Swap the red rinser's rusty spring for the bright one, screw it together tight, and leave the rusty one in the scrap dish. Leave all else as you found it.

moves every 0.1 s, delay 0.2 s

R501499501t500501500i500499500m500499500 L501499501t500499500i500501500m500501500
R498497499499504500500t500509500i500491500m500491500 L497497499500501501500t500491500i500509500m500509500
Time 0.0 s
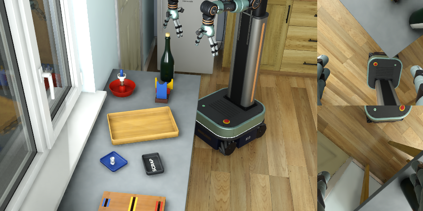C536 R522788854500600500561500421126t500425646i512574647m488574647e585725903 L566775770500600500439500579126t500575645i512426647m488426647e630723818

R495494496499510500500t500512500i500488500m500488500 L492495497500503502500t500488500i500512500m500512500
R488489490498521499500t500511499i500489499m500489499 L482490493500507504500t500489500i500511500m500511500
R481483484497534497500t500508499i500490499m500490499 L471483490501512507500t500492500i500511500m500511500
R475477479496544496500t500506500i500489500m500489500 L462477488501515509500t500494500i500511500m500511500
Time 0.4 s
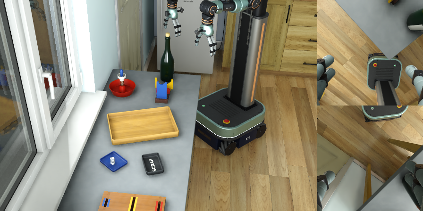C536 R520786852500600498547498412108t500437646i512562647m488562647e582725902 L562773769497600500444498583109t500564646i512438647m488438647e627722816

R473471476496550495500t500506500i500488500m500488500 L456473487500516511500t500494500i500511500m500511500
R473468475497553493500t500506500i500488500m500488500 L453470488499517512500t500494500i500511500m500511500
R475466475497554492500t500507500i500488500m500488500 L453468490499517512500t500493500i500511500m500511500
R477463473498555491500t500508500i500488500m500488500 L453467493498517511500t500492500i500511500m500511500
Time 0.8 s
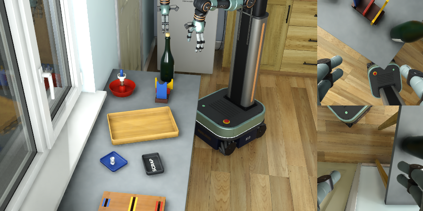C536 R510777843504600492489493401089t500444646i512550647m488550647e572724898 L546764764485599503462491592090t500557646i512449647m488449647e620719810

R480461471499555490500t500509500i500488500m500488500 L454466496498517511500t500492500i500511500m500511500
R483461470500552490500t500509500i500488500m500488500 L456466499497516511500t500491500i500512500m500512500
R485458469500553489500t500509500i500488500m500488500 L455464501497515511500t500491500i500512500m500512500
R488457468501553488500t500509500i500488500m500488500 L456465503497515511500t500491500i500512500m500512500
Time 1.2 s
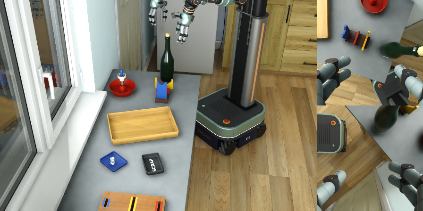C536 R500762831508599485421497439065t500453646i512535647m488535647e558718890 L525751761471595506488489599068t500548646i512462647m488462647e609711803

R490455467502553487500t500512500i500490500m500490500 L456464504496515511500t500489500i500511500m500511500
R493454466503552487500t500512500i500495500m500495500 L459465506496513510500t500488500i500506500m500506500
R496453466503551486500t500512500i500497500m500497500 L465468506496511508500t500487500i500504500m500504500
R499455468503548487500t500506500i500499500m500499500 L473475505497509507500t500497499i500502499m500502499
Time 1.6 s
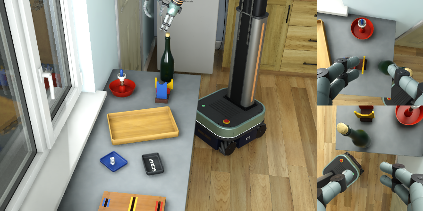C536 R494743817512597480402515511039t500466646i512522647m488522647e547709880 L505736763458590510511494599042t500535646i512476647m488476647e598700799

R501455470504546487500t500508498i500492498m500492498 L481481505498507505500t500491497i500509498m500509498
R502464477504537489500t500503500i500499500m500499500 L492490503499504503500t500495500i500501500m500501500
R502474484502525492500t500508498i500495499m500495499 Lt500491498i500505499m500505499
R502487492501514495500t500518494i500488496m500488496 L501499501t500483494i500511496m500511496
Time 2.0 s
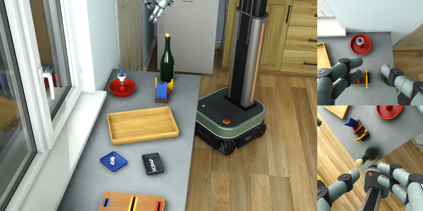C536 R493723802515596475439529574023t500477645i512517646m488517646e540694868 L494726765452587512524500597024t500523645i512482646m488482646e591690797

R501494498t500501501i500502501m500502501 Lt500500501i500497501m500497501
R501498501
Li500492502m500492502
R501499501
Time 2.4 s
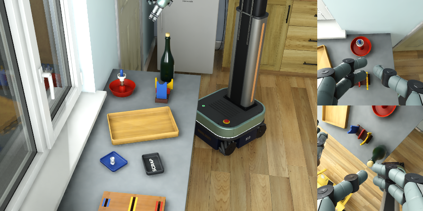C536 R493720800517595474450531581012t500485644i512514645m488514645e539691867 L494726765451586512524500597014t500516643i512485645m488485645e591690797

Ri500502500m500502500
L503498501
R502498502
L503498501
hold
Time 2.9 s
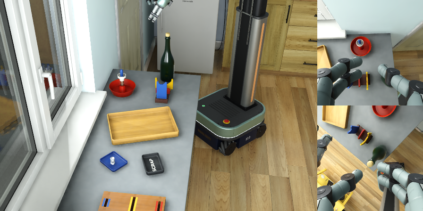C536 R493720800517595474450531581023t500479646i512520647m488520647e539691867 L494726765451586512524500597025t500521646i512480646m488480646e591690797

hold
hold
B500501499
B501505496
B502511492
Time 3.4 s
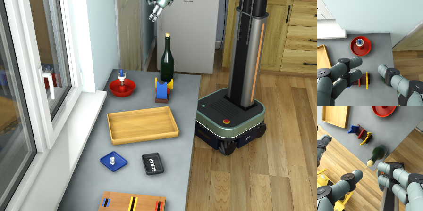C536 R493720800517595474450531581023t500479646i512520647m488520647e539692867 L494726765451586512524500597025t500521646i512479646m488479646e591691797

B504517487
B506523482
B507529478
B508535474
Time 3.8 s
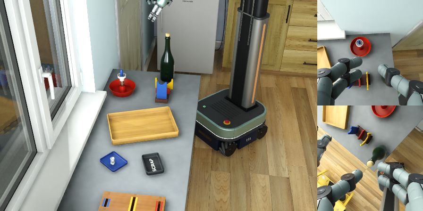C536 R493720800516595473453531582023t500479646i512520647m488520647e541692864 L493726765452587513527500596025t500521646i512479646m488479646e591691792

B509540469
B511545465
B513550461
R502499499 B514554459
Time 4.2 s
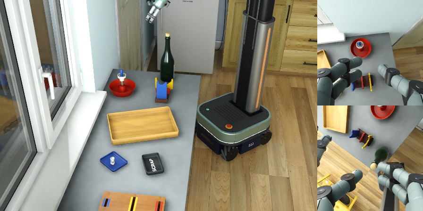C536 R493720797514595472458531585023t500479646i512520647m488520647e545691859 L491726762453587517533500594025t500521646i512479646m488479646e590691784

B515558455
B515560453
B517564450
B518567448
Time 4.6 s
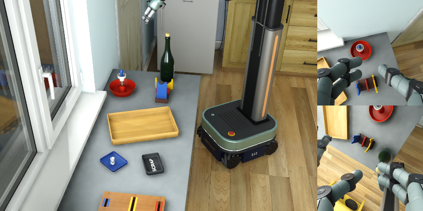C536 R492720793510595471469531590023t500479646i512520647m488520647e551691848 L486726758455587522544500590025t500521646i512479646m488479646e587690768

B518569446
B519571444
B519572444
B519572444
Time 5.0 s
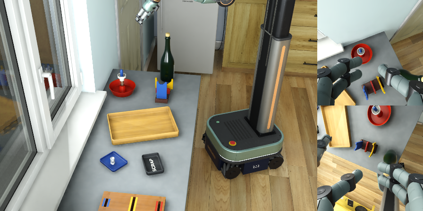C536 R491720787506595469483531594023t500479646i512520647m488520647e557691833 L479726754459587529558500582025t500521646i512479646m488479646e581690749

B519573443
B520572444
B519570445
B519569446
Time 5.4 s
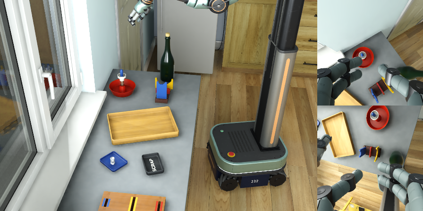C536 R488720782501595469499531595023t500479646i512520647m488520647e562691816 L471726752465586536571500571025t500521646i512479646m488479646e570690729

B518567447
B518567448
B516563451
B515561453
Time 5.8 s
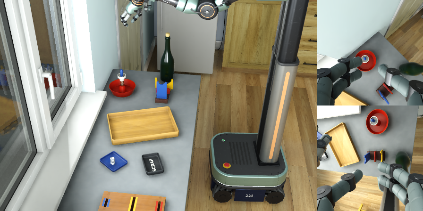C536 R484720777495595469516531594023t500479646i512520647m488520647e562691796 L462726750472586541582500557025t500521646i512479646m488479646e554690709

B514556457
B513553459
B512547463
B511542467
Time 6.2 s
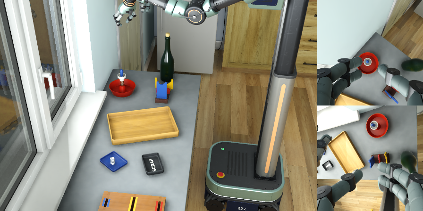C536 R481720774491595470528531591023t500479646i512520647m488520647e561692785 L456726750477586545588500547025t500521646i512479646m488479646e544691699

B509537471
B507532475
B506526479
B505520485
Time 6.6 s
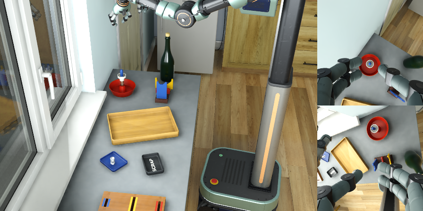C536 R478720772488595471537531587023t500479646i512520647m488520647e559692773 L450726751482586547593500537025t500521646i512479646m488479646e532691690

B503515489
B502508493
hold
hold
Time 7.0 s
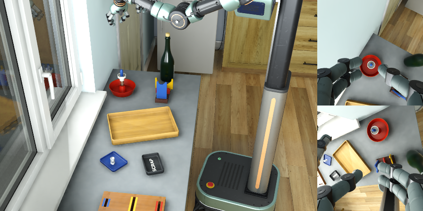C536 R477720771487595472541531586023t500479646i512520647m488520647e558692769 L448726751484586548595500533025t500521646i512479646m488479646e528691688

hold
hold
hold
L501499498
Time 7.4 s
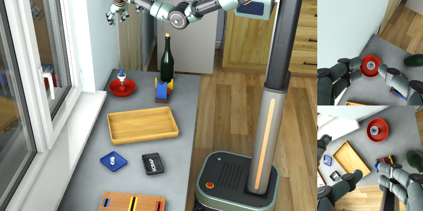C536 R477720772487595472541531586023t500479646i512520647m488520647e558692769 L448726752484587548595500532025t500521646i512479646m488479646e528691688

hold
hold
hold
hold
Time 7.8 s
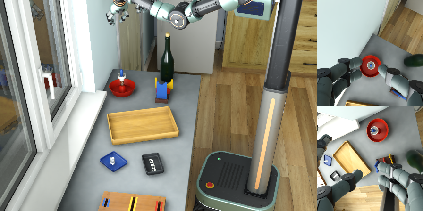C536 R477720771487595472541531586023t500479646i512520647m488520647e558692769 L448726752484586548595500532025t500521646i512479646m488479646e528691688

R502501500 L502500499
R502504499e499503501 L502504499e498502500
R501509499e498508501 L501509499e497508500
R501514499e498513501 L501514499e497513500
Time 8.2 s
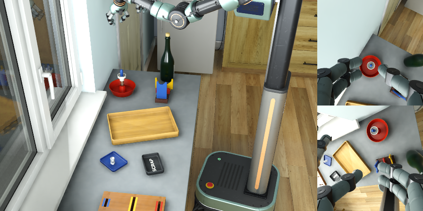C536 R477720772487595472541531586023t500479646i512520647m488520647e558692769 L448726752484586548595500532025t500521646i512479646m488479646e528691688

R501518500e498517501 L501518499e497516500
R501521500e499519501 L501522500e498518500
R502525499e500521501 L502525500e498520500
R502524499e500520501 L502523499e498519500
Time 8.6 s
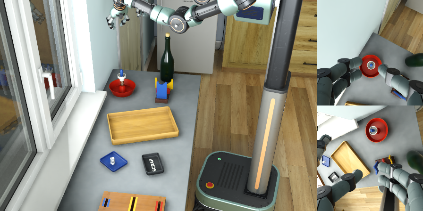C536 R477727772487595472541531586023t500479646i512520647m488520647e558700769 L448734752484587548595500532025t500521646i512479646m488479646e528699688

R502521499e499519501 L502521499e498518500
R501518500e498518502 L501518499e498517500
R501520500e498519502 L502519499e498519500
R501521500e499520501 L502521499e498519500
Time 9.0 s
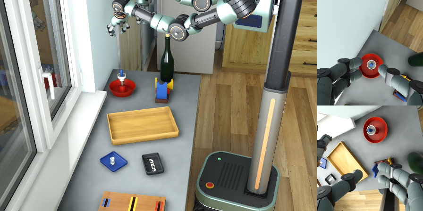C536 R477738771487595472541531586023t500479646i512520647m488520647e558709769 L448744752484586548595500532025t500521646i512479646m488479646e528708688

R502521499e499520501 L502522500e498519500
R502519499e499519501 L501520500e498518500
R502520499e499519501 L501519499e498518500
R501520500e498519502 L501519499e498518500
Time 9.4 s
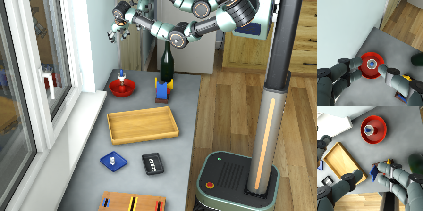C536 R477746772487595472541531586023t500479646i512520647m488520647e558716769 L448752752484587548595500532025t500521646i512479646m488479646e528715688

R501521500e498519502 L502520499e498519500
R501519500e498519501 L502520500e498519500
R501520499e499519501 L501520500e498518500
R502521499e499520501 L501521499e498519500
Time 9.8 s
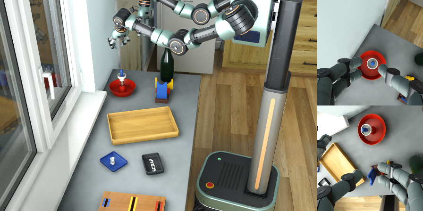C536 R477755771487595472541531586023t500479646i512520647m488520647e558726769 L448761752484586548595500532025t500521646i512479646m488479646e528724688

R502519499e499519501 L501518499e498518500
R501519500e498518501 L502518499e498518500
R501519500e498518501 L502519500e498518500
R501519500e498518501 L502519500e498518500
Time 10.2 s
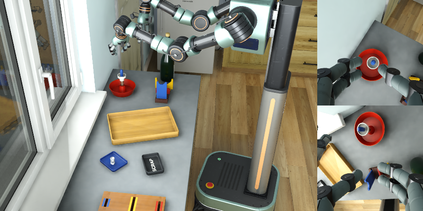C536 R477764771487595472541531586023t500479646i512520647m488520647e558735769 L448770752484586548595500532025t500521646i512479646m488479646e528733688

R501519499e499519501 L501519500e498518500
R501521499e499520501 L501521499e498519500
R502520499e499519501 L501521499e498519500
R502520500e499519501 L501520499e498519500
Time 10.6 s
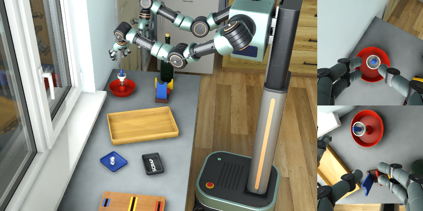C536 R477774771487595472541531586023t500479646i512520647m488520647e558746769 L448780752484586548595500532025t500521646i512479646m488479646e528744688

R501518500e498518502 L501517499e498518500
R501515500e497517502 L502515499e498518500
R501510500e497513501 L502511500e498514501
R501506499e498508501 L501506500e498507501
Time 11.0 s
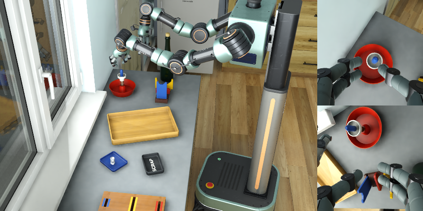C536 R477782771487595472541531586023t500479646i512520647m488520647e558754769 L448789752484586548595500532025t500521646i512479646m488479646e528753688

hold
hold
L502500500
L503503503
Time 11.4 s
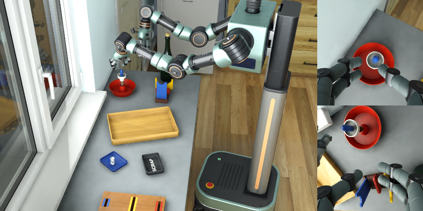C536 R477785771487595472541531586023t500479646i512520647m488520647e558757769 L448791752484586548595500532025t500521646i512479646m488479646e527756688

L504506508
L505511514501500501500
L506516518
L505523513501500500500
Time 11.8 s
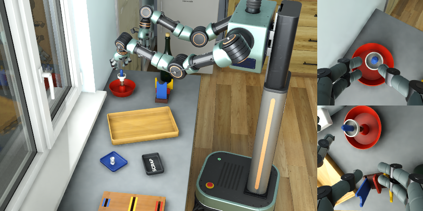C536 R477785771487595472541531586023t500479646i512520647m488520647e558757769 L449792753484587548595500532025t500521646i512479646m488479646e528756689

L503525505
L501521500
L501514499
L501505499
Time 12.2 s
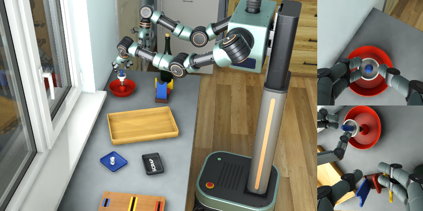C536 R477785771487595472541531586023t500479646i512520647m488520647e558757769 L450801759484586549595500532025t500521646i512479646m488479646e529755690

R502499500
hold
hold
Lt500495500i500504500m500504500
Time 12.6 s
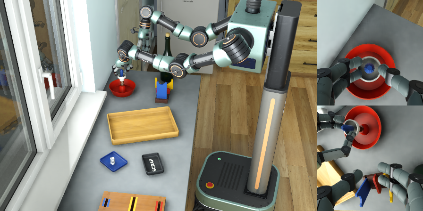C536 R477785771487595472541531586023t500479646i512520647m488520647e558757769 L450805759484586549595500532025t500521646i512479646m488479646e529756690

Lt500494500
Lt500494500i500505500m500505500
Lt500494500i500505500m500505500
Lt500494500i500505500m500505500
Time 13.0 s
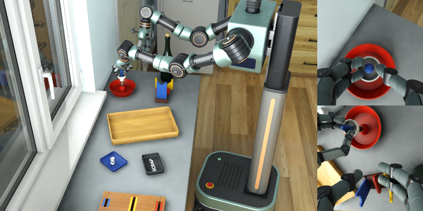C536 R477785771487595472541531586023t500479646i512520647m488520647e558757769 L450805759484586549595500532017t500517646i512483646m488483646e529756690

Lt500497500i500505500m500505500
Lt500500499i500502500m500505500
Lt500497499m500501500
Lt500491496i500505498m500504498
Lt500485494i500510496m500508496
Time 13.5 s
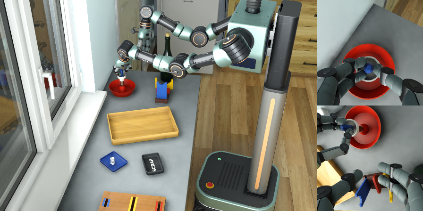C536 R477785771487595472541531586023t500479646i512520647m488520647e558757769 L450805759484586549595500532009t500513646i512487647m488488647e529756690

L502498499t500482492i500513495m500511495
L502493499m500511495
L501487499m500512495
L501484500t500485493i500513495
L502484500
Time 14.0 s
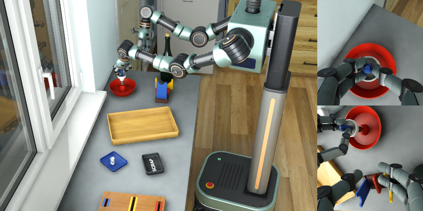C536 R477785771487595472541531586023t500479646i512520647m488520647e558757769 L450803759484586549595500533006t500510645i512487647m488488646e529756690

L502489500
L501495499
hold
hold
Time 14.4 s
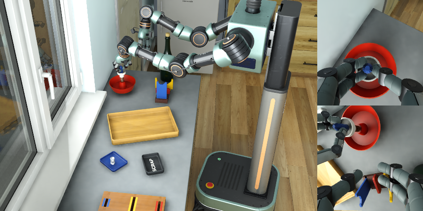C536 R477785771487595472541531586023t500479646i512520647m488520647e558757769 L450799759484586549595500532006t500510645i512487647m488488646e529755690

hold
L504498493
L507498486
L510499476
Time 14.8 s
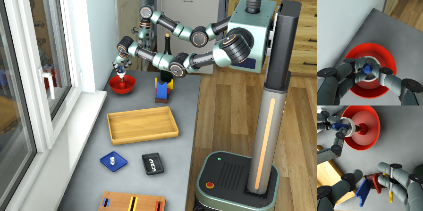C536 R477785771487595472541531586023t500479646i512520647m488520647e558757769 L450799758484586549595500532006t500510645i512487647m488488646e529756690

L513499468
L515499465
L515498464
L514498464500500500500
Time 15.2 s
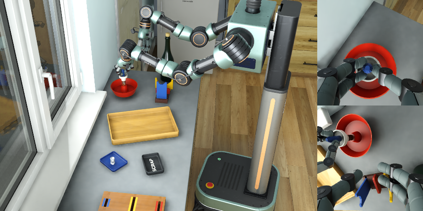C536 R477785771487595472541531586023t500479646i512520647m488520647e558757769 L454799748483586549595500533006t500510645i512487647m488488646e533764686

L514499464
L514500467
L512502471
L508508480
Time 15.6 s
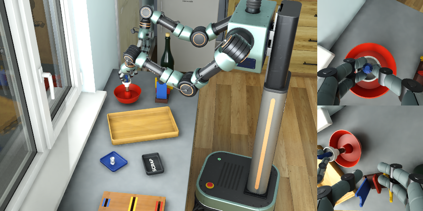C536 R477785771487595472541531586023t500479646i512520647m488520647e558757770 L459799733483586549594500533006t500510645i512487647m488488646e539774677

L504513492
L502513499
L501510501
L501504500
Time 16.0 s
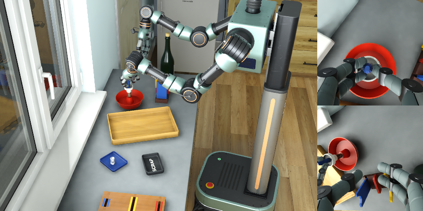C536 R477785771487595472541531586023t500479646i512520647m488520647e558757770 L462803726483586549595500533006t500510645i512487647m488488646e543778671

hold
hold
hold
Lt500489495i500510496m500510496
Lt500496499i500503499m500503499
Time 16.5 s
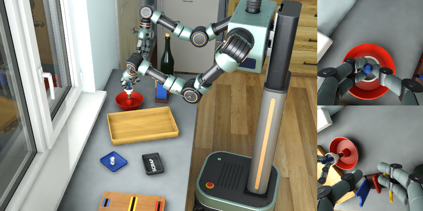C536 R477785771487595472541531586023t500479646i512520647m488520647e558757770 L462805726483586549595500532006t500511645i512487647m488488646e543779670

Lt500501500i500499500m500499500
Lt500502500i500498500m500498500
Lt500503500i500497500m500497500
Lt500504500i500496500m500496500
R501499500 Lt500510500i500490500m500490500
Li500492500m500493500
Li500496500
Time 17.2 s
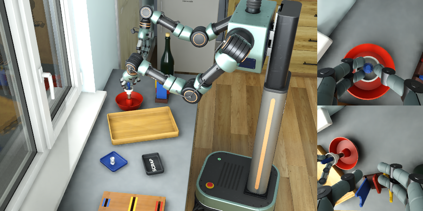C536 R477785771487595472541531586023t500479646i512520647m488520647e558757770 L462806726483586549595500533018t500517646i512482647m488482646e543779670

Lm500499500
Li500501500
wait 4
L501499501
hold
hold
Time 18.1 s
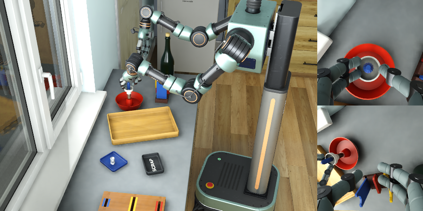C536 R477785771487595472541531586023t500479646i512520647m488520647e558757770 L462805726483586549595500533028t500523646i512478647m488478647e543779670

hold
R499504495 L501499500498506503500
R497509490499500501500 L501499500495513507500
R495515484497500501500 L500499499492525512500
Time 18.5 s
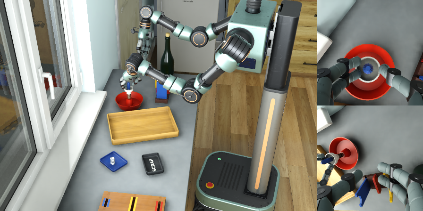C536 R477785771487595472541531586023t500479646i512520647m488520647e558757770 L462806726483586549595500532028t500523646i512478647m488478647e543779671

R493519480497500502500 L500499499488536516500
R492522478497500502500 L500499499486544519500
R492522478497500502500 L499498499485548520500
R493522479496500502500 L499498499485551519500
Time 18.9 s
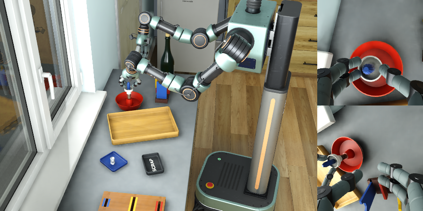C536 R474792764485594469541535585023t500479646i512520647m488520647e558758767 L462806726486589543597521490028t500523646i512478647m488478647e542777672

R494523479496500502500 L499498500485553518500
R496525481496501502500 L499499500486553517500
R497526483496501502500 L499498501487553515500
R500527486496500503500 L499498502487553513500
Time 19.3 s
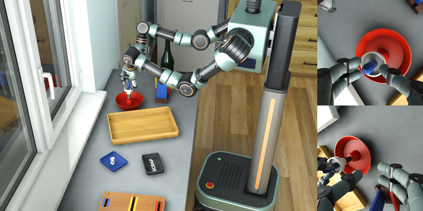C536 R470804754483591463540541582023t500479646i512520647m488520647e559759763 L461806725489594532546533418028t500523646i512478647m488478647e538773677

R502529487496500503500 L498497502488554512500
R503529488496500502500 L499498502488554511500
R504528489496500502500 L500498503489555509500
R503524492497500502500 L500498504489554507500
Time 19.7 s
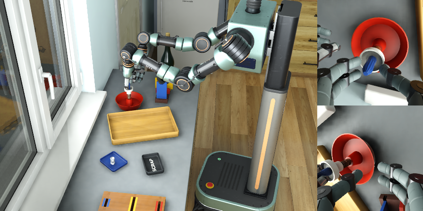C536 R470815749480589458539546580023t500479646i512520647m488520647e560761762 L460805726493597523478521405028t500523646i512478647m488478647e535769681

R502520493 L500498503490556506500
R499515494499501501500 L502499503491555505500
R499514494 L502499503491555503500
R499512495 L502498503492553502500
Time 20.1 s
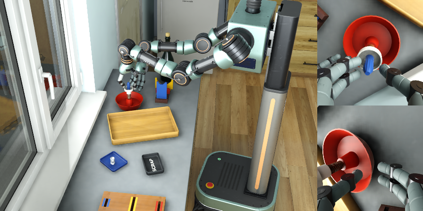C536 R470825745479587455538550578023t500479646i512520647m488520647e561762762 L460805727497599512415504448028t500523646i512478647m488478647e532763685

R500509496 L502499502493548501500
R501505498 L503499501495535500500
L502498501497522499500
L502499500499511500500
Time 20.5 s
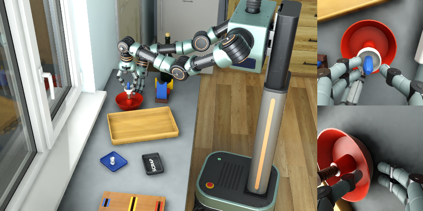C536 R469830743478586455538550578023t500479646i512520647m488520647e559760762 L460805728500600502402499518028t500523646i512478647m488478647e530759689

hold
L502499499500500500500
hold
hold
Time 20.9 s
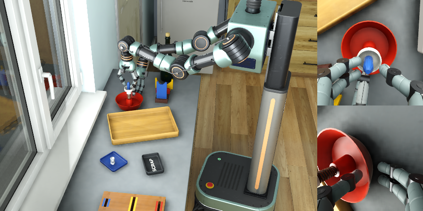C536 R469831743478586455538550578023t500479646i512520647m488520647e559759762 L461805728500600500405500532028t500523646i512478647m488478647e530757690

hold
L501499500
hold
R502498500
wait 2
Rt500505500i500496500m500496500 Lt500495500i500505500m500504500
Rt500506500i500495500m500495500 Lt500494500i500506500m500505500
Rt500506500i500495500m500495500 Lt500494500i500506500m500505500
Rt500506500i500495500m500495500 Lt500494500i500506500m500505500
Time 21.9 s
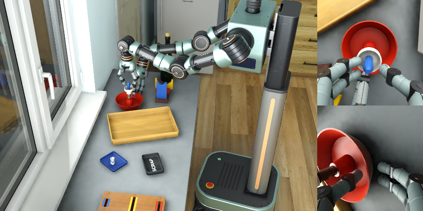C536 R469831744478586455538550578019t500482646i512518647m488518647e559760762 L461805728500600500405500532024t500521646i512480647m488480647e530757690

Rt500506500i500495500m500495500 Lt500494500i500506500m500505500
Rt500506500i500495500m500495500 Lt500494500i500500499m500505500
Rt500506500i500495500m500495500 Lt500499500m500505500
Rt500501500i500495500m500495500 Lm500505500
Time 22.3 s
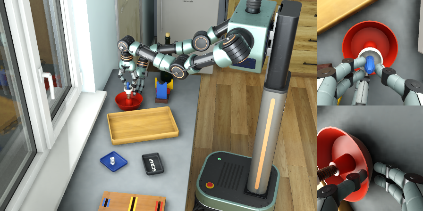C536 R469831744478586455538550578008t500488646i512513647m488513647e559760762 L461805728500600500405500532012t500514646i512486647m488485647e530757690

Ri500494500m500494500 Lm500505500
Rt500503498i500499499m500499499 Lm500505500
Rt500509497i500497498m500497498 Lm500505500
Rt500514494i500494496m500494496 Lt500494497i500503499m500503498
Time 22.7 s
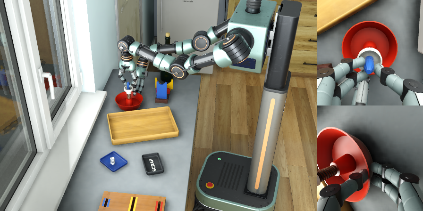C536 R469831744478586455538550578000t500491646i512508647m488508647e559760762 L461805728500600500405500532009t500514646i512484646m488491647e530757690

Rt500515493i500490496m500490496 Lt500488496i500508498m500506497
Lt500485493i500511496m500508495
Ri500490496m500490496 Lt500487494
Li500512496m500505498
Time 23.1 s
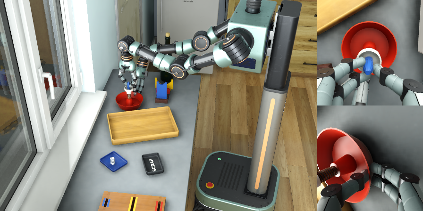C536 R469831744478586455538550578000t500494645i512507646m488507646e559760762 L461805728500600500405500532003t500511645i512485646m488496645e530757690

Lt500491496i500511496m500501500
Lt500493497i500509497m500499501
hold
L501499499500496500500t500490496i500511497m500501500
L500499498500477500500t500484492i500516494m500507497
L499499498500456500500t500482490i500518492m500509495
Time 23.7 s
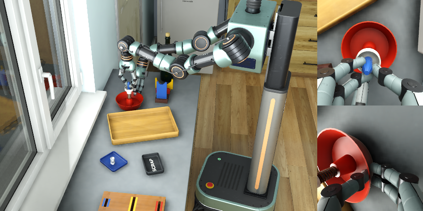C536 R469831744478587455538550578000t500494645i512507646m488507646e559760762 L460805728500600500404500529001t500509645i512485646m488498644e530757690

L499498498500444501500t500482490m500510494
L500498497500442501500t500481490i500520492m500510495
L500498497500441500500t500479488i500522490m500511494
L501498497500442500500t500482490i500520492m500509496
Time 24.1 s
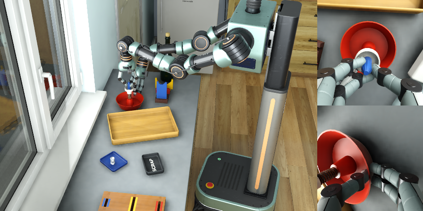C536 R469831744478587455538550578000t500494645i512507646m488507646e559759762 L460805727500600500409500458000t500508644i512485646m488501643e529757689

L502498497500442500500t500479488i500522490m500511494
L502498497500440500500t500483491i500519492m500507496
L503498497500442500500t500481489i500521491m500509495
L503498497500441501500t500482490i500520491m500508495
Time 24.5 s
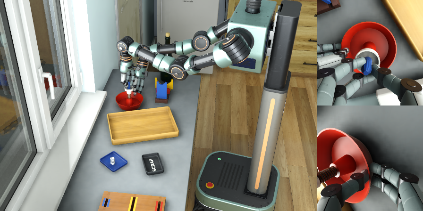C536 R469831744478587455538550578000t500494645i512507646m488507646e559760762 L460805726501600500471501404000t500508644i512485646m488501643e529758689

L503499498499442501500t500479488i500522490m500510494
L504498499500442500500t500477486i500525488m500512492
L504498500500441500500t500482490i500521491m500508495
L504499500500442500500t500484491i500519492m500507496
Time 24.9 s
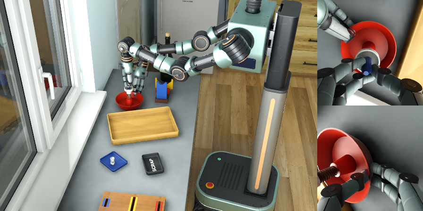C536 R469831743478586455538550578000t500494645i512507646m488507646e559760762 L461805725500600500544500410000t500507644i512485646m488502643e530759688

L504499500500442500500
L503498500500443500500
L503498501500442500500
L502498501500441500500t500482490i500520491m500508496
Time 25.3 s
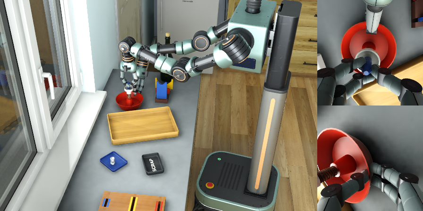C536 R469830743478586455538550578000t500494645i512507646m488507646e559759762 L462805726500600501599500483000t500508644i512485646m488502643e532760689

L502498501499442500500t500479489i500523490m500510495
L502498502499441500500t500482490i500520491m500508496
L501498502500441500500t500479488i500522490m500510494
L500498502500441500500t500476486i500524489m500512493
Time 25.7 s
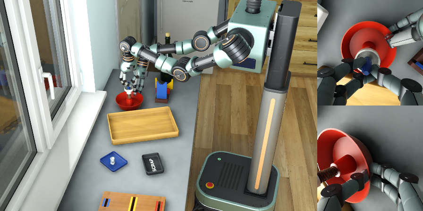C536 R469830743478586455538550578000t500494645i512507646m488507646e559759762 L463805727500600500584500554000t500508644i512485646m488502643e532760689

L500498501500442500500t500475485i500525488m500513492
L500498501500441500500
L499498501500442500500
L499499501500442500500i500526488
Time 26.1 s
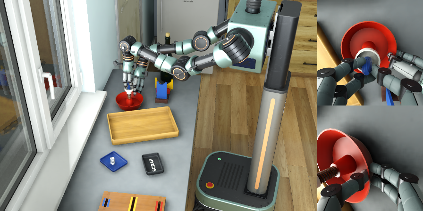C536 R469830743478586455538550578000t500493645i512506646m488507646e559759762 L462805728500600500514500599000t500508644i512485646m488503642e532759690

L498498500500441500500
L499498500500446500500t500477487i500524489m500511494
L499498500500465500500t500482490i500520491m500507496
L501498500500487500500t500483491
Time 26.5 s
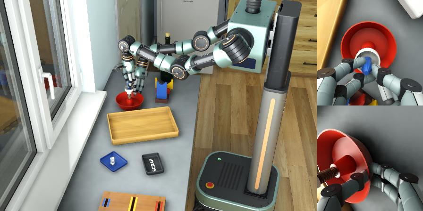C536 R469831743478587455538550578000t500494645i512506646m488507646e559760762 L461805728500600500435500576000t500508644i512485646m488503642e531758690

Lm500506496
hold
hold
L501499499
Lt500491496i500510496m500504498
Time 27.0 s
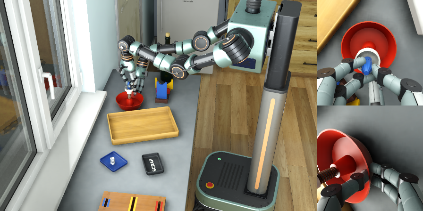C536 R469831744478587455538550578000t500494645i512506646m488507646e559760762 L461805728500600500421500561000t500508644i512485646m488502643e530757690

Lt500500501i500501500m500500501
Lt500501500i500499500m500498500
Lt500502500i500498500m500497500
Lt500503499i500497499m500496499
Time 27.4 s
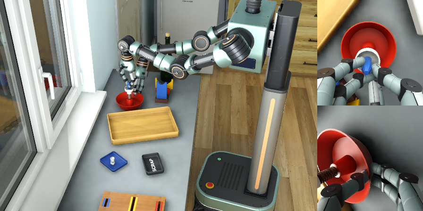C536 R469831744478587455538550578000t500494645i512506646m488507646e559760762 L461805728500600500421500561001t500510645i512483647m488501643e530757690

Lt500509500i500492500m500485502
Lt500509500i500491500m500479503
Lt500507500i500491500m500476504
Lt500504500i500493500m500477504
Li500497500m500483503
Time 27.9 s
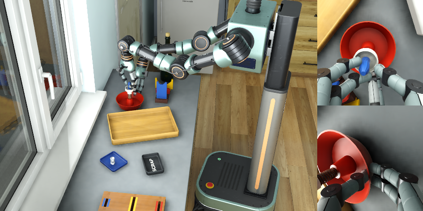C536 R469830743478586455538550578000t500493645i512506646m488507646e559759762 L461805728500600500421500561015t500517645i512477646m488493643e530757690

L503498500500513500500i500504501m500499501
L505498499500535500500i500507500m500506500
L506499498500551500500i500508500m500507500
L504499498500557501500m500505500
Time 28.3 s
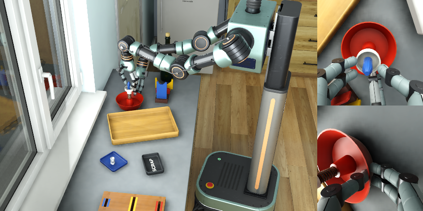C536 R469831744478587455538550578000t500493645i512506646m488507646e559760762 L461805728501600500430501572030t500521645i512474647m488474647e531758690

L503498498500559501500
L502499497500558500500
L502499497500559499500
L501499496500559500500
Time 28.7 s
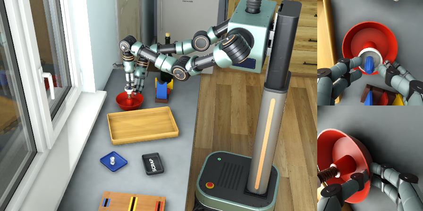C536 R469831744478587455538550578000t500493645i512506646m488507646e559760762 L462805727499600500505500600024t500521645i512480646m488480647e532760690

L500498497500558500500
L500499497500558500500
L499499497500559500500
L499499497500558500500
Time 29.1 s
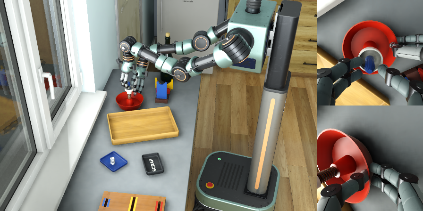C536 R469831744478587455538550578000t500493645i512506646m488507646e559760762 L462805726500600500579500562024t500521645i512480646m488480647e532760689

L498499498500559500500
L498499499500559500500
L498499500500558500500
L498498501500559500500
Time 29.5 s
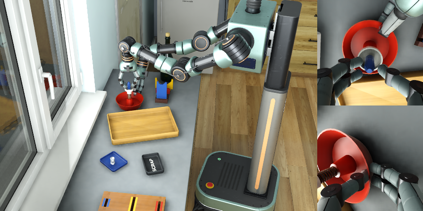C536 R469831744478587455538550578000t500493645i512506646m488507646e559760762 L461805725500600500598500482024t500521645i512480646m488480647e531760688

L499499501500559500500
L499499501500558500500
L499499502500558500500
L500498503500558500500
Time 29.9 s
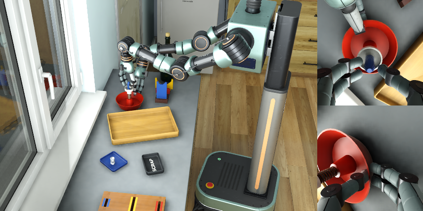C536 R469831744478587455538550578000t500493645i512506646m488507646e559760762 L460805726500600500560500420024t500521645i512480646m488480647e530759688

L501498503500559500500
L501499502500559500500
L502499502500558500500
L503499503500559500500
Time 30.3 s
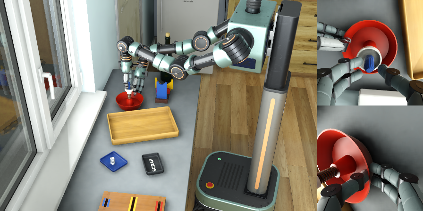C536 R469831744478587455538550578000t500493645i512506646m488507646e559760762 L459805727500600500470500405024t500521645i512480646m488480647e529757689

L503499503500558500500
L503499502500558500500
L504498501500559500500
L504498500500559500500
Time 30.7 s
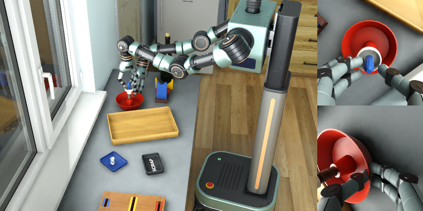C536 R469831744478587455538550578000t500493645i512506646m488507646e559760762 L460805728500600500413500451024t500521645i512480646m488480647e529757690

L504499500500546500500
L503499500500523500500
L502499499
L501499499
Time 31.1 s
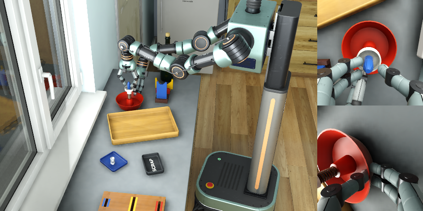C536 R469831744478587455538550578000t500493645i512506646m488507646e559760762 L461805728500600500404500527024t500521645i512480646m488480647e530757690

hold
hold
Lt500497500i500504500m500505500
Lt500496500i500505500
Li500505500m500506500
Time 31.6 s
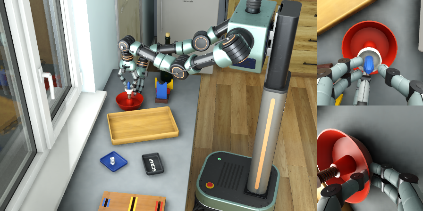C536 R469831744478587455538550578000t500493645i512506646m488507646e559760762 L461805728500600500405500532024t500521645i512480646m488480647e530758690

Lt500496501i500505500m500506500
Lt500496501i500505500m500506500
Lt500496500i500501500m500506500
Lt500494500i500499500m500506500
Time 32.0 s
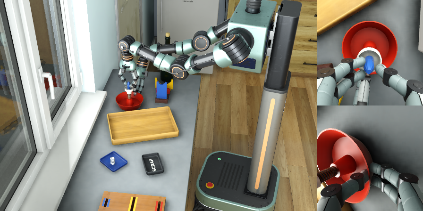C536 R469831744478587455538550578000t500493645i512506646m488507646e559760762 L461805728500600500405500532014t500517645i512485647m488487647e530758690

Lt500499500m500506500
Lt500497499i500505499m500502499
Lt500495497i500509497m500502497
L501499500500496500500t500492496i500510497m500503497
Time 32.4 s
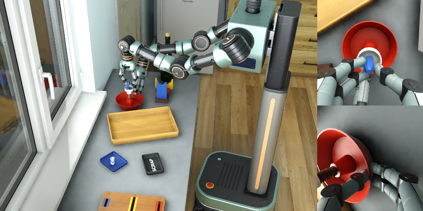C536 R469831744478587455538550578000t500493645i512506646m488507646e559760762 L461805728500600500405500532006t500513646i512485647m488494647e530758690

L500499499500476500500
L499498499500455500500i500509497m500502499
L499498498500444500500
L499498498500442500500
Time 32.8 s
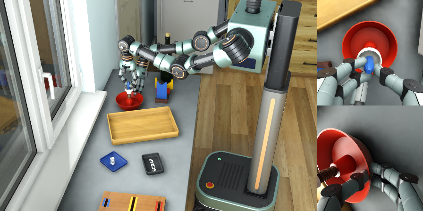C536 R469831744478587455538550578000t500493645i512506646m488507646e559760762 L461805728500600500400500510003t500512645i512486647m488497644e530757690

L499498497500440501500
L499498497500441501500
L500499497500442500500
L501498497500441500500
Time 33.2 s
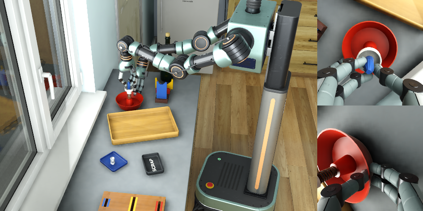C536 R469831744478587455538550578000t500493645i512506646m488507646e559760762 L460805728500600500420500440002t500512645i512486647m488498644e529757689

L502498497500441500500
L502499497500442500500
L502499497500441500500
L503499497500441500500
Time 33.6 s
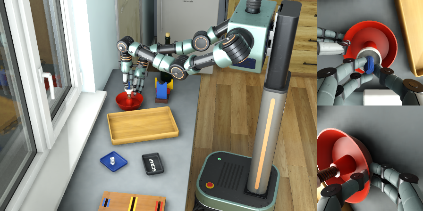C536 R469831744478587455538550578000t500493645i512506646m488507646e559760762 L460805727500600500491500400002t500512645i512486647m488498644e529758689

L504499497500441500500
L504498498499442500500
L504498499499441500500
L504499500500441500500
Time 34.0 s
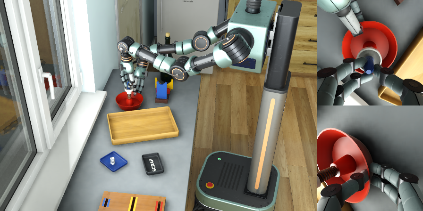C536 R469831743478586455538550578000t500493645i512506646m488507646e559759762 L461805725500600501577500436002t500511645i512486647m488498644e531759688

L504499500500441500500
L504498500500442500500
L504498501500441500500
L503499502500441500500
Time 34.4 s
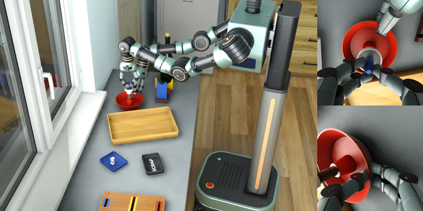C536 R469831743478587455538550578000t500493645i512506646m488507646e559759762 L462805726500600500600500504002t500512645i512487647m488498644e531760689

L502499502500442500500
L502498502499442500500
L501498502499441500500
L501498503500441500500
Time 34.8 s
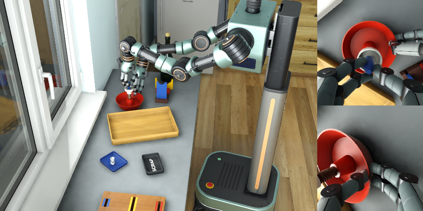C536 R469831743478587455538550578000t500493645i512506646m488507646e559759762 L463805726500600500554500584003t500512645i512487647m488498644e532760689

L500499503500441501500
L500499502500441500500i500510496
L499498502500441500500
L499498501500444500500
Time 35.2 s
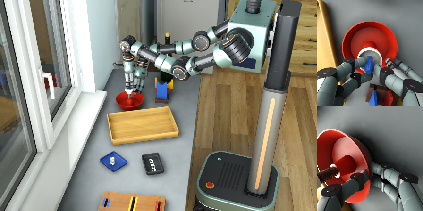C536 R469831744478587455538550578000t500493645i512506646m488507646e559760762 L462805728500600499472501596002t500512645i512487647m488498644e531759690

L500498501500464501500
hold
L501499500500498500500
hold
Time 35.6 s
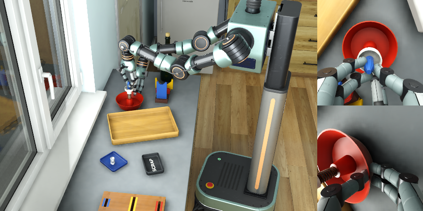C536 R469831744478587455538550578000t500493645i512506646m488507646e559760762 L462805728500600500422501562002t500512645i512487647m488498644e531758690

hold
Lt500495498i500507497
Lt500498499i500503499
Lt500501500i500499500m500499500
Lt500502500i500498500m500498500
Lt500503500i500497500m500496500
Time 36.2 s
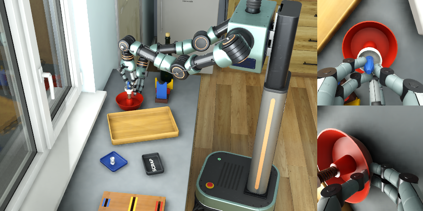C536 R469831744478587455538550578000t500494645i512506646m488507646e559760762 L462805728500600499421501561003t500512645i512486647m488498644e531758690

Lt500504500i500496500m500495500
Lt500507500i500493500m500487502
Li500496499m500487502
Li500499500m500490502
hold
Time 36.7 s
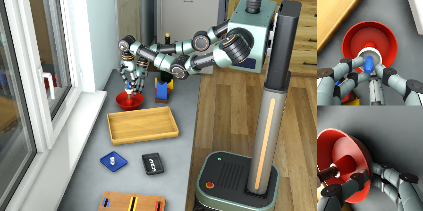C536 R469831744478587455538550578000t500493645i512506646m488507646e559760762 L462805728500600500421501561017t500519645i512480647m488488645e531758690

L502498499500504500500m500497501
L503498498500523500500
L503499498500545500500
L503499498500556500500
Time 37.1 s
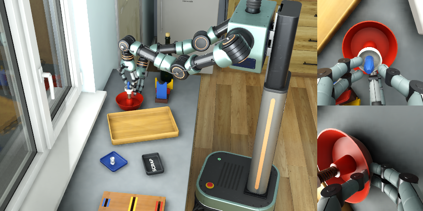C536 R469831744478587455538550578000t500494645i512506646m488507646e559760762 L462805728500600500422501562023t500521645i512480647m488481646e531758690

L503499497501559500500
L503499497501559500500
L502499496500559500500
L501499496500559500500
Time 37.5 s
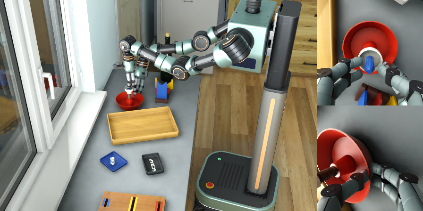C536 R469831744478587455538550578000t500493645i512506646m488507646e559760762 L462805727500600500483500599023t500521645i512480647m488481646e532759690

L500499497500558500500
L500499497500558500500
L499498497500558500500
L499498498500558500500
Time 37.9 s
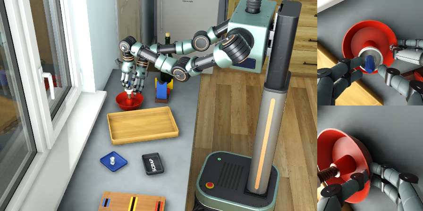C536 R469831744478587455538550578000t500494645i512506646m488507646e559760762 L462805726500600500563500577023t500521645i512480647m488481646e532760689

L498499499500559500500
L498499499501559500500
L498499499501559500500
L499499500500559500500
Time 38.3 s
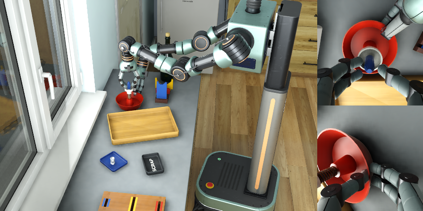C536 R469831744478587455538550578000t500493645i512506646m488507646e559760762 L461805725500600500600500504023t500521645i512480647m488481646e531760689

L499499501500558500500
L499498502500558500500
L499498502500558500500
L500499502500559500500
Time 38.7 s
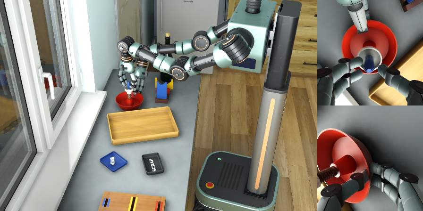C536 R469831744478587455538550578000t500493645i512506646m488507646e559760762 L460805726500600500568500427023t500521645i512480647m488481646e530758688

L501499503501557500500
L501499503501557500500
L502499503500558500500
L502499502500559501500
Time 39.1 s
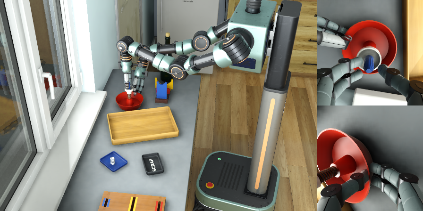C536 R469831744478587455538550578000t500493645i512506646m488507646e559760762 L460805727501600500480501402023t500521645i512480647m488481646e529757689

L503498502500559501500
L503499501500558500500
L504499501500558500500
L504499500500559500500
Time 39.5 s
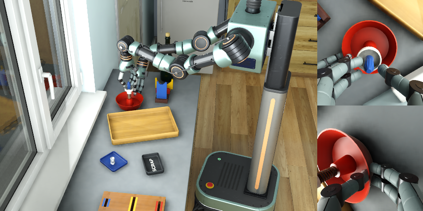C536 R469831744478587455538550578000t500494645i512506646m488507646e559760762 L460805728500600500419500442023t500521645i512480647m488481646e530757690

L504499500500556500500
L503499500500535500500
hold
L502499500500502500500
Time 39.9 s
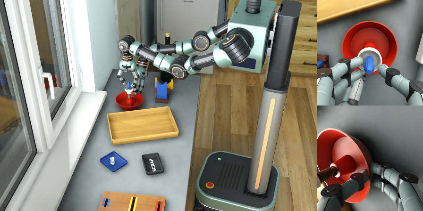C536 R469831744478587455538550578000t500493645i512506646m488507646e559760762 L461805728500600500402500521023t500521645i512480647m488481646e530757690

hold
Lt500497500i500505500m500504500
Lt500496500m500505500
Lt500496500i500506500m500505500
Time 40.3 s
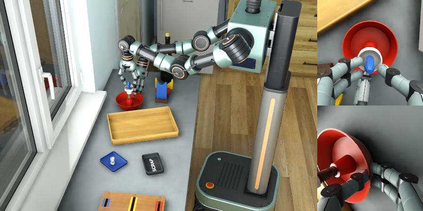C536 R469831744478587455538550578000t500493645i512506646m488507646e559760762 L461805728500600500405500532023t500521645i512480647m488481646e530758690

Lt500496500i500506500m500505500
Lt500496500i500506500m500505500
Lt500496500i500501499m500505500
Lt500501500i500500499m500505500
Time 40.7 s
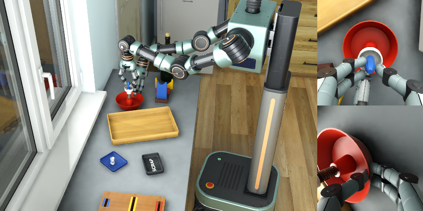C536 R469831744478587455538550578000t500493645i512507646m488507646e559760762 L461805728500600500405500532011t500515645i512487647m488487647e530758690

Lt500501500m500505500
Lm500505500
Lt500498499i500502499m500501499
Lt500495499i500504499m500502499
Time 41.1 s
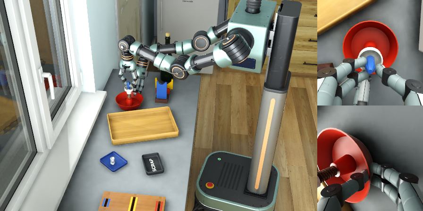C536 R469831744478587455538550578000t500494645i512507646m488507646e559760762 L461805728500600500405500532009t500516645i512486647m488492647e530758690

Lt500497499i500503499m500500499
L501498499500496500500i500503499
L500498499500477500500i500504499
L499498499500455500500t500498499
L498498499500443500500
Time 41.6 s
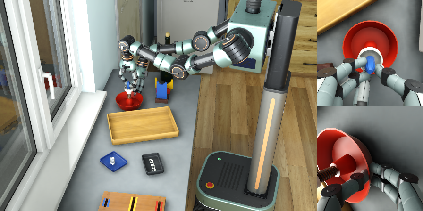C536 R469831744478587455538550578000t500493645i512506646m488507646e559760762 L461805728501600500404501527007t500514645i512487647m488494646e530757690

L498499498500442500500t500497499m500501500
L499499497500442500500i500504498
L499498497499441500500t500496499i500505498
L500498497499442500500i500506498m500502499
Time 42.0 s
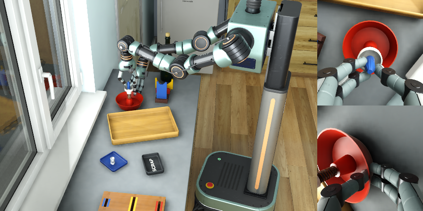C536 R469831744478587455538550578000t500493645i512506646m488507646e559760762 L460805728501600500409501459006t500514645i512487647m488494646e529757690

L500498497500441501500t500496499
L501498496500441501500
L502498496500441500500i500507498m500501500
L503499497500441500500t500496498m500501500
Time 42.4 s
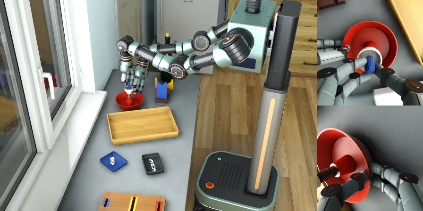C536 R469831744478587455538550578000t500493645i512506646m488507646e559760762 L460805727500600500470500405004t500513645i512487647m488496645e529757689

L503499497500442500500
L504499498500442500500
L504498498500441500500
L504498499500441500500
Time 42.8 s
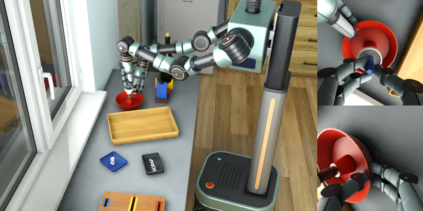C536 R469831744478587455538550578000t500493645i512506646m488507646e559760762 L460805726500600500552500415004t500512645i512487647m488497645e530758689

L504499499500442500500
L504499500500443500500
L504498501500442500500
L504498501500441500500
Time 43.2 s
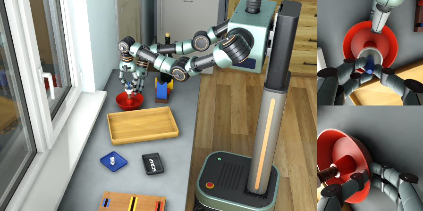C536 R469831743478587455538550578000t500493645i512506646m488507646e559760762 L461805725500600500600500493004t500513645i512487647m488497645e531760689

L503499501500442500500
L503499502500442500500
L502498502500441500500
L501498503500441500500
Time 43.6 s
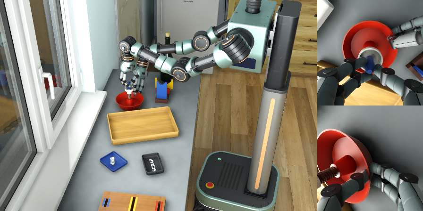C536 R469831744478587455538550578000t500493645i512506646m488507646e559760762 L462805726500600500578500563004t500513645i512488647m488497645e532760689

L501498503500441500500
L501499503500442500500
L500499502500442500500
L499498502500441500500
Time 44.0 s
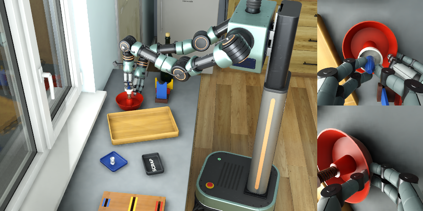C536 R469831744478587455538550578000t500493645i512506646m488507646e559760762 L462805727500600500504500600004t500513645i512488647m488497645e532760690

L499498501500445500500
L500498501500465500500
hold
hold
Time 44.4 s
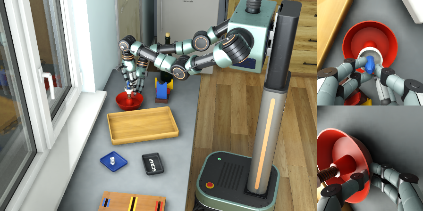C536 R469831744478587455538550578000t500493645i512506646m488507646e559760762 L462805728500600500424500565004t500513645i512488647m488497645e531758690

L501499499500500500500
hold
L501498499
L501496500
L501493500
hold
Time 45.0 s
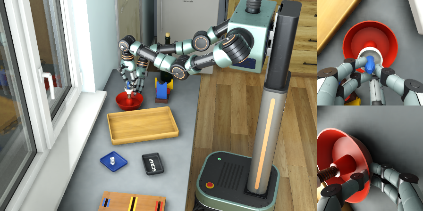C536 R469831744478587455538550578000t500493645i512506646m488507646e559760762 L462804728501600500421501561004t500513645i512487647m488497645e531758690

hold
hold
L501500499t500496499i500506498
L501502499t500499500i500502499
L501502499t500501500i500499500m500499500
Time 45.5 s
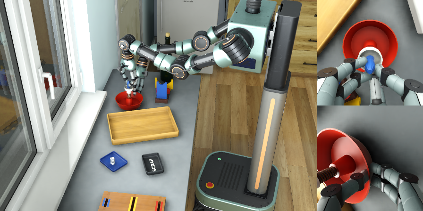C536 R469830743478586455538550578000t500493645i512506646m488507646e559760762 L462803728501600500421501561004t500513645i512487647m488497645e531758690

Lt500502500i500498500m500497500
Lt500504500i500497500m500496500
Lt500505500i500496500m500495501
Lt500505500i500494500m500488501
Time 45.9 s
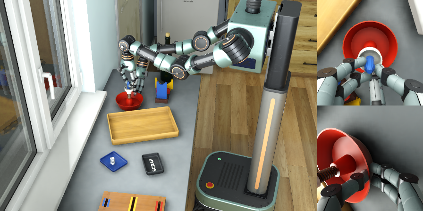C536 R469831744478587455538550578000t500493645i512506646m488507646e559760762 L462804728500600500421500561008t500515645i512486647m488495645e531758690

L502499500500504500500m500488501
L503499499500523500500i500498499m500490501
L504499498500545500500
L504499498500556500500
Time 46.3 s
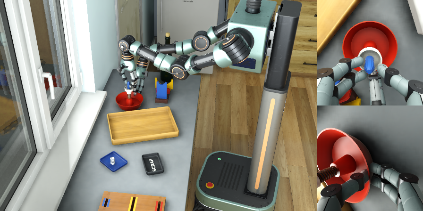C536 R469831744478587455538550578000t500493645i512506646m488507646e559760762 L462804728500600500425500566021t500520645i512480647m488484646e531758690

L503499497500557500500
L502499497500558500500
L502499496500559500500
L501499497501558500500
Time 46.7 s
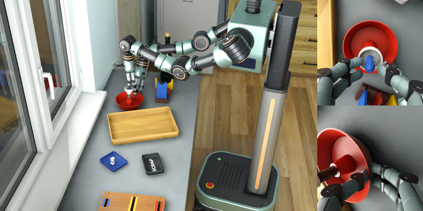C536 R469831744478587455538550578000t500493645i512506646m488507646e559760762 L462804727500600500483500599023t500521645i512480646m488481646e532759690

L500499497501558500500
L499499497500558500500
L499499497500558500500
L499499498500558500500
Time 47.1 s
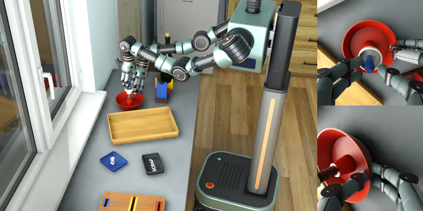C536 R469831744478587455538550578000t500493645i512506646m488507646e559760762 L462804726500600500571500570023t500521645i512480646m488481646e532760689

L499499498500559501500
L499499499500560500500
L498499499500559500500
L498498500500558500500
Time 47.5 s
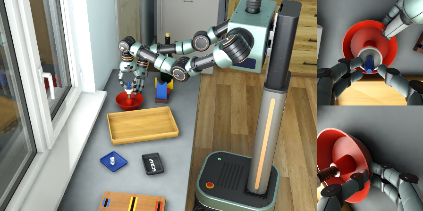C536 R469831744478587455538550578000t500493645i512506646m488507646e559760762 L461805725500600500600500492023t500521645i512480646m488481646e531760689

L499499501500559500500
L499498502500559500500
L499498502501559500500
L500499502501559500500
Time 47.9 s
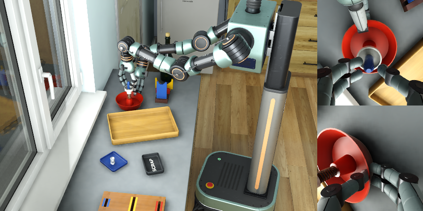C536 R469831744478587455538550578000t500493645i512506646m488507646e559760762 L460805725500600500569500427023t500521645i512480646m488481646e530759689

L501499502500557500500
L501499503500559500500
L501499503500559500500
L502499503500558500500
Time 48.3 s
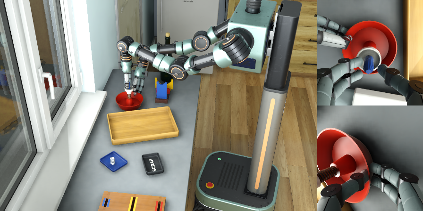C536 R469831744478587455538550578000t500493645i512506646m488507646e559760762 L460805726500600500491500400023t500521645i512480646m488481646e529757689

L503498502500557500500
L504498502500558500500
L504499501500560501500
L504499500500559501500
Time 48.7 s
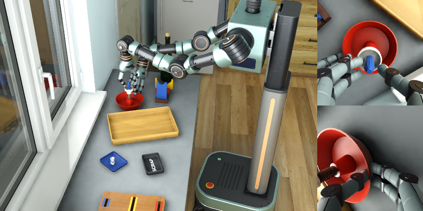C536 R469831744478587455538550578000t500493645i512506646m488507646e559760762 L460805728501600500420501441023t500521645i512480646m488481646e529756690

L504499500500555500500
L503499500500535500500
L502499500500514500500
hold
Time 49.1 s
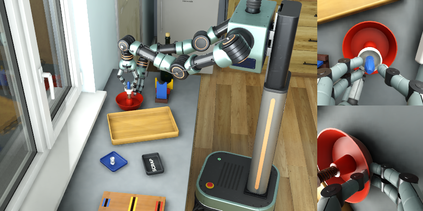C536 R469831744478587455538550578000t500493645i512506646m488507646e559760762 L461804728500600500404500527023t500521645i512480646m488481646e530758690

hold
Lt500495500i500504500m500504500
hold
Lt500495500i500504500m500504500
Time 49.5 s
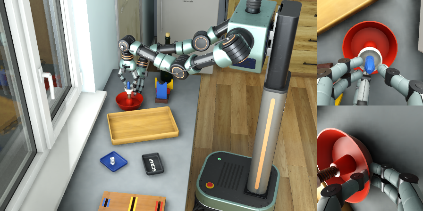C536 R469831744478587455538550578000t500493645i512506646m488507646e559760762 L461804728500600500405500532021t500520645i512481646m488481646e531758690

Lt500495500i500504500m500504500
Lt500495500i500504500m500504500
Lt500495500i500504500m500504500
Lt500501500i500499500m500504500
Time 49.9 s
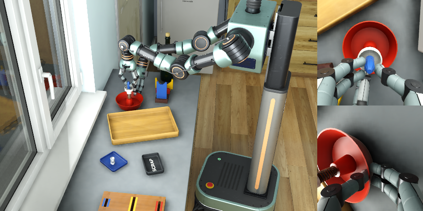C536 R469831744478587455538550578000t500493645i512506646m488507646e559760762 L461804728500600500405500532010t500513646i512485647m488486646e530758690

Lm500504501
Lm500504500
Lm500505500
Lt500498499i500502499m500501499
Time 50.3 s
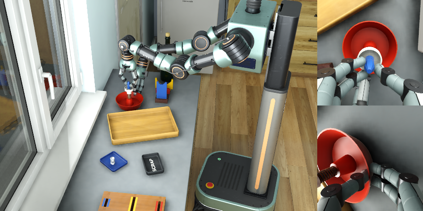C536 R469831744478587455538550578000t500493645i512506646m488507646e559760762 L461804728500600500405500531010t500514646i512485647m488490647e530758690

Lt500494498i500504499m500503499
Lt500495500i500505500m500503500
Lt500499500i500501500m500501500
Lt500497499i500503499m500502499
Lt500495497i500505498m500503498
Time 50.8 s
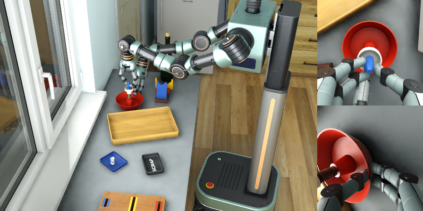C536 R469831744478587455538550578000t500493645i512506646m488507646e559760762 L461804728500600500405500531005t500512646i512486647m488495646e530758690

L501499499500488500500
L499499499500465500500t500494498i500506498m500503499
L498499499500448500500
L498498499500442500500
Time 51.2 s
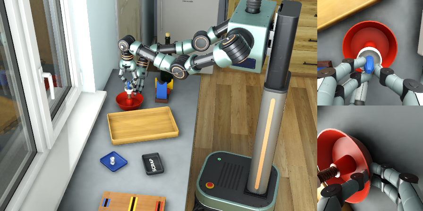C536 R469831744478587455538550578000t500493645i512506646m488507646e559760762 L461804728500600500402500520003t500512645i512486647m488497645e530758690

L499498498500441500500
L499499497500442500500
L500499497500441501500
L501498497500441501500
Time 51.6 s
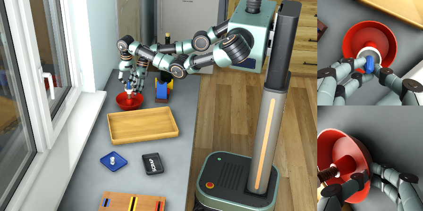C536 R469831744478587455538550578000t500493645i512506646m488507646e559760762 L460804728501600500420500441002t500511645i512486647m488499644e529756690

L501498497500442500500
L501499497500442500500
L502499497500441500500
L503499497500442500500
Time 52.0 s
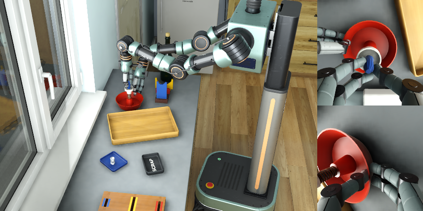C536 R469831744478587455538550578000t500493645i512506646m488507646e559760762 L460804727500600500492500400002t500511645i512486647m488499644e529757689

L503499498500443500500
L504499498500442500500
L504499499500442500500
L504499499500441500500
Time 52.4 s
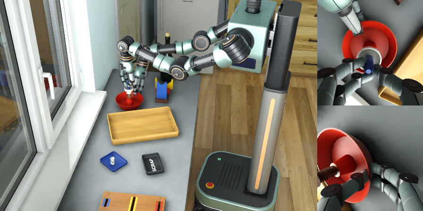C536 R469831744478587455538550578000t500493645i512506646m488507646e559759762 L460804726500600500577500436002t500511645i512486647m488499644e530759688

L504499500500441500500
L504499500500442500500
L504499500499442500500
L503499501499441500500
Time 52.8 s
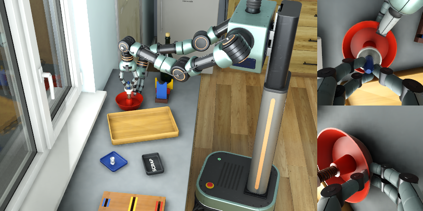C536 R469831744478587455538550578000t500493645i512506646m488507646e559759762 L462804726500600501599500515002t500511645i512486647m488499644e531760689

L503499502500441500500
L502499502500440500500
L502499502500441500500
L501498502500442500500
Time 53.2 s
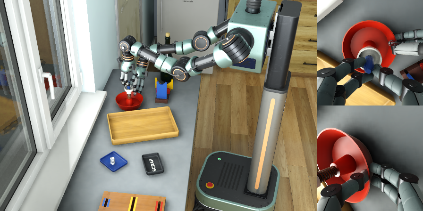C536 R469831744478587455538550578000t500493645i512506646m488507646e559759762 L462804726500600500562500578002t500511645i512486647m488499644e532760689

L501499502500441500500
L500499502499440500500
L500499502499442500500
L499499501500442500500
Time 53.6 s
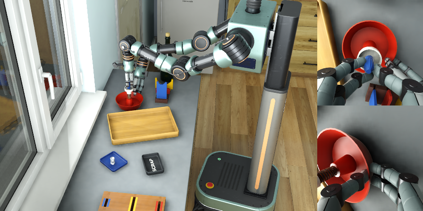C536 R469831743478587455538550578000t500493645i512506646m488507646e559760762 L462804728500600500482500598002t500511645i512486647m488499644e532759690

L500499501500454501500
L500499500500477501500
hold
hold
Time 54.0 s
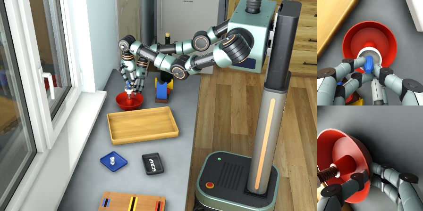C536 R469831744478587455538550578000t500493645i512506646m488507646e559760762 L462804728500600500422500562002t500511645i512486647m488499644e531758690

hold
L501496500t500496498i500507497
L501493499
hold
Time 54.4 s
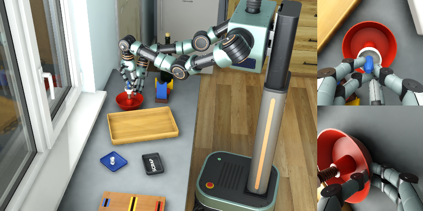C536 R469831744478587455538550578000t500493645i512506646m488507646e559760762 L462804728500600500421500561002t500511645i512486647m488499644e531758690

L502497500
hold
hold
Rt500510495i500494497m500493497 L501495496
Rt500504498i500498499m500497499 L500493490500501500500
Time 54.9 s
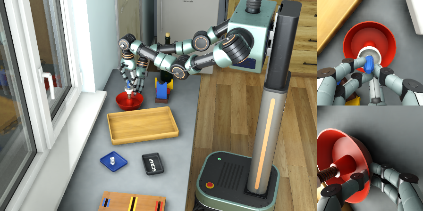C536 R469831744478587455538550578000t500493645i512506646m488507646e559760762 L462803728500600500421500561002t500511645i512486646m488499644e531758690

R502497500t500499500i500501500m500501500 L497495477500506500500
Rt500498500i500502500m500502500 L495501465500510500500
Rt500497500i500503500m500503500 L494509456500508500500
R502498500t500496500i500504500m500504500 L494515453500504499500
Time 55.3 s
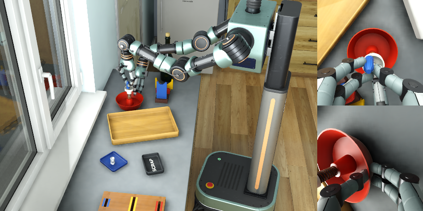C536 R469830744478586455538550578000t500491646i512508646m488508646e559760762 L460802720500600500426500567002t500511645i512486646m488499644e530761686

R503496501t500488500i500511500m500512500 L493518451
R503494502m500509500 L493519452500501500500
R505486507501499500500m500507500 L493520451
R506477513503499499500 L494520453
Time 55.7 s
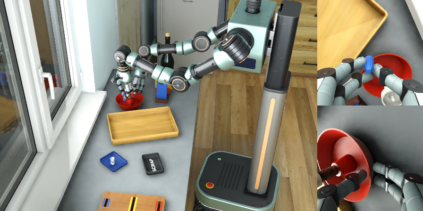C536 R469830744478586455538550578014t500484646i512515646m488516646e560760762 L457808702501600500428500569002t500511645i512486646m488499644e530766676

R506470520508500496500 L494522456500501500500
R504469524512501494500 L495526462
R503476519511500495500 L498528478
R502484513507499496500 L500527492
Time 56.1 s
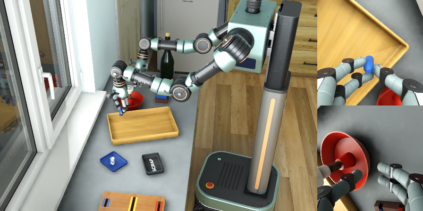C536 R471819752482592464540540582024t500479646i512520646m488520646e561762761 L453819681501600500429500571002t500511645i512486646m488499644e529771659

R502491507504500498500 L501521499
L501513501
R502499499500500500500 L502506501
L502500500500500501500
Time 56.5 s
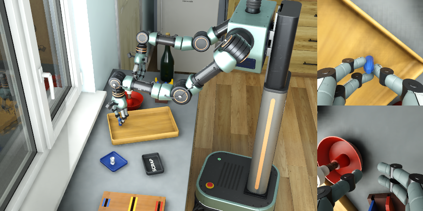C536 R472815756486595471542532585024t500479646i512520646m488520646e559760761 L453829679501600500429501571002t500511645i512486646m488499644e530771658

hold
hold
hold
hold
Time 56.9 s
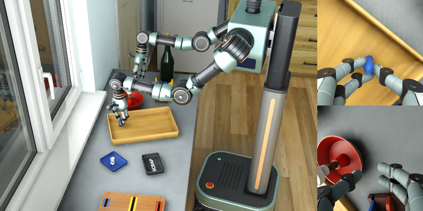C536 R472815755486595471541533585024t500479646i512520646m488520646e559760761 L453829679500600500429500571002t500511645i512486646m488499644e530772658

R501499501
hold
hold
L501499501
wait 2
Lt500498499i500504499
Lt500499500i500501500
Lt500501500i500498500m500498500
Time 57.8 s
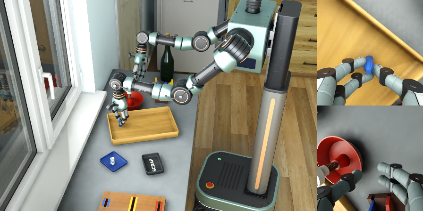C536 R471815756486595471541533585024t500479646i512520646m488520646e559760762 L453829679500600500429500571002t500512645i512486646m488499644e530772658

Lt500503500i500497500m500497500
Lt500504500i500496500m500495501
Lt500508500i500492500m500487501
Lt500507500i500494500m500485502
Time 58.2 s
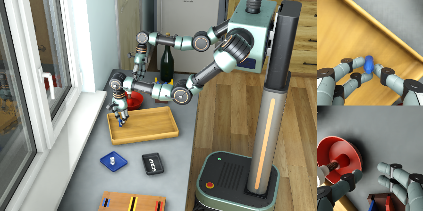C536 R472815756486595471541533585024t500479646i512520646m488520646e559760762 L453829679500600500429500571006t500514645i512483647m488497644e530772658

Lt500505500i500498500m500487501
Li500501500m500492501
Lt500501500
L501497500
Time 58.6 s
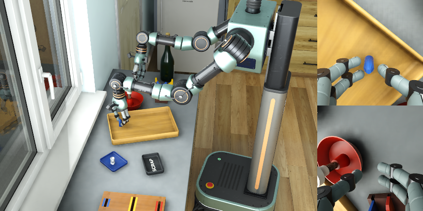C536 R471815756486595471541533585024t500479646i512520646m488520646e559760762 L453830679500600500429500571024t500521645i512478647m488481646e530772658

L501493500m500499500
L501488500
L501483500
L501482500
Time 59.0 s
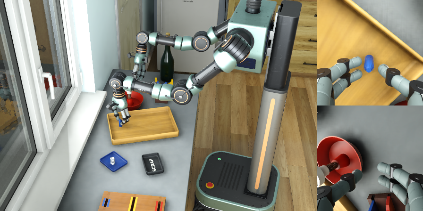C536 R471815756486595471541533585024t500479646i512520646m488520646e559760762 L453828679500600500429500571025t500522645i512479647m488480646e530772658

L501486500
L501491500
hold
hold
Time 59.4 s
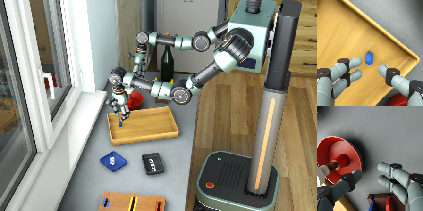C536 R472815756486595471541533585024t500479646i512520646m488520646e559760762 L453822679500600500429500571025t500522645i512479647m488480646e530771657

hold
L502496504t500509500i500492500m500491500
L503491510t500517500i500483500m500483500
L504484520i500485500
L505478528
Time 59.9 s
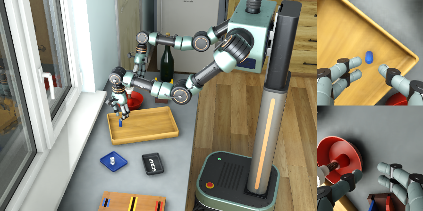C536 R471815756486595471541533585024t500479646i512520646m488520646e559760762 L453821680500600500429500571034t500526645i512475647m488475646e529771659

L506472535500501500500
L507472538
L507474543
L508480545
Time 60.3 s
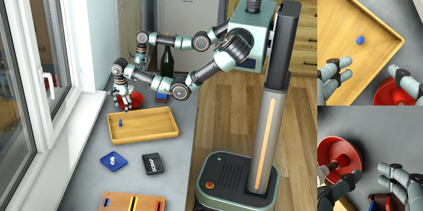C536 R471815756486595471541533585024t500479646i512520646m488520646e559760762 L455813690500600500429500571058t500538645i512463647m488463646e529770665

L508488547
L508494548
L508497544500501500500
L507497538
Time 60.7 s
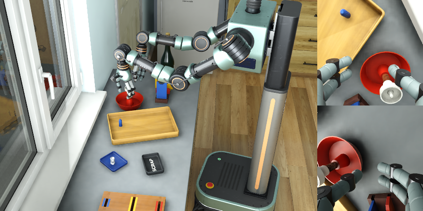C536 R472815756486595471541533585024t500479646i512520646m488520646e559760761 L458805709500600500430500571058t500538645i512463647m488463646e529764679

L505498528
L503498517
L502499507
hold
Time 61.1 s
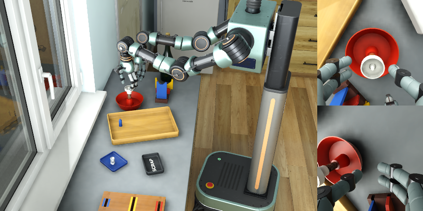C536 R472815756486595471541533585024t500479646i512520646m488520646e559760761 L460804725500600499430501572058t500538645i512463647m488463646e530758688

hold
hold
hold
L503501500
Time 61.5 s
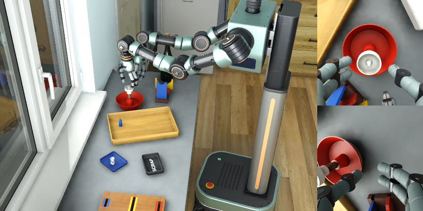C536 R472815756486595471541533585024t500479646i512520646m488520646e559760761 L460804727500600500430500572058t500538645i512463647m488463646e530758689

L504505501500500501500
L503511501
L502515500
L501513499
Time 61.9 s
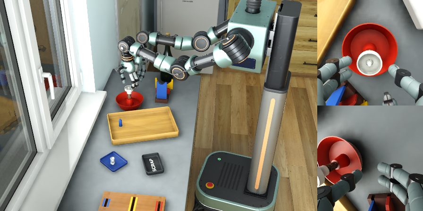C536 R472815756486595471541533585024t500479646i512520646m488520646e559760761 L461806727500600500430500572058t500538645i512463647m488463646e531758689

L501509499
hold
hold
hold
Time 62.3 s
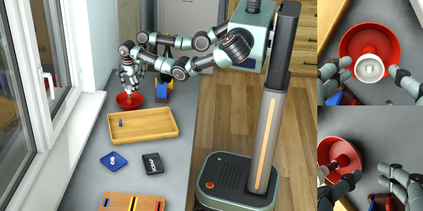C536 R471815756486595471541533585024t500479646i512520646m488520646e559760761 L461811727500600500430500572058t500538645i512463647m488463646e531759689

Lt500495500i500505500m500505500
hold
Lt500495500i500505500m500505500
Lt500495500i500505500m500505500
Lt500495500i500505500m500505500
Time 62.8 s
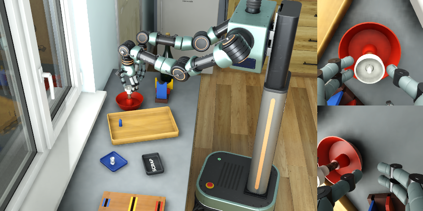C536 R472815756486595471541533585024t500479646i512520646m488520646e559760761 L461811727500600500430500572050t500534645i512467647m488467646e531759689

Lt500495500i500505500m500505500
Lt500495500i500505500m500505500
Lt500499500i500501500m500501500
Lt500495499i500503499m500503499
Lt500492498i500506499m500505499
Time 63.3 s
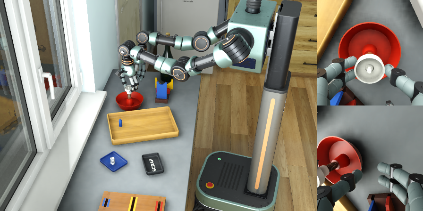C536 R472815756486595471541533585024t500479646i512520646m488520646e559760761 L461811727500600500430500572042t500530646i512471647m488471647e531759689

L501497500t500491497i500507498m500506498
L501492500t500490497i500508498m500507498
L501483500t500491498
L502475499m500507499
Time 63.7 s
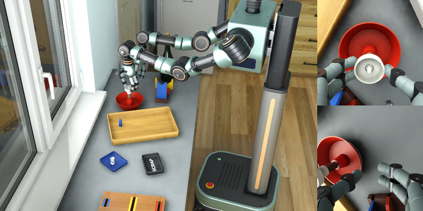C536 R471815756486595471541533585024t500479646i512520646m488520646e559760761 L461810727500600500430500572040t500529645i512472647m488472646e531759689

L502475499
L501480500
R501499500 L501487500
hold
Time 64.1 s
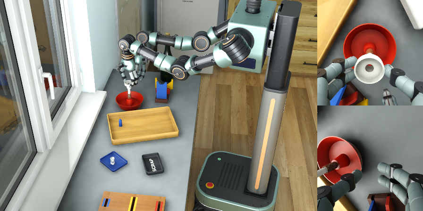C536 R472815756486595471541533585024t500479646i512520646m488520646e559760761 L461801727499600500430500572040t500529645i512472647m488472646e531758690

hold
hold
hold
L503499494500502500500
L504500487500504500500
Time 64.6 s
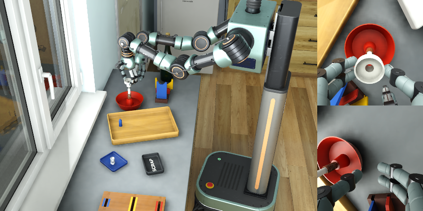C536 R471815756486595471541533585024t500479646i512520646m488520646e559759762 L461800727500600500430500572040t500529645i512472647m488472646e530757690

L507502474500506500500
L509504464500507500500
L511510457
L512516454500499500500
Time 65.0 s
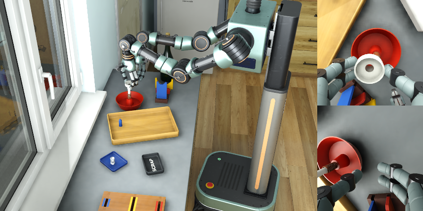C536 R471815756486595471541533585024t500479646i512520646m488520646e559760762 L463801720499600500435500576040t500529645i512472647m488472646e532762687

L512519453500496501500
L512519454501496502500
L512519454500496500500
L512520454499496498500
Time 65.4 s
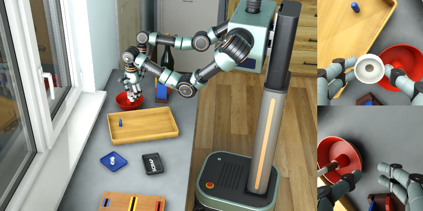C536 R471815756486595471541533585024t500479646i512520646m488520646e559759762 L467808700498600501434498575040t500529645i512472647m488472646e538774675

L510522459499496498500
L509527464499496499500
L506528479
L503526493
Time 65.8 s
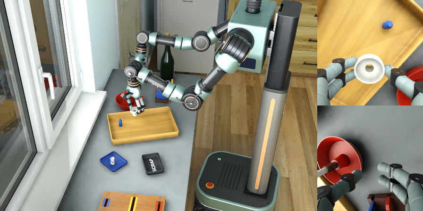C536 R471815756486595471541533585024t500479646i512520646m488520646e559759762 L471819680500600500430500571040t500529645i512472647m488472646e544782655

L501519500
L501513501
hold
L501501500
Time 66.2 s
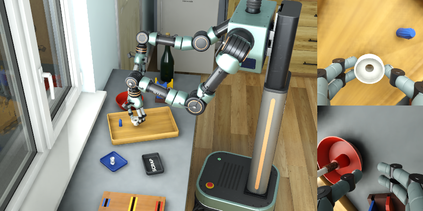C536 R471815756486595471541533585024t500479646i512520646m488520646e559759762 L472827678500600500429500571040t500529645i512472647m488472646e546783654

hold
hold
Lt500495499i500504499m500504499
Lt500501500i500501500m500501500
Lt500501500i500498500m500498500
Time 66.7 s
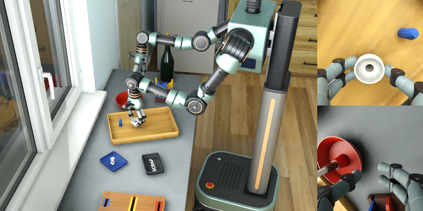C536 R471815756486595471541533585024t500479646i512520646m488520646e559759762 L472829678500600499429500571040t500529645i512472647m488472646e547783654

Lt500502500i500497500m500497500
Lt500503500i500496500m500496500
Lt500508500i500492500m500492500
Lt500507500
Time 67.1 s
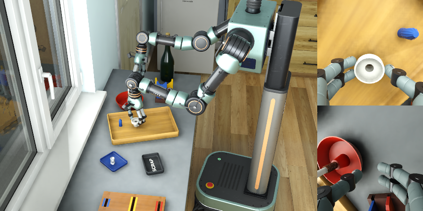C536 R471815756486595471541533585024t500479646i512520646m488520646e559759762 L472829678500600499429500571045t500531645i512470647m488469647e547783654

hold
Lm500498500
hold
L501497500
L501494500
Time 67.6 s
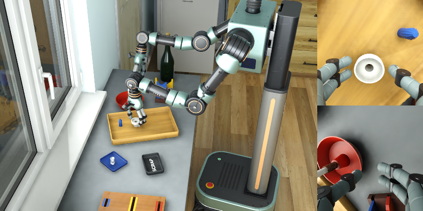C536 R471815756486595471541533585024t500479646i512520646m488520646e559759762 L472829678500600499429500571059t500538645i512463647m488463646e547783654

L501488500
L501483501
L501482501
L501486500
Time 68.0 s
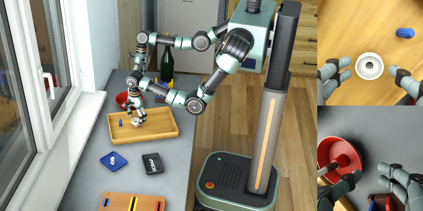C536 R471815756486595471541533585024t500479646i512520646m488520646e559759762 L472825678500600500429500571059t500539645i512463647m488463646e546783654

L501491500
hold
hold
hold
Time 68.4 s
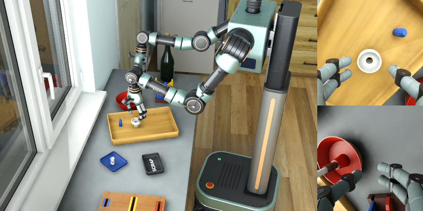C536 R471815756486595471541533585024t500479646i512520646m488520646e559759762 L472821678500600499429500571059t500539645i512463647m488463646e545783654

L500496505t500492500i500508500m500508500
L499492510t500488500i500512500m500512500
L497485520501500502500t500488500i500512500m500512500
L496479529501500503500t500498500i500502500m500502500
L494474537501501503500t500494499i500505499m500504499
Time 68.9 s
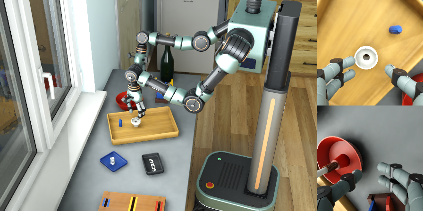C536 R471815756486595471541533585024t500479646i512520646m488520646e559759762 L471818683499600500429499571039t500528646i512472647m488472647e544782657

L493473540501501503500t500499500i500501500m500501500
L492475544501500501500t500495499i500504499m500504499
L492481546500500498500t500499500i500502500m500502500
L491489548499501497500t500498500m500501500
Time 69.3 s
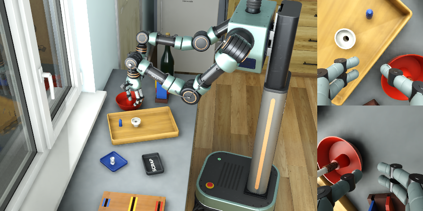C536 R471815756486595471541533585024t500479646i512520646m488520646e559759762 L468808697496600502430496571034t500525645i512475646m488474646e542778668

L491495548499501498500t500495499i500503500m500503500
L492497544499500499500t500499500i500501500m500500501
L493497539t500501501m500501501
L495498528t500503501
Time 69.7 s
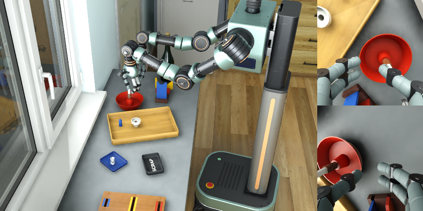C536 R471815756486595471541533585024t500479646i512520646m488520646e559759762 L464805720500600500430500572027t500521645i512478646m488477646e534765686

L498498517
L500499507
hold
hold
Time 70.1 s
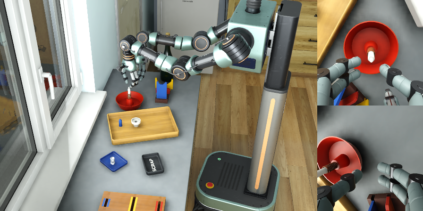C536 R471815756486595471541533585024t500479646i512520646m488520646e559760762 L462804728500600499430500571030t500524646i512478646m488477647e532759690

hold
L501503500
L501508500
L500517499
L500524499
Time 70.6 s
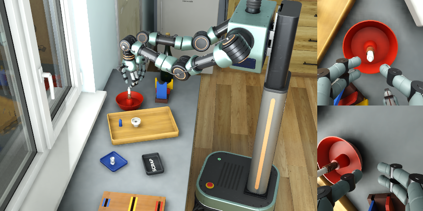C536 R471815756486595471541533585024t500479646i512520646m488520646e559760762 L463806728500600500430500571030t500524646i512478646m488477647e532759690

L501527499501501499500
L501525500
L501519499
L501511499
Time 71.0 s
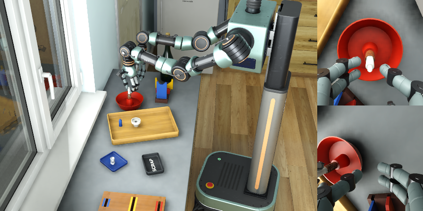C536 R471815756486595471541533585024t500479646i512520646m488520646e559760762 L462815728500600500430500572030t500524646i512478646m488477647e532760689

L501505499
hold
L501499500
hold
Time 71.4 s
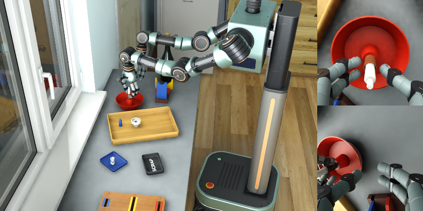C536 R471815756486595471541533585024t500479646i512520646m488520646e559760762 L462821728501600501431500572030t500524646i512478646m488477647e532760688

Lt500496500i500503501m500505500
Lt500495500i500504501m500506500
Lt500495500i500505500m500506500
Lt500495500i500506500m500506500
Lt500495500i500506500m500506500
Lt500495500i500506500m500506500
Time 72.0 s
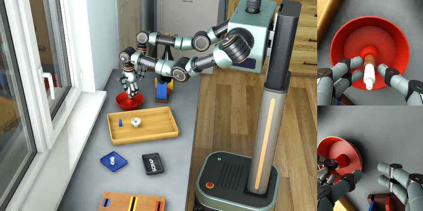C536 R471815756486595471541533585024t500479646i512520646m488520646e559760762 L462821728501600501431500572020t500519646i512482647m488483647e531760688

Lt500499500i500501500m500506500
Lm500506499
Lm500506499
Lt500496499i500504499m500502499
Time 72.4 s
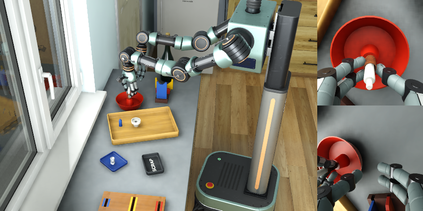C536 R471815756486595471541533585024t500479646i512520646m488520646e559759762 L462821728501600501431500572012t500517646i512484648m488490647e531760688

L501498500t500494498i500506498m500502499
L501493499
L501486499i500506498
L502476500i500507498
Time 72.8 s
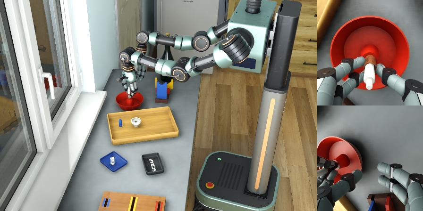C536 R471815756486595471541533585024t500479646i512520646m488520646e559759762 L462821728501600501431500572009t500515646i512484647m488494646e531760689

L502467500
L501463500
L501464500
L501472500
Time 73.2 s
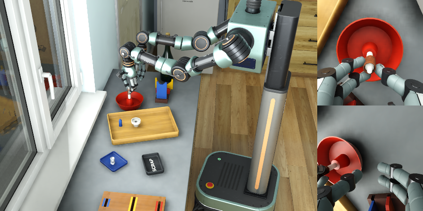C536 R471815756486595471541533585024t500479646i512520646m488520646e559759762 L462812728500600501431500572008t500515645i512485647m488494646e532760689

L501482499
L501490499
hold
hold
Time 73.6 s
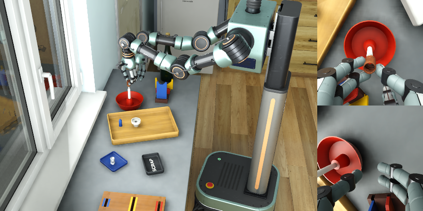C536 R471815756486595471541533585024t500479646i512520646m488520646e559759762 L462800728500600501431500572008t500515645i512485647m488494646e531758690

hold
L501500494
L500501485
L498504471500501500500
L497505460500502500500
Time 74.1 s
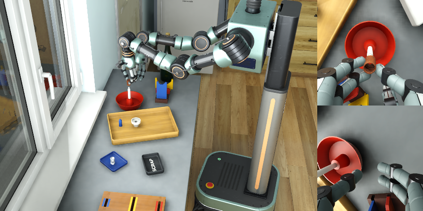C536 R471815756486595471541533585024t500479646i512520646m488520646e559759762 L462800728501600501431500572008t500515645i512485647m488494646e531758690

L497507451500502500500
L496507446500503500500
L496507446500503500500
L496508446499503500500
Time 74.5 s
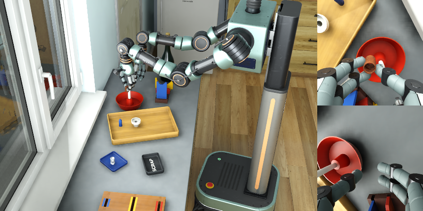C536 R471815756486595471541533585024t500479646i512520646m488520646e559760762 L460802712500600501432500574008t500515645i512485647m488494646e531765681

L497508446499502500500
L498507446500502500500
L502507446500503500500
L506508448500503500500
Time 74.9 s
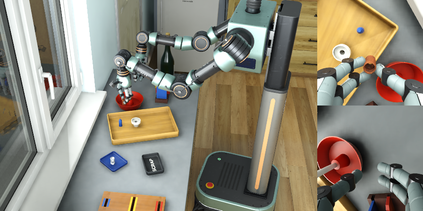C536 R471815756486595471541533585024t500479646i512520646m488520646e559760762 L458806689500600500435500576008t500515645i512485647m488494646e530771665

L510508446499503500500
L514507449499503499500
L519508450498502499500
L523508451497502498500
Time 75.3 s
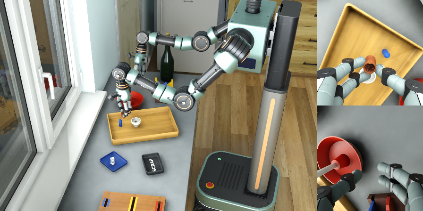C536 R471815756486595471541533585024t500479646i512520646m488520646e559759762 L459810666500600500439500579008t500515645i512485647m488494646e533774645

L527508454497503498500
L530507455498503498500
L532507457498502498500
L533507457497502498500
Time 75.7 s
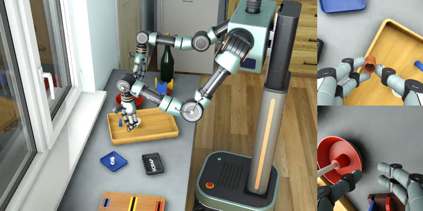C536 R471815756486595471541533585024t500479646i512520646m488520646e559759762 L470814643503600496442505582008t500515645i512485647m488494646e543774619

L533508458497502499500
L533507458498502499500
L531506460498502498500
L527505465498502498500
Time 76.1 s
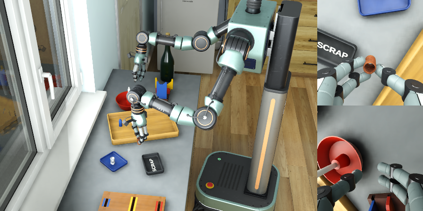C536 R471815756486595471541533585024t500479646i512520646m488520646e559759762 L483818624504600492445509583008t500515645i512485647m488494646e556763595

L520504475499502499500
L513502485
L507500493
hold
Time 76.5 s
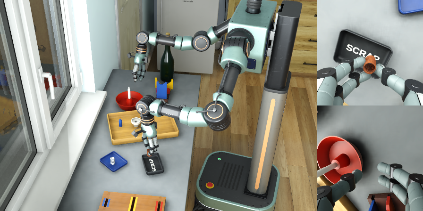C536 R471815756486595471541533585024t500479646i512520646m488520646e559759762 L493820610506599490448512585008t500515645i512485647m488494646e560746581

hold
L503503498
L504508495
L504515496503500502500
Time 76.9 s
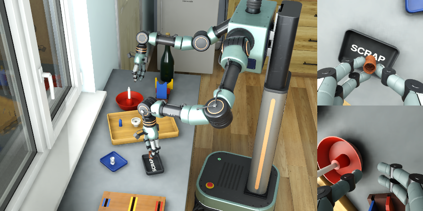C536 R471815756486595471541533585024t500479646i512520646m488520646e559759762 L493821609506599490448512585008t500515645i512485647m488494646e560745581

L503520498505500503500
L502517499
L501511500501500501500
L500505500
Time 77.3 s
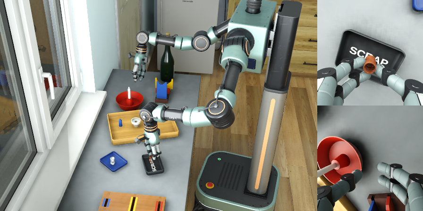C536 R471815756486595471541533585024t500479646i512520646m488520646e559759762 L495828608504600495448507585008t500515645i512485647m488494646e562747581

L501501500
hold
hold
hold
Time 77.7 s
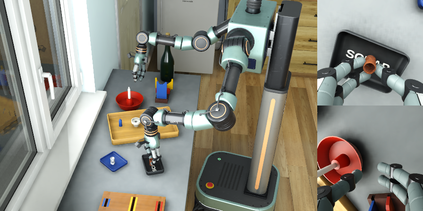C536 R471815756486595471541533585024t500479646i512520646m488520646e559759762 L494831608504600495448506585008t500515645i512485647m488494646e563749582

hold
Lt500498500i500504499
Lt500501500i500501500
Lt500501500i500498500m500498500
Lt500503500i500497500m500497500
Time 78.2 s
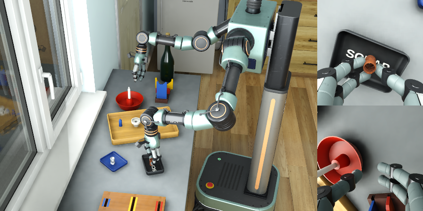C536 R471815756486595471541533585024t500479646i512520646m488520646e559759762 L494830608504600495448506585009t500516646i512484648m488494646e563749582

Lt500504499i500496499m500495500
Lt500507499i500493499m500487500
Lt500506500m500486501
Li500497500
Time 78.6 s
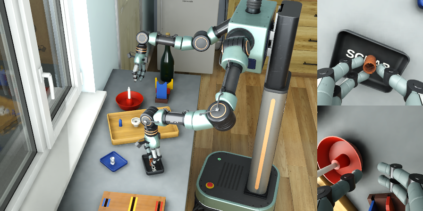C536 R471815756486595471541533585024t500479646i512520646m488520646e559759762 L494830608504600495448506585019t500520645i512480647m488489646e563749582

Lm500494501
hold
L501496501
L501491501499500500500
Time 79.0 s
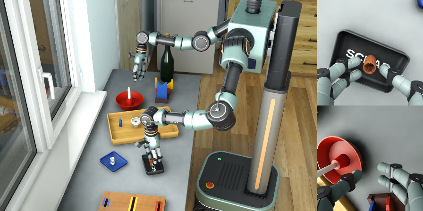C536 R471815756486595471541533585024t500479646i512520646m488520646e559759762 L494830608504600495448506585029t500524646i512477647m488478647e563749582

L498483500498500499500
L492475500497500498500
L479476501497500498500
L464484501
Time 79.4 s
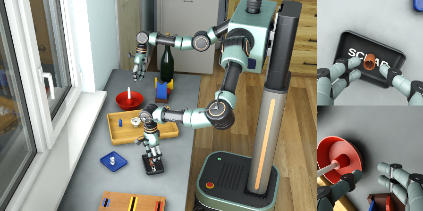C536 R471815756486595471541533585024t500479646i512520646m488520646e559759762 L493824608505600492448509585030t500524646i512477647m488478647e561747581

L455494501501499501500
L452500502502498502500
L453502501503498503500
L453503501503498503500
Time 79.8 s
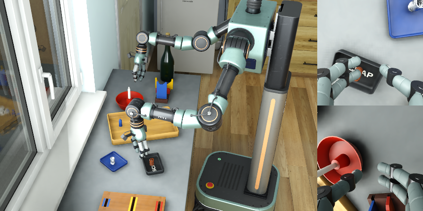C536 R471815756486595471541532585024t500479646i512520646m488520646e559759762 L475821608505600493446508584030t500524646i512477647m488478647e550761596

L455503501503498503500
L460502501503499503500
L468501501502499503500
L480501500501499502500
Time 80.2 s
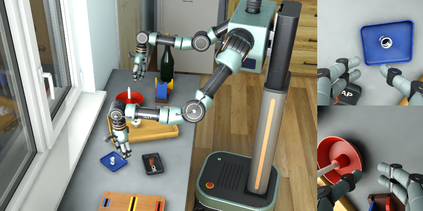C536 R471815756486595471541533585024t500479646i512520646m488520646e559759762 L455823609502600499444502583030t500524646i512477647m488478647e534763612

L490500500
hold
hold
hold
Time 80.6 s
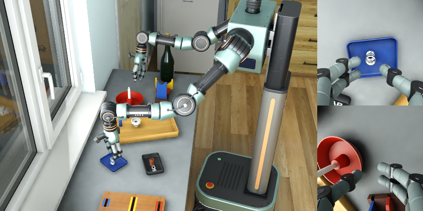C536 R471815756486595471541533585024t500479646i512520646m488520646e559760762 L449823609501600501443500582030t500524646i512477647m488478647e528760617

hold
L501501500500500501500
L502505501
L503511501
L503515502
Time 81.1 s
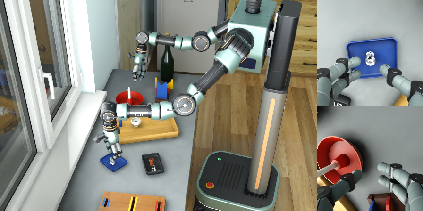C536 R471815756486595471541533585024t500479646i512520646m488520646e559759762 L449824609500600500443500582030t500524646i512477647m488478647e529760617

L502513502499500501500
L501508502
L501503501
hold
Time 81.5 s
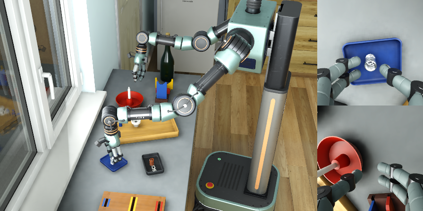C536 R471815756486595471541533585024t500479646i512520646m488520646e559759762 L449830610500600500443500582030t500524646i512477647m488478647e529762619

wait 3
L502498500
hold
hold
L502498501
hold
hold
Lt500495500i500506500m500505500
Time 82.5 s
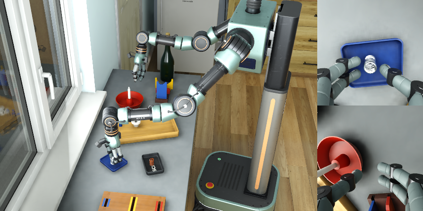C536 R471815756486595471541533585024t500479646i512520646m488520646e559759762 L450831610500600500443500582030t500524646i512477647m488478647e529762619

hold
Lt500495500i500506500m500506500
Lt500495500i500506500m500506500
Lt500495500i500506500m500506500
Lt500495500i500506500m500506500
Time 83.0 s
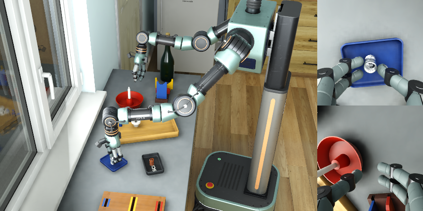C536 R471815756486595471541533585024t500479646i512520646m488520646e559759762 L450830610500600500443500582020t500519646i512482647m488482647e529762619

Lt500500499i500501499m500506500
Lm500506500
Lm500506500
Lt500498500i500503499m500501499
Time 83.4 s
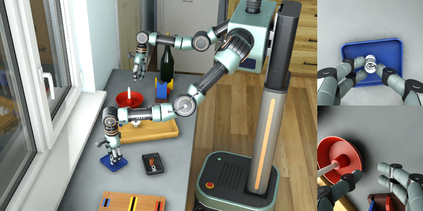C536 R471815756486595471541533585024t500479646i512520646m488520646e559759762 L450830610500600500443500582013t500517646i512485648m488490647e529762619

Lt500495499i500505499m500502498
hold
L502496501
L502493500i500506498
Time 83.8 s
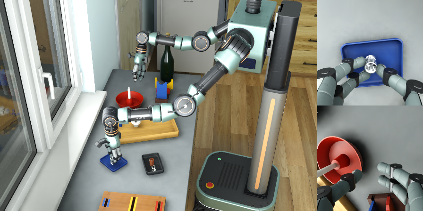C536 R471815756486595471541533585024t500479646i512520646m488520646e559759762 L450830610500600500443500582010t500517645i512485647m488493646e529762619

L501488500
L501482500
L501481501
L502485501
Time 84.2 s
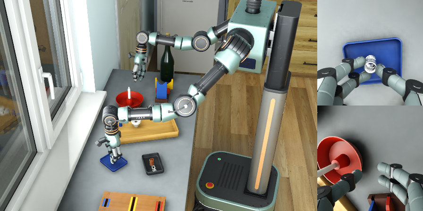C536 R471815756486595471541533585024t500479646i512520646m488520646e559759762 L450827610499600500443500582009t500516645i512485647m488494645e530762617

L502491501
L501495500
hold
hold
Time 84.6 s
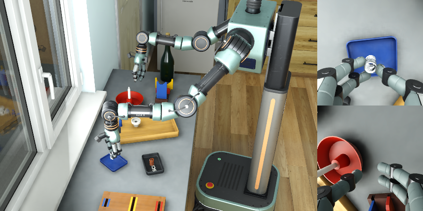C536 R471815756486595471541533585024t500479646i512520646m488520646e559759762 L450822610499600500443500582009t500516645i512485647m488494645e530761616

hold
L502497507
L502494516
L501490529500499500500
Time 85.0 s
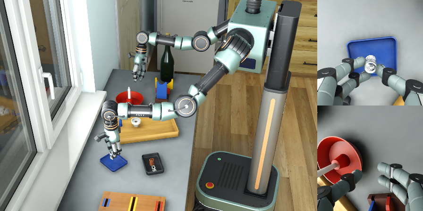C536 R471815756486595471541533585024t500479646i512520646m488520646e559759762 L450822610500600500443500582009t500516645i512485647m488494645e530761616

L501487540
L501485548
L502483553
L502483555
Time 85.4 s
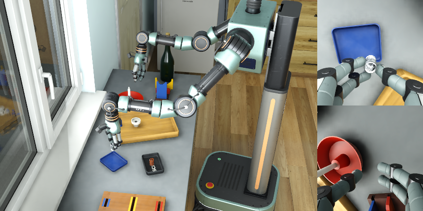C536 R471815756486595471541533585024t500479646i512520646m488520646e559759762 L450818623499600500443500582009t500516645i512485647m488494645e530764620

L502484554500499500500
L503485554
L505486555
L506487555
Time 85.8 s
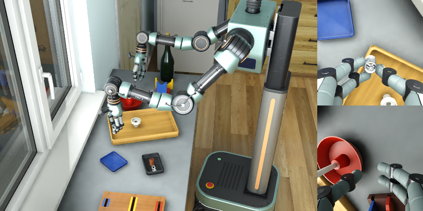C536 R471815756486595471541533585024t500479646i512520646m488520646e559759762 L450812646499600499442500581009t500516645i512485647m488494645e529768632

L507487555501499500500
L508488555
L507488554
L507488556
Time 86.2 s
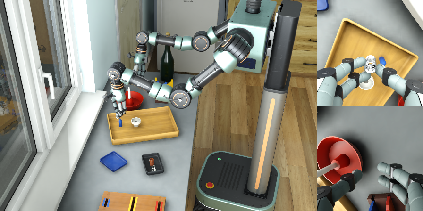C536 R471815756486595471541533585024t500479646i512520646m488520646e559759762 L453807669499600500441500581009t500516645i512485647m488494645e528770647

L507488556500499500500
L508489554
L509490555
L510491555
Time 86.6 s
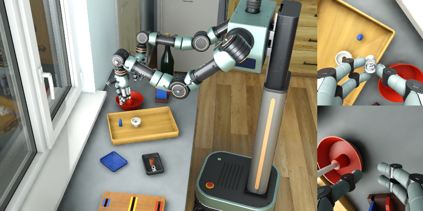C536 R471815756486595471541533585024t500479646i512520646m488520646e559759762 L456802695500600500440500580009t500516645i512485647m488494645e528767669

L511494554500499500500
L510495550
L510497546
L508498533
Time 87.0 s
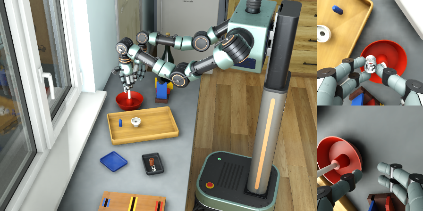C536 R471815756486595471541533585024t500479646i512520646m488520646e559759762 L460800718500600500440500580009t500516645i512485647m488494645e530762685

L506498521
L503498509
hold
L501499499
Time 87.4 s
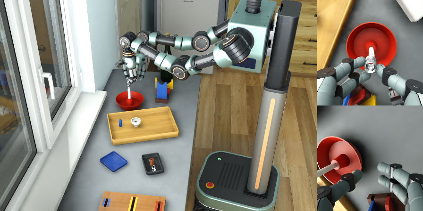C536 R471815756486595471541533585024t500479646i512520646m488520646e559760762 L463799728500600500440500580009t500516645i512485647m488494645e532758691

hold
L501500499
L501504499
L501509499
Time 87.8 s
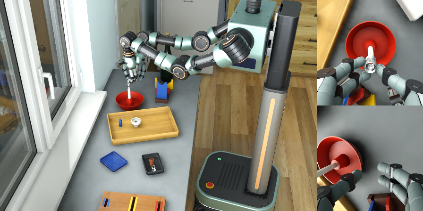C536 R471815756486595471541533585024t500479646i512520646m488520646e559760762 L463799728500600500440500580009t500516645i512485647m488494645e532758691

L501512499
L501512499
L501511500
L502512500
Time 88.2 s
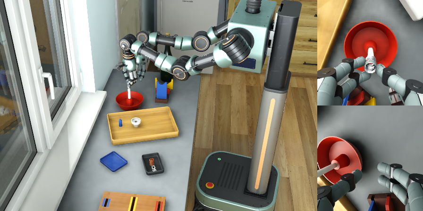C536 R471815756486595471541533585024t500479646i512520646m488520646e559760762 L463804728500600500440500580009t500516645i512485647m488494645e532759690

L502516500
L501521499
L501524499
L501525499
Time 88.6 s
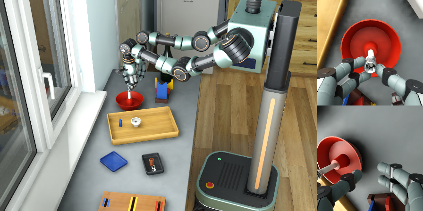C536 R471815756486595471541533585024t500479646i512520646m488520646e559760762 L463812728500600500440500580009t500516645i512485647m488494645e532761689

L501520499
L501512499
L502506500
hold
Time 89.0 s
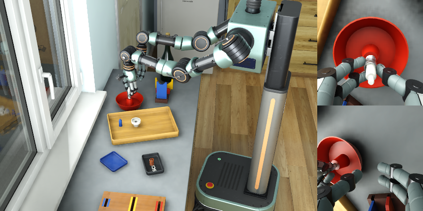C536 R471815756486595471541533585024t500479646i512520646m488520646e559760762 L463820728500600500440500580009t500516645i512485647m488494645e533761689

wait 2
L501499499
hold
L500499498
hold
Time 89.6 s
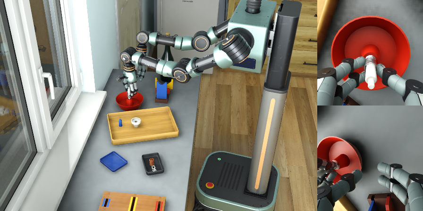C536 R471815756486595471541533585024t500479646i512520646m488520646e559759762 L463821728500600500440500580009t500516645i512485647m488494645e533761688

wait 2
Lt500498499i500503499
Lt500499500i500501500
Lt500502500i500498500m500498500
Lt500503500i500497500m500497500
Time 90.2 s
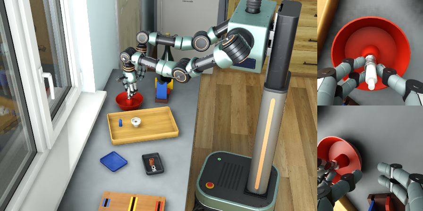C536 R471815756486595471541533585024t500479646i512520646m488520646e559759762 L462821727500600500440500580010t500516645i512485647m488494645e532761688

Lt500504500i500496500m500495500
Lt500508500i500493500m500487501
Lt500505500m500486501
hold
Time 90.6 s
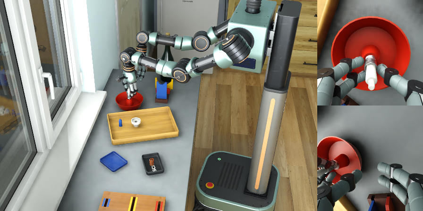C536 R471815756486595471541533585024t500479646i512520646m488520646e559759762 L462821727500600500440500580017t500520646i512482647m488491645e532761688

hold
hold
L501495500m500498500
L501489500
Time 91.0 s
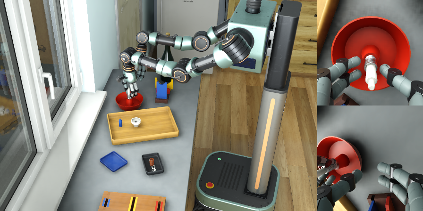C536 R471815756486595471541533585024t500479646i512520646m488520646e559760762 L462821727500600500440500580030t500524645i512477647m488478646e532761688

L501479500
L502467499
L502466499
L501474500
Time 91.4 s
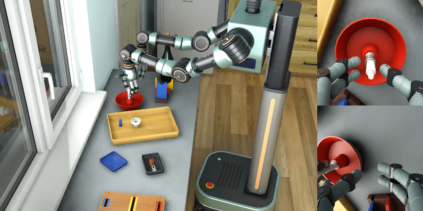C536 R471815756486595471541533585024t500479646i512520646m488520646e559760762 L462815728500600500440500580030t500524645i512477647m488477646e533761689

L501484500
L501493500
hold
hold
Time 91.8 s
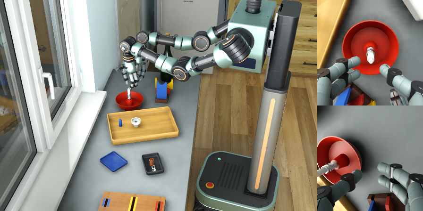C536 R471815756486595471541533585024t500479646i512520646m488520646e559759762 L462806727500600500440500580030t500524645i512477647m488477646e532760690

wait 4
L503499495500499500500t500508500i500492499m500492500
L504500488t500515500i500486499m500486500
L506501476500498500500
L508502465500497500500i500492500m500492500
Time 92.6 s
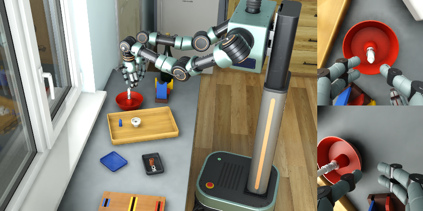C536 R471815756486595471541533585024t500479646i512520646m488520646e559760762 L463806726500600500439500579038t500528646i512473647m488473646e533761689

L510503456500497500500
L511505453500497500500
L511509453500497500500
L510514453500496500500
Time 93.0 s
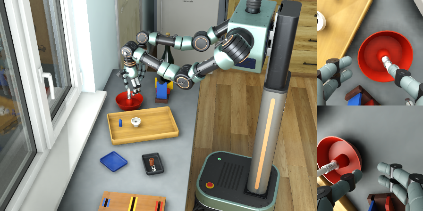C536 R471815756486595471541533585024t500479646i512520646m488520646e559760762 L466807711499600500436499577059t500539645i512463647m488463646e537772679

L510520455499496499500
L510525458499496499500
L509524463500497500500
L508521467500497500500
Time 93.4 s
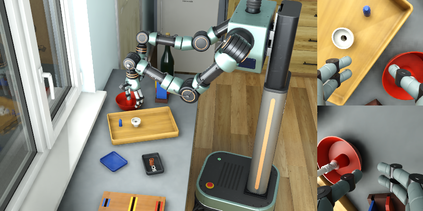C536 R471815756486595471541533585024t500479646i512520646m488520646e559759762 L470814692500600500432500573059t500539645i512463647m488463646e542780664

L505515476
L503509486500499500500
L502503494
L502500499
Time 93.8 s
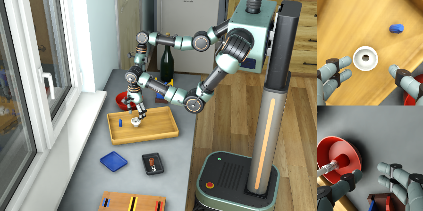C536 R471815756486595471541533585024t500479646i512520646m488520646e559759762 L472822680500600500430500571059t500539645i512463647m488463646e545783655

hold
hold
L501504500
L501510500
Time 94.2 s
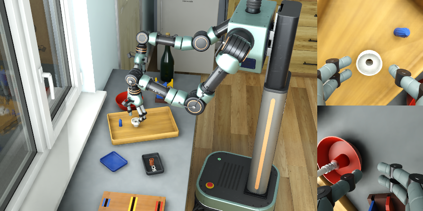C536 R471815756486595471541533585024t500479646i512520646m488520646e559759762 L472823678500600500429500571059t500539645i512463647m488463646e546783653

L501512500
L501511500
L501506500
hold
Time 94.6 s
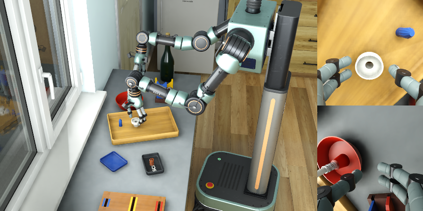C536 R471815756486595471541533585024t500479646i512520646m488520646e559759762 L472828678500600500429500571059t500539645i512463647m488463646e547783653

L501499500
hold
Lt500496500i500504500m500504500
Lt500495500i500505500m500505500
Lt500495500i500505500
Lt500495500i500505500m500505500
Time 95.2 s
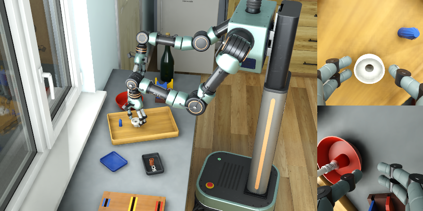C536 R471815756486595471541533585024t500479646i512520646m488520646e559759762 L472829678500600500429500571058t500538646i512463647m488463646e547784653

Lt500495500i500505500m500505500
Lt500495500i500505500m500505500
Lt500495500i500505500m500505500
Lt500499500i500501500m500505500
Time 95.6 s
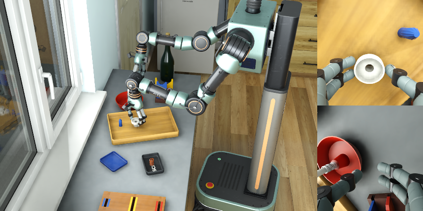C536 R471815756486595471541533585024t500479646i512520646m488520646e559759762 L472829678500600500429500571045t500532646i512469647m488469646e547784653

Lt500497499i500502499m500501499
Lt500493498i500504499m500503499
Lt500490497i500507498m500505498
Lm500506499
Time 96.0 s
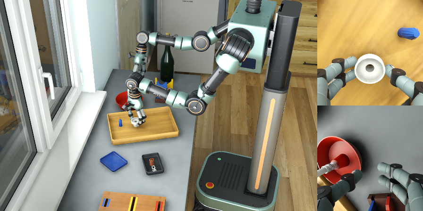C536 R471815756486595471541533585024t500479646i512520646m488520646e559759762 L472829678500600500429500571042t500530646i512471647m488472646e547784653

Lm500507499
L501495500i500507499
L501489500
L501481500
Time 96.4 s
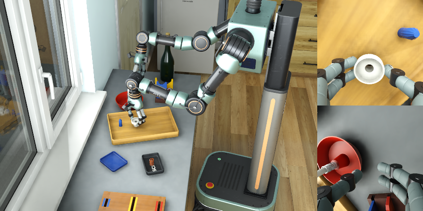C536 R471815756486595471541533585024t500479646i512520646m488520646e559759762 L472829678500600500429500571040t500529645i512472646m488472646e547784653

L501477501
L501480501
L501486500
L501492500
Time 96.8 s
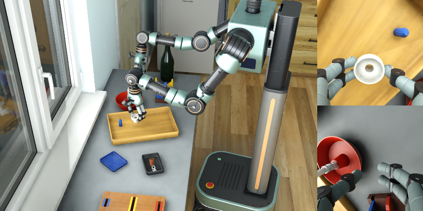C536 R471815756486595471541533585024t500479646i512520646m488520646e559759762 L472821678500600500429500571040t500529645i512472647m488472646e546783653

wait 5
L501499501
hold
hold
hold
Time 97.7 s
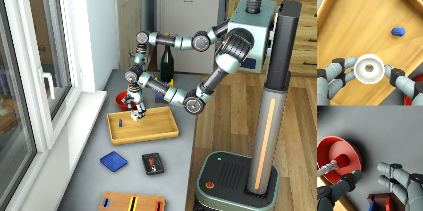C536 R471815756486595471541533585024t500479646i512520646m488520646e559759762 L472819678500600500429500571040t500529645i512472647m488472646e545782653

L500496505
L498493511
L496488521
L494484530
L492479539500501501500
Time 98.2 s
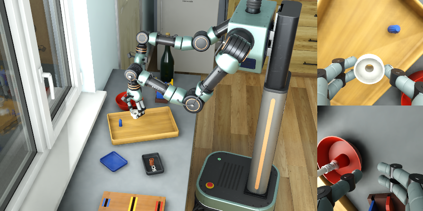C536 R471815756486595471541533585024t500479646i512520646m488520646e559759762 L471817681500600500429500571040t500529645i512472647m488472646e544782656

L491477543
L491477543
L490477544500501500500
L490477545
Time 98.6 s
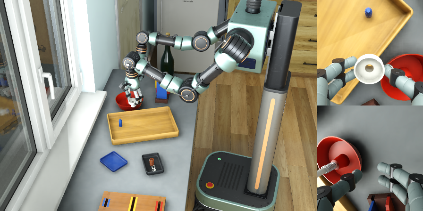C536 R471815756486595471541533585024t500479646i512520646m488520646e559759762 L468809698499600500430499571040t500529645i512472647m488472646e540777669

L491480544500501500500
L491487542500502500500
L492493537
L495496527
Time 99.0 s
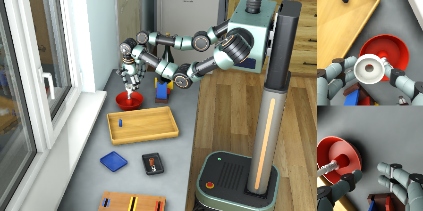C536 R471815756486595471541533585024t500479646i512520646m488520646e559759762 L463801719500600500432500573040t500529645i512472647m488472646e532763686

L498498516501501501500
L499499507
hold
L501498499500500500500
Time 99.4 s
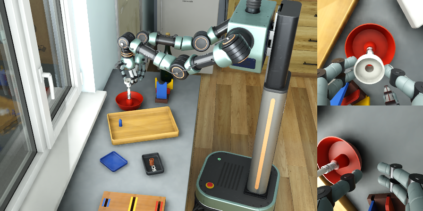C536 R471815756486595471541533585024t500479646i512520646m488520646e559760762 L461800727500600500433500574040t500529645i512472647m488472646e530758690

L502499499
hold
L501503498
L501506497
L501508497500500499500
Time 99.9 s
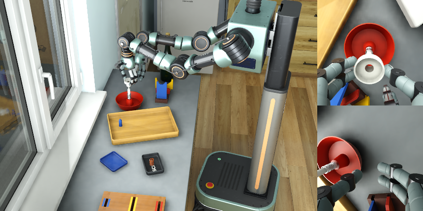C536 R471815756486595471541533585024t500479646i512520646m488520646e559760762 L461800727500600500433500574040t500529645i512472647m488472646e530757690

L501509498
L501509499
L502510499
L501511500
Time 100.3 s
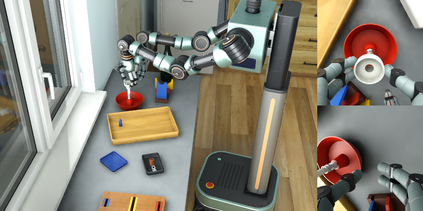C536 R471815756486595471541533585024t500479646i512520646m488520646e559760762 L461804727501600500433501574040t500529645i512472647m488472646e530758689

L501513500
L501512500
L501509499
L501504499
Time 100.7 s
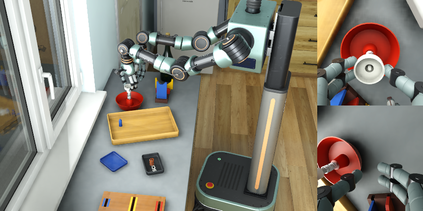C536 R471815756486595471541533585024t500479646i512520646m488520646e559760762 L461810727501600500433501574040t500529645i512472647m488472646e530759689

hold
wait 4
L502498499
hold
hold
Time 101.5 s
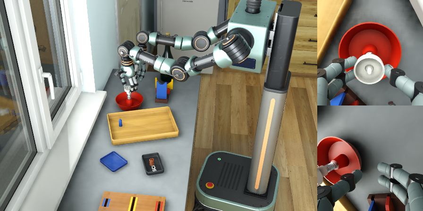C536 R471815756486595471541533585024t500479646i512520646m488520646e559760762 L461812726501600500433500574040t500529645i512472647m488472646e531759688

hold
Lt500496499i500504499m500504499
Lt500501500i500501500m500501500
Lt500501500i500498500m500498500
Lt500502500i500497500m500497500
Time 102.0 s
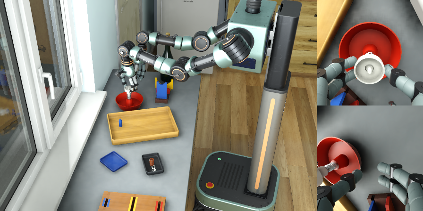C536 R471815756486595471541533585024t500479646i512520646m488520646e559760762 L461811726501600500433501574041t500529645i512471647m488472646e531759688

Lt500503500i500496500m500496500
Lt500507500i500492500m500492500
Lt500507500
hold
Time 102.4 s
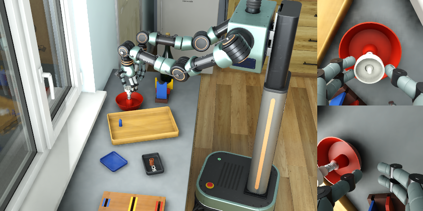C536 R471815756486595471541533585024t500479646i512520646m488520646e559760762 L461811726501600500433500574050t500534645i512467647m488467647e531759688

Li500498500
hold
L501497500
L501494500
L502489500
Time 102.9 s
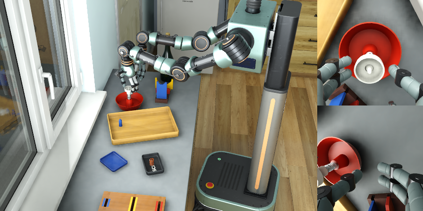C536 R471815756486595471541533585024t500479646i512520646m488520646e559760762 L461811726501600500433501574059t500538645i512462647m488462646e531759688

L502483500
L501483499
L501485499
L501492499
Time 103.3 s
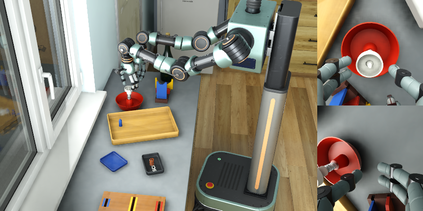C536 R471815756486595471541533585024t500479646i512520646m488520646e559760762 L461806726500600500433500574059t500539645i512462647m488462646e530759689

L501496500
hold
hold
L501499495t500496500i500504500m500504500
L500500488t500488500i500512500m500512500
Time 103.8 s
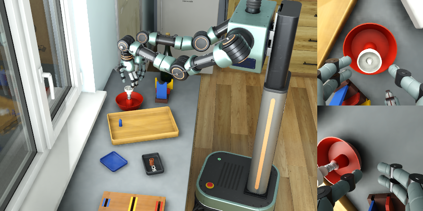C536 R471815756486595471541533585024t500479646i512520646m488520646e559760762 L461804726501600500433500574059t500539645i512462647m488462646e530758689

L498501476i500512500m500512500
L496502466500499500500t500488500i500512500m500512500
L495504457t500498500i500502500m500502500
L494505453500499500500t500494499i500505499m500504499
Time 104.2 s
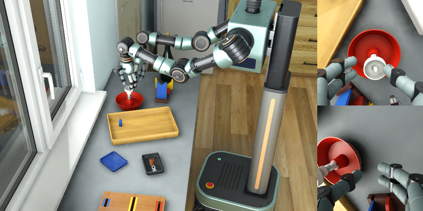C536 R471815756486595471541533585024t500479646i512520646m488520646e559760762 L460804720500600500433500574038t500528645i512473647m488473647e530760686

L494509452500499500500t500500501i500501500m500501500
L495513454500499500500t500497499i500504499m500503499
L495519456500499500500t500499500i500502500m500502500
L495523459499499500500t500498500m500501500
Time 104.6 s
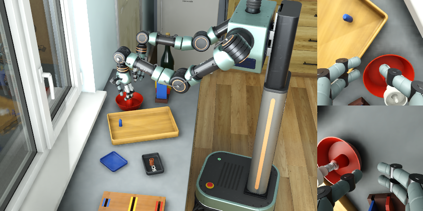C536 R471815756486595471541533585024t500479646i512520646m488520646e559760762 L456809698501600500431500572030t500524645i512477646m488477646e529768671

L496523463499499500500t500495499i500503499m500503499
L496520468500499500500t500500501i500501500m500500501
L498514477500499501500t500497500i500503500m500503500
L499508486500499501500t500502501i500499501m500500501
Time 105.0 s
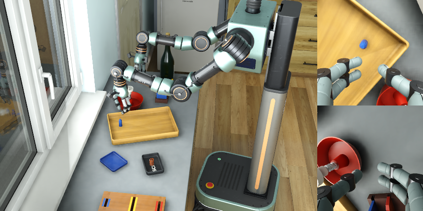C536 R471815756486595471541533585024t500479646i512520646m488520646e559759762 L454817683501600500430501572024t500520645i512480646m488479646e529770662

hold
L501500499
hold
hold
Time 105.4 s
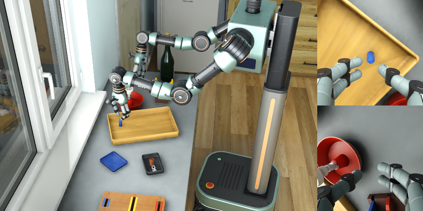C536 R471815756486595471541533585024t500479646i512520646m488520646e559759762 L453821678500600500429500571025t500522646i512479647m488479647e530771657

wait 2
L501502500
L501507500
L501513501
L501517501
L501515501
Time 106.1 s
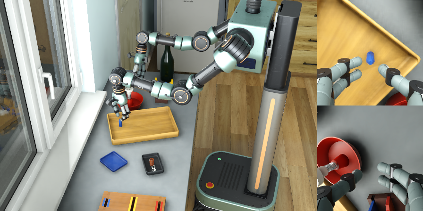C536 R471815756486595471541533585024t500479646i512520646m488520646e559759762 L453823678500600500429500571026t500522646i512479647m488479647e530772657

L501510501
hold
L501500500
hold
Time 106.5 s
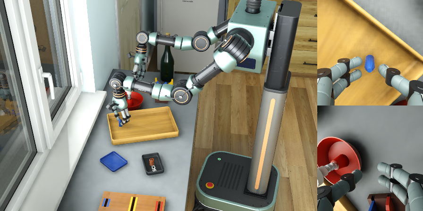C536 R471815756486595471541533585024t500479646i512520646m488520646e559759762 L453829679500600500429500571026t500522646i512479647m488479647e530772658

hold
Lt500495500i500505500m500505500
hold
Lt500494500i500505500m500505500
Lt500495500i500506500m500506500
Lt500495500i500505500m500505500
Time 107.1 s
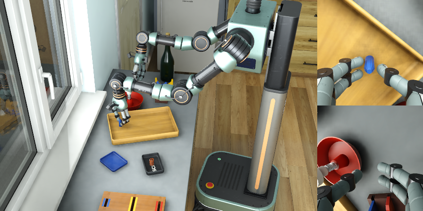C536 R471815756486595471541533585024t500479646i512520646m488520646e559759762 L453829679500600500429500571019t500518646i512482647m488482647e530772658

Lt500495500i500506500m500506500
Lt500499500i500501500m500506500
Lm500506499
Lt500500499m500506500
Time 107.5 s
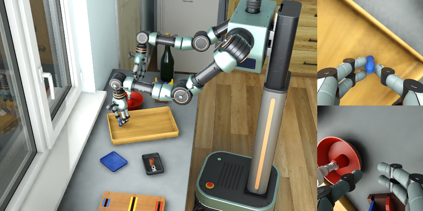C536 R471815756486595471541533585024t500479646i512520646m488520646e559759762 L453829679500600500429500571009t500513646i512487648m488489647e530772658

Lt500495498i500505498m500501499
Lt500493498i500506498m500501499
hold
L501496500i500506498
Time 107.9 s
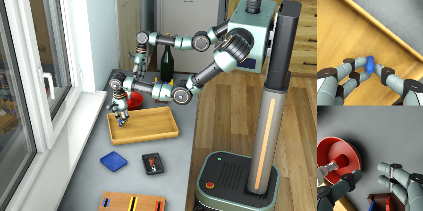C536 R471815756486595471541533585024t500479646i512520646m488520646e559759762 L453829679500600500429500571006t500514646i512487647m488494647e530772658

L501491500
L501484500
L501476500
L501474500
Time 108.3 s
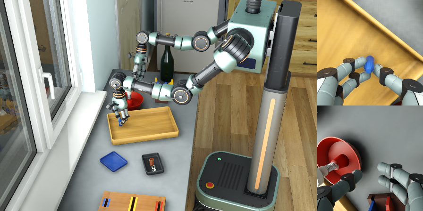C536 R471815756486595471541533585024t500479646i512520646m488520646e559759762 L453828679500600500429500571004t500512646i512486647m488494646e530772658

L501480500
L502488500
hold
L501498501
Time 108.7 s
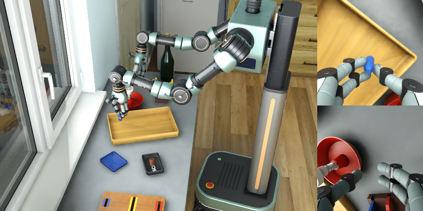C536 R471815756486595471541533585024t500479646i512520646m488520646e559759762 L453819678500600500429500571004t500512646i512486647m488494646e529771657

hold
hold
hold
L502496505
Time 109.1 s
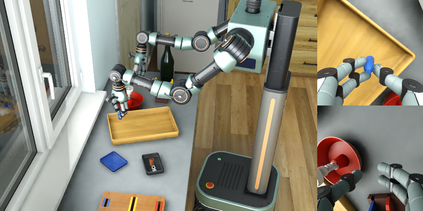C536 R471815756486595471541533585024t500479646i512520646m488520646e559759762 L453818679500600500429500571004t500512646i512486647m488494646e529771657

L503493511
L504488522500499500500
L506485531
L508481539500498500500
L509480543
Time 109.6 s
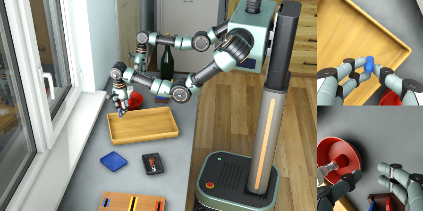C536 R471815756486595471541533585024t500479646i512520646m488520646e559759762 L454816683500600500429500570004t500512646i512486647m488494646e529770661

L509478544500498500500
L509479544
L508479546500498500500
L508482546500498500500
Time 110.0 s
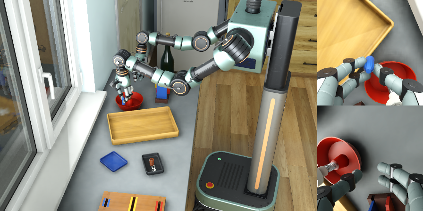C536 R471815756486595471541533585024t500479646i512520646m488520646e559759762 L457807703500600500427500568004t500512646i512486647m488494646e530766676

L508488542500497500500
L508493538500496501500
L506497527500496501500
L504499516
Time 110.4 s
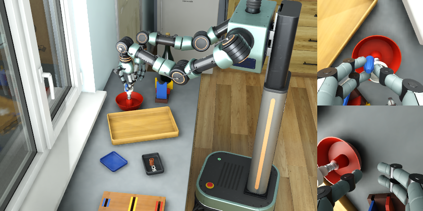C536 R471815756486595471541533585024t500479646i512520646m488520646e559759762 L461801722500600500425501566004t500512646i512486647m488494646e530759688

L502498507
hold
L501499500
hold
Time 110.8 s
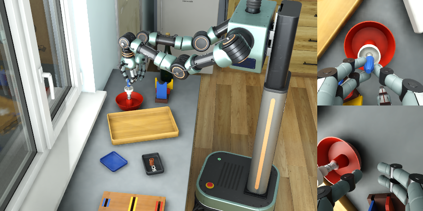C536 R471815756486595471541533585024t500479646i512520646m488520646e559760762 L462800728500600500423500564004t500512646i512486647m488494646e531758691

hold
R501503496498500501500 L502502498500499500500
R501509491495500502500 L502506496500497499500
R501518483491500504500 L501507497
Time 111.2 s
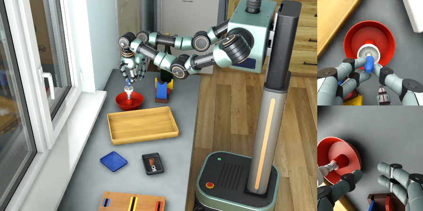C536 R471815756485594470541533585024t500479646i512520646m488520646e559760762 L462800728500600500423500564004t500512646i512486647m488494646e531757691

R500524478489500506500 L501506499
R500525479491500505500 L501505500
R499521483494500503500 L501504499
R498516488497500502500 L501502499
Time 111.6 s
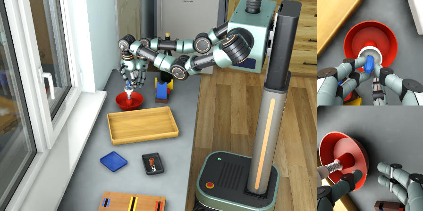C536 R471825747479588458539547579024t500479646i512520646m488520646e561763761 L462804727501600500421501562004t500512646i512486647m488494646e531758690

R498512492
R499506496
hold
hold
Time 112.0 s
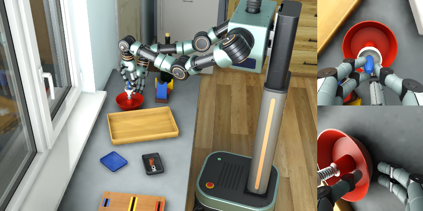C536 R469831743478587455538550578024t500479646i512520646m488520646e559760762 L462804727501600500421501562004t500512646i512486647m488494646e531758690

hold
Rt500506500i500496500m500495500
hold
Rt500506500i500496500m500495500
Rt500506500i500495500m500495500
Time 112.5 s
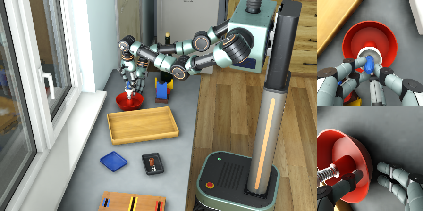C536 R469831743478587455538550578017t500483646i512517646m488517647e559760762 L462804727501600500421501562004t500512646i512486647m488494646e531758690

Rt500506500m500495500
Rt500506500i500495500m500495500
Rt500506500i500495500m500495500
Rt500501500i500495500m500495500
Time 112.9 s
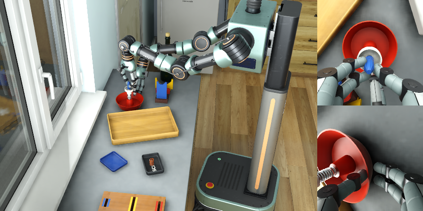C536 R469831743478587455538550578005t500490646i512513646m488511647e559760762 L462804727501600500421501562004t500512646i512486647m488494646e531758690

Ri500495500m500495500
Ri500495500m500495500
Rt500505498i500499499m500498499
Rt500510496i500497498m500496498
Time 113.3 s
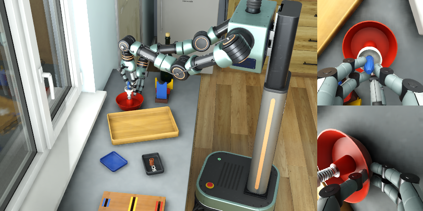C536 R469831743478587455538550578000t500490646i512507647m488507647e559760762 L462804727501600500421501562004t500512646i512486647m488494646e531758690

Rt500514494i500494497m500493496
Rt500514494i500493497m500491496
R502499500t500514493i500492496m500490495
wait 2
L502501498500524500500
L503501498500547500500
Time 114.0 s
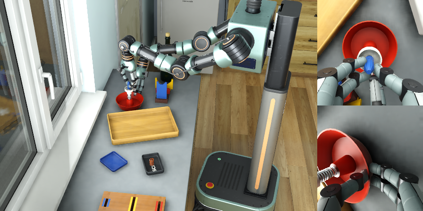C536 R469831743478587455538550578000t500493646i512506645m488506646e559760762 L462804727501600500421501562004t500512646i512486647m488494646e531758690

L503500497500558500500
L503501497500559500500
L502501496500560500500
L502501496500559500500
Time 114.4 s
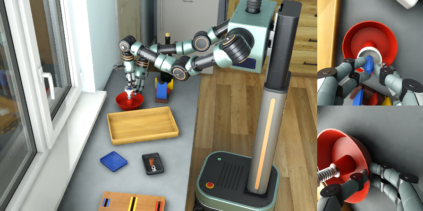C536 R469831743478587455538550578000t500493646i512506645m488506646e559760762 L463804727500600500484500599004t500512646i512486647m488494646e532760690

L501501496500558500500
L500501496500558500500
L499501497500558500500
L499501497500559500500
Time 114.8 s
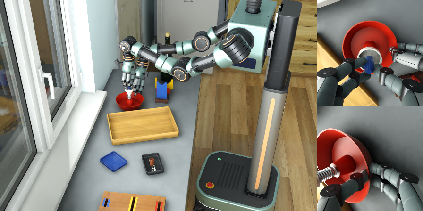C536 R469831743478587455538550578000t500493646i512506645m488506646e559760762 L463805726500600500564500577004t500512646i512487647m488494646e532761689

L499500497500559500500
L498501498500559500500
L498501499500558500500
L498500499500559500500
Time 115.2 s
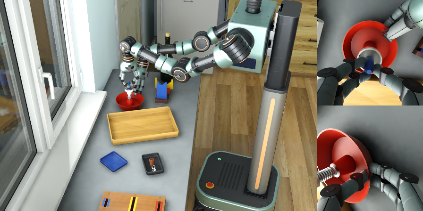C536 R469831743478587455538550578000t500493645i512506645m488506646e559760762 L462805725500600500599500514004t500512646i512487647m488494646e532761688

L498500500500559500500
L498501500499559500500
L499501501499559500500
L499500501500558500500
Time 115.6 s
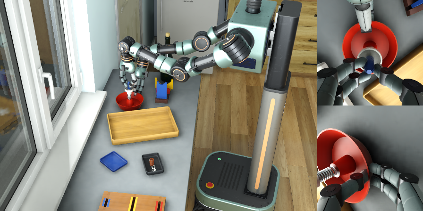C536 R469831743478587455538550578000t500493645i512506645m488506646e559760762 L461805725500600500576501435004t500512646i512487647m488494646e531760688

L499500502500559500500
L500501502500558500500
L501501502500558500500t500497499i500507498
L501500502500558500500
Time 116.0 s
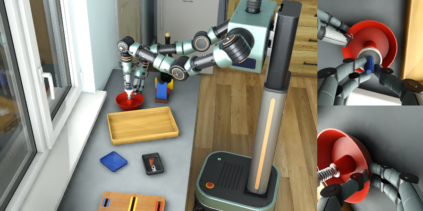C536 R469831743478587455538550578000t500493645i512506645m488506646e559760762 L460805726500600500490500401004t500512646i512486647m488494646e530758689

L502500502500559500500
L503501502500559500500
L503501502500558500500
L504501501500558500500
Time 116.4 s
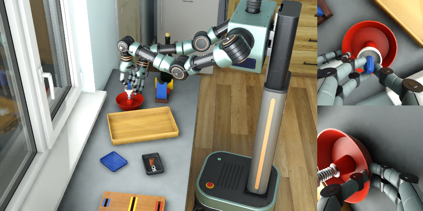C536 R469831743478587455538550578000t500493645i512506645m488506646e559760762 L460805727500600500419500442004t500512646i512486647m488494646e530758689

L504500500500558500500
L504501500500554500500
L503501499500536500500
hold
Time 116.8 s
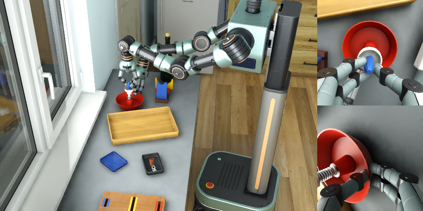C536 R469831743478587455538550578000t500493645i512506645m488506646e559760762 L461805727500600500401500511005t500512646i512486647m488494646e530758689

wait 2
Lt500498499i500504499
Lt500501500i500501500
Lt500502500i500498500m500498500
Lt500503500i500497500m500497500
Lt500504500i500496500m500495500
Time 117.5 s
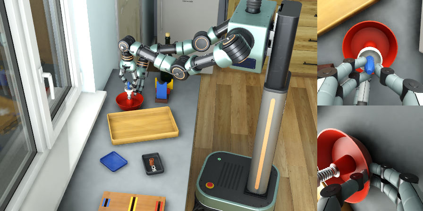C536 R469831743478587455538550578000t500493645i512506645m488506646e559760762 L462805727501600500405500532006t500514646i512486647m488494646e531758690

Lt500508500i500493500m500489501
Li500496500m500489501
Lt500504500
Li500500499
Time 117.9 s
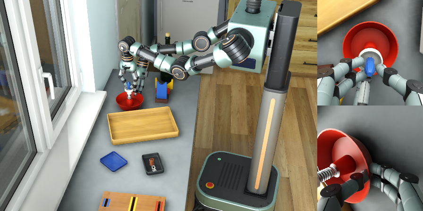C536 R469831743478587455538550578000t500493645i512506645m488506646e559760762 L462805727501600500405501532021t500521646i512480647m488485646e531759689

Lm500498500
L500498500500488500500t500499500
L499498500500465500500
L498499500500448501500
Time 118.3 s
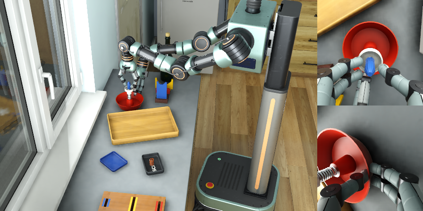C536 R469831743478587455538550578000t500493645i512506645m488506646e559760762 L461805727501600500403501525024t500522646i512480646m488481647e531758689

L498499499500443501500
L499499498500442500500
L500499497500442500500
L500499497500442500500
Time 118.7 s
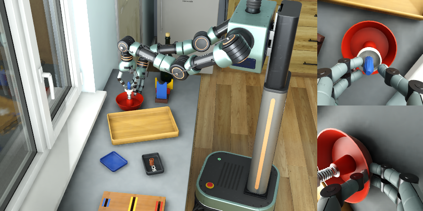C536 R469831743478587455538550578000t500493645i512506645m488506646e559760762 L460805727500600500409500458023t500521646i512480646m488480647e530758689

L501499496500441500500
L501499496500443500500
L502499497500441500500
L503499498500442500500
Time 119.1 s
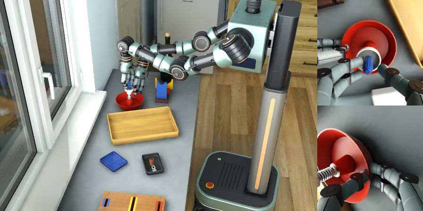C536 R469831743478587455538550578000t500493645i512506645m488506646e559760762 L460805726500600500482500402023t500521646i512480646m488480647e530758688

L503499498500441500500
L503499498500442500500
L504498498500443500500
L504499498500442500500
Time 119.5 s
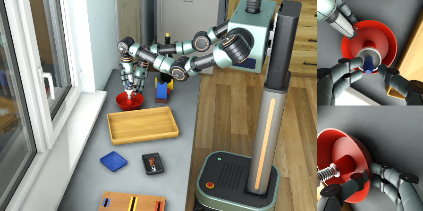C536 R469831743478587455538550578000t500493645i512506645m488506646e559760762 L460805725500600500553500415023t500521646i512480646m488480647e530759688

L504499499500441500500
L504499500500441500500
L505499501500441500500
L504499502500442500500
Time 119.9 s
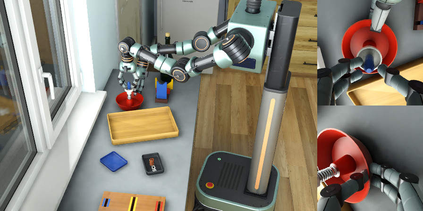C536 R469831743478587455538550578000t500493645i512506645m488506646e559760762 L462805724500600500600500495023t500521646i512480646m488480647e532760688

L503499502499441500500
L502499502499442500500
L502499502500442501500
L502499502500441501500
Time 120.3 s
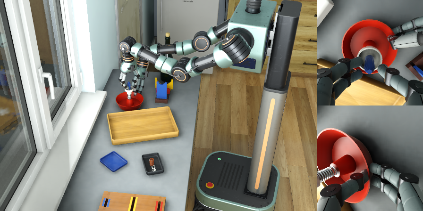C536 R469831743478587455538550578000t500493645i512506645m488506646e559760762 L463805725501600499570500571023t500521646i512480646m488480647e532760689

L501499502500442500500
L500498503500442500500
L500499503500442500500
L500499502500441500500
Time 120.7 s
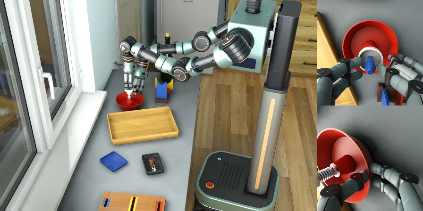C536 R469831743478587455538550578000t500493645i512506645m488506646e559760762 L463805726500600500492500600023t500521646i512480646m488480647e532760689

L499499501500443500500
L499499501500454500500
L500499500500477500500
hold
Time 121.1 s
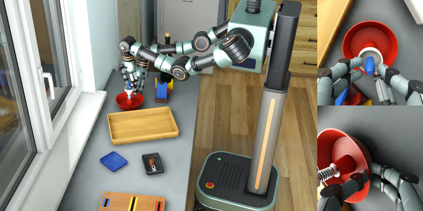C536 R469831743478587455538550578000t500493645i512506645m488506646e559760762 L462805727501600500428500569023t500521646i512480646m488480647e531759690

L501498499500499500500
L501499500
L501499500
hold
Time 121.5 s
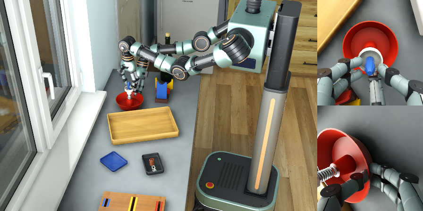C536 R469831743478587455538550578000t500493645i512506645m488506646e559760762 L462805727501600500420501560023t500521646i512480646m488480647e531759689

Lt500494499i500504500m500505500
hold
Lt500494500i500504500m500505500
Lt500496500i500504500m500505500
Lt500496500i500504500m500505500
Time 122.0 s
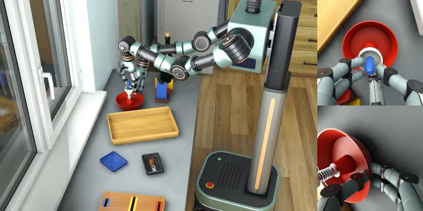C536 R469831743478587455538550578000t500493645i512506645m488506646e559760762 L462805727501600500420501560015t500516645i512483646m488484647e531759690

Lt500501500i500504500m500505500
Rt500513494m500489495 Lt500501500i500499500m500505500
Li500499500m500505500
Lm500505500
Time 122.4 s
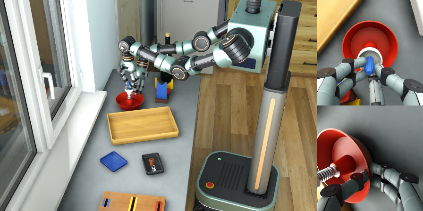C536 R469831743478587455538550578000t500493645i512506645m488506646e559760762 L462805727501600500420500560009t500514646i512486647m488489647e531759690

Lt500497499i500503499m500501499
Lt500493497i500506498m500503498
Lt500491496i500508497m500504497
L501499499500513501500
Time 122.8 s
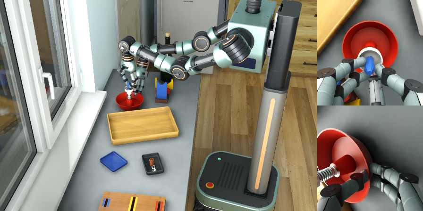C536 R469831743478587455538550578000t500493645i512506645m488506646e559760762 L462805727501600500420501560008t500515646i512486647m488494647e531759690

L502498499500536501500
L503498499500552500500t500493498
L503498499500557500500
L502499498500559500500
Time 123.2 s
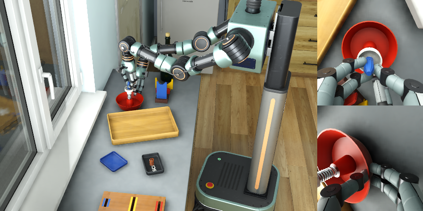C536 R469831743478587455538550578000t500493645i512506645m488506646e559760762 L462805727500600500437500577003t500512644i512487646m488498644e531759690

L502499497500558500500
L502499497500558500500
L502499497500558500500
L501498497500558500500
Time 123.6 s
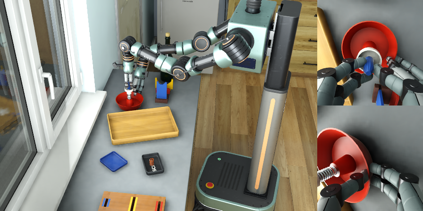C536 R469831743478587455538550578000t500493645i512506645m488506646e559760762 L462805727500600500515500599003t500512645i512486646m488498644e532760689

L500498497500559500500
L499499498500558500500
L499499498500559500500
L499498498500559500500
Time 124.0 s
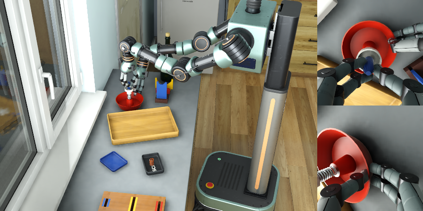C536 R469831743478587455538550578000t500493645i512506645m488506646e559760762 L462805726500600499589500545003t500511645i512486646m488498644e532760689

L499499499500558500500
L499499500500558500500i500509497
L499499500500559500500
L499499500500559500500
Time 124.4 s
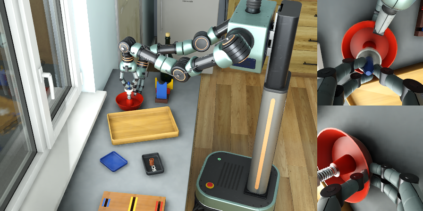C536 R469831743478587455538550578000t500493645i512506645m488506646e559760762 L461805725500600500593500462002t500511645i512486646m488498644e531760689

L499499501500558500500
L500499502500559500500
L500498502500559500500
L501498502500558500500
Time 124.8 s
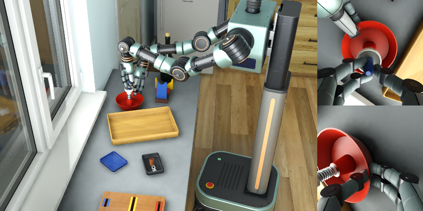C536 R469831743478587455538550578000t500493645i512506645m488506646e559760762 L460805726499600500532500405002t500511645i512486646m488498644e531759689

L501499502500559500500
L501499502500559500500
L502499502500559500500
L503499502500559500500
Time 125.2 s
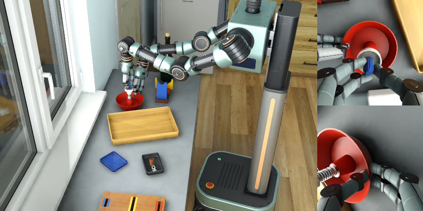C536 R469831743478587455538550578000t500493645i512506645m488506646e559760762 L460805726500600500460500408002t500511645i512486646m488498644e530758689

L503499502500559500500
L503499501500558500500
L503499501500559500500
L503499500500547500500
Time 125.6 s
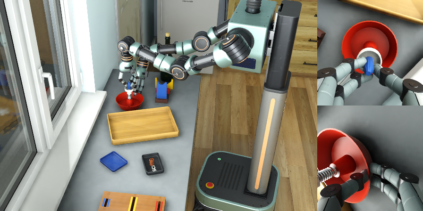C536 R469831743478587455538550578000t500493645i512506645m488506646e559760762 L461805727500600500402500479002t500511645i512486646m488498644e530758689

L502499500500524500500
hold
hold
Lt500496498i500507498
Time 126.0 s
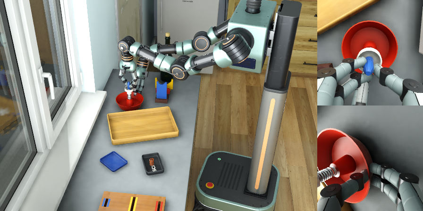C536 R469831743478587455538550578000t500493645i512506645m488506646e559760762 L461805728501600500405500532002t500511645i512486646m488498644e530758690

Lt500499499i500502499
Lt500501500i500499500m500499500
Lt500502500i500498500m500498500
Lt500503500i500497500m500496500
Lt500504500i500496500m500495500
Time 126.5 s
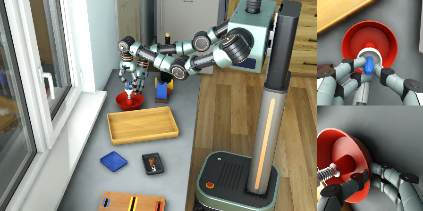C536 R469831743478587455538550578000t500493645i512506645m488506646e559760762 L461805728500600500405500532005t500513645i512485647m488497644e530758690

Lt500506500i500493500m500487502
Lt500505500i500496500m500487502
Li500499500m500490502
Lt500502500m500494501
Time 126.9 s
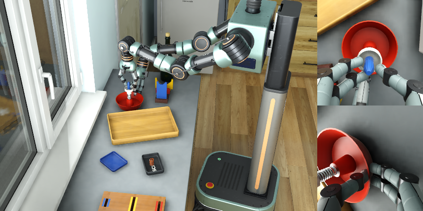C536 R469831743478587455538550578000t500493645i512506645m488506646e559760762 L461805728500600500405500532019t500519645i512479647m488486645e530758690

L501499499500496500500m500497501
L501499500500477500500
L500499500500455500500
L499498500500444500500
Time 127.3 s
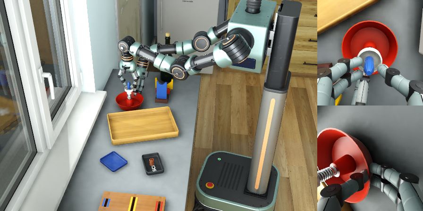C536 R469831743478587455538550578000t500493645i512506645m488506646e559760762 L461805728501600500404500526023t500521645i512480646m488481646e530758689

L498498498500441500500
L499499497500441500500
L500499497499441500500
L501499497499442500500
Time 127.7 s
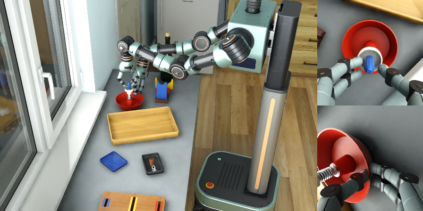C536 R469831743478587455538550578000t500493645i512506645m488506646e559760762 L460805727500600501414501449024t500521645i512480646m488480646e530757689

L501499497500442500500
L501499496500442500500
L502499496500442500500
L503499497500441501500
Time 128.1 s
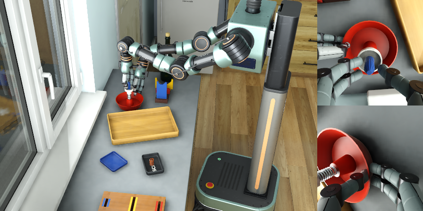C536 R469831743478587455538550578000t500493645i512506645m488506646e559760762 L460805726500600500481500402024t500521645i512480646m488480646e530758689

L503499498500442501500
L503498499500443500500
L504499499500442500500
L504499499500442500500
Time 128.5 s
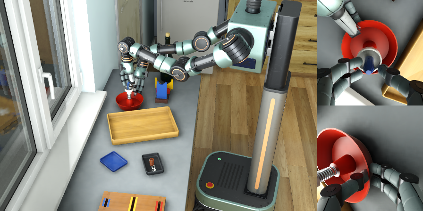C536 R469831743478587455538550578000t500493645i512506645m488506646e559760762 L461805725500600500570500429024t500521645i512480646m488480646e531759688

L504499500500443500500
L504499500500442500500
L504499501500441500500
L504499501500441500500
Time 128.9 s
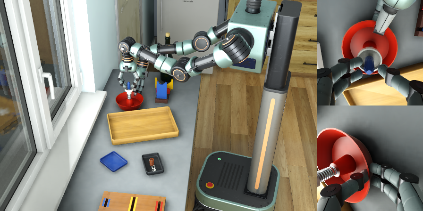C536 R469831743478587455538550578000t500493645i512506645m488506646e559760762 L462805725500600500600500494024t500521645i512480646m488480646e531760688

L503499502500441500500
L503499502500441500500
L502498502500442500500
L501499502500442500500
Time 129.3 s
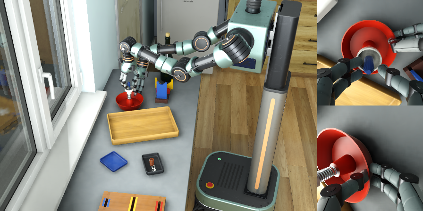C536 R469831743478587455538550578000t500493645i512506645m488506646e559760762 L463805726500600500562500579024t500521645i512480646m488480646e532760689

L500499503500442500500
L500499503499442500500
L500498503499441500500
L499499502500442500500
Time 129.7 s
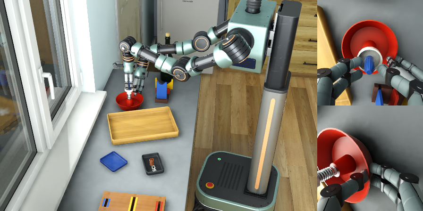C536 R469831743478587455538550578000t500493645i512506645m488506646e559760762 L463805727501600500482500598024t500521645i512480646m488480646e532759690

L499499501500445501500
L499499500500465501500
L501499500500486500500
hold
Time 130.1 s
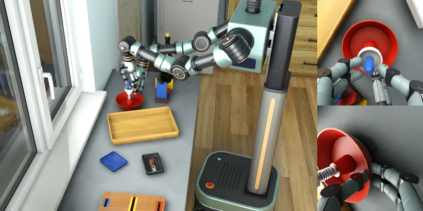C536 R469831743478587455538550578000t500493645i512506645m488506646e559760762 L462805728500600500422500563024t500521645i512480646m488480646e531759690

hold
Lt500497500i500504500m500504500
Lt500496500i500505500m500505500
Rt500512494i500493497m500488494 Lt500496500i500505500
Lt500496500i500505500m500505500
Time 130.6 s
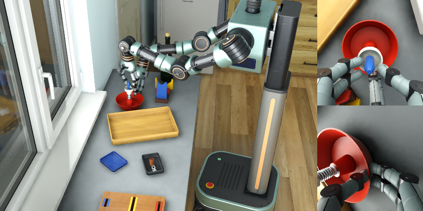C536 R469831743478587455538550578000t500493645i512506645m488506646e559760762 L462805728501600500420501561021t500520645i512482647m488482647e531759690

Lt500496500i500505500m500505500
Lt500496500i500505500m500505500
Lt500496500i500499500m500505500
Lt500501500m500505500
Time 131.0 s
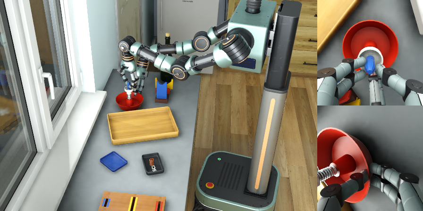C536 R469831743478587455538550578000t500493645i512506645m488506646e559760762 L462805728501600500421501561011t500515645i512486647m488487647e531759690

Li500499499m500505500
Lt500499500i500502500m500501500
Lt500494499i500505499m500501499
Lt500491497i500507498m500503498
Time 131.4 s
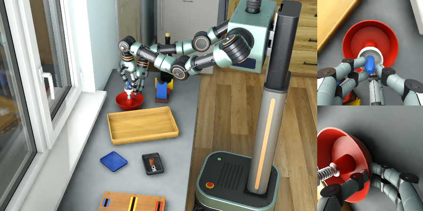C536 R469831743478587455538550578000t500493645i512506645m488506646e559760762 L462805728501600500421500561009t500515645i512485647m488493647e531758690

L501499500500504500500t500491496i500508497m500504497
L502499499500524500500
L503498499500545500500i500509497m500503499
L503498498500556500500
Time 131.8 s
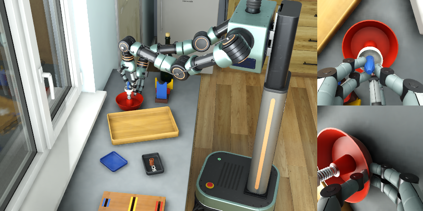C536 R469831743478587455538550578000t500493645i512506645m488506646e559760762 L462805728501600500422501562004t500512645i512486647m488496645e531758690

L503498498501557500500
L502499497501558500500
L502499496500560500500
L502499496500558500500
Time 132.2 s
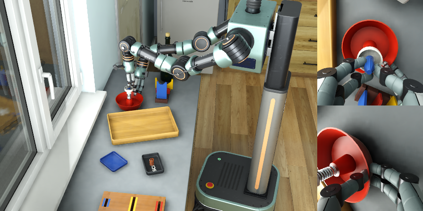C536 R469831743478587455538550578000t500493645i512506645m488506646e560760762 L463805727501600500494500600002t500512645i512486647m488498644e532760689

L501499497500558500500
L500499498501558500500
L500499498501558500500
L499499498500558500500
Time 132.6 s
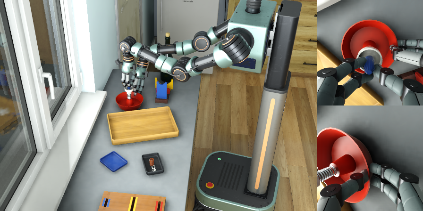C536 R469831743478587455538550578000t500493645i512506645m488506646e560760762 L463805726500600499563500577002t500511645i512486647m488499644e532760689

L499499498500558500500
L499499499500559500500
L499499499500558500500
L498499500500559500500
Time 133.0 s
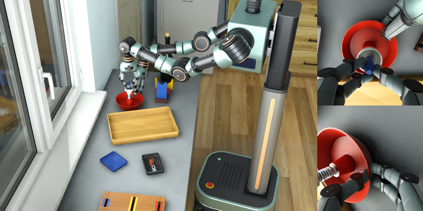C536 R469831743478587455538550578000t500493645i512506645m488506646e559760762 L462805725500600500600500503002t500511645i512486647m488499644e532760689

L498499500500557500500
L499499501500558500500
L500499502500559500500
L500498502500558500500
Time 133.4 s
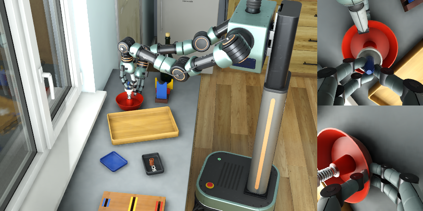C536 R469831743478587455538550578000t500493645i512506645m488506646e559760762 L460806725500600500560500420002t500511645i512486647m488499644e530759688

L500498502500558500500
L501499503500559500500
L501499503500557500500
L502499502500558500500
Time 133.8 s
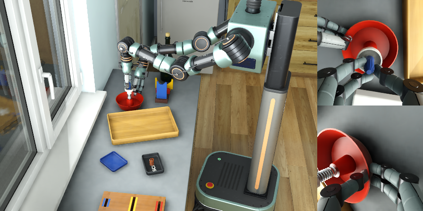C536 R469831743478587455538550578000t500493645i512506645m488506646e559760762 L460806726500600500479500402002t500511645i512486647m488499644e530758689

L503499502500558500500
L503499502500558500500
L503499501500558500500
L504499501500559500500t500494498i500510496
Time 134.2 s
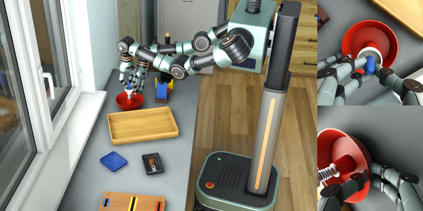C536 R469831743478587455538550578000t500493645i512506645m488506646e559760762 L460806728500600500413500451002t500511645i512486647m488499644e530757689

L504498500500555500500
L503498500500535500500
L502499499500513501500
hold
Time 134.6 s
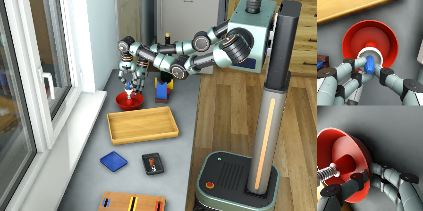C536 R469831743478587455538550578000t500493645i512506645m488506646e559760762 L461806728501600500402501521002t500512645i512487647m488499644e530758690

hold
L501498500t500495498i500507497
Lt500498499i500502499
Lt500501500i500499500m500499500
Lt500502500i500498500m500497500
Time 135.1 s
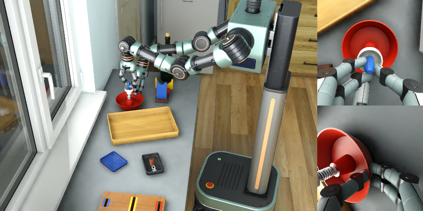C536 R469831743478587455538550578000t500493645i512506645m488506646e559760762 L461806728500600500405500532002t500512645i512487647m488499644e531758690

Lt500503500i500497500m500496500
Lt500504500i500496500m500495501
Lt500507500i500494500m500487502
Li500497500m500487502
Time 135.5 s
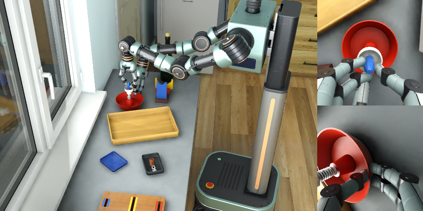C536 R469831743478587455538550578000t500493645i512506645m488506646e559760762 L461806728500600500405500532007t500514645i512484647m488496644e531758690

Lm500489502
hold
L501499499500496500500
L500499499500477500500m500498500
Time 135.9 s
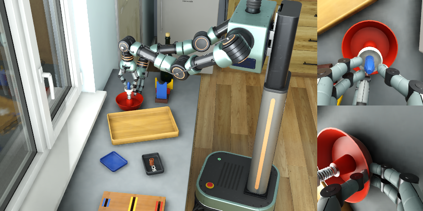C536 R469831743478587455538550578000t500493645i512506645m488506646e559760762 L461805728500600500405500532022t500521645i512480647m488483646e531758690

L499499498500455500500
L498499498500444500500
L499499498500441500500
L500499497500442500500
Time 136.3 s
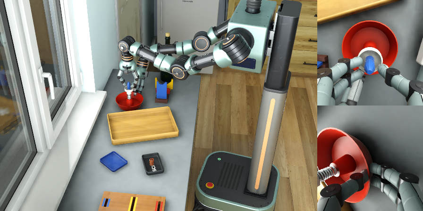C536 R469831743478587455538550578000t500493645i512506645m488506646e559760762 L461805728500600500400500500024t500521645i512480647m488481646e530758690

L501499497500441500500
L501499497500441500500
L501499497500441500500
L502499497500443500500
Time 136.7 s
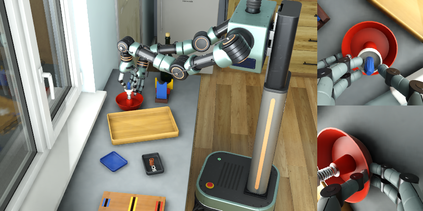C536 R469831743478587455538550578000t500493645i512506645m488506646e559760762 L460805727500600500434500425024t500521645i512480647m488480646e530758689

L502499498500441501500
L503499498500441501500
L503499498500441500500
L503499498500441500500
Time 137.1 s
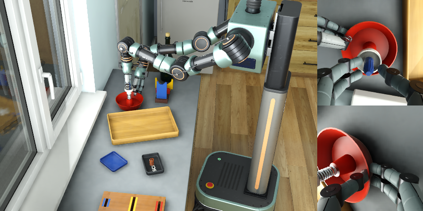C536 R469831743478587455538550578000t500493645i512506645m488506646e559760762 L460806726500600500513500401024t500521645i512480647m488480646e530759689

L503499499500442500500
L504499500500442500500
L504499500500442500500
L504499501500442500500
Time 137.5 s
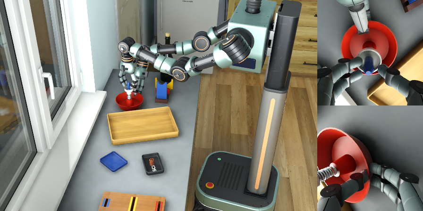C536 R469831743478587455538550578000t500493645i512506645m488506646e559760762 L461806725500600500583500445024t500521645i512480647m488480646e531760688

L503499501500441500500
L503498501500441500500
L503498501500441500500
L502499502500442500500
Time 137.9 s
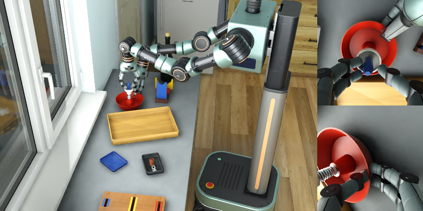C536 R469831743478587455538550578000t500493645i512506645m488506646e559760762 L462806726500600500597500526024t500521645i512480647m488480646e532760689

L501499502499442500500
L501499502499441500500
L501499502500441501500
L500499502500442501500
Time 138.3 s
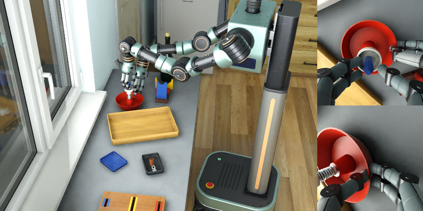C536 R469831743478587455538550578000t500493645i512506645m488506646e559760762 L463805727501600500534500594024t500521645i512480647m488480646e532760689

L499499502500441500500
L499499502500441500500
L499499501500446500500
L500498500500465500500
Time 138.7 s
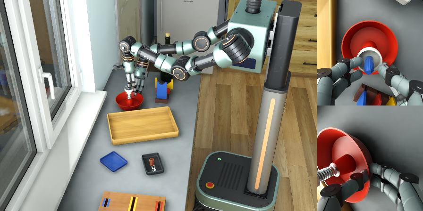C536 R469831743478587455538550578000t500493645i512506645m488506646e559760762 L462806728500600500461500592024t500521645i512480647m488480646e531759690

hold
L501499499500498500500
hold
L501499500
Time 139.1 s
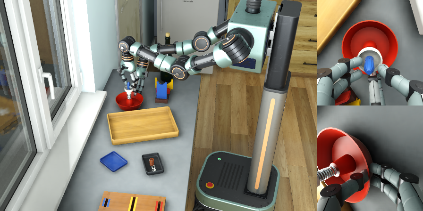C536 R469831743478587455538550578000t500493645i512506645m488506646e559760762 L462805728501600500421500561024t500521645i512480647m488480646e531758690

Lt500496500i500505500m500504500
Li500506500
Lt500496500i500506500m500505500
Lt500496500i500506499m500505500
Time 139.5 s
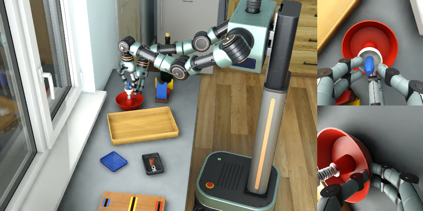C536 R469831743478587455538550578000t500493645i512506645m488506646e559760762 L462806728501600500420501561020t500519645i512482647m488482646e531758690

Lt500496500i500506499m500505500
Lt500496500i500501500m500505500
Lt500501500m500505500
Lt500501500m500505500
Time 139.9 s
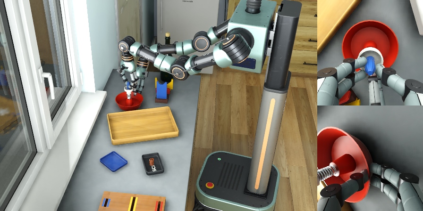C536 R469831743478587455538550578000t500493645i512506645m488506646e559760762 L462806728501600500421501561011t500515645i512487647m488488646e531758690

Lm500505500
Lm500505500
Lt500492497i500508497m500505498
Lt500486494i500512495m500507495
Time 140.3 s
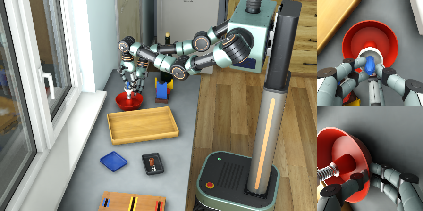C536 R469831743478587455538550578000t500493645i512506645m488506646e559760762 L462806728501600500421501561008t500515646i512486647m488494647e531758690

L501499500500504501500m500506496
L501498500500522501500i500512496
L502498500500542500500i500513495m500502499
L503498500500552500500i500514495m500502500
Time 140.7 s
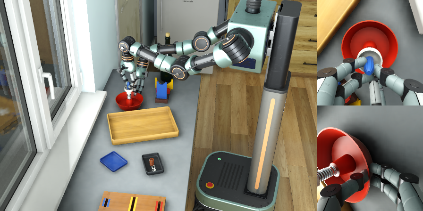C536 R469831743478587455538550578000t500493645i512506645m488506646e559760762 L462806728500600500424500565001t500512644i512487647m488500643e531758690

L503498499500554500500t500488495i500515494m500503499
L503499498500555500500t500485493i500517493m500505498
L503499498500555500500t500482491i500519491m500507496
L503499498501555500500t500480489i500522490m500508495
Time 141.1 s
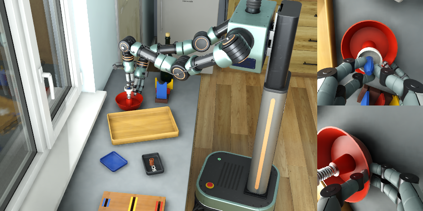C536 R469831743478587455538550578000t500493645i512506645m488506646e560760762 L462806728500600499499501600000t500511644i512487647m488502643e531759690

L503499497501555500500t500478488i500524489m500509495
L502499497500555500500t500477487i500525488m500509495
L501499497500555500500m500509495
L501499497500555500500i500526488
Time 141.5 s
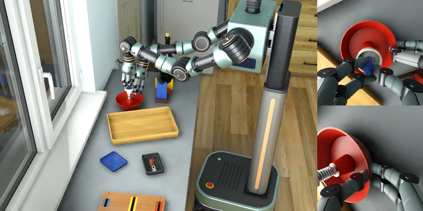C536 R469831743478587455538550578000t500493645i512506645m488506646e560760762 L463806727500600500563500578000t500510644i512487647m488504641e532760689

L500499497500556500500
L500499498500555499500
L499499498500550499500
L500499498500533500500
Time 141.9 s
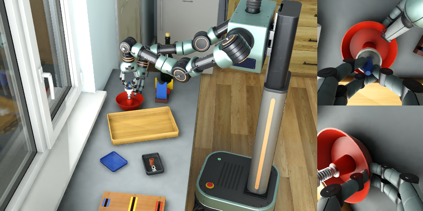C536 R469831743478587455538550578000t500493645i512506645m488506646e560760762 L462806726500600500600500499000t500510644i512487647m488504641e532760689

L501499499500513500500
hold
hold
L500499499500518500500
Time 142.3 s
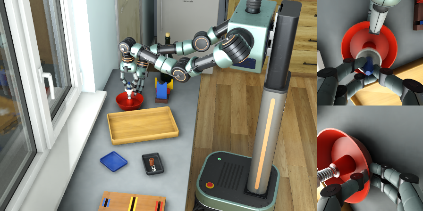C536 R469831743478587455538550578000t500493645i512506645m488506646e559760762 L462806725500600500595500470000t500510644i512487647m488504641e532760689

L499499499500536500500
L499499499500544500500
L499498500500544500500
L499498500500545500500
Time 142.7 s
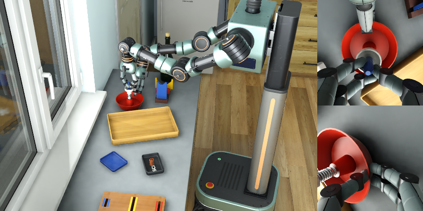C536 R469831743478587455538550578000t500493645i512506645m488506646e559760762 L461806725500600500575500434000t500510644i512487647m488504641e531760688

L499499500500546500500
L500499500500545500500t500478488i500527487
L500498501500542500500
L500498501500527501500
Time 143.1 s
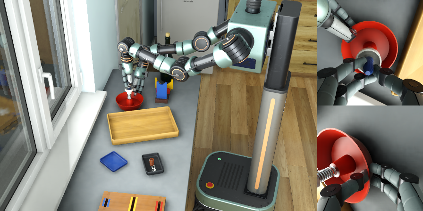C536 R469831743478587455538550578000t500493645i512506645m488506646e559760762 L460806725500600500520500402000t500510644i512487647m488504641e530759688

hold
hold
hold
L501498500499518500500
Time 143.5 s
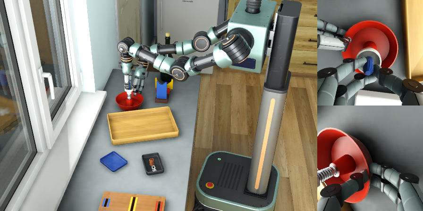C536 R469831743478587455538550578000t500493645i512506645m488506646e559760762 L460806726500600501496501400000t500510644i512487647m488504641e530759688

L500498501499536500500
L500498502500544500500
L501498502500545500500
L501499501500544500500
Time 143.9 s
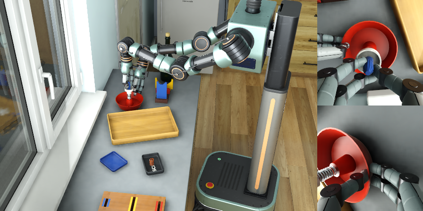C536 R469831743478587455538550578000t500493645i512506645m488506646e559760762 L460806727500600500455500410000t500510644i512487647m488504641e530758689

L501499501500545500500
L502498501500545500500
L502498501500542501500
L502498501500527501500
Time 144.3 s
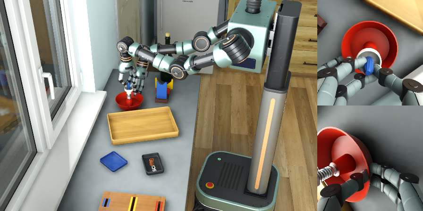C536 R469831743478587455538550578000t500493645i512506645m488506646e560760762 L460806727501600500414501448000t500510644i512486647m488504641e529757689

Ri500492497m500490495 L502499500500511500500i500528486
hold
hold
L501499500500515500500
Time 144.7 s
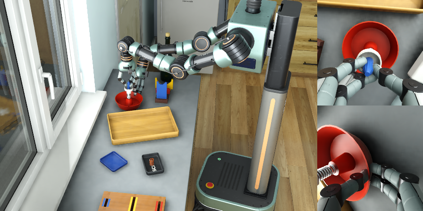C536 R469831743478587455538550578000t500493645i512506645m488506646e560760762 L460806728500600500403500478000t500510644i512487647m488505641e530757689

L502499500500527500500
L502499500500522500500
hold
Li500528485m500508495
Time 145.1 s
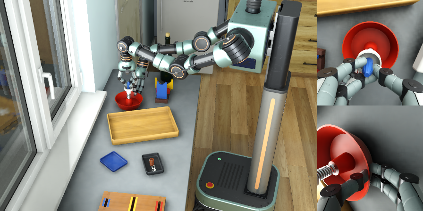C536 R469831743478587455538550578000t500493645i512506645m488506646e560760762 L460806728501600500400501500000t500510644i512487647m488505641e529757689

L502500500500501501500
hold
hold
Lt500483492i500521490m500506496
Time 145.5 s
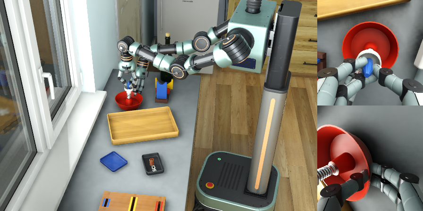C536 R469831743478587455538550578000t500493645i512506645m488506646e560760762 L460806728500600500400500504000t500510644i512488647m488505641e530757689

L501500500t500494498i500508498m500502499
Lt500501500i500499500m500499500
Lt500502500i500498500m500498500
Lt500503499i500498499m500496500
Lt500503499i500497499m500495500
Lt500510501i500490500m500480504
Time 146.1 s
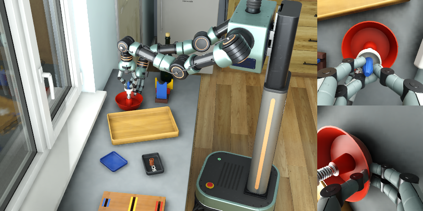C536 R469831743478587455538550578000t500493645i512506645m488506646e560760762 L460806728500600500400500504001t500513645i512485647m488504641e530757690

Lt500508501i500492500m500478505
Lt500506501i500496500m500482504
Lt500503500m500490502
Lm500495501
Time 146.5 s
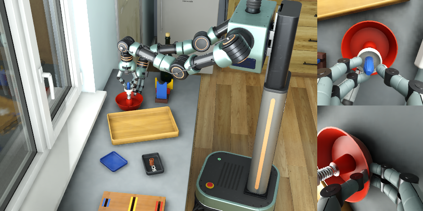C536 R469831743478587455538550578000t500493645i512506646m488506646e559760762 L460806728500600500400500504023t500521645i512477647m488486645e530757690

Lm500497501
hold
hold
Rt500506497i500496498m500495498 L501498499501494500500t500500501m500499500
Rt500499500i500499500m500499500 L501498499502486500500
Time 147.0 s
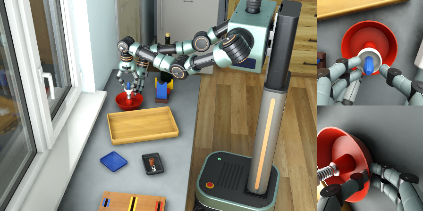C536 R469831743478587455538550578000t500493645i512506646m488506646e559760762 L460806728500600500400500504028t500523645i512477647m488479646e530757690

Rt500499500i500502500m500501500 L501499498504474501500
R502498500t500498500i500503500m500503500 L501499497506464501500
Rt500497500i500504500m500504500 L501498496507455500500
R502497501t500492499i500508500m500508500 L501499497509450498500
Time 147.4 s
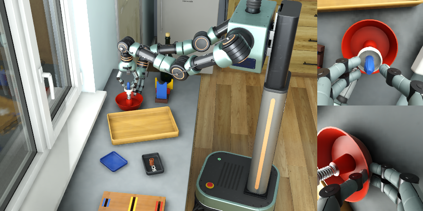C536 R469831743478587455538550578000t500491646i512507646m488507646e559760762 L460806728499600503401500484029t500523646i512477647m488478646e531759689

R503493502t500488500i500511501m500512501 L501499497510447497500
R503488504m500510500 L502499497510448496500
R504481507i500506501 L503499497510448494500
R504474510501500499500m500503500 L503499497511449492500
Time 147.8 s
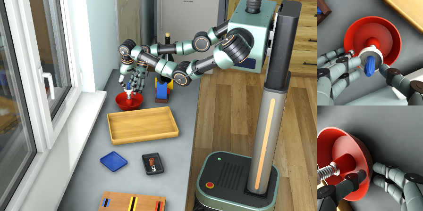C536 R470829744478587455538550578018t500481646i512516646m488517647e561762761 L460806726495599515443509419029t500523646i512477647m488478646e534766684

R502468512503500498500 L503499498512448491500
R499465513505500498500i500501500 L503500498512449490500
R498463514505500498500 L503500499512449488500
R499464516505500497500 L503499499513450487500
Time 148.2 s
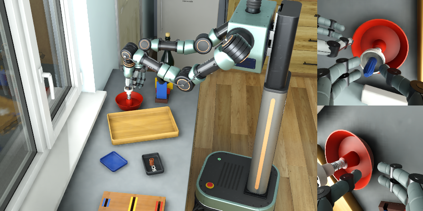C536 R470818748479588458539547579025t500478646i512520647m488521647e561762761 L461806726491596526515527405029t500523646i512477647m488478646e537771680

R502466519505500497500 L503499499514452486500
R506467522505500498500 L502499499514451484500
R509471524504500498500 L502499500514452483500
R510473526504500498500 L502499500514453482500
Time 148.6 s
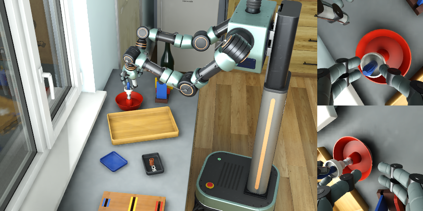C536 R470805755482592464540540582026t500478646i512521647m488521647e559759763 L461806726488593535572533438029t500523646i512477647m488478646e540774677

R511473527504499498500 L502499500514456482500
R511474524504499498500 L501499500513462484500
R509479519 L501499500510472487500
R506486512502500499500 L501499500507483492500
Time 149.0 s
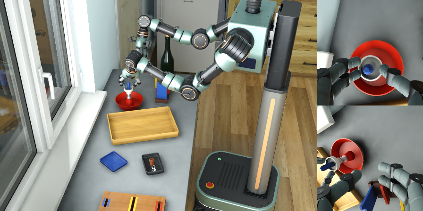C536 R474792767485594470541533585026t500478646i512521647m488521647e558758768 L462805726484588545599512511029t500523646i512477647m488478646e542778672

R503493506 L501499500503492496500
R502497502
hold
hold
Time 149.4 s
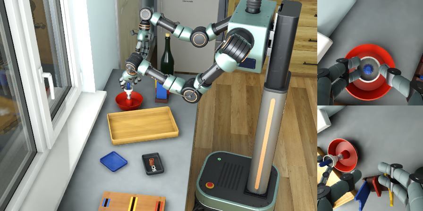C536 R476787772486595472541531586026t500478646i512521647m488521647e558757770 L462805726483586548594500533029t500523646i512477647m488478646e543778671

hold
hold
R501499499
hold
R501499499
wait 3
Lt500494500i500506500m500505500
hold
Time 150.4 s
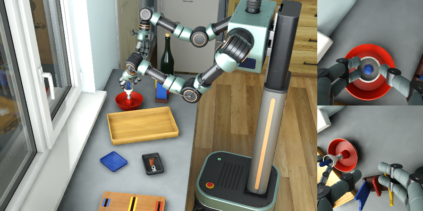C536 R476787771486595472541531586026t500478646i512521647m488521647e558757769 L462805726483586548594500533029t500523646i512477647m488478646e543778671

Lt500494500i500506500m500505500
Lt500494500i500506500m500505500
Lt500494500i500506500m500505500
Lt500494500i500506500m500505500
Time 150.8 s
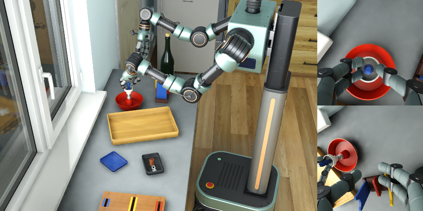C536 R476787771486595472541531586026t500478646i512521647m488521647e558757769 L462805726483586548594500533015t500516646i512484647m488483647e543778671

Lt500494500i500506500m500505500
Lt500499500i500506500m500500499
Lt500495497i500503498m500503498
Lt500488494i500507496m500508497
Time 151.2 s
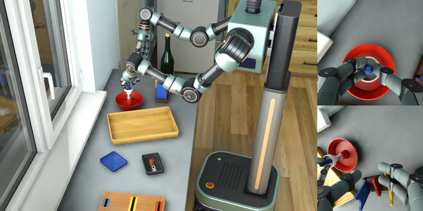C536 R476787771486595472541531586026t500478646i512521647m488521647e558757769 L462805726483586548594500533008t500513647i512489648m488486647e543778671

Lt500484492i500510495m500512496
R501499500 Lt500488494i500509496m500509497
L501495500t500488495m500509497
L501490500
L501485500m500510497
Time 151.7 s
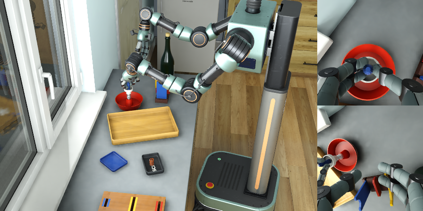C536 R476787771486595472541531586026t500478646i512521647m488521647e558757769 L462805726483586548594500533006t500511645i512489646m488487646e543778671

L502484499
L501487499i500509496m500511496
L501492500t500487494i500510496m500512495
Lt500485493i500511495m500513495
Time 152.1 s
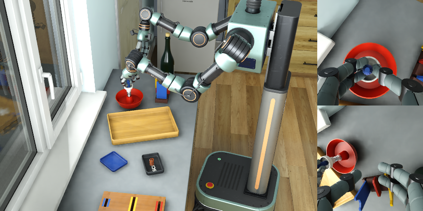C536 R476787771486595472541531586026t500478646i512521647m488521647e558757769 L462801726483586548594500533005t500510645i512489646m488486647e542778671

Li500512495
hold
hold
L500499503
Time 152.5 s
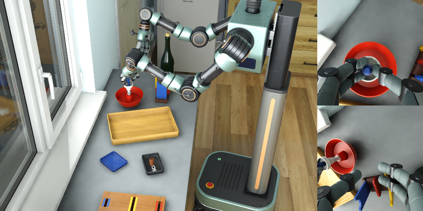C536 R476787771486595472541531586026t500478646i512521647m488521647e558757769 L462799726483586548594500533005t500510645i512490646m488487647e541777672

L498499509
L494498519
L491498528
L489498534
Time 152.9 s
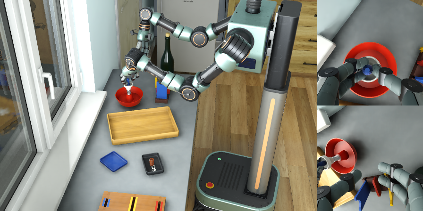C536 R476787771486595472541531586026t500478646i512521647m488521647e558757769 L461800729483586548594500533005t500510645i512490646m488487647e540775675

L489498536
L488498536
L489498536
L490499534
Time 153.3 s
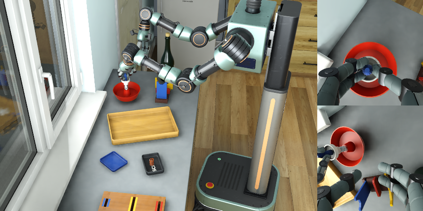C536 R476788771486595472541531586026t500478646i512521647m488521647e558757769 L456799743484586548595500532005t500510645i512490646m488487647e535767684

L490500531m500514494
L493504523
L497510510
L500513502
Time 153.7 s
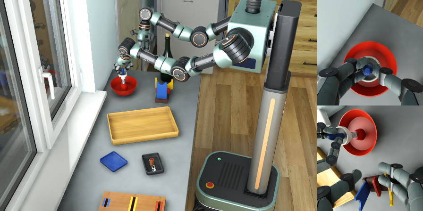C536 R476788771486595472541531586026t500478646i512521647m488521647e558757769 L451800756484586548595500533005t500510645i512490646m488487647e531758690

L501510499
L502505499
L502502499
hold
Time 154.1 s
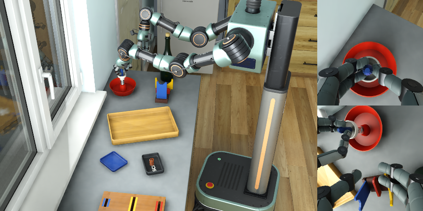C536 R476787771486595472541531586026t500478646i512521647m488521647e558757769 L450805759483586548595500533005t500510645i512490646m488487646e529756691

hold
Li500511496m500513495
Lt500493497i500505498m500506498
Lt500501500i500499500m500500501
Lt500502500i500498500m500498500
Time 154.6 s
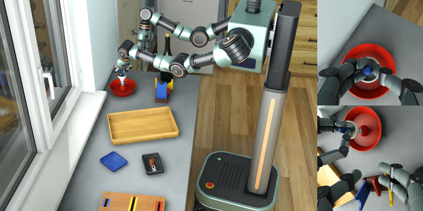C536 R476787772486595472541531586026t500478646i512521647m488521647e558757769 L450805759483586548595500533005t500511645i512490647m488487646e529756691

L501499499t500502500i500497500m500497500
Lt500503500i500496500m500496500
Lt500510500i500490500m500491500
Lt500510500i500489500m500490500
Li500493500m500495500
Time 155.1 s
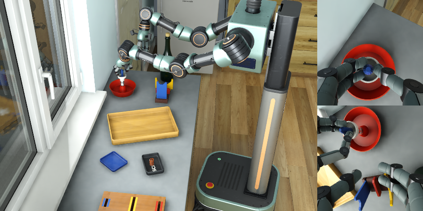C536 R476787772486595472541531586026t500478646i512521647m488521647e558757769 L450806759483586548594500533011t500514646i512487647m488484646e529756690

Lm500499500
hold
L502496499m500501500
L502491499
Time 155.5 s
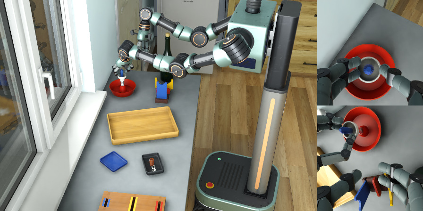C536 R476787771486595472541531586026t500478646i512521647m488521647e558757769 L450806759483586548594500533029t500524646i512478647m488477647e529756690

L501481499
L501470497
L503466486
L506471470
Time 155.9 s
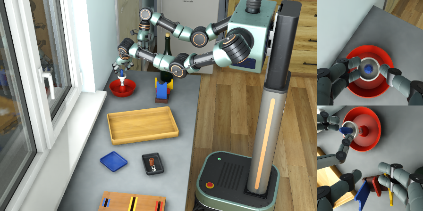C536 R476788771486595472541531586026t500478646i512521647m488521647e558757769 L450801759483586548594500533029t500524646i512478647m488477646e529756691

L506477461
L505481463
L505485471
L504490481
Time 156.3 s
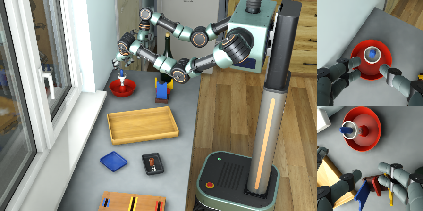C536 R476787771486595472541531586026t500478646i512521647m488521647e558757769 L452788745483586548594500533029t500524646i512478647m488477646e531762685

L502494490
hold
hold
hold
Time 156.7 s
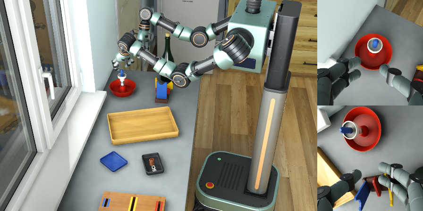C536 R476787771486595472541531586026t500478646i512521647m488521647e558757769 L453786740483586548594500533029t500524646i512478647m488477646e531764682

hold
hold
hold
hold
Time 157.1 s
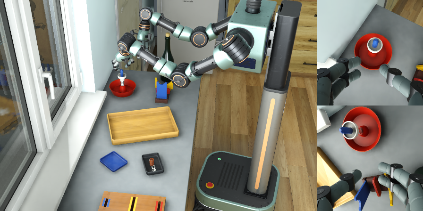C536 R476787771486595472541531586026t500478646i512521647m488521647e558757769 L453786740483586548594500533029t500524646i512478647m488477646e531764682

hold
hold
hold
hold
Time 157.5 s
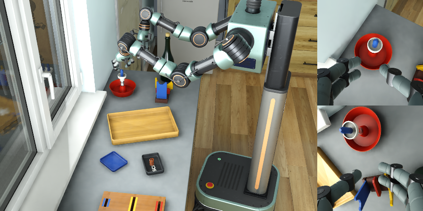C536 R476787771486595472541531586026t500478646i512521647m488521647e558757769 L453786740483586548594500533029t500524646i512478647m488477646e531764682

done
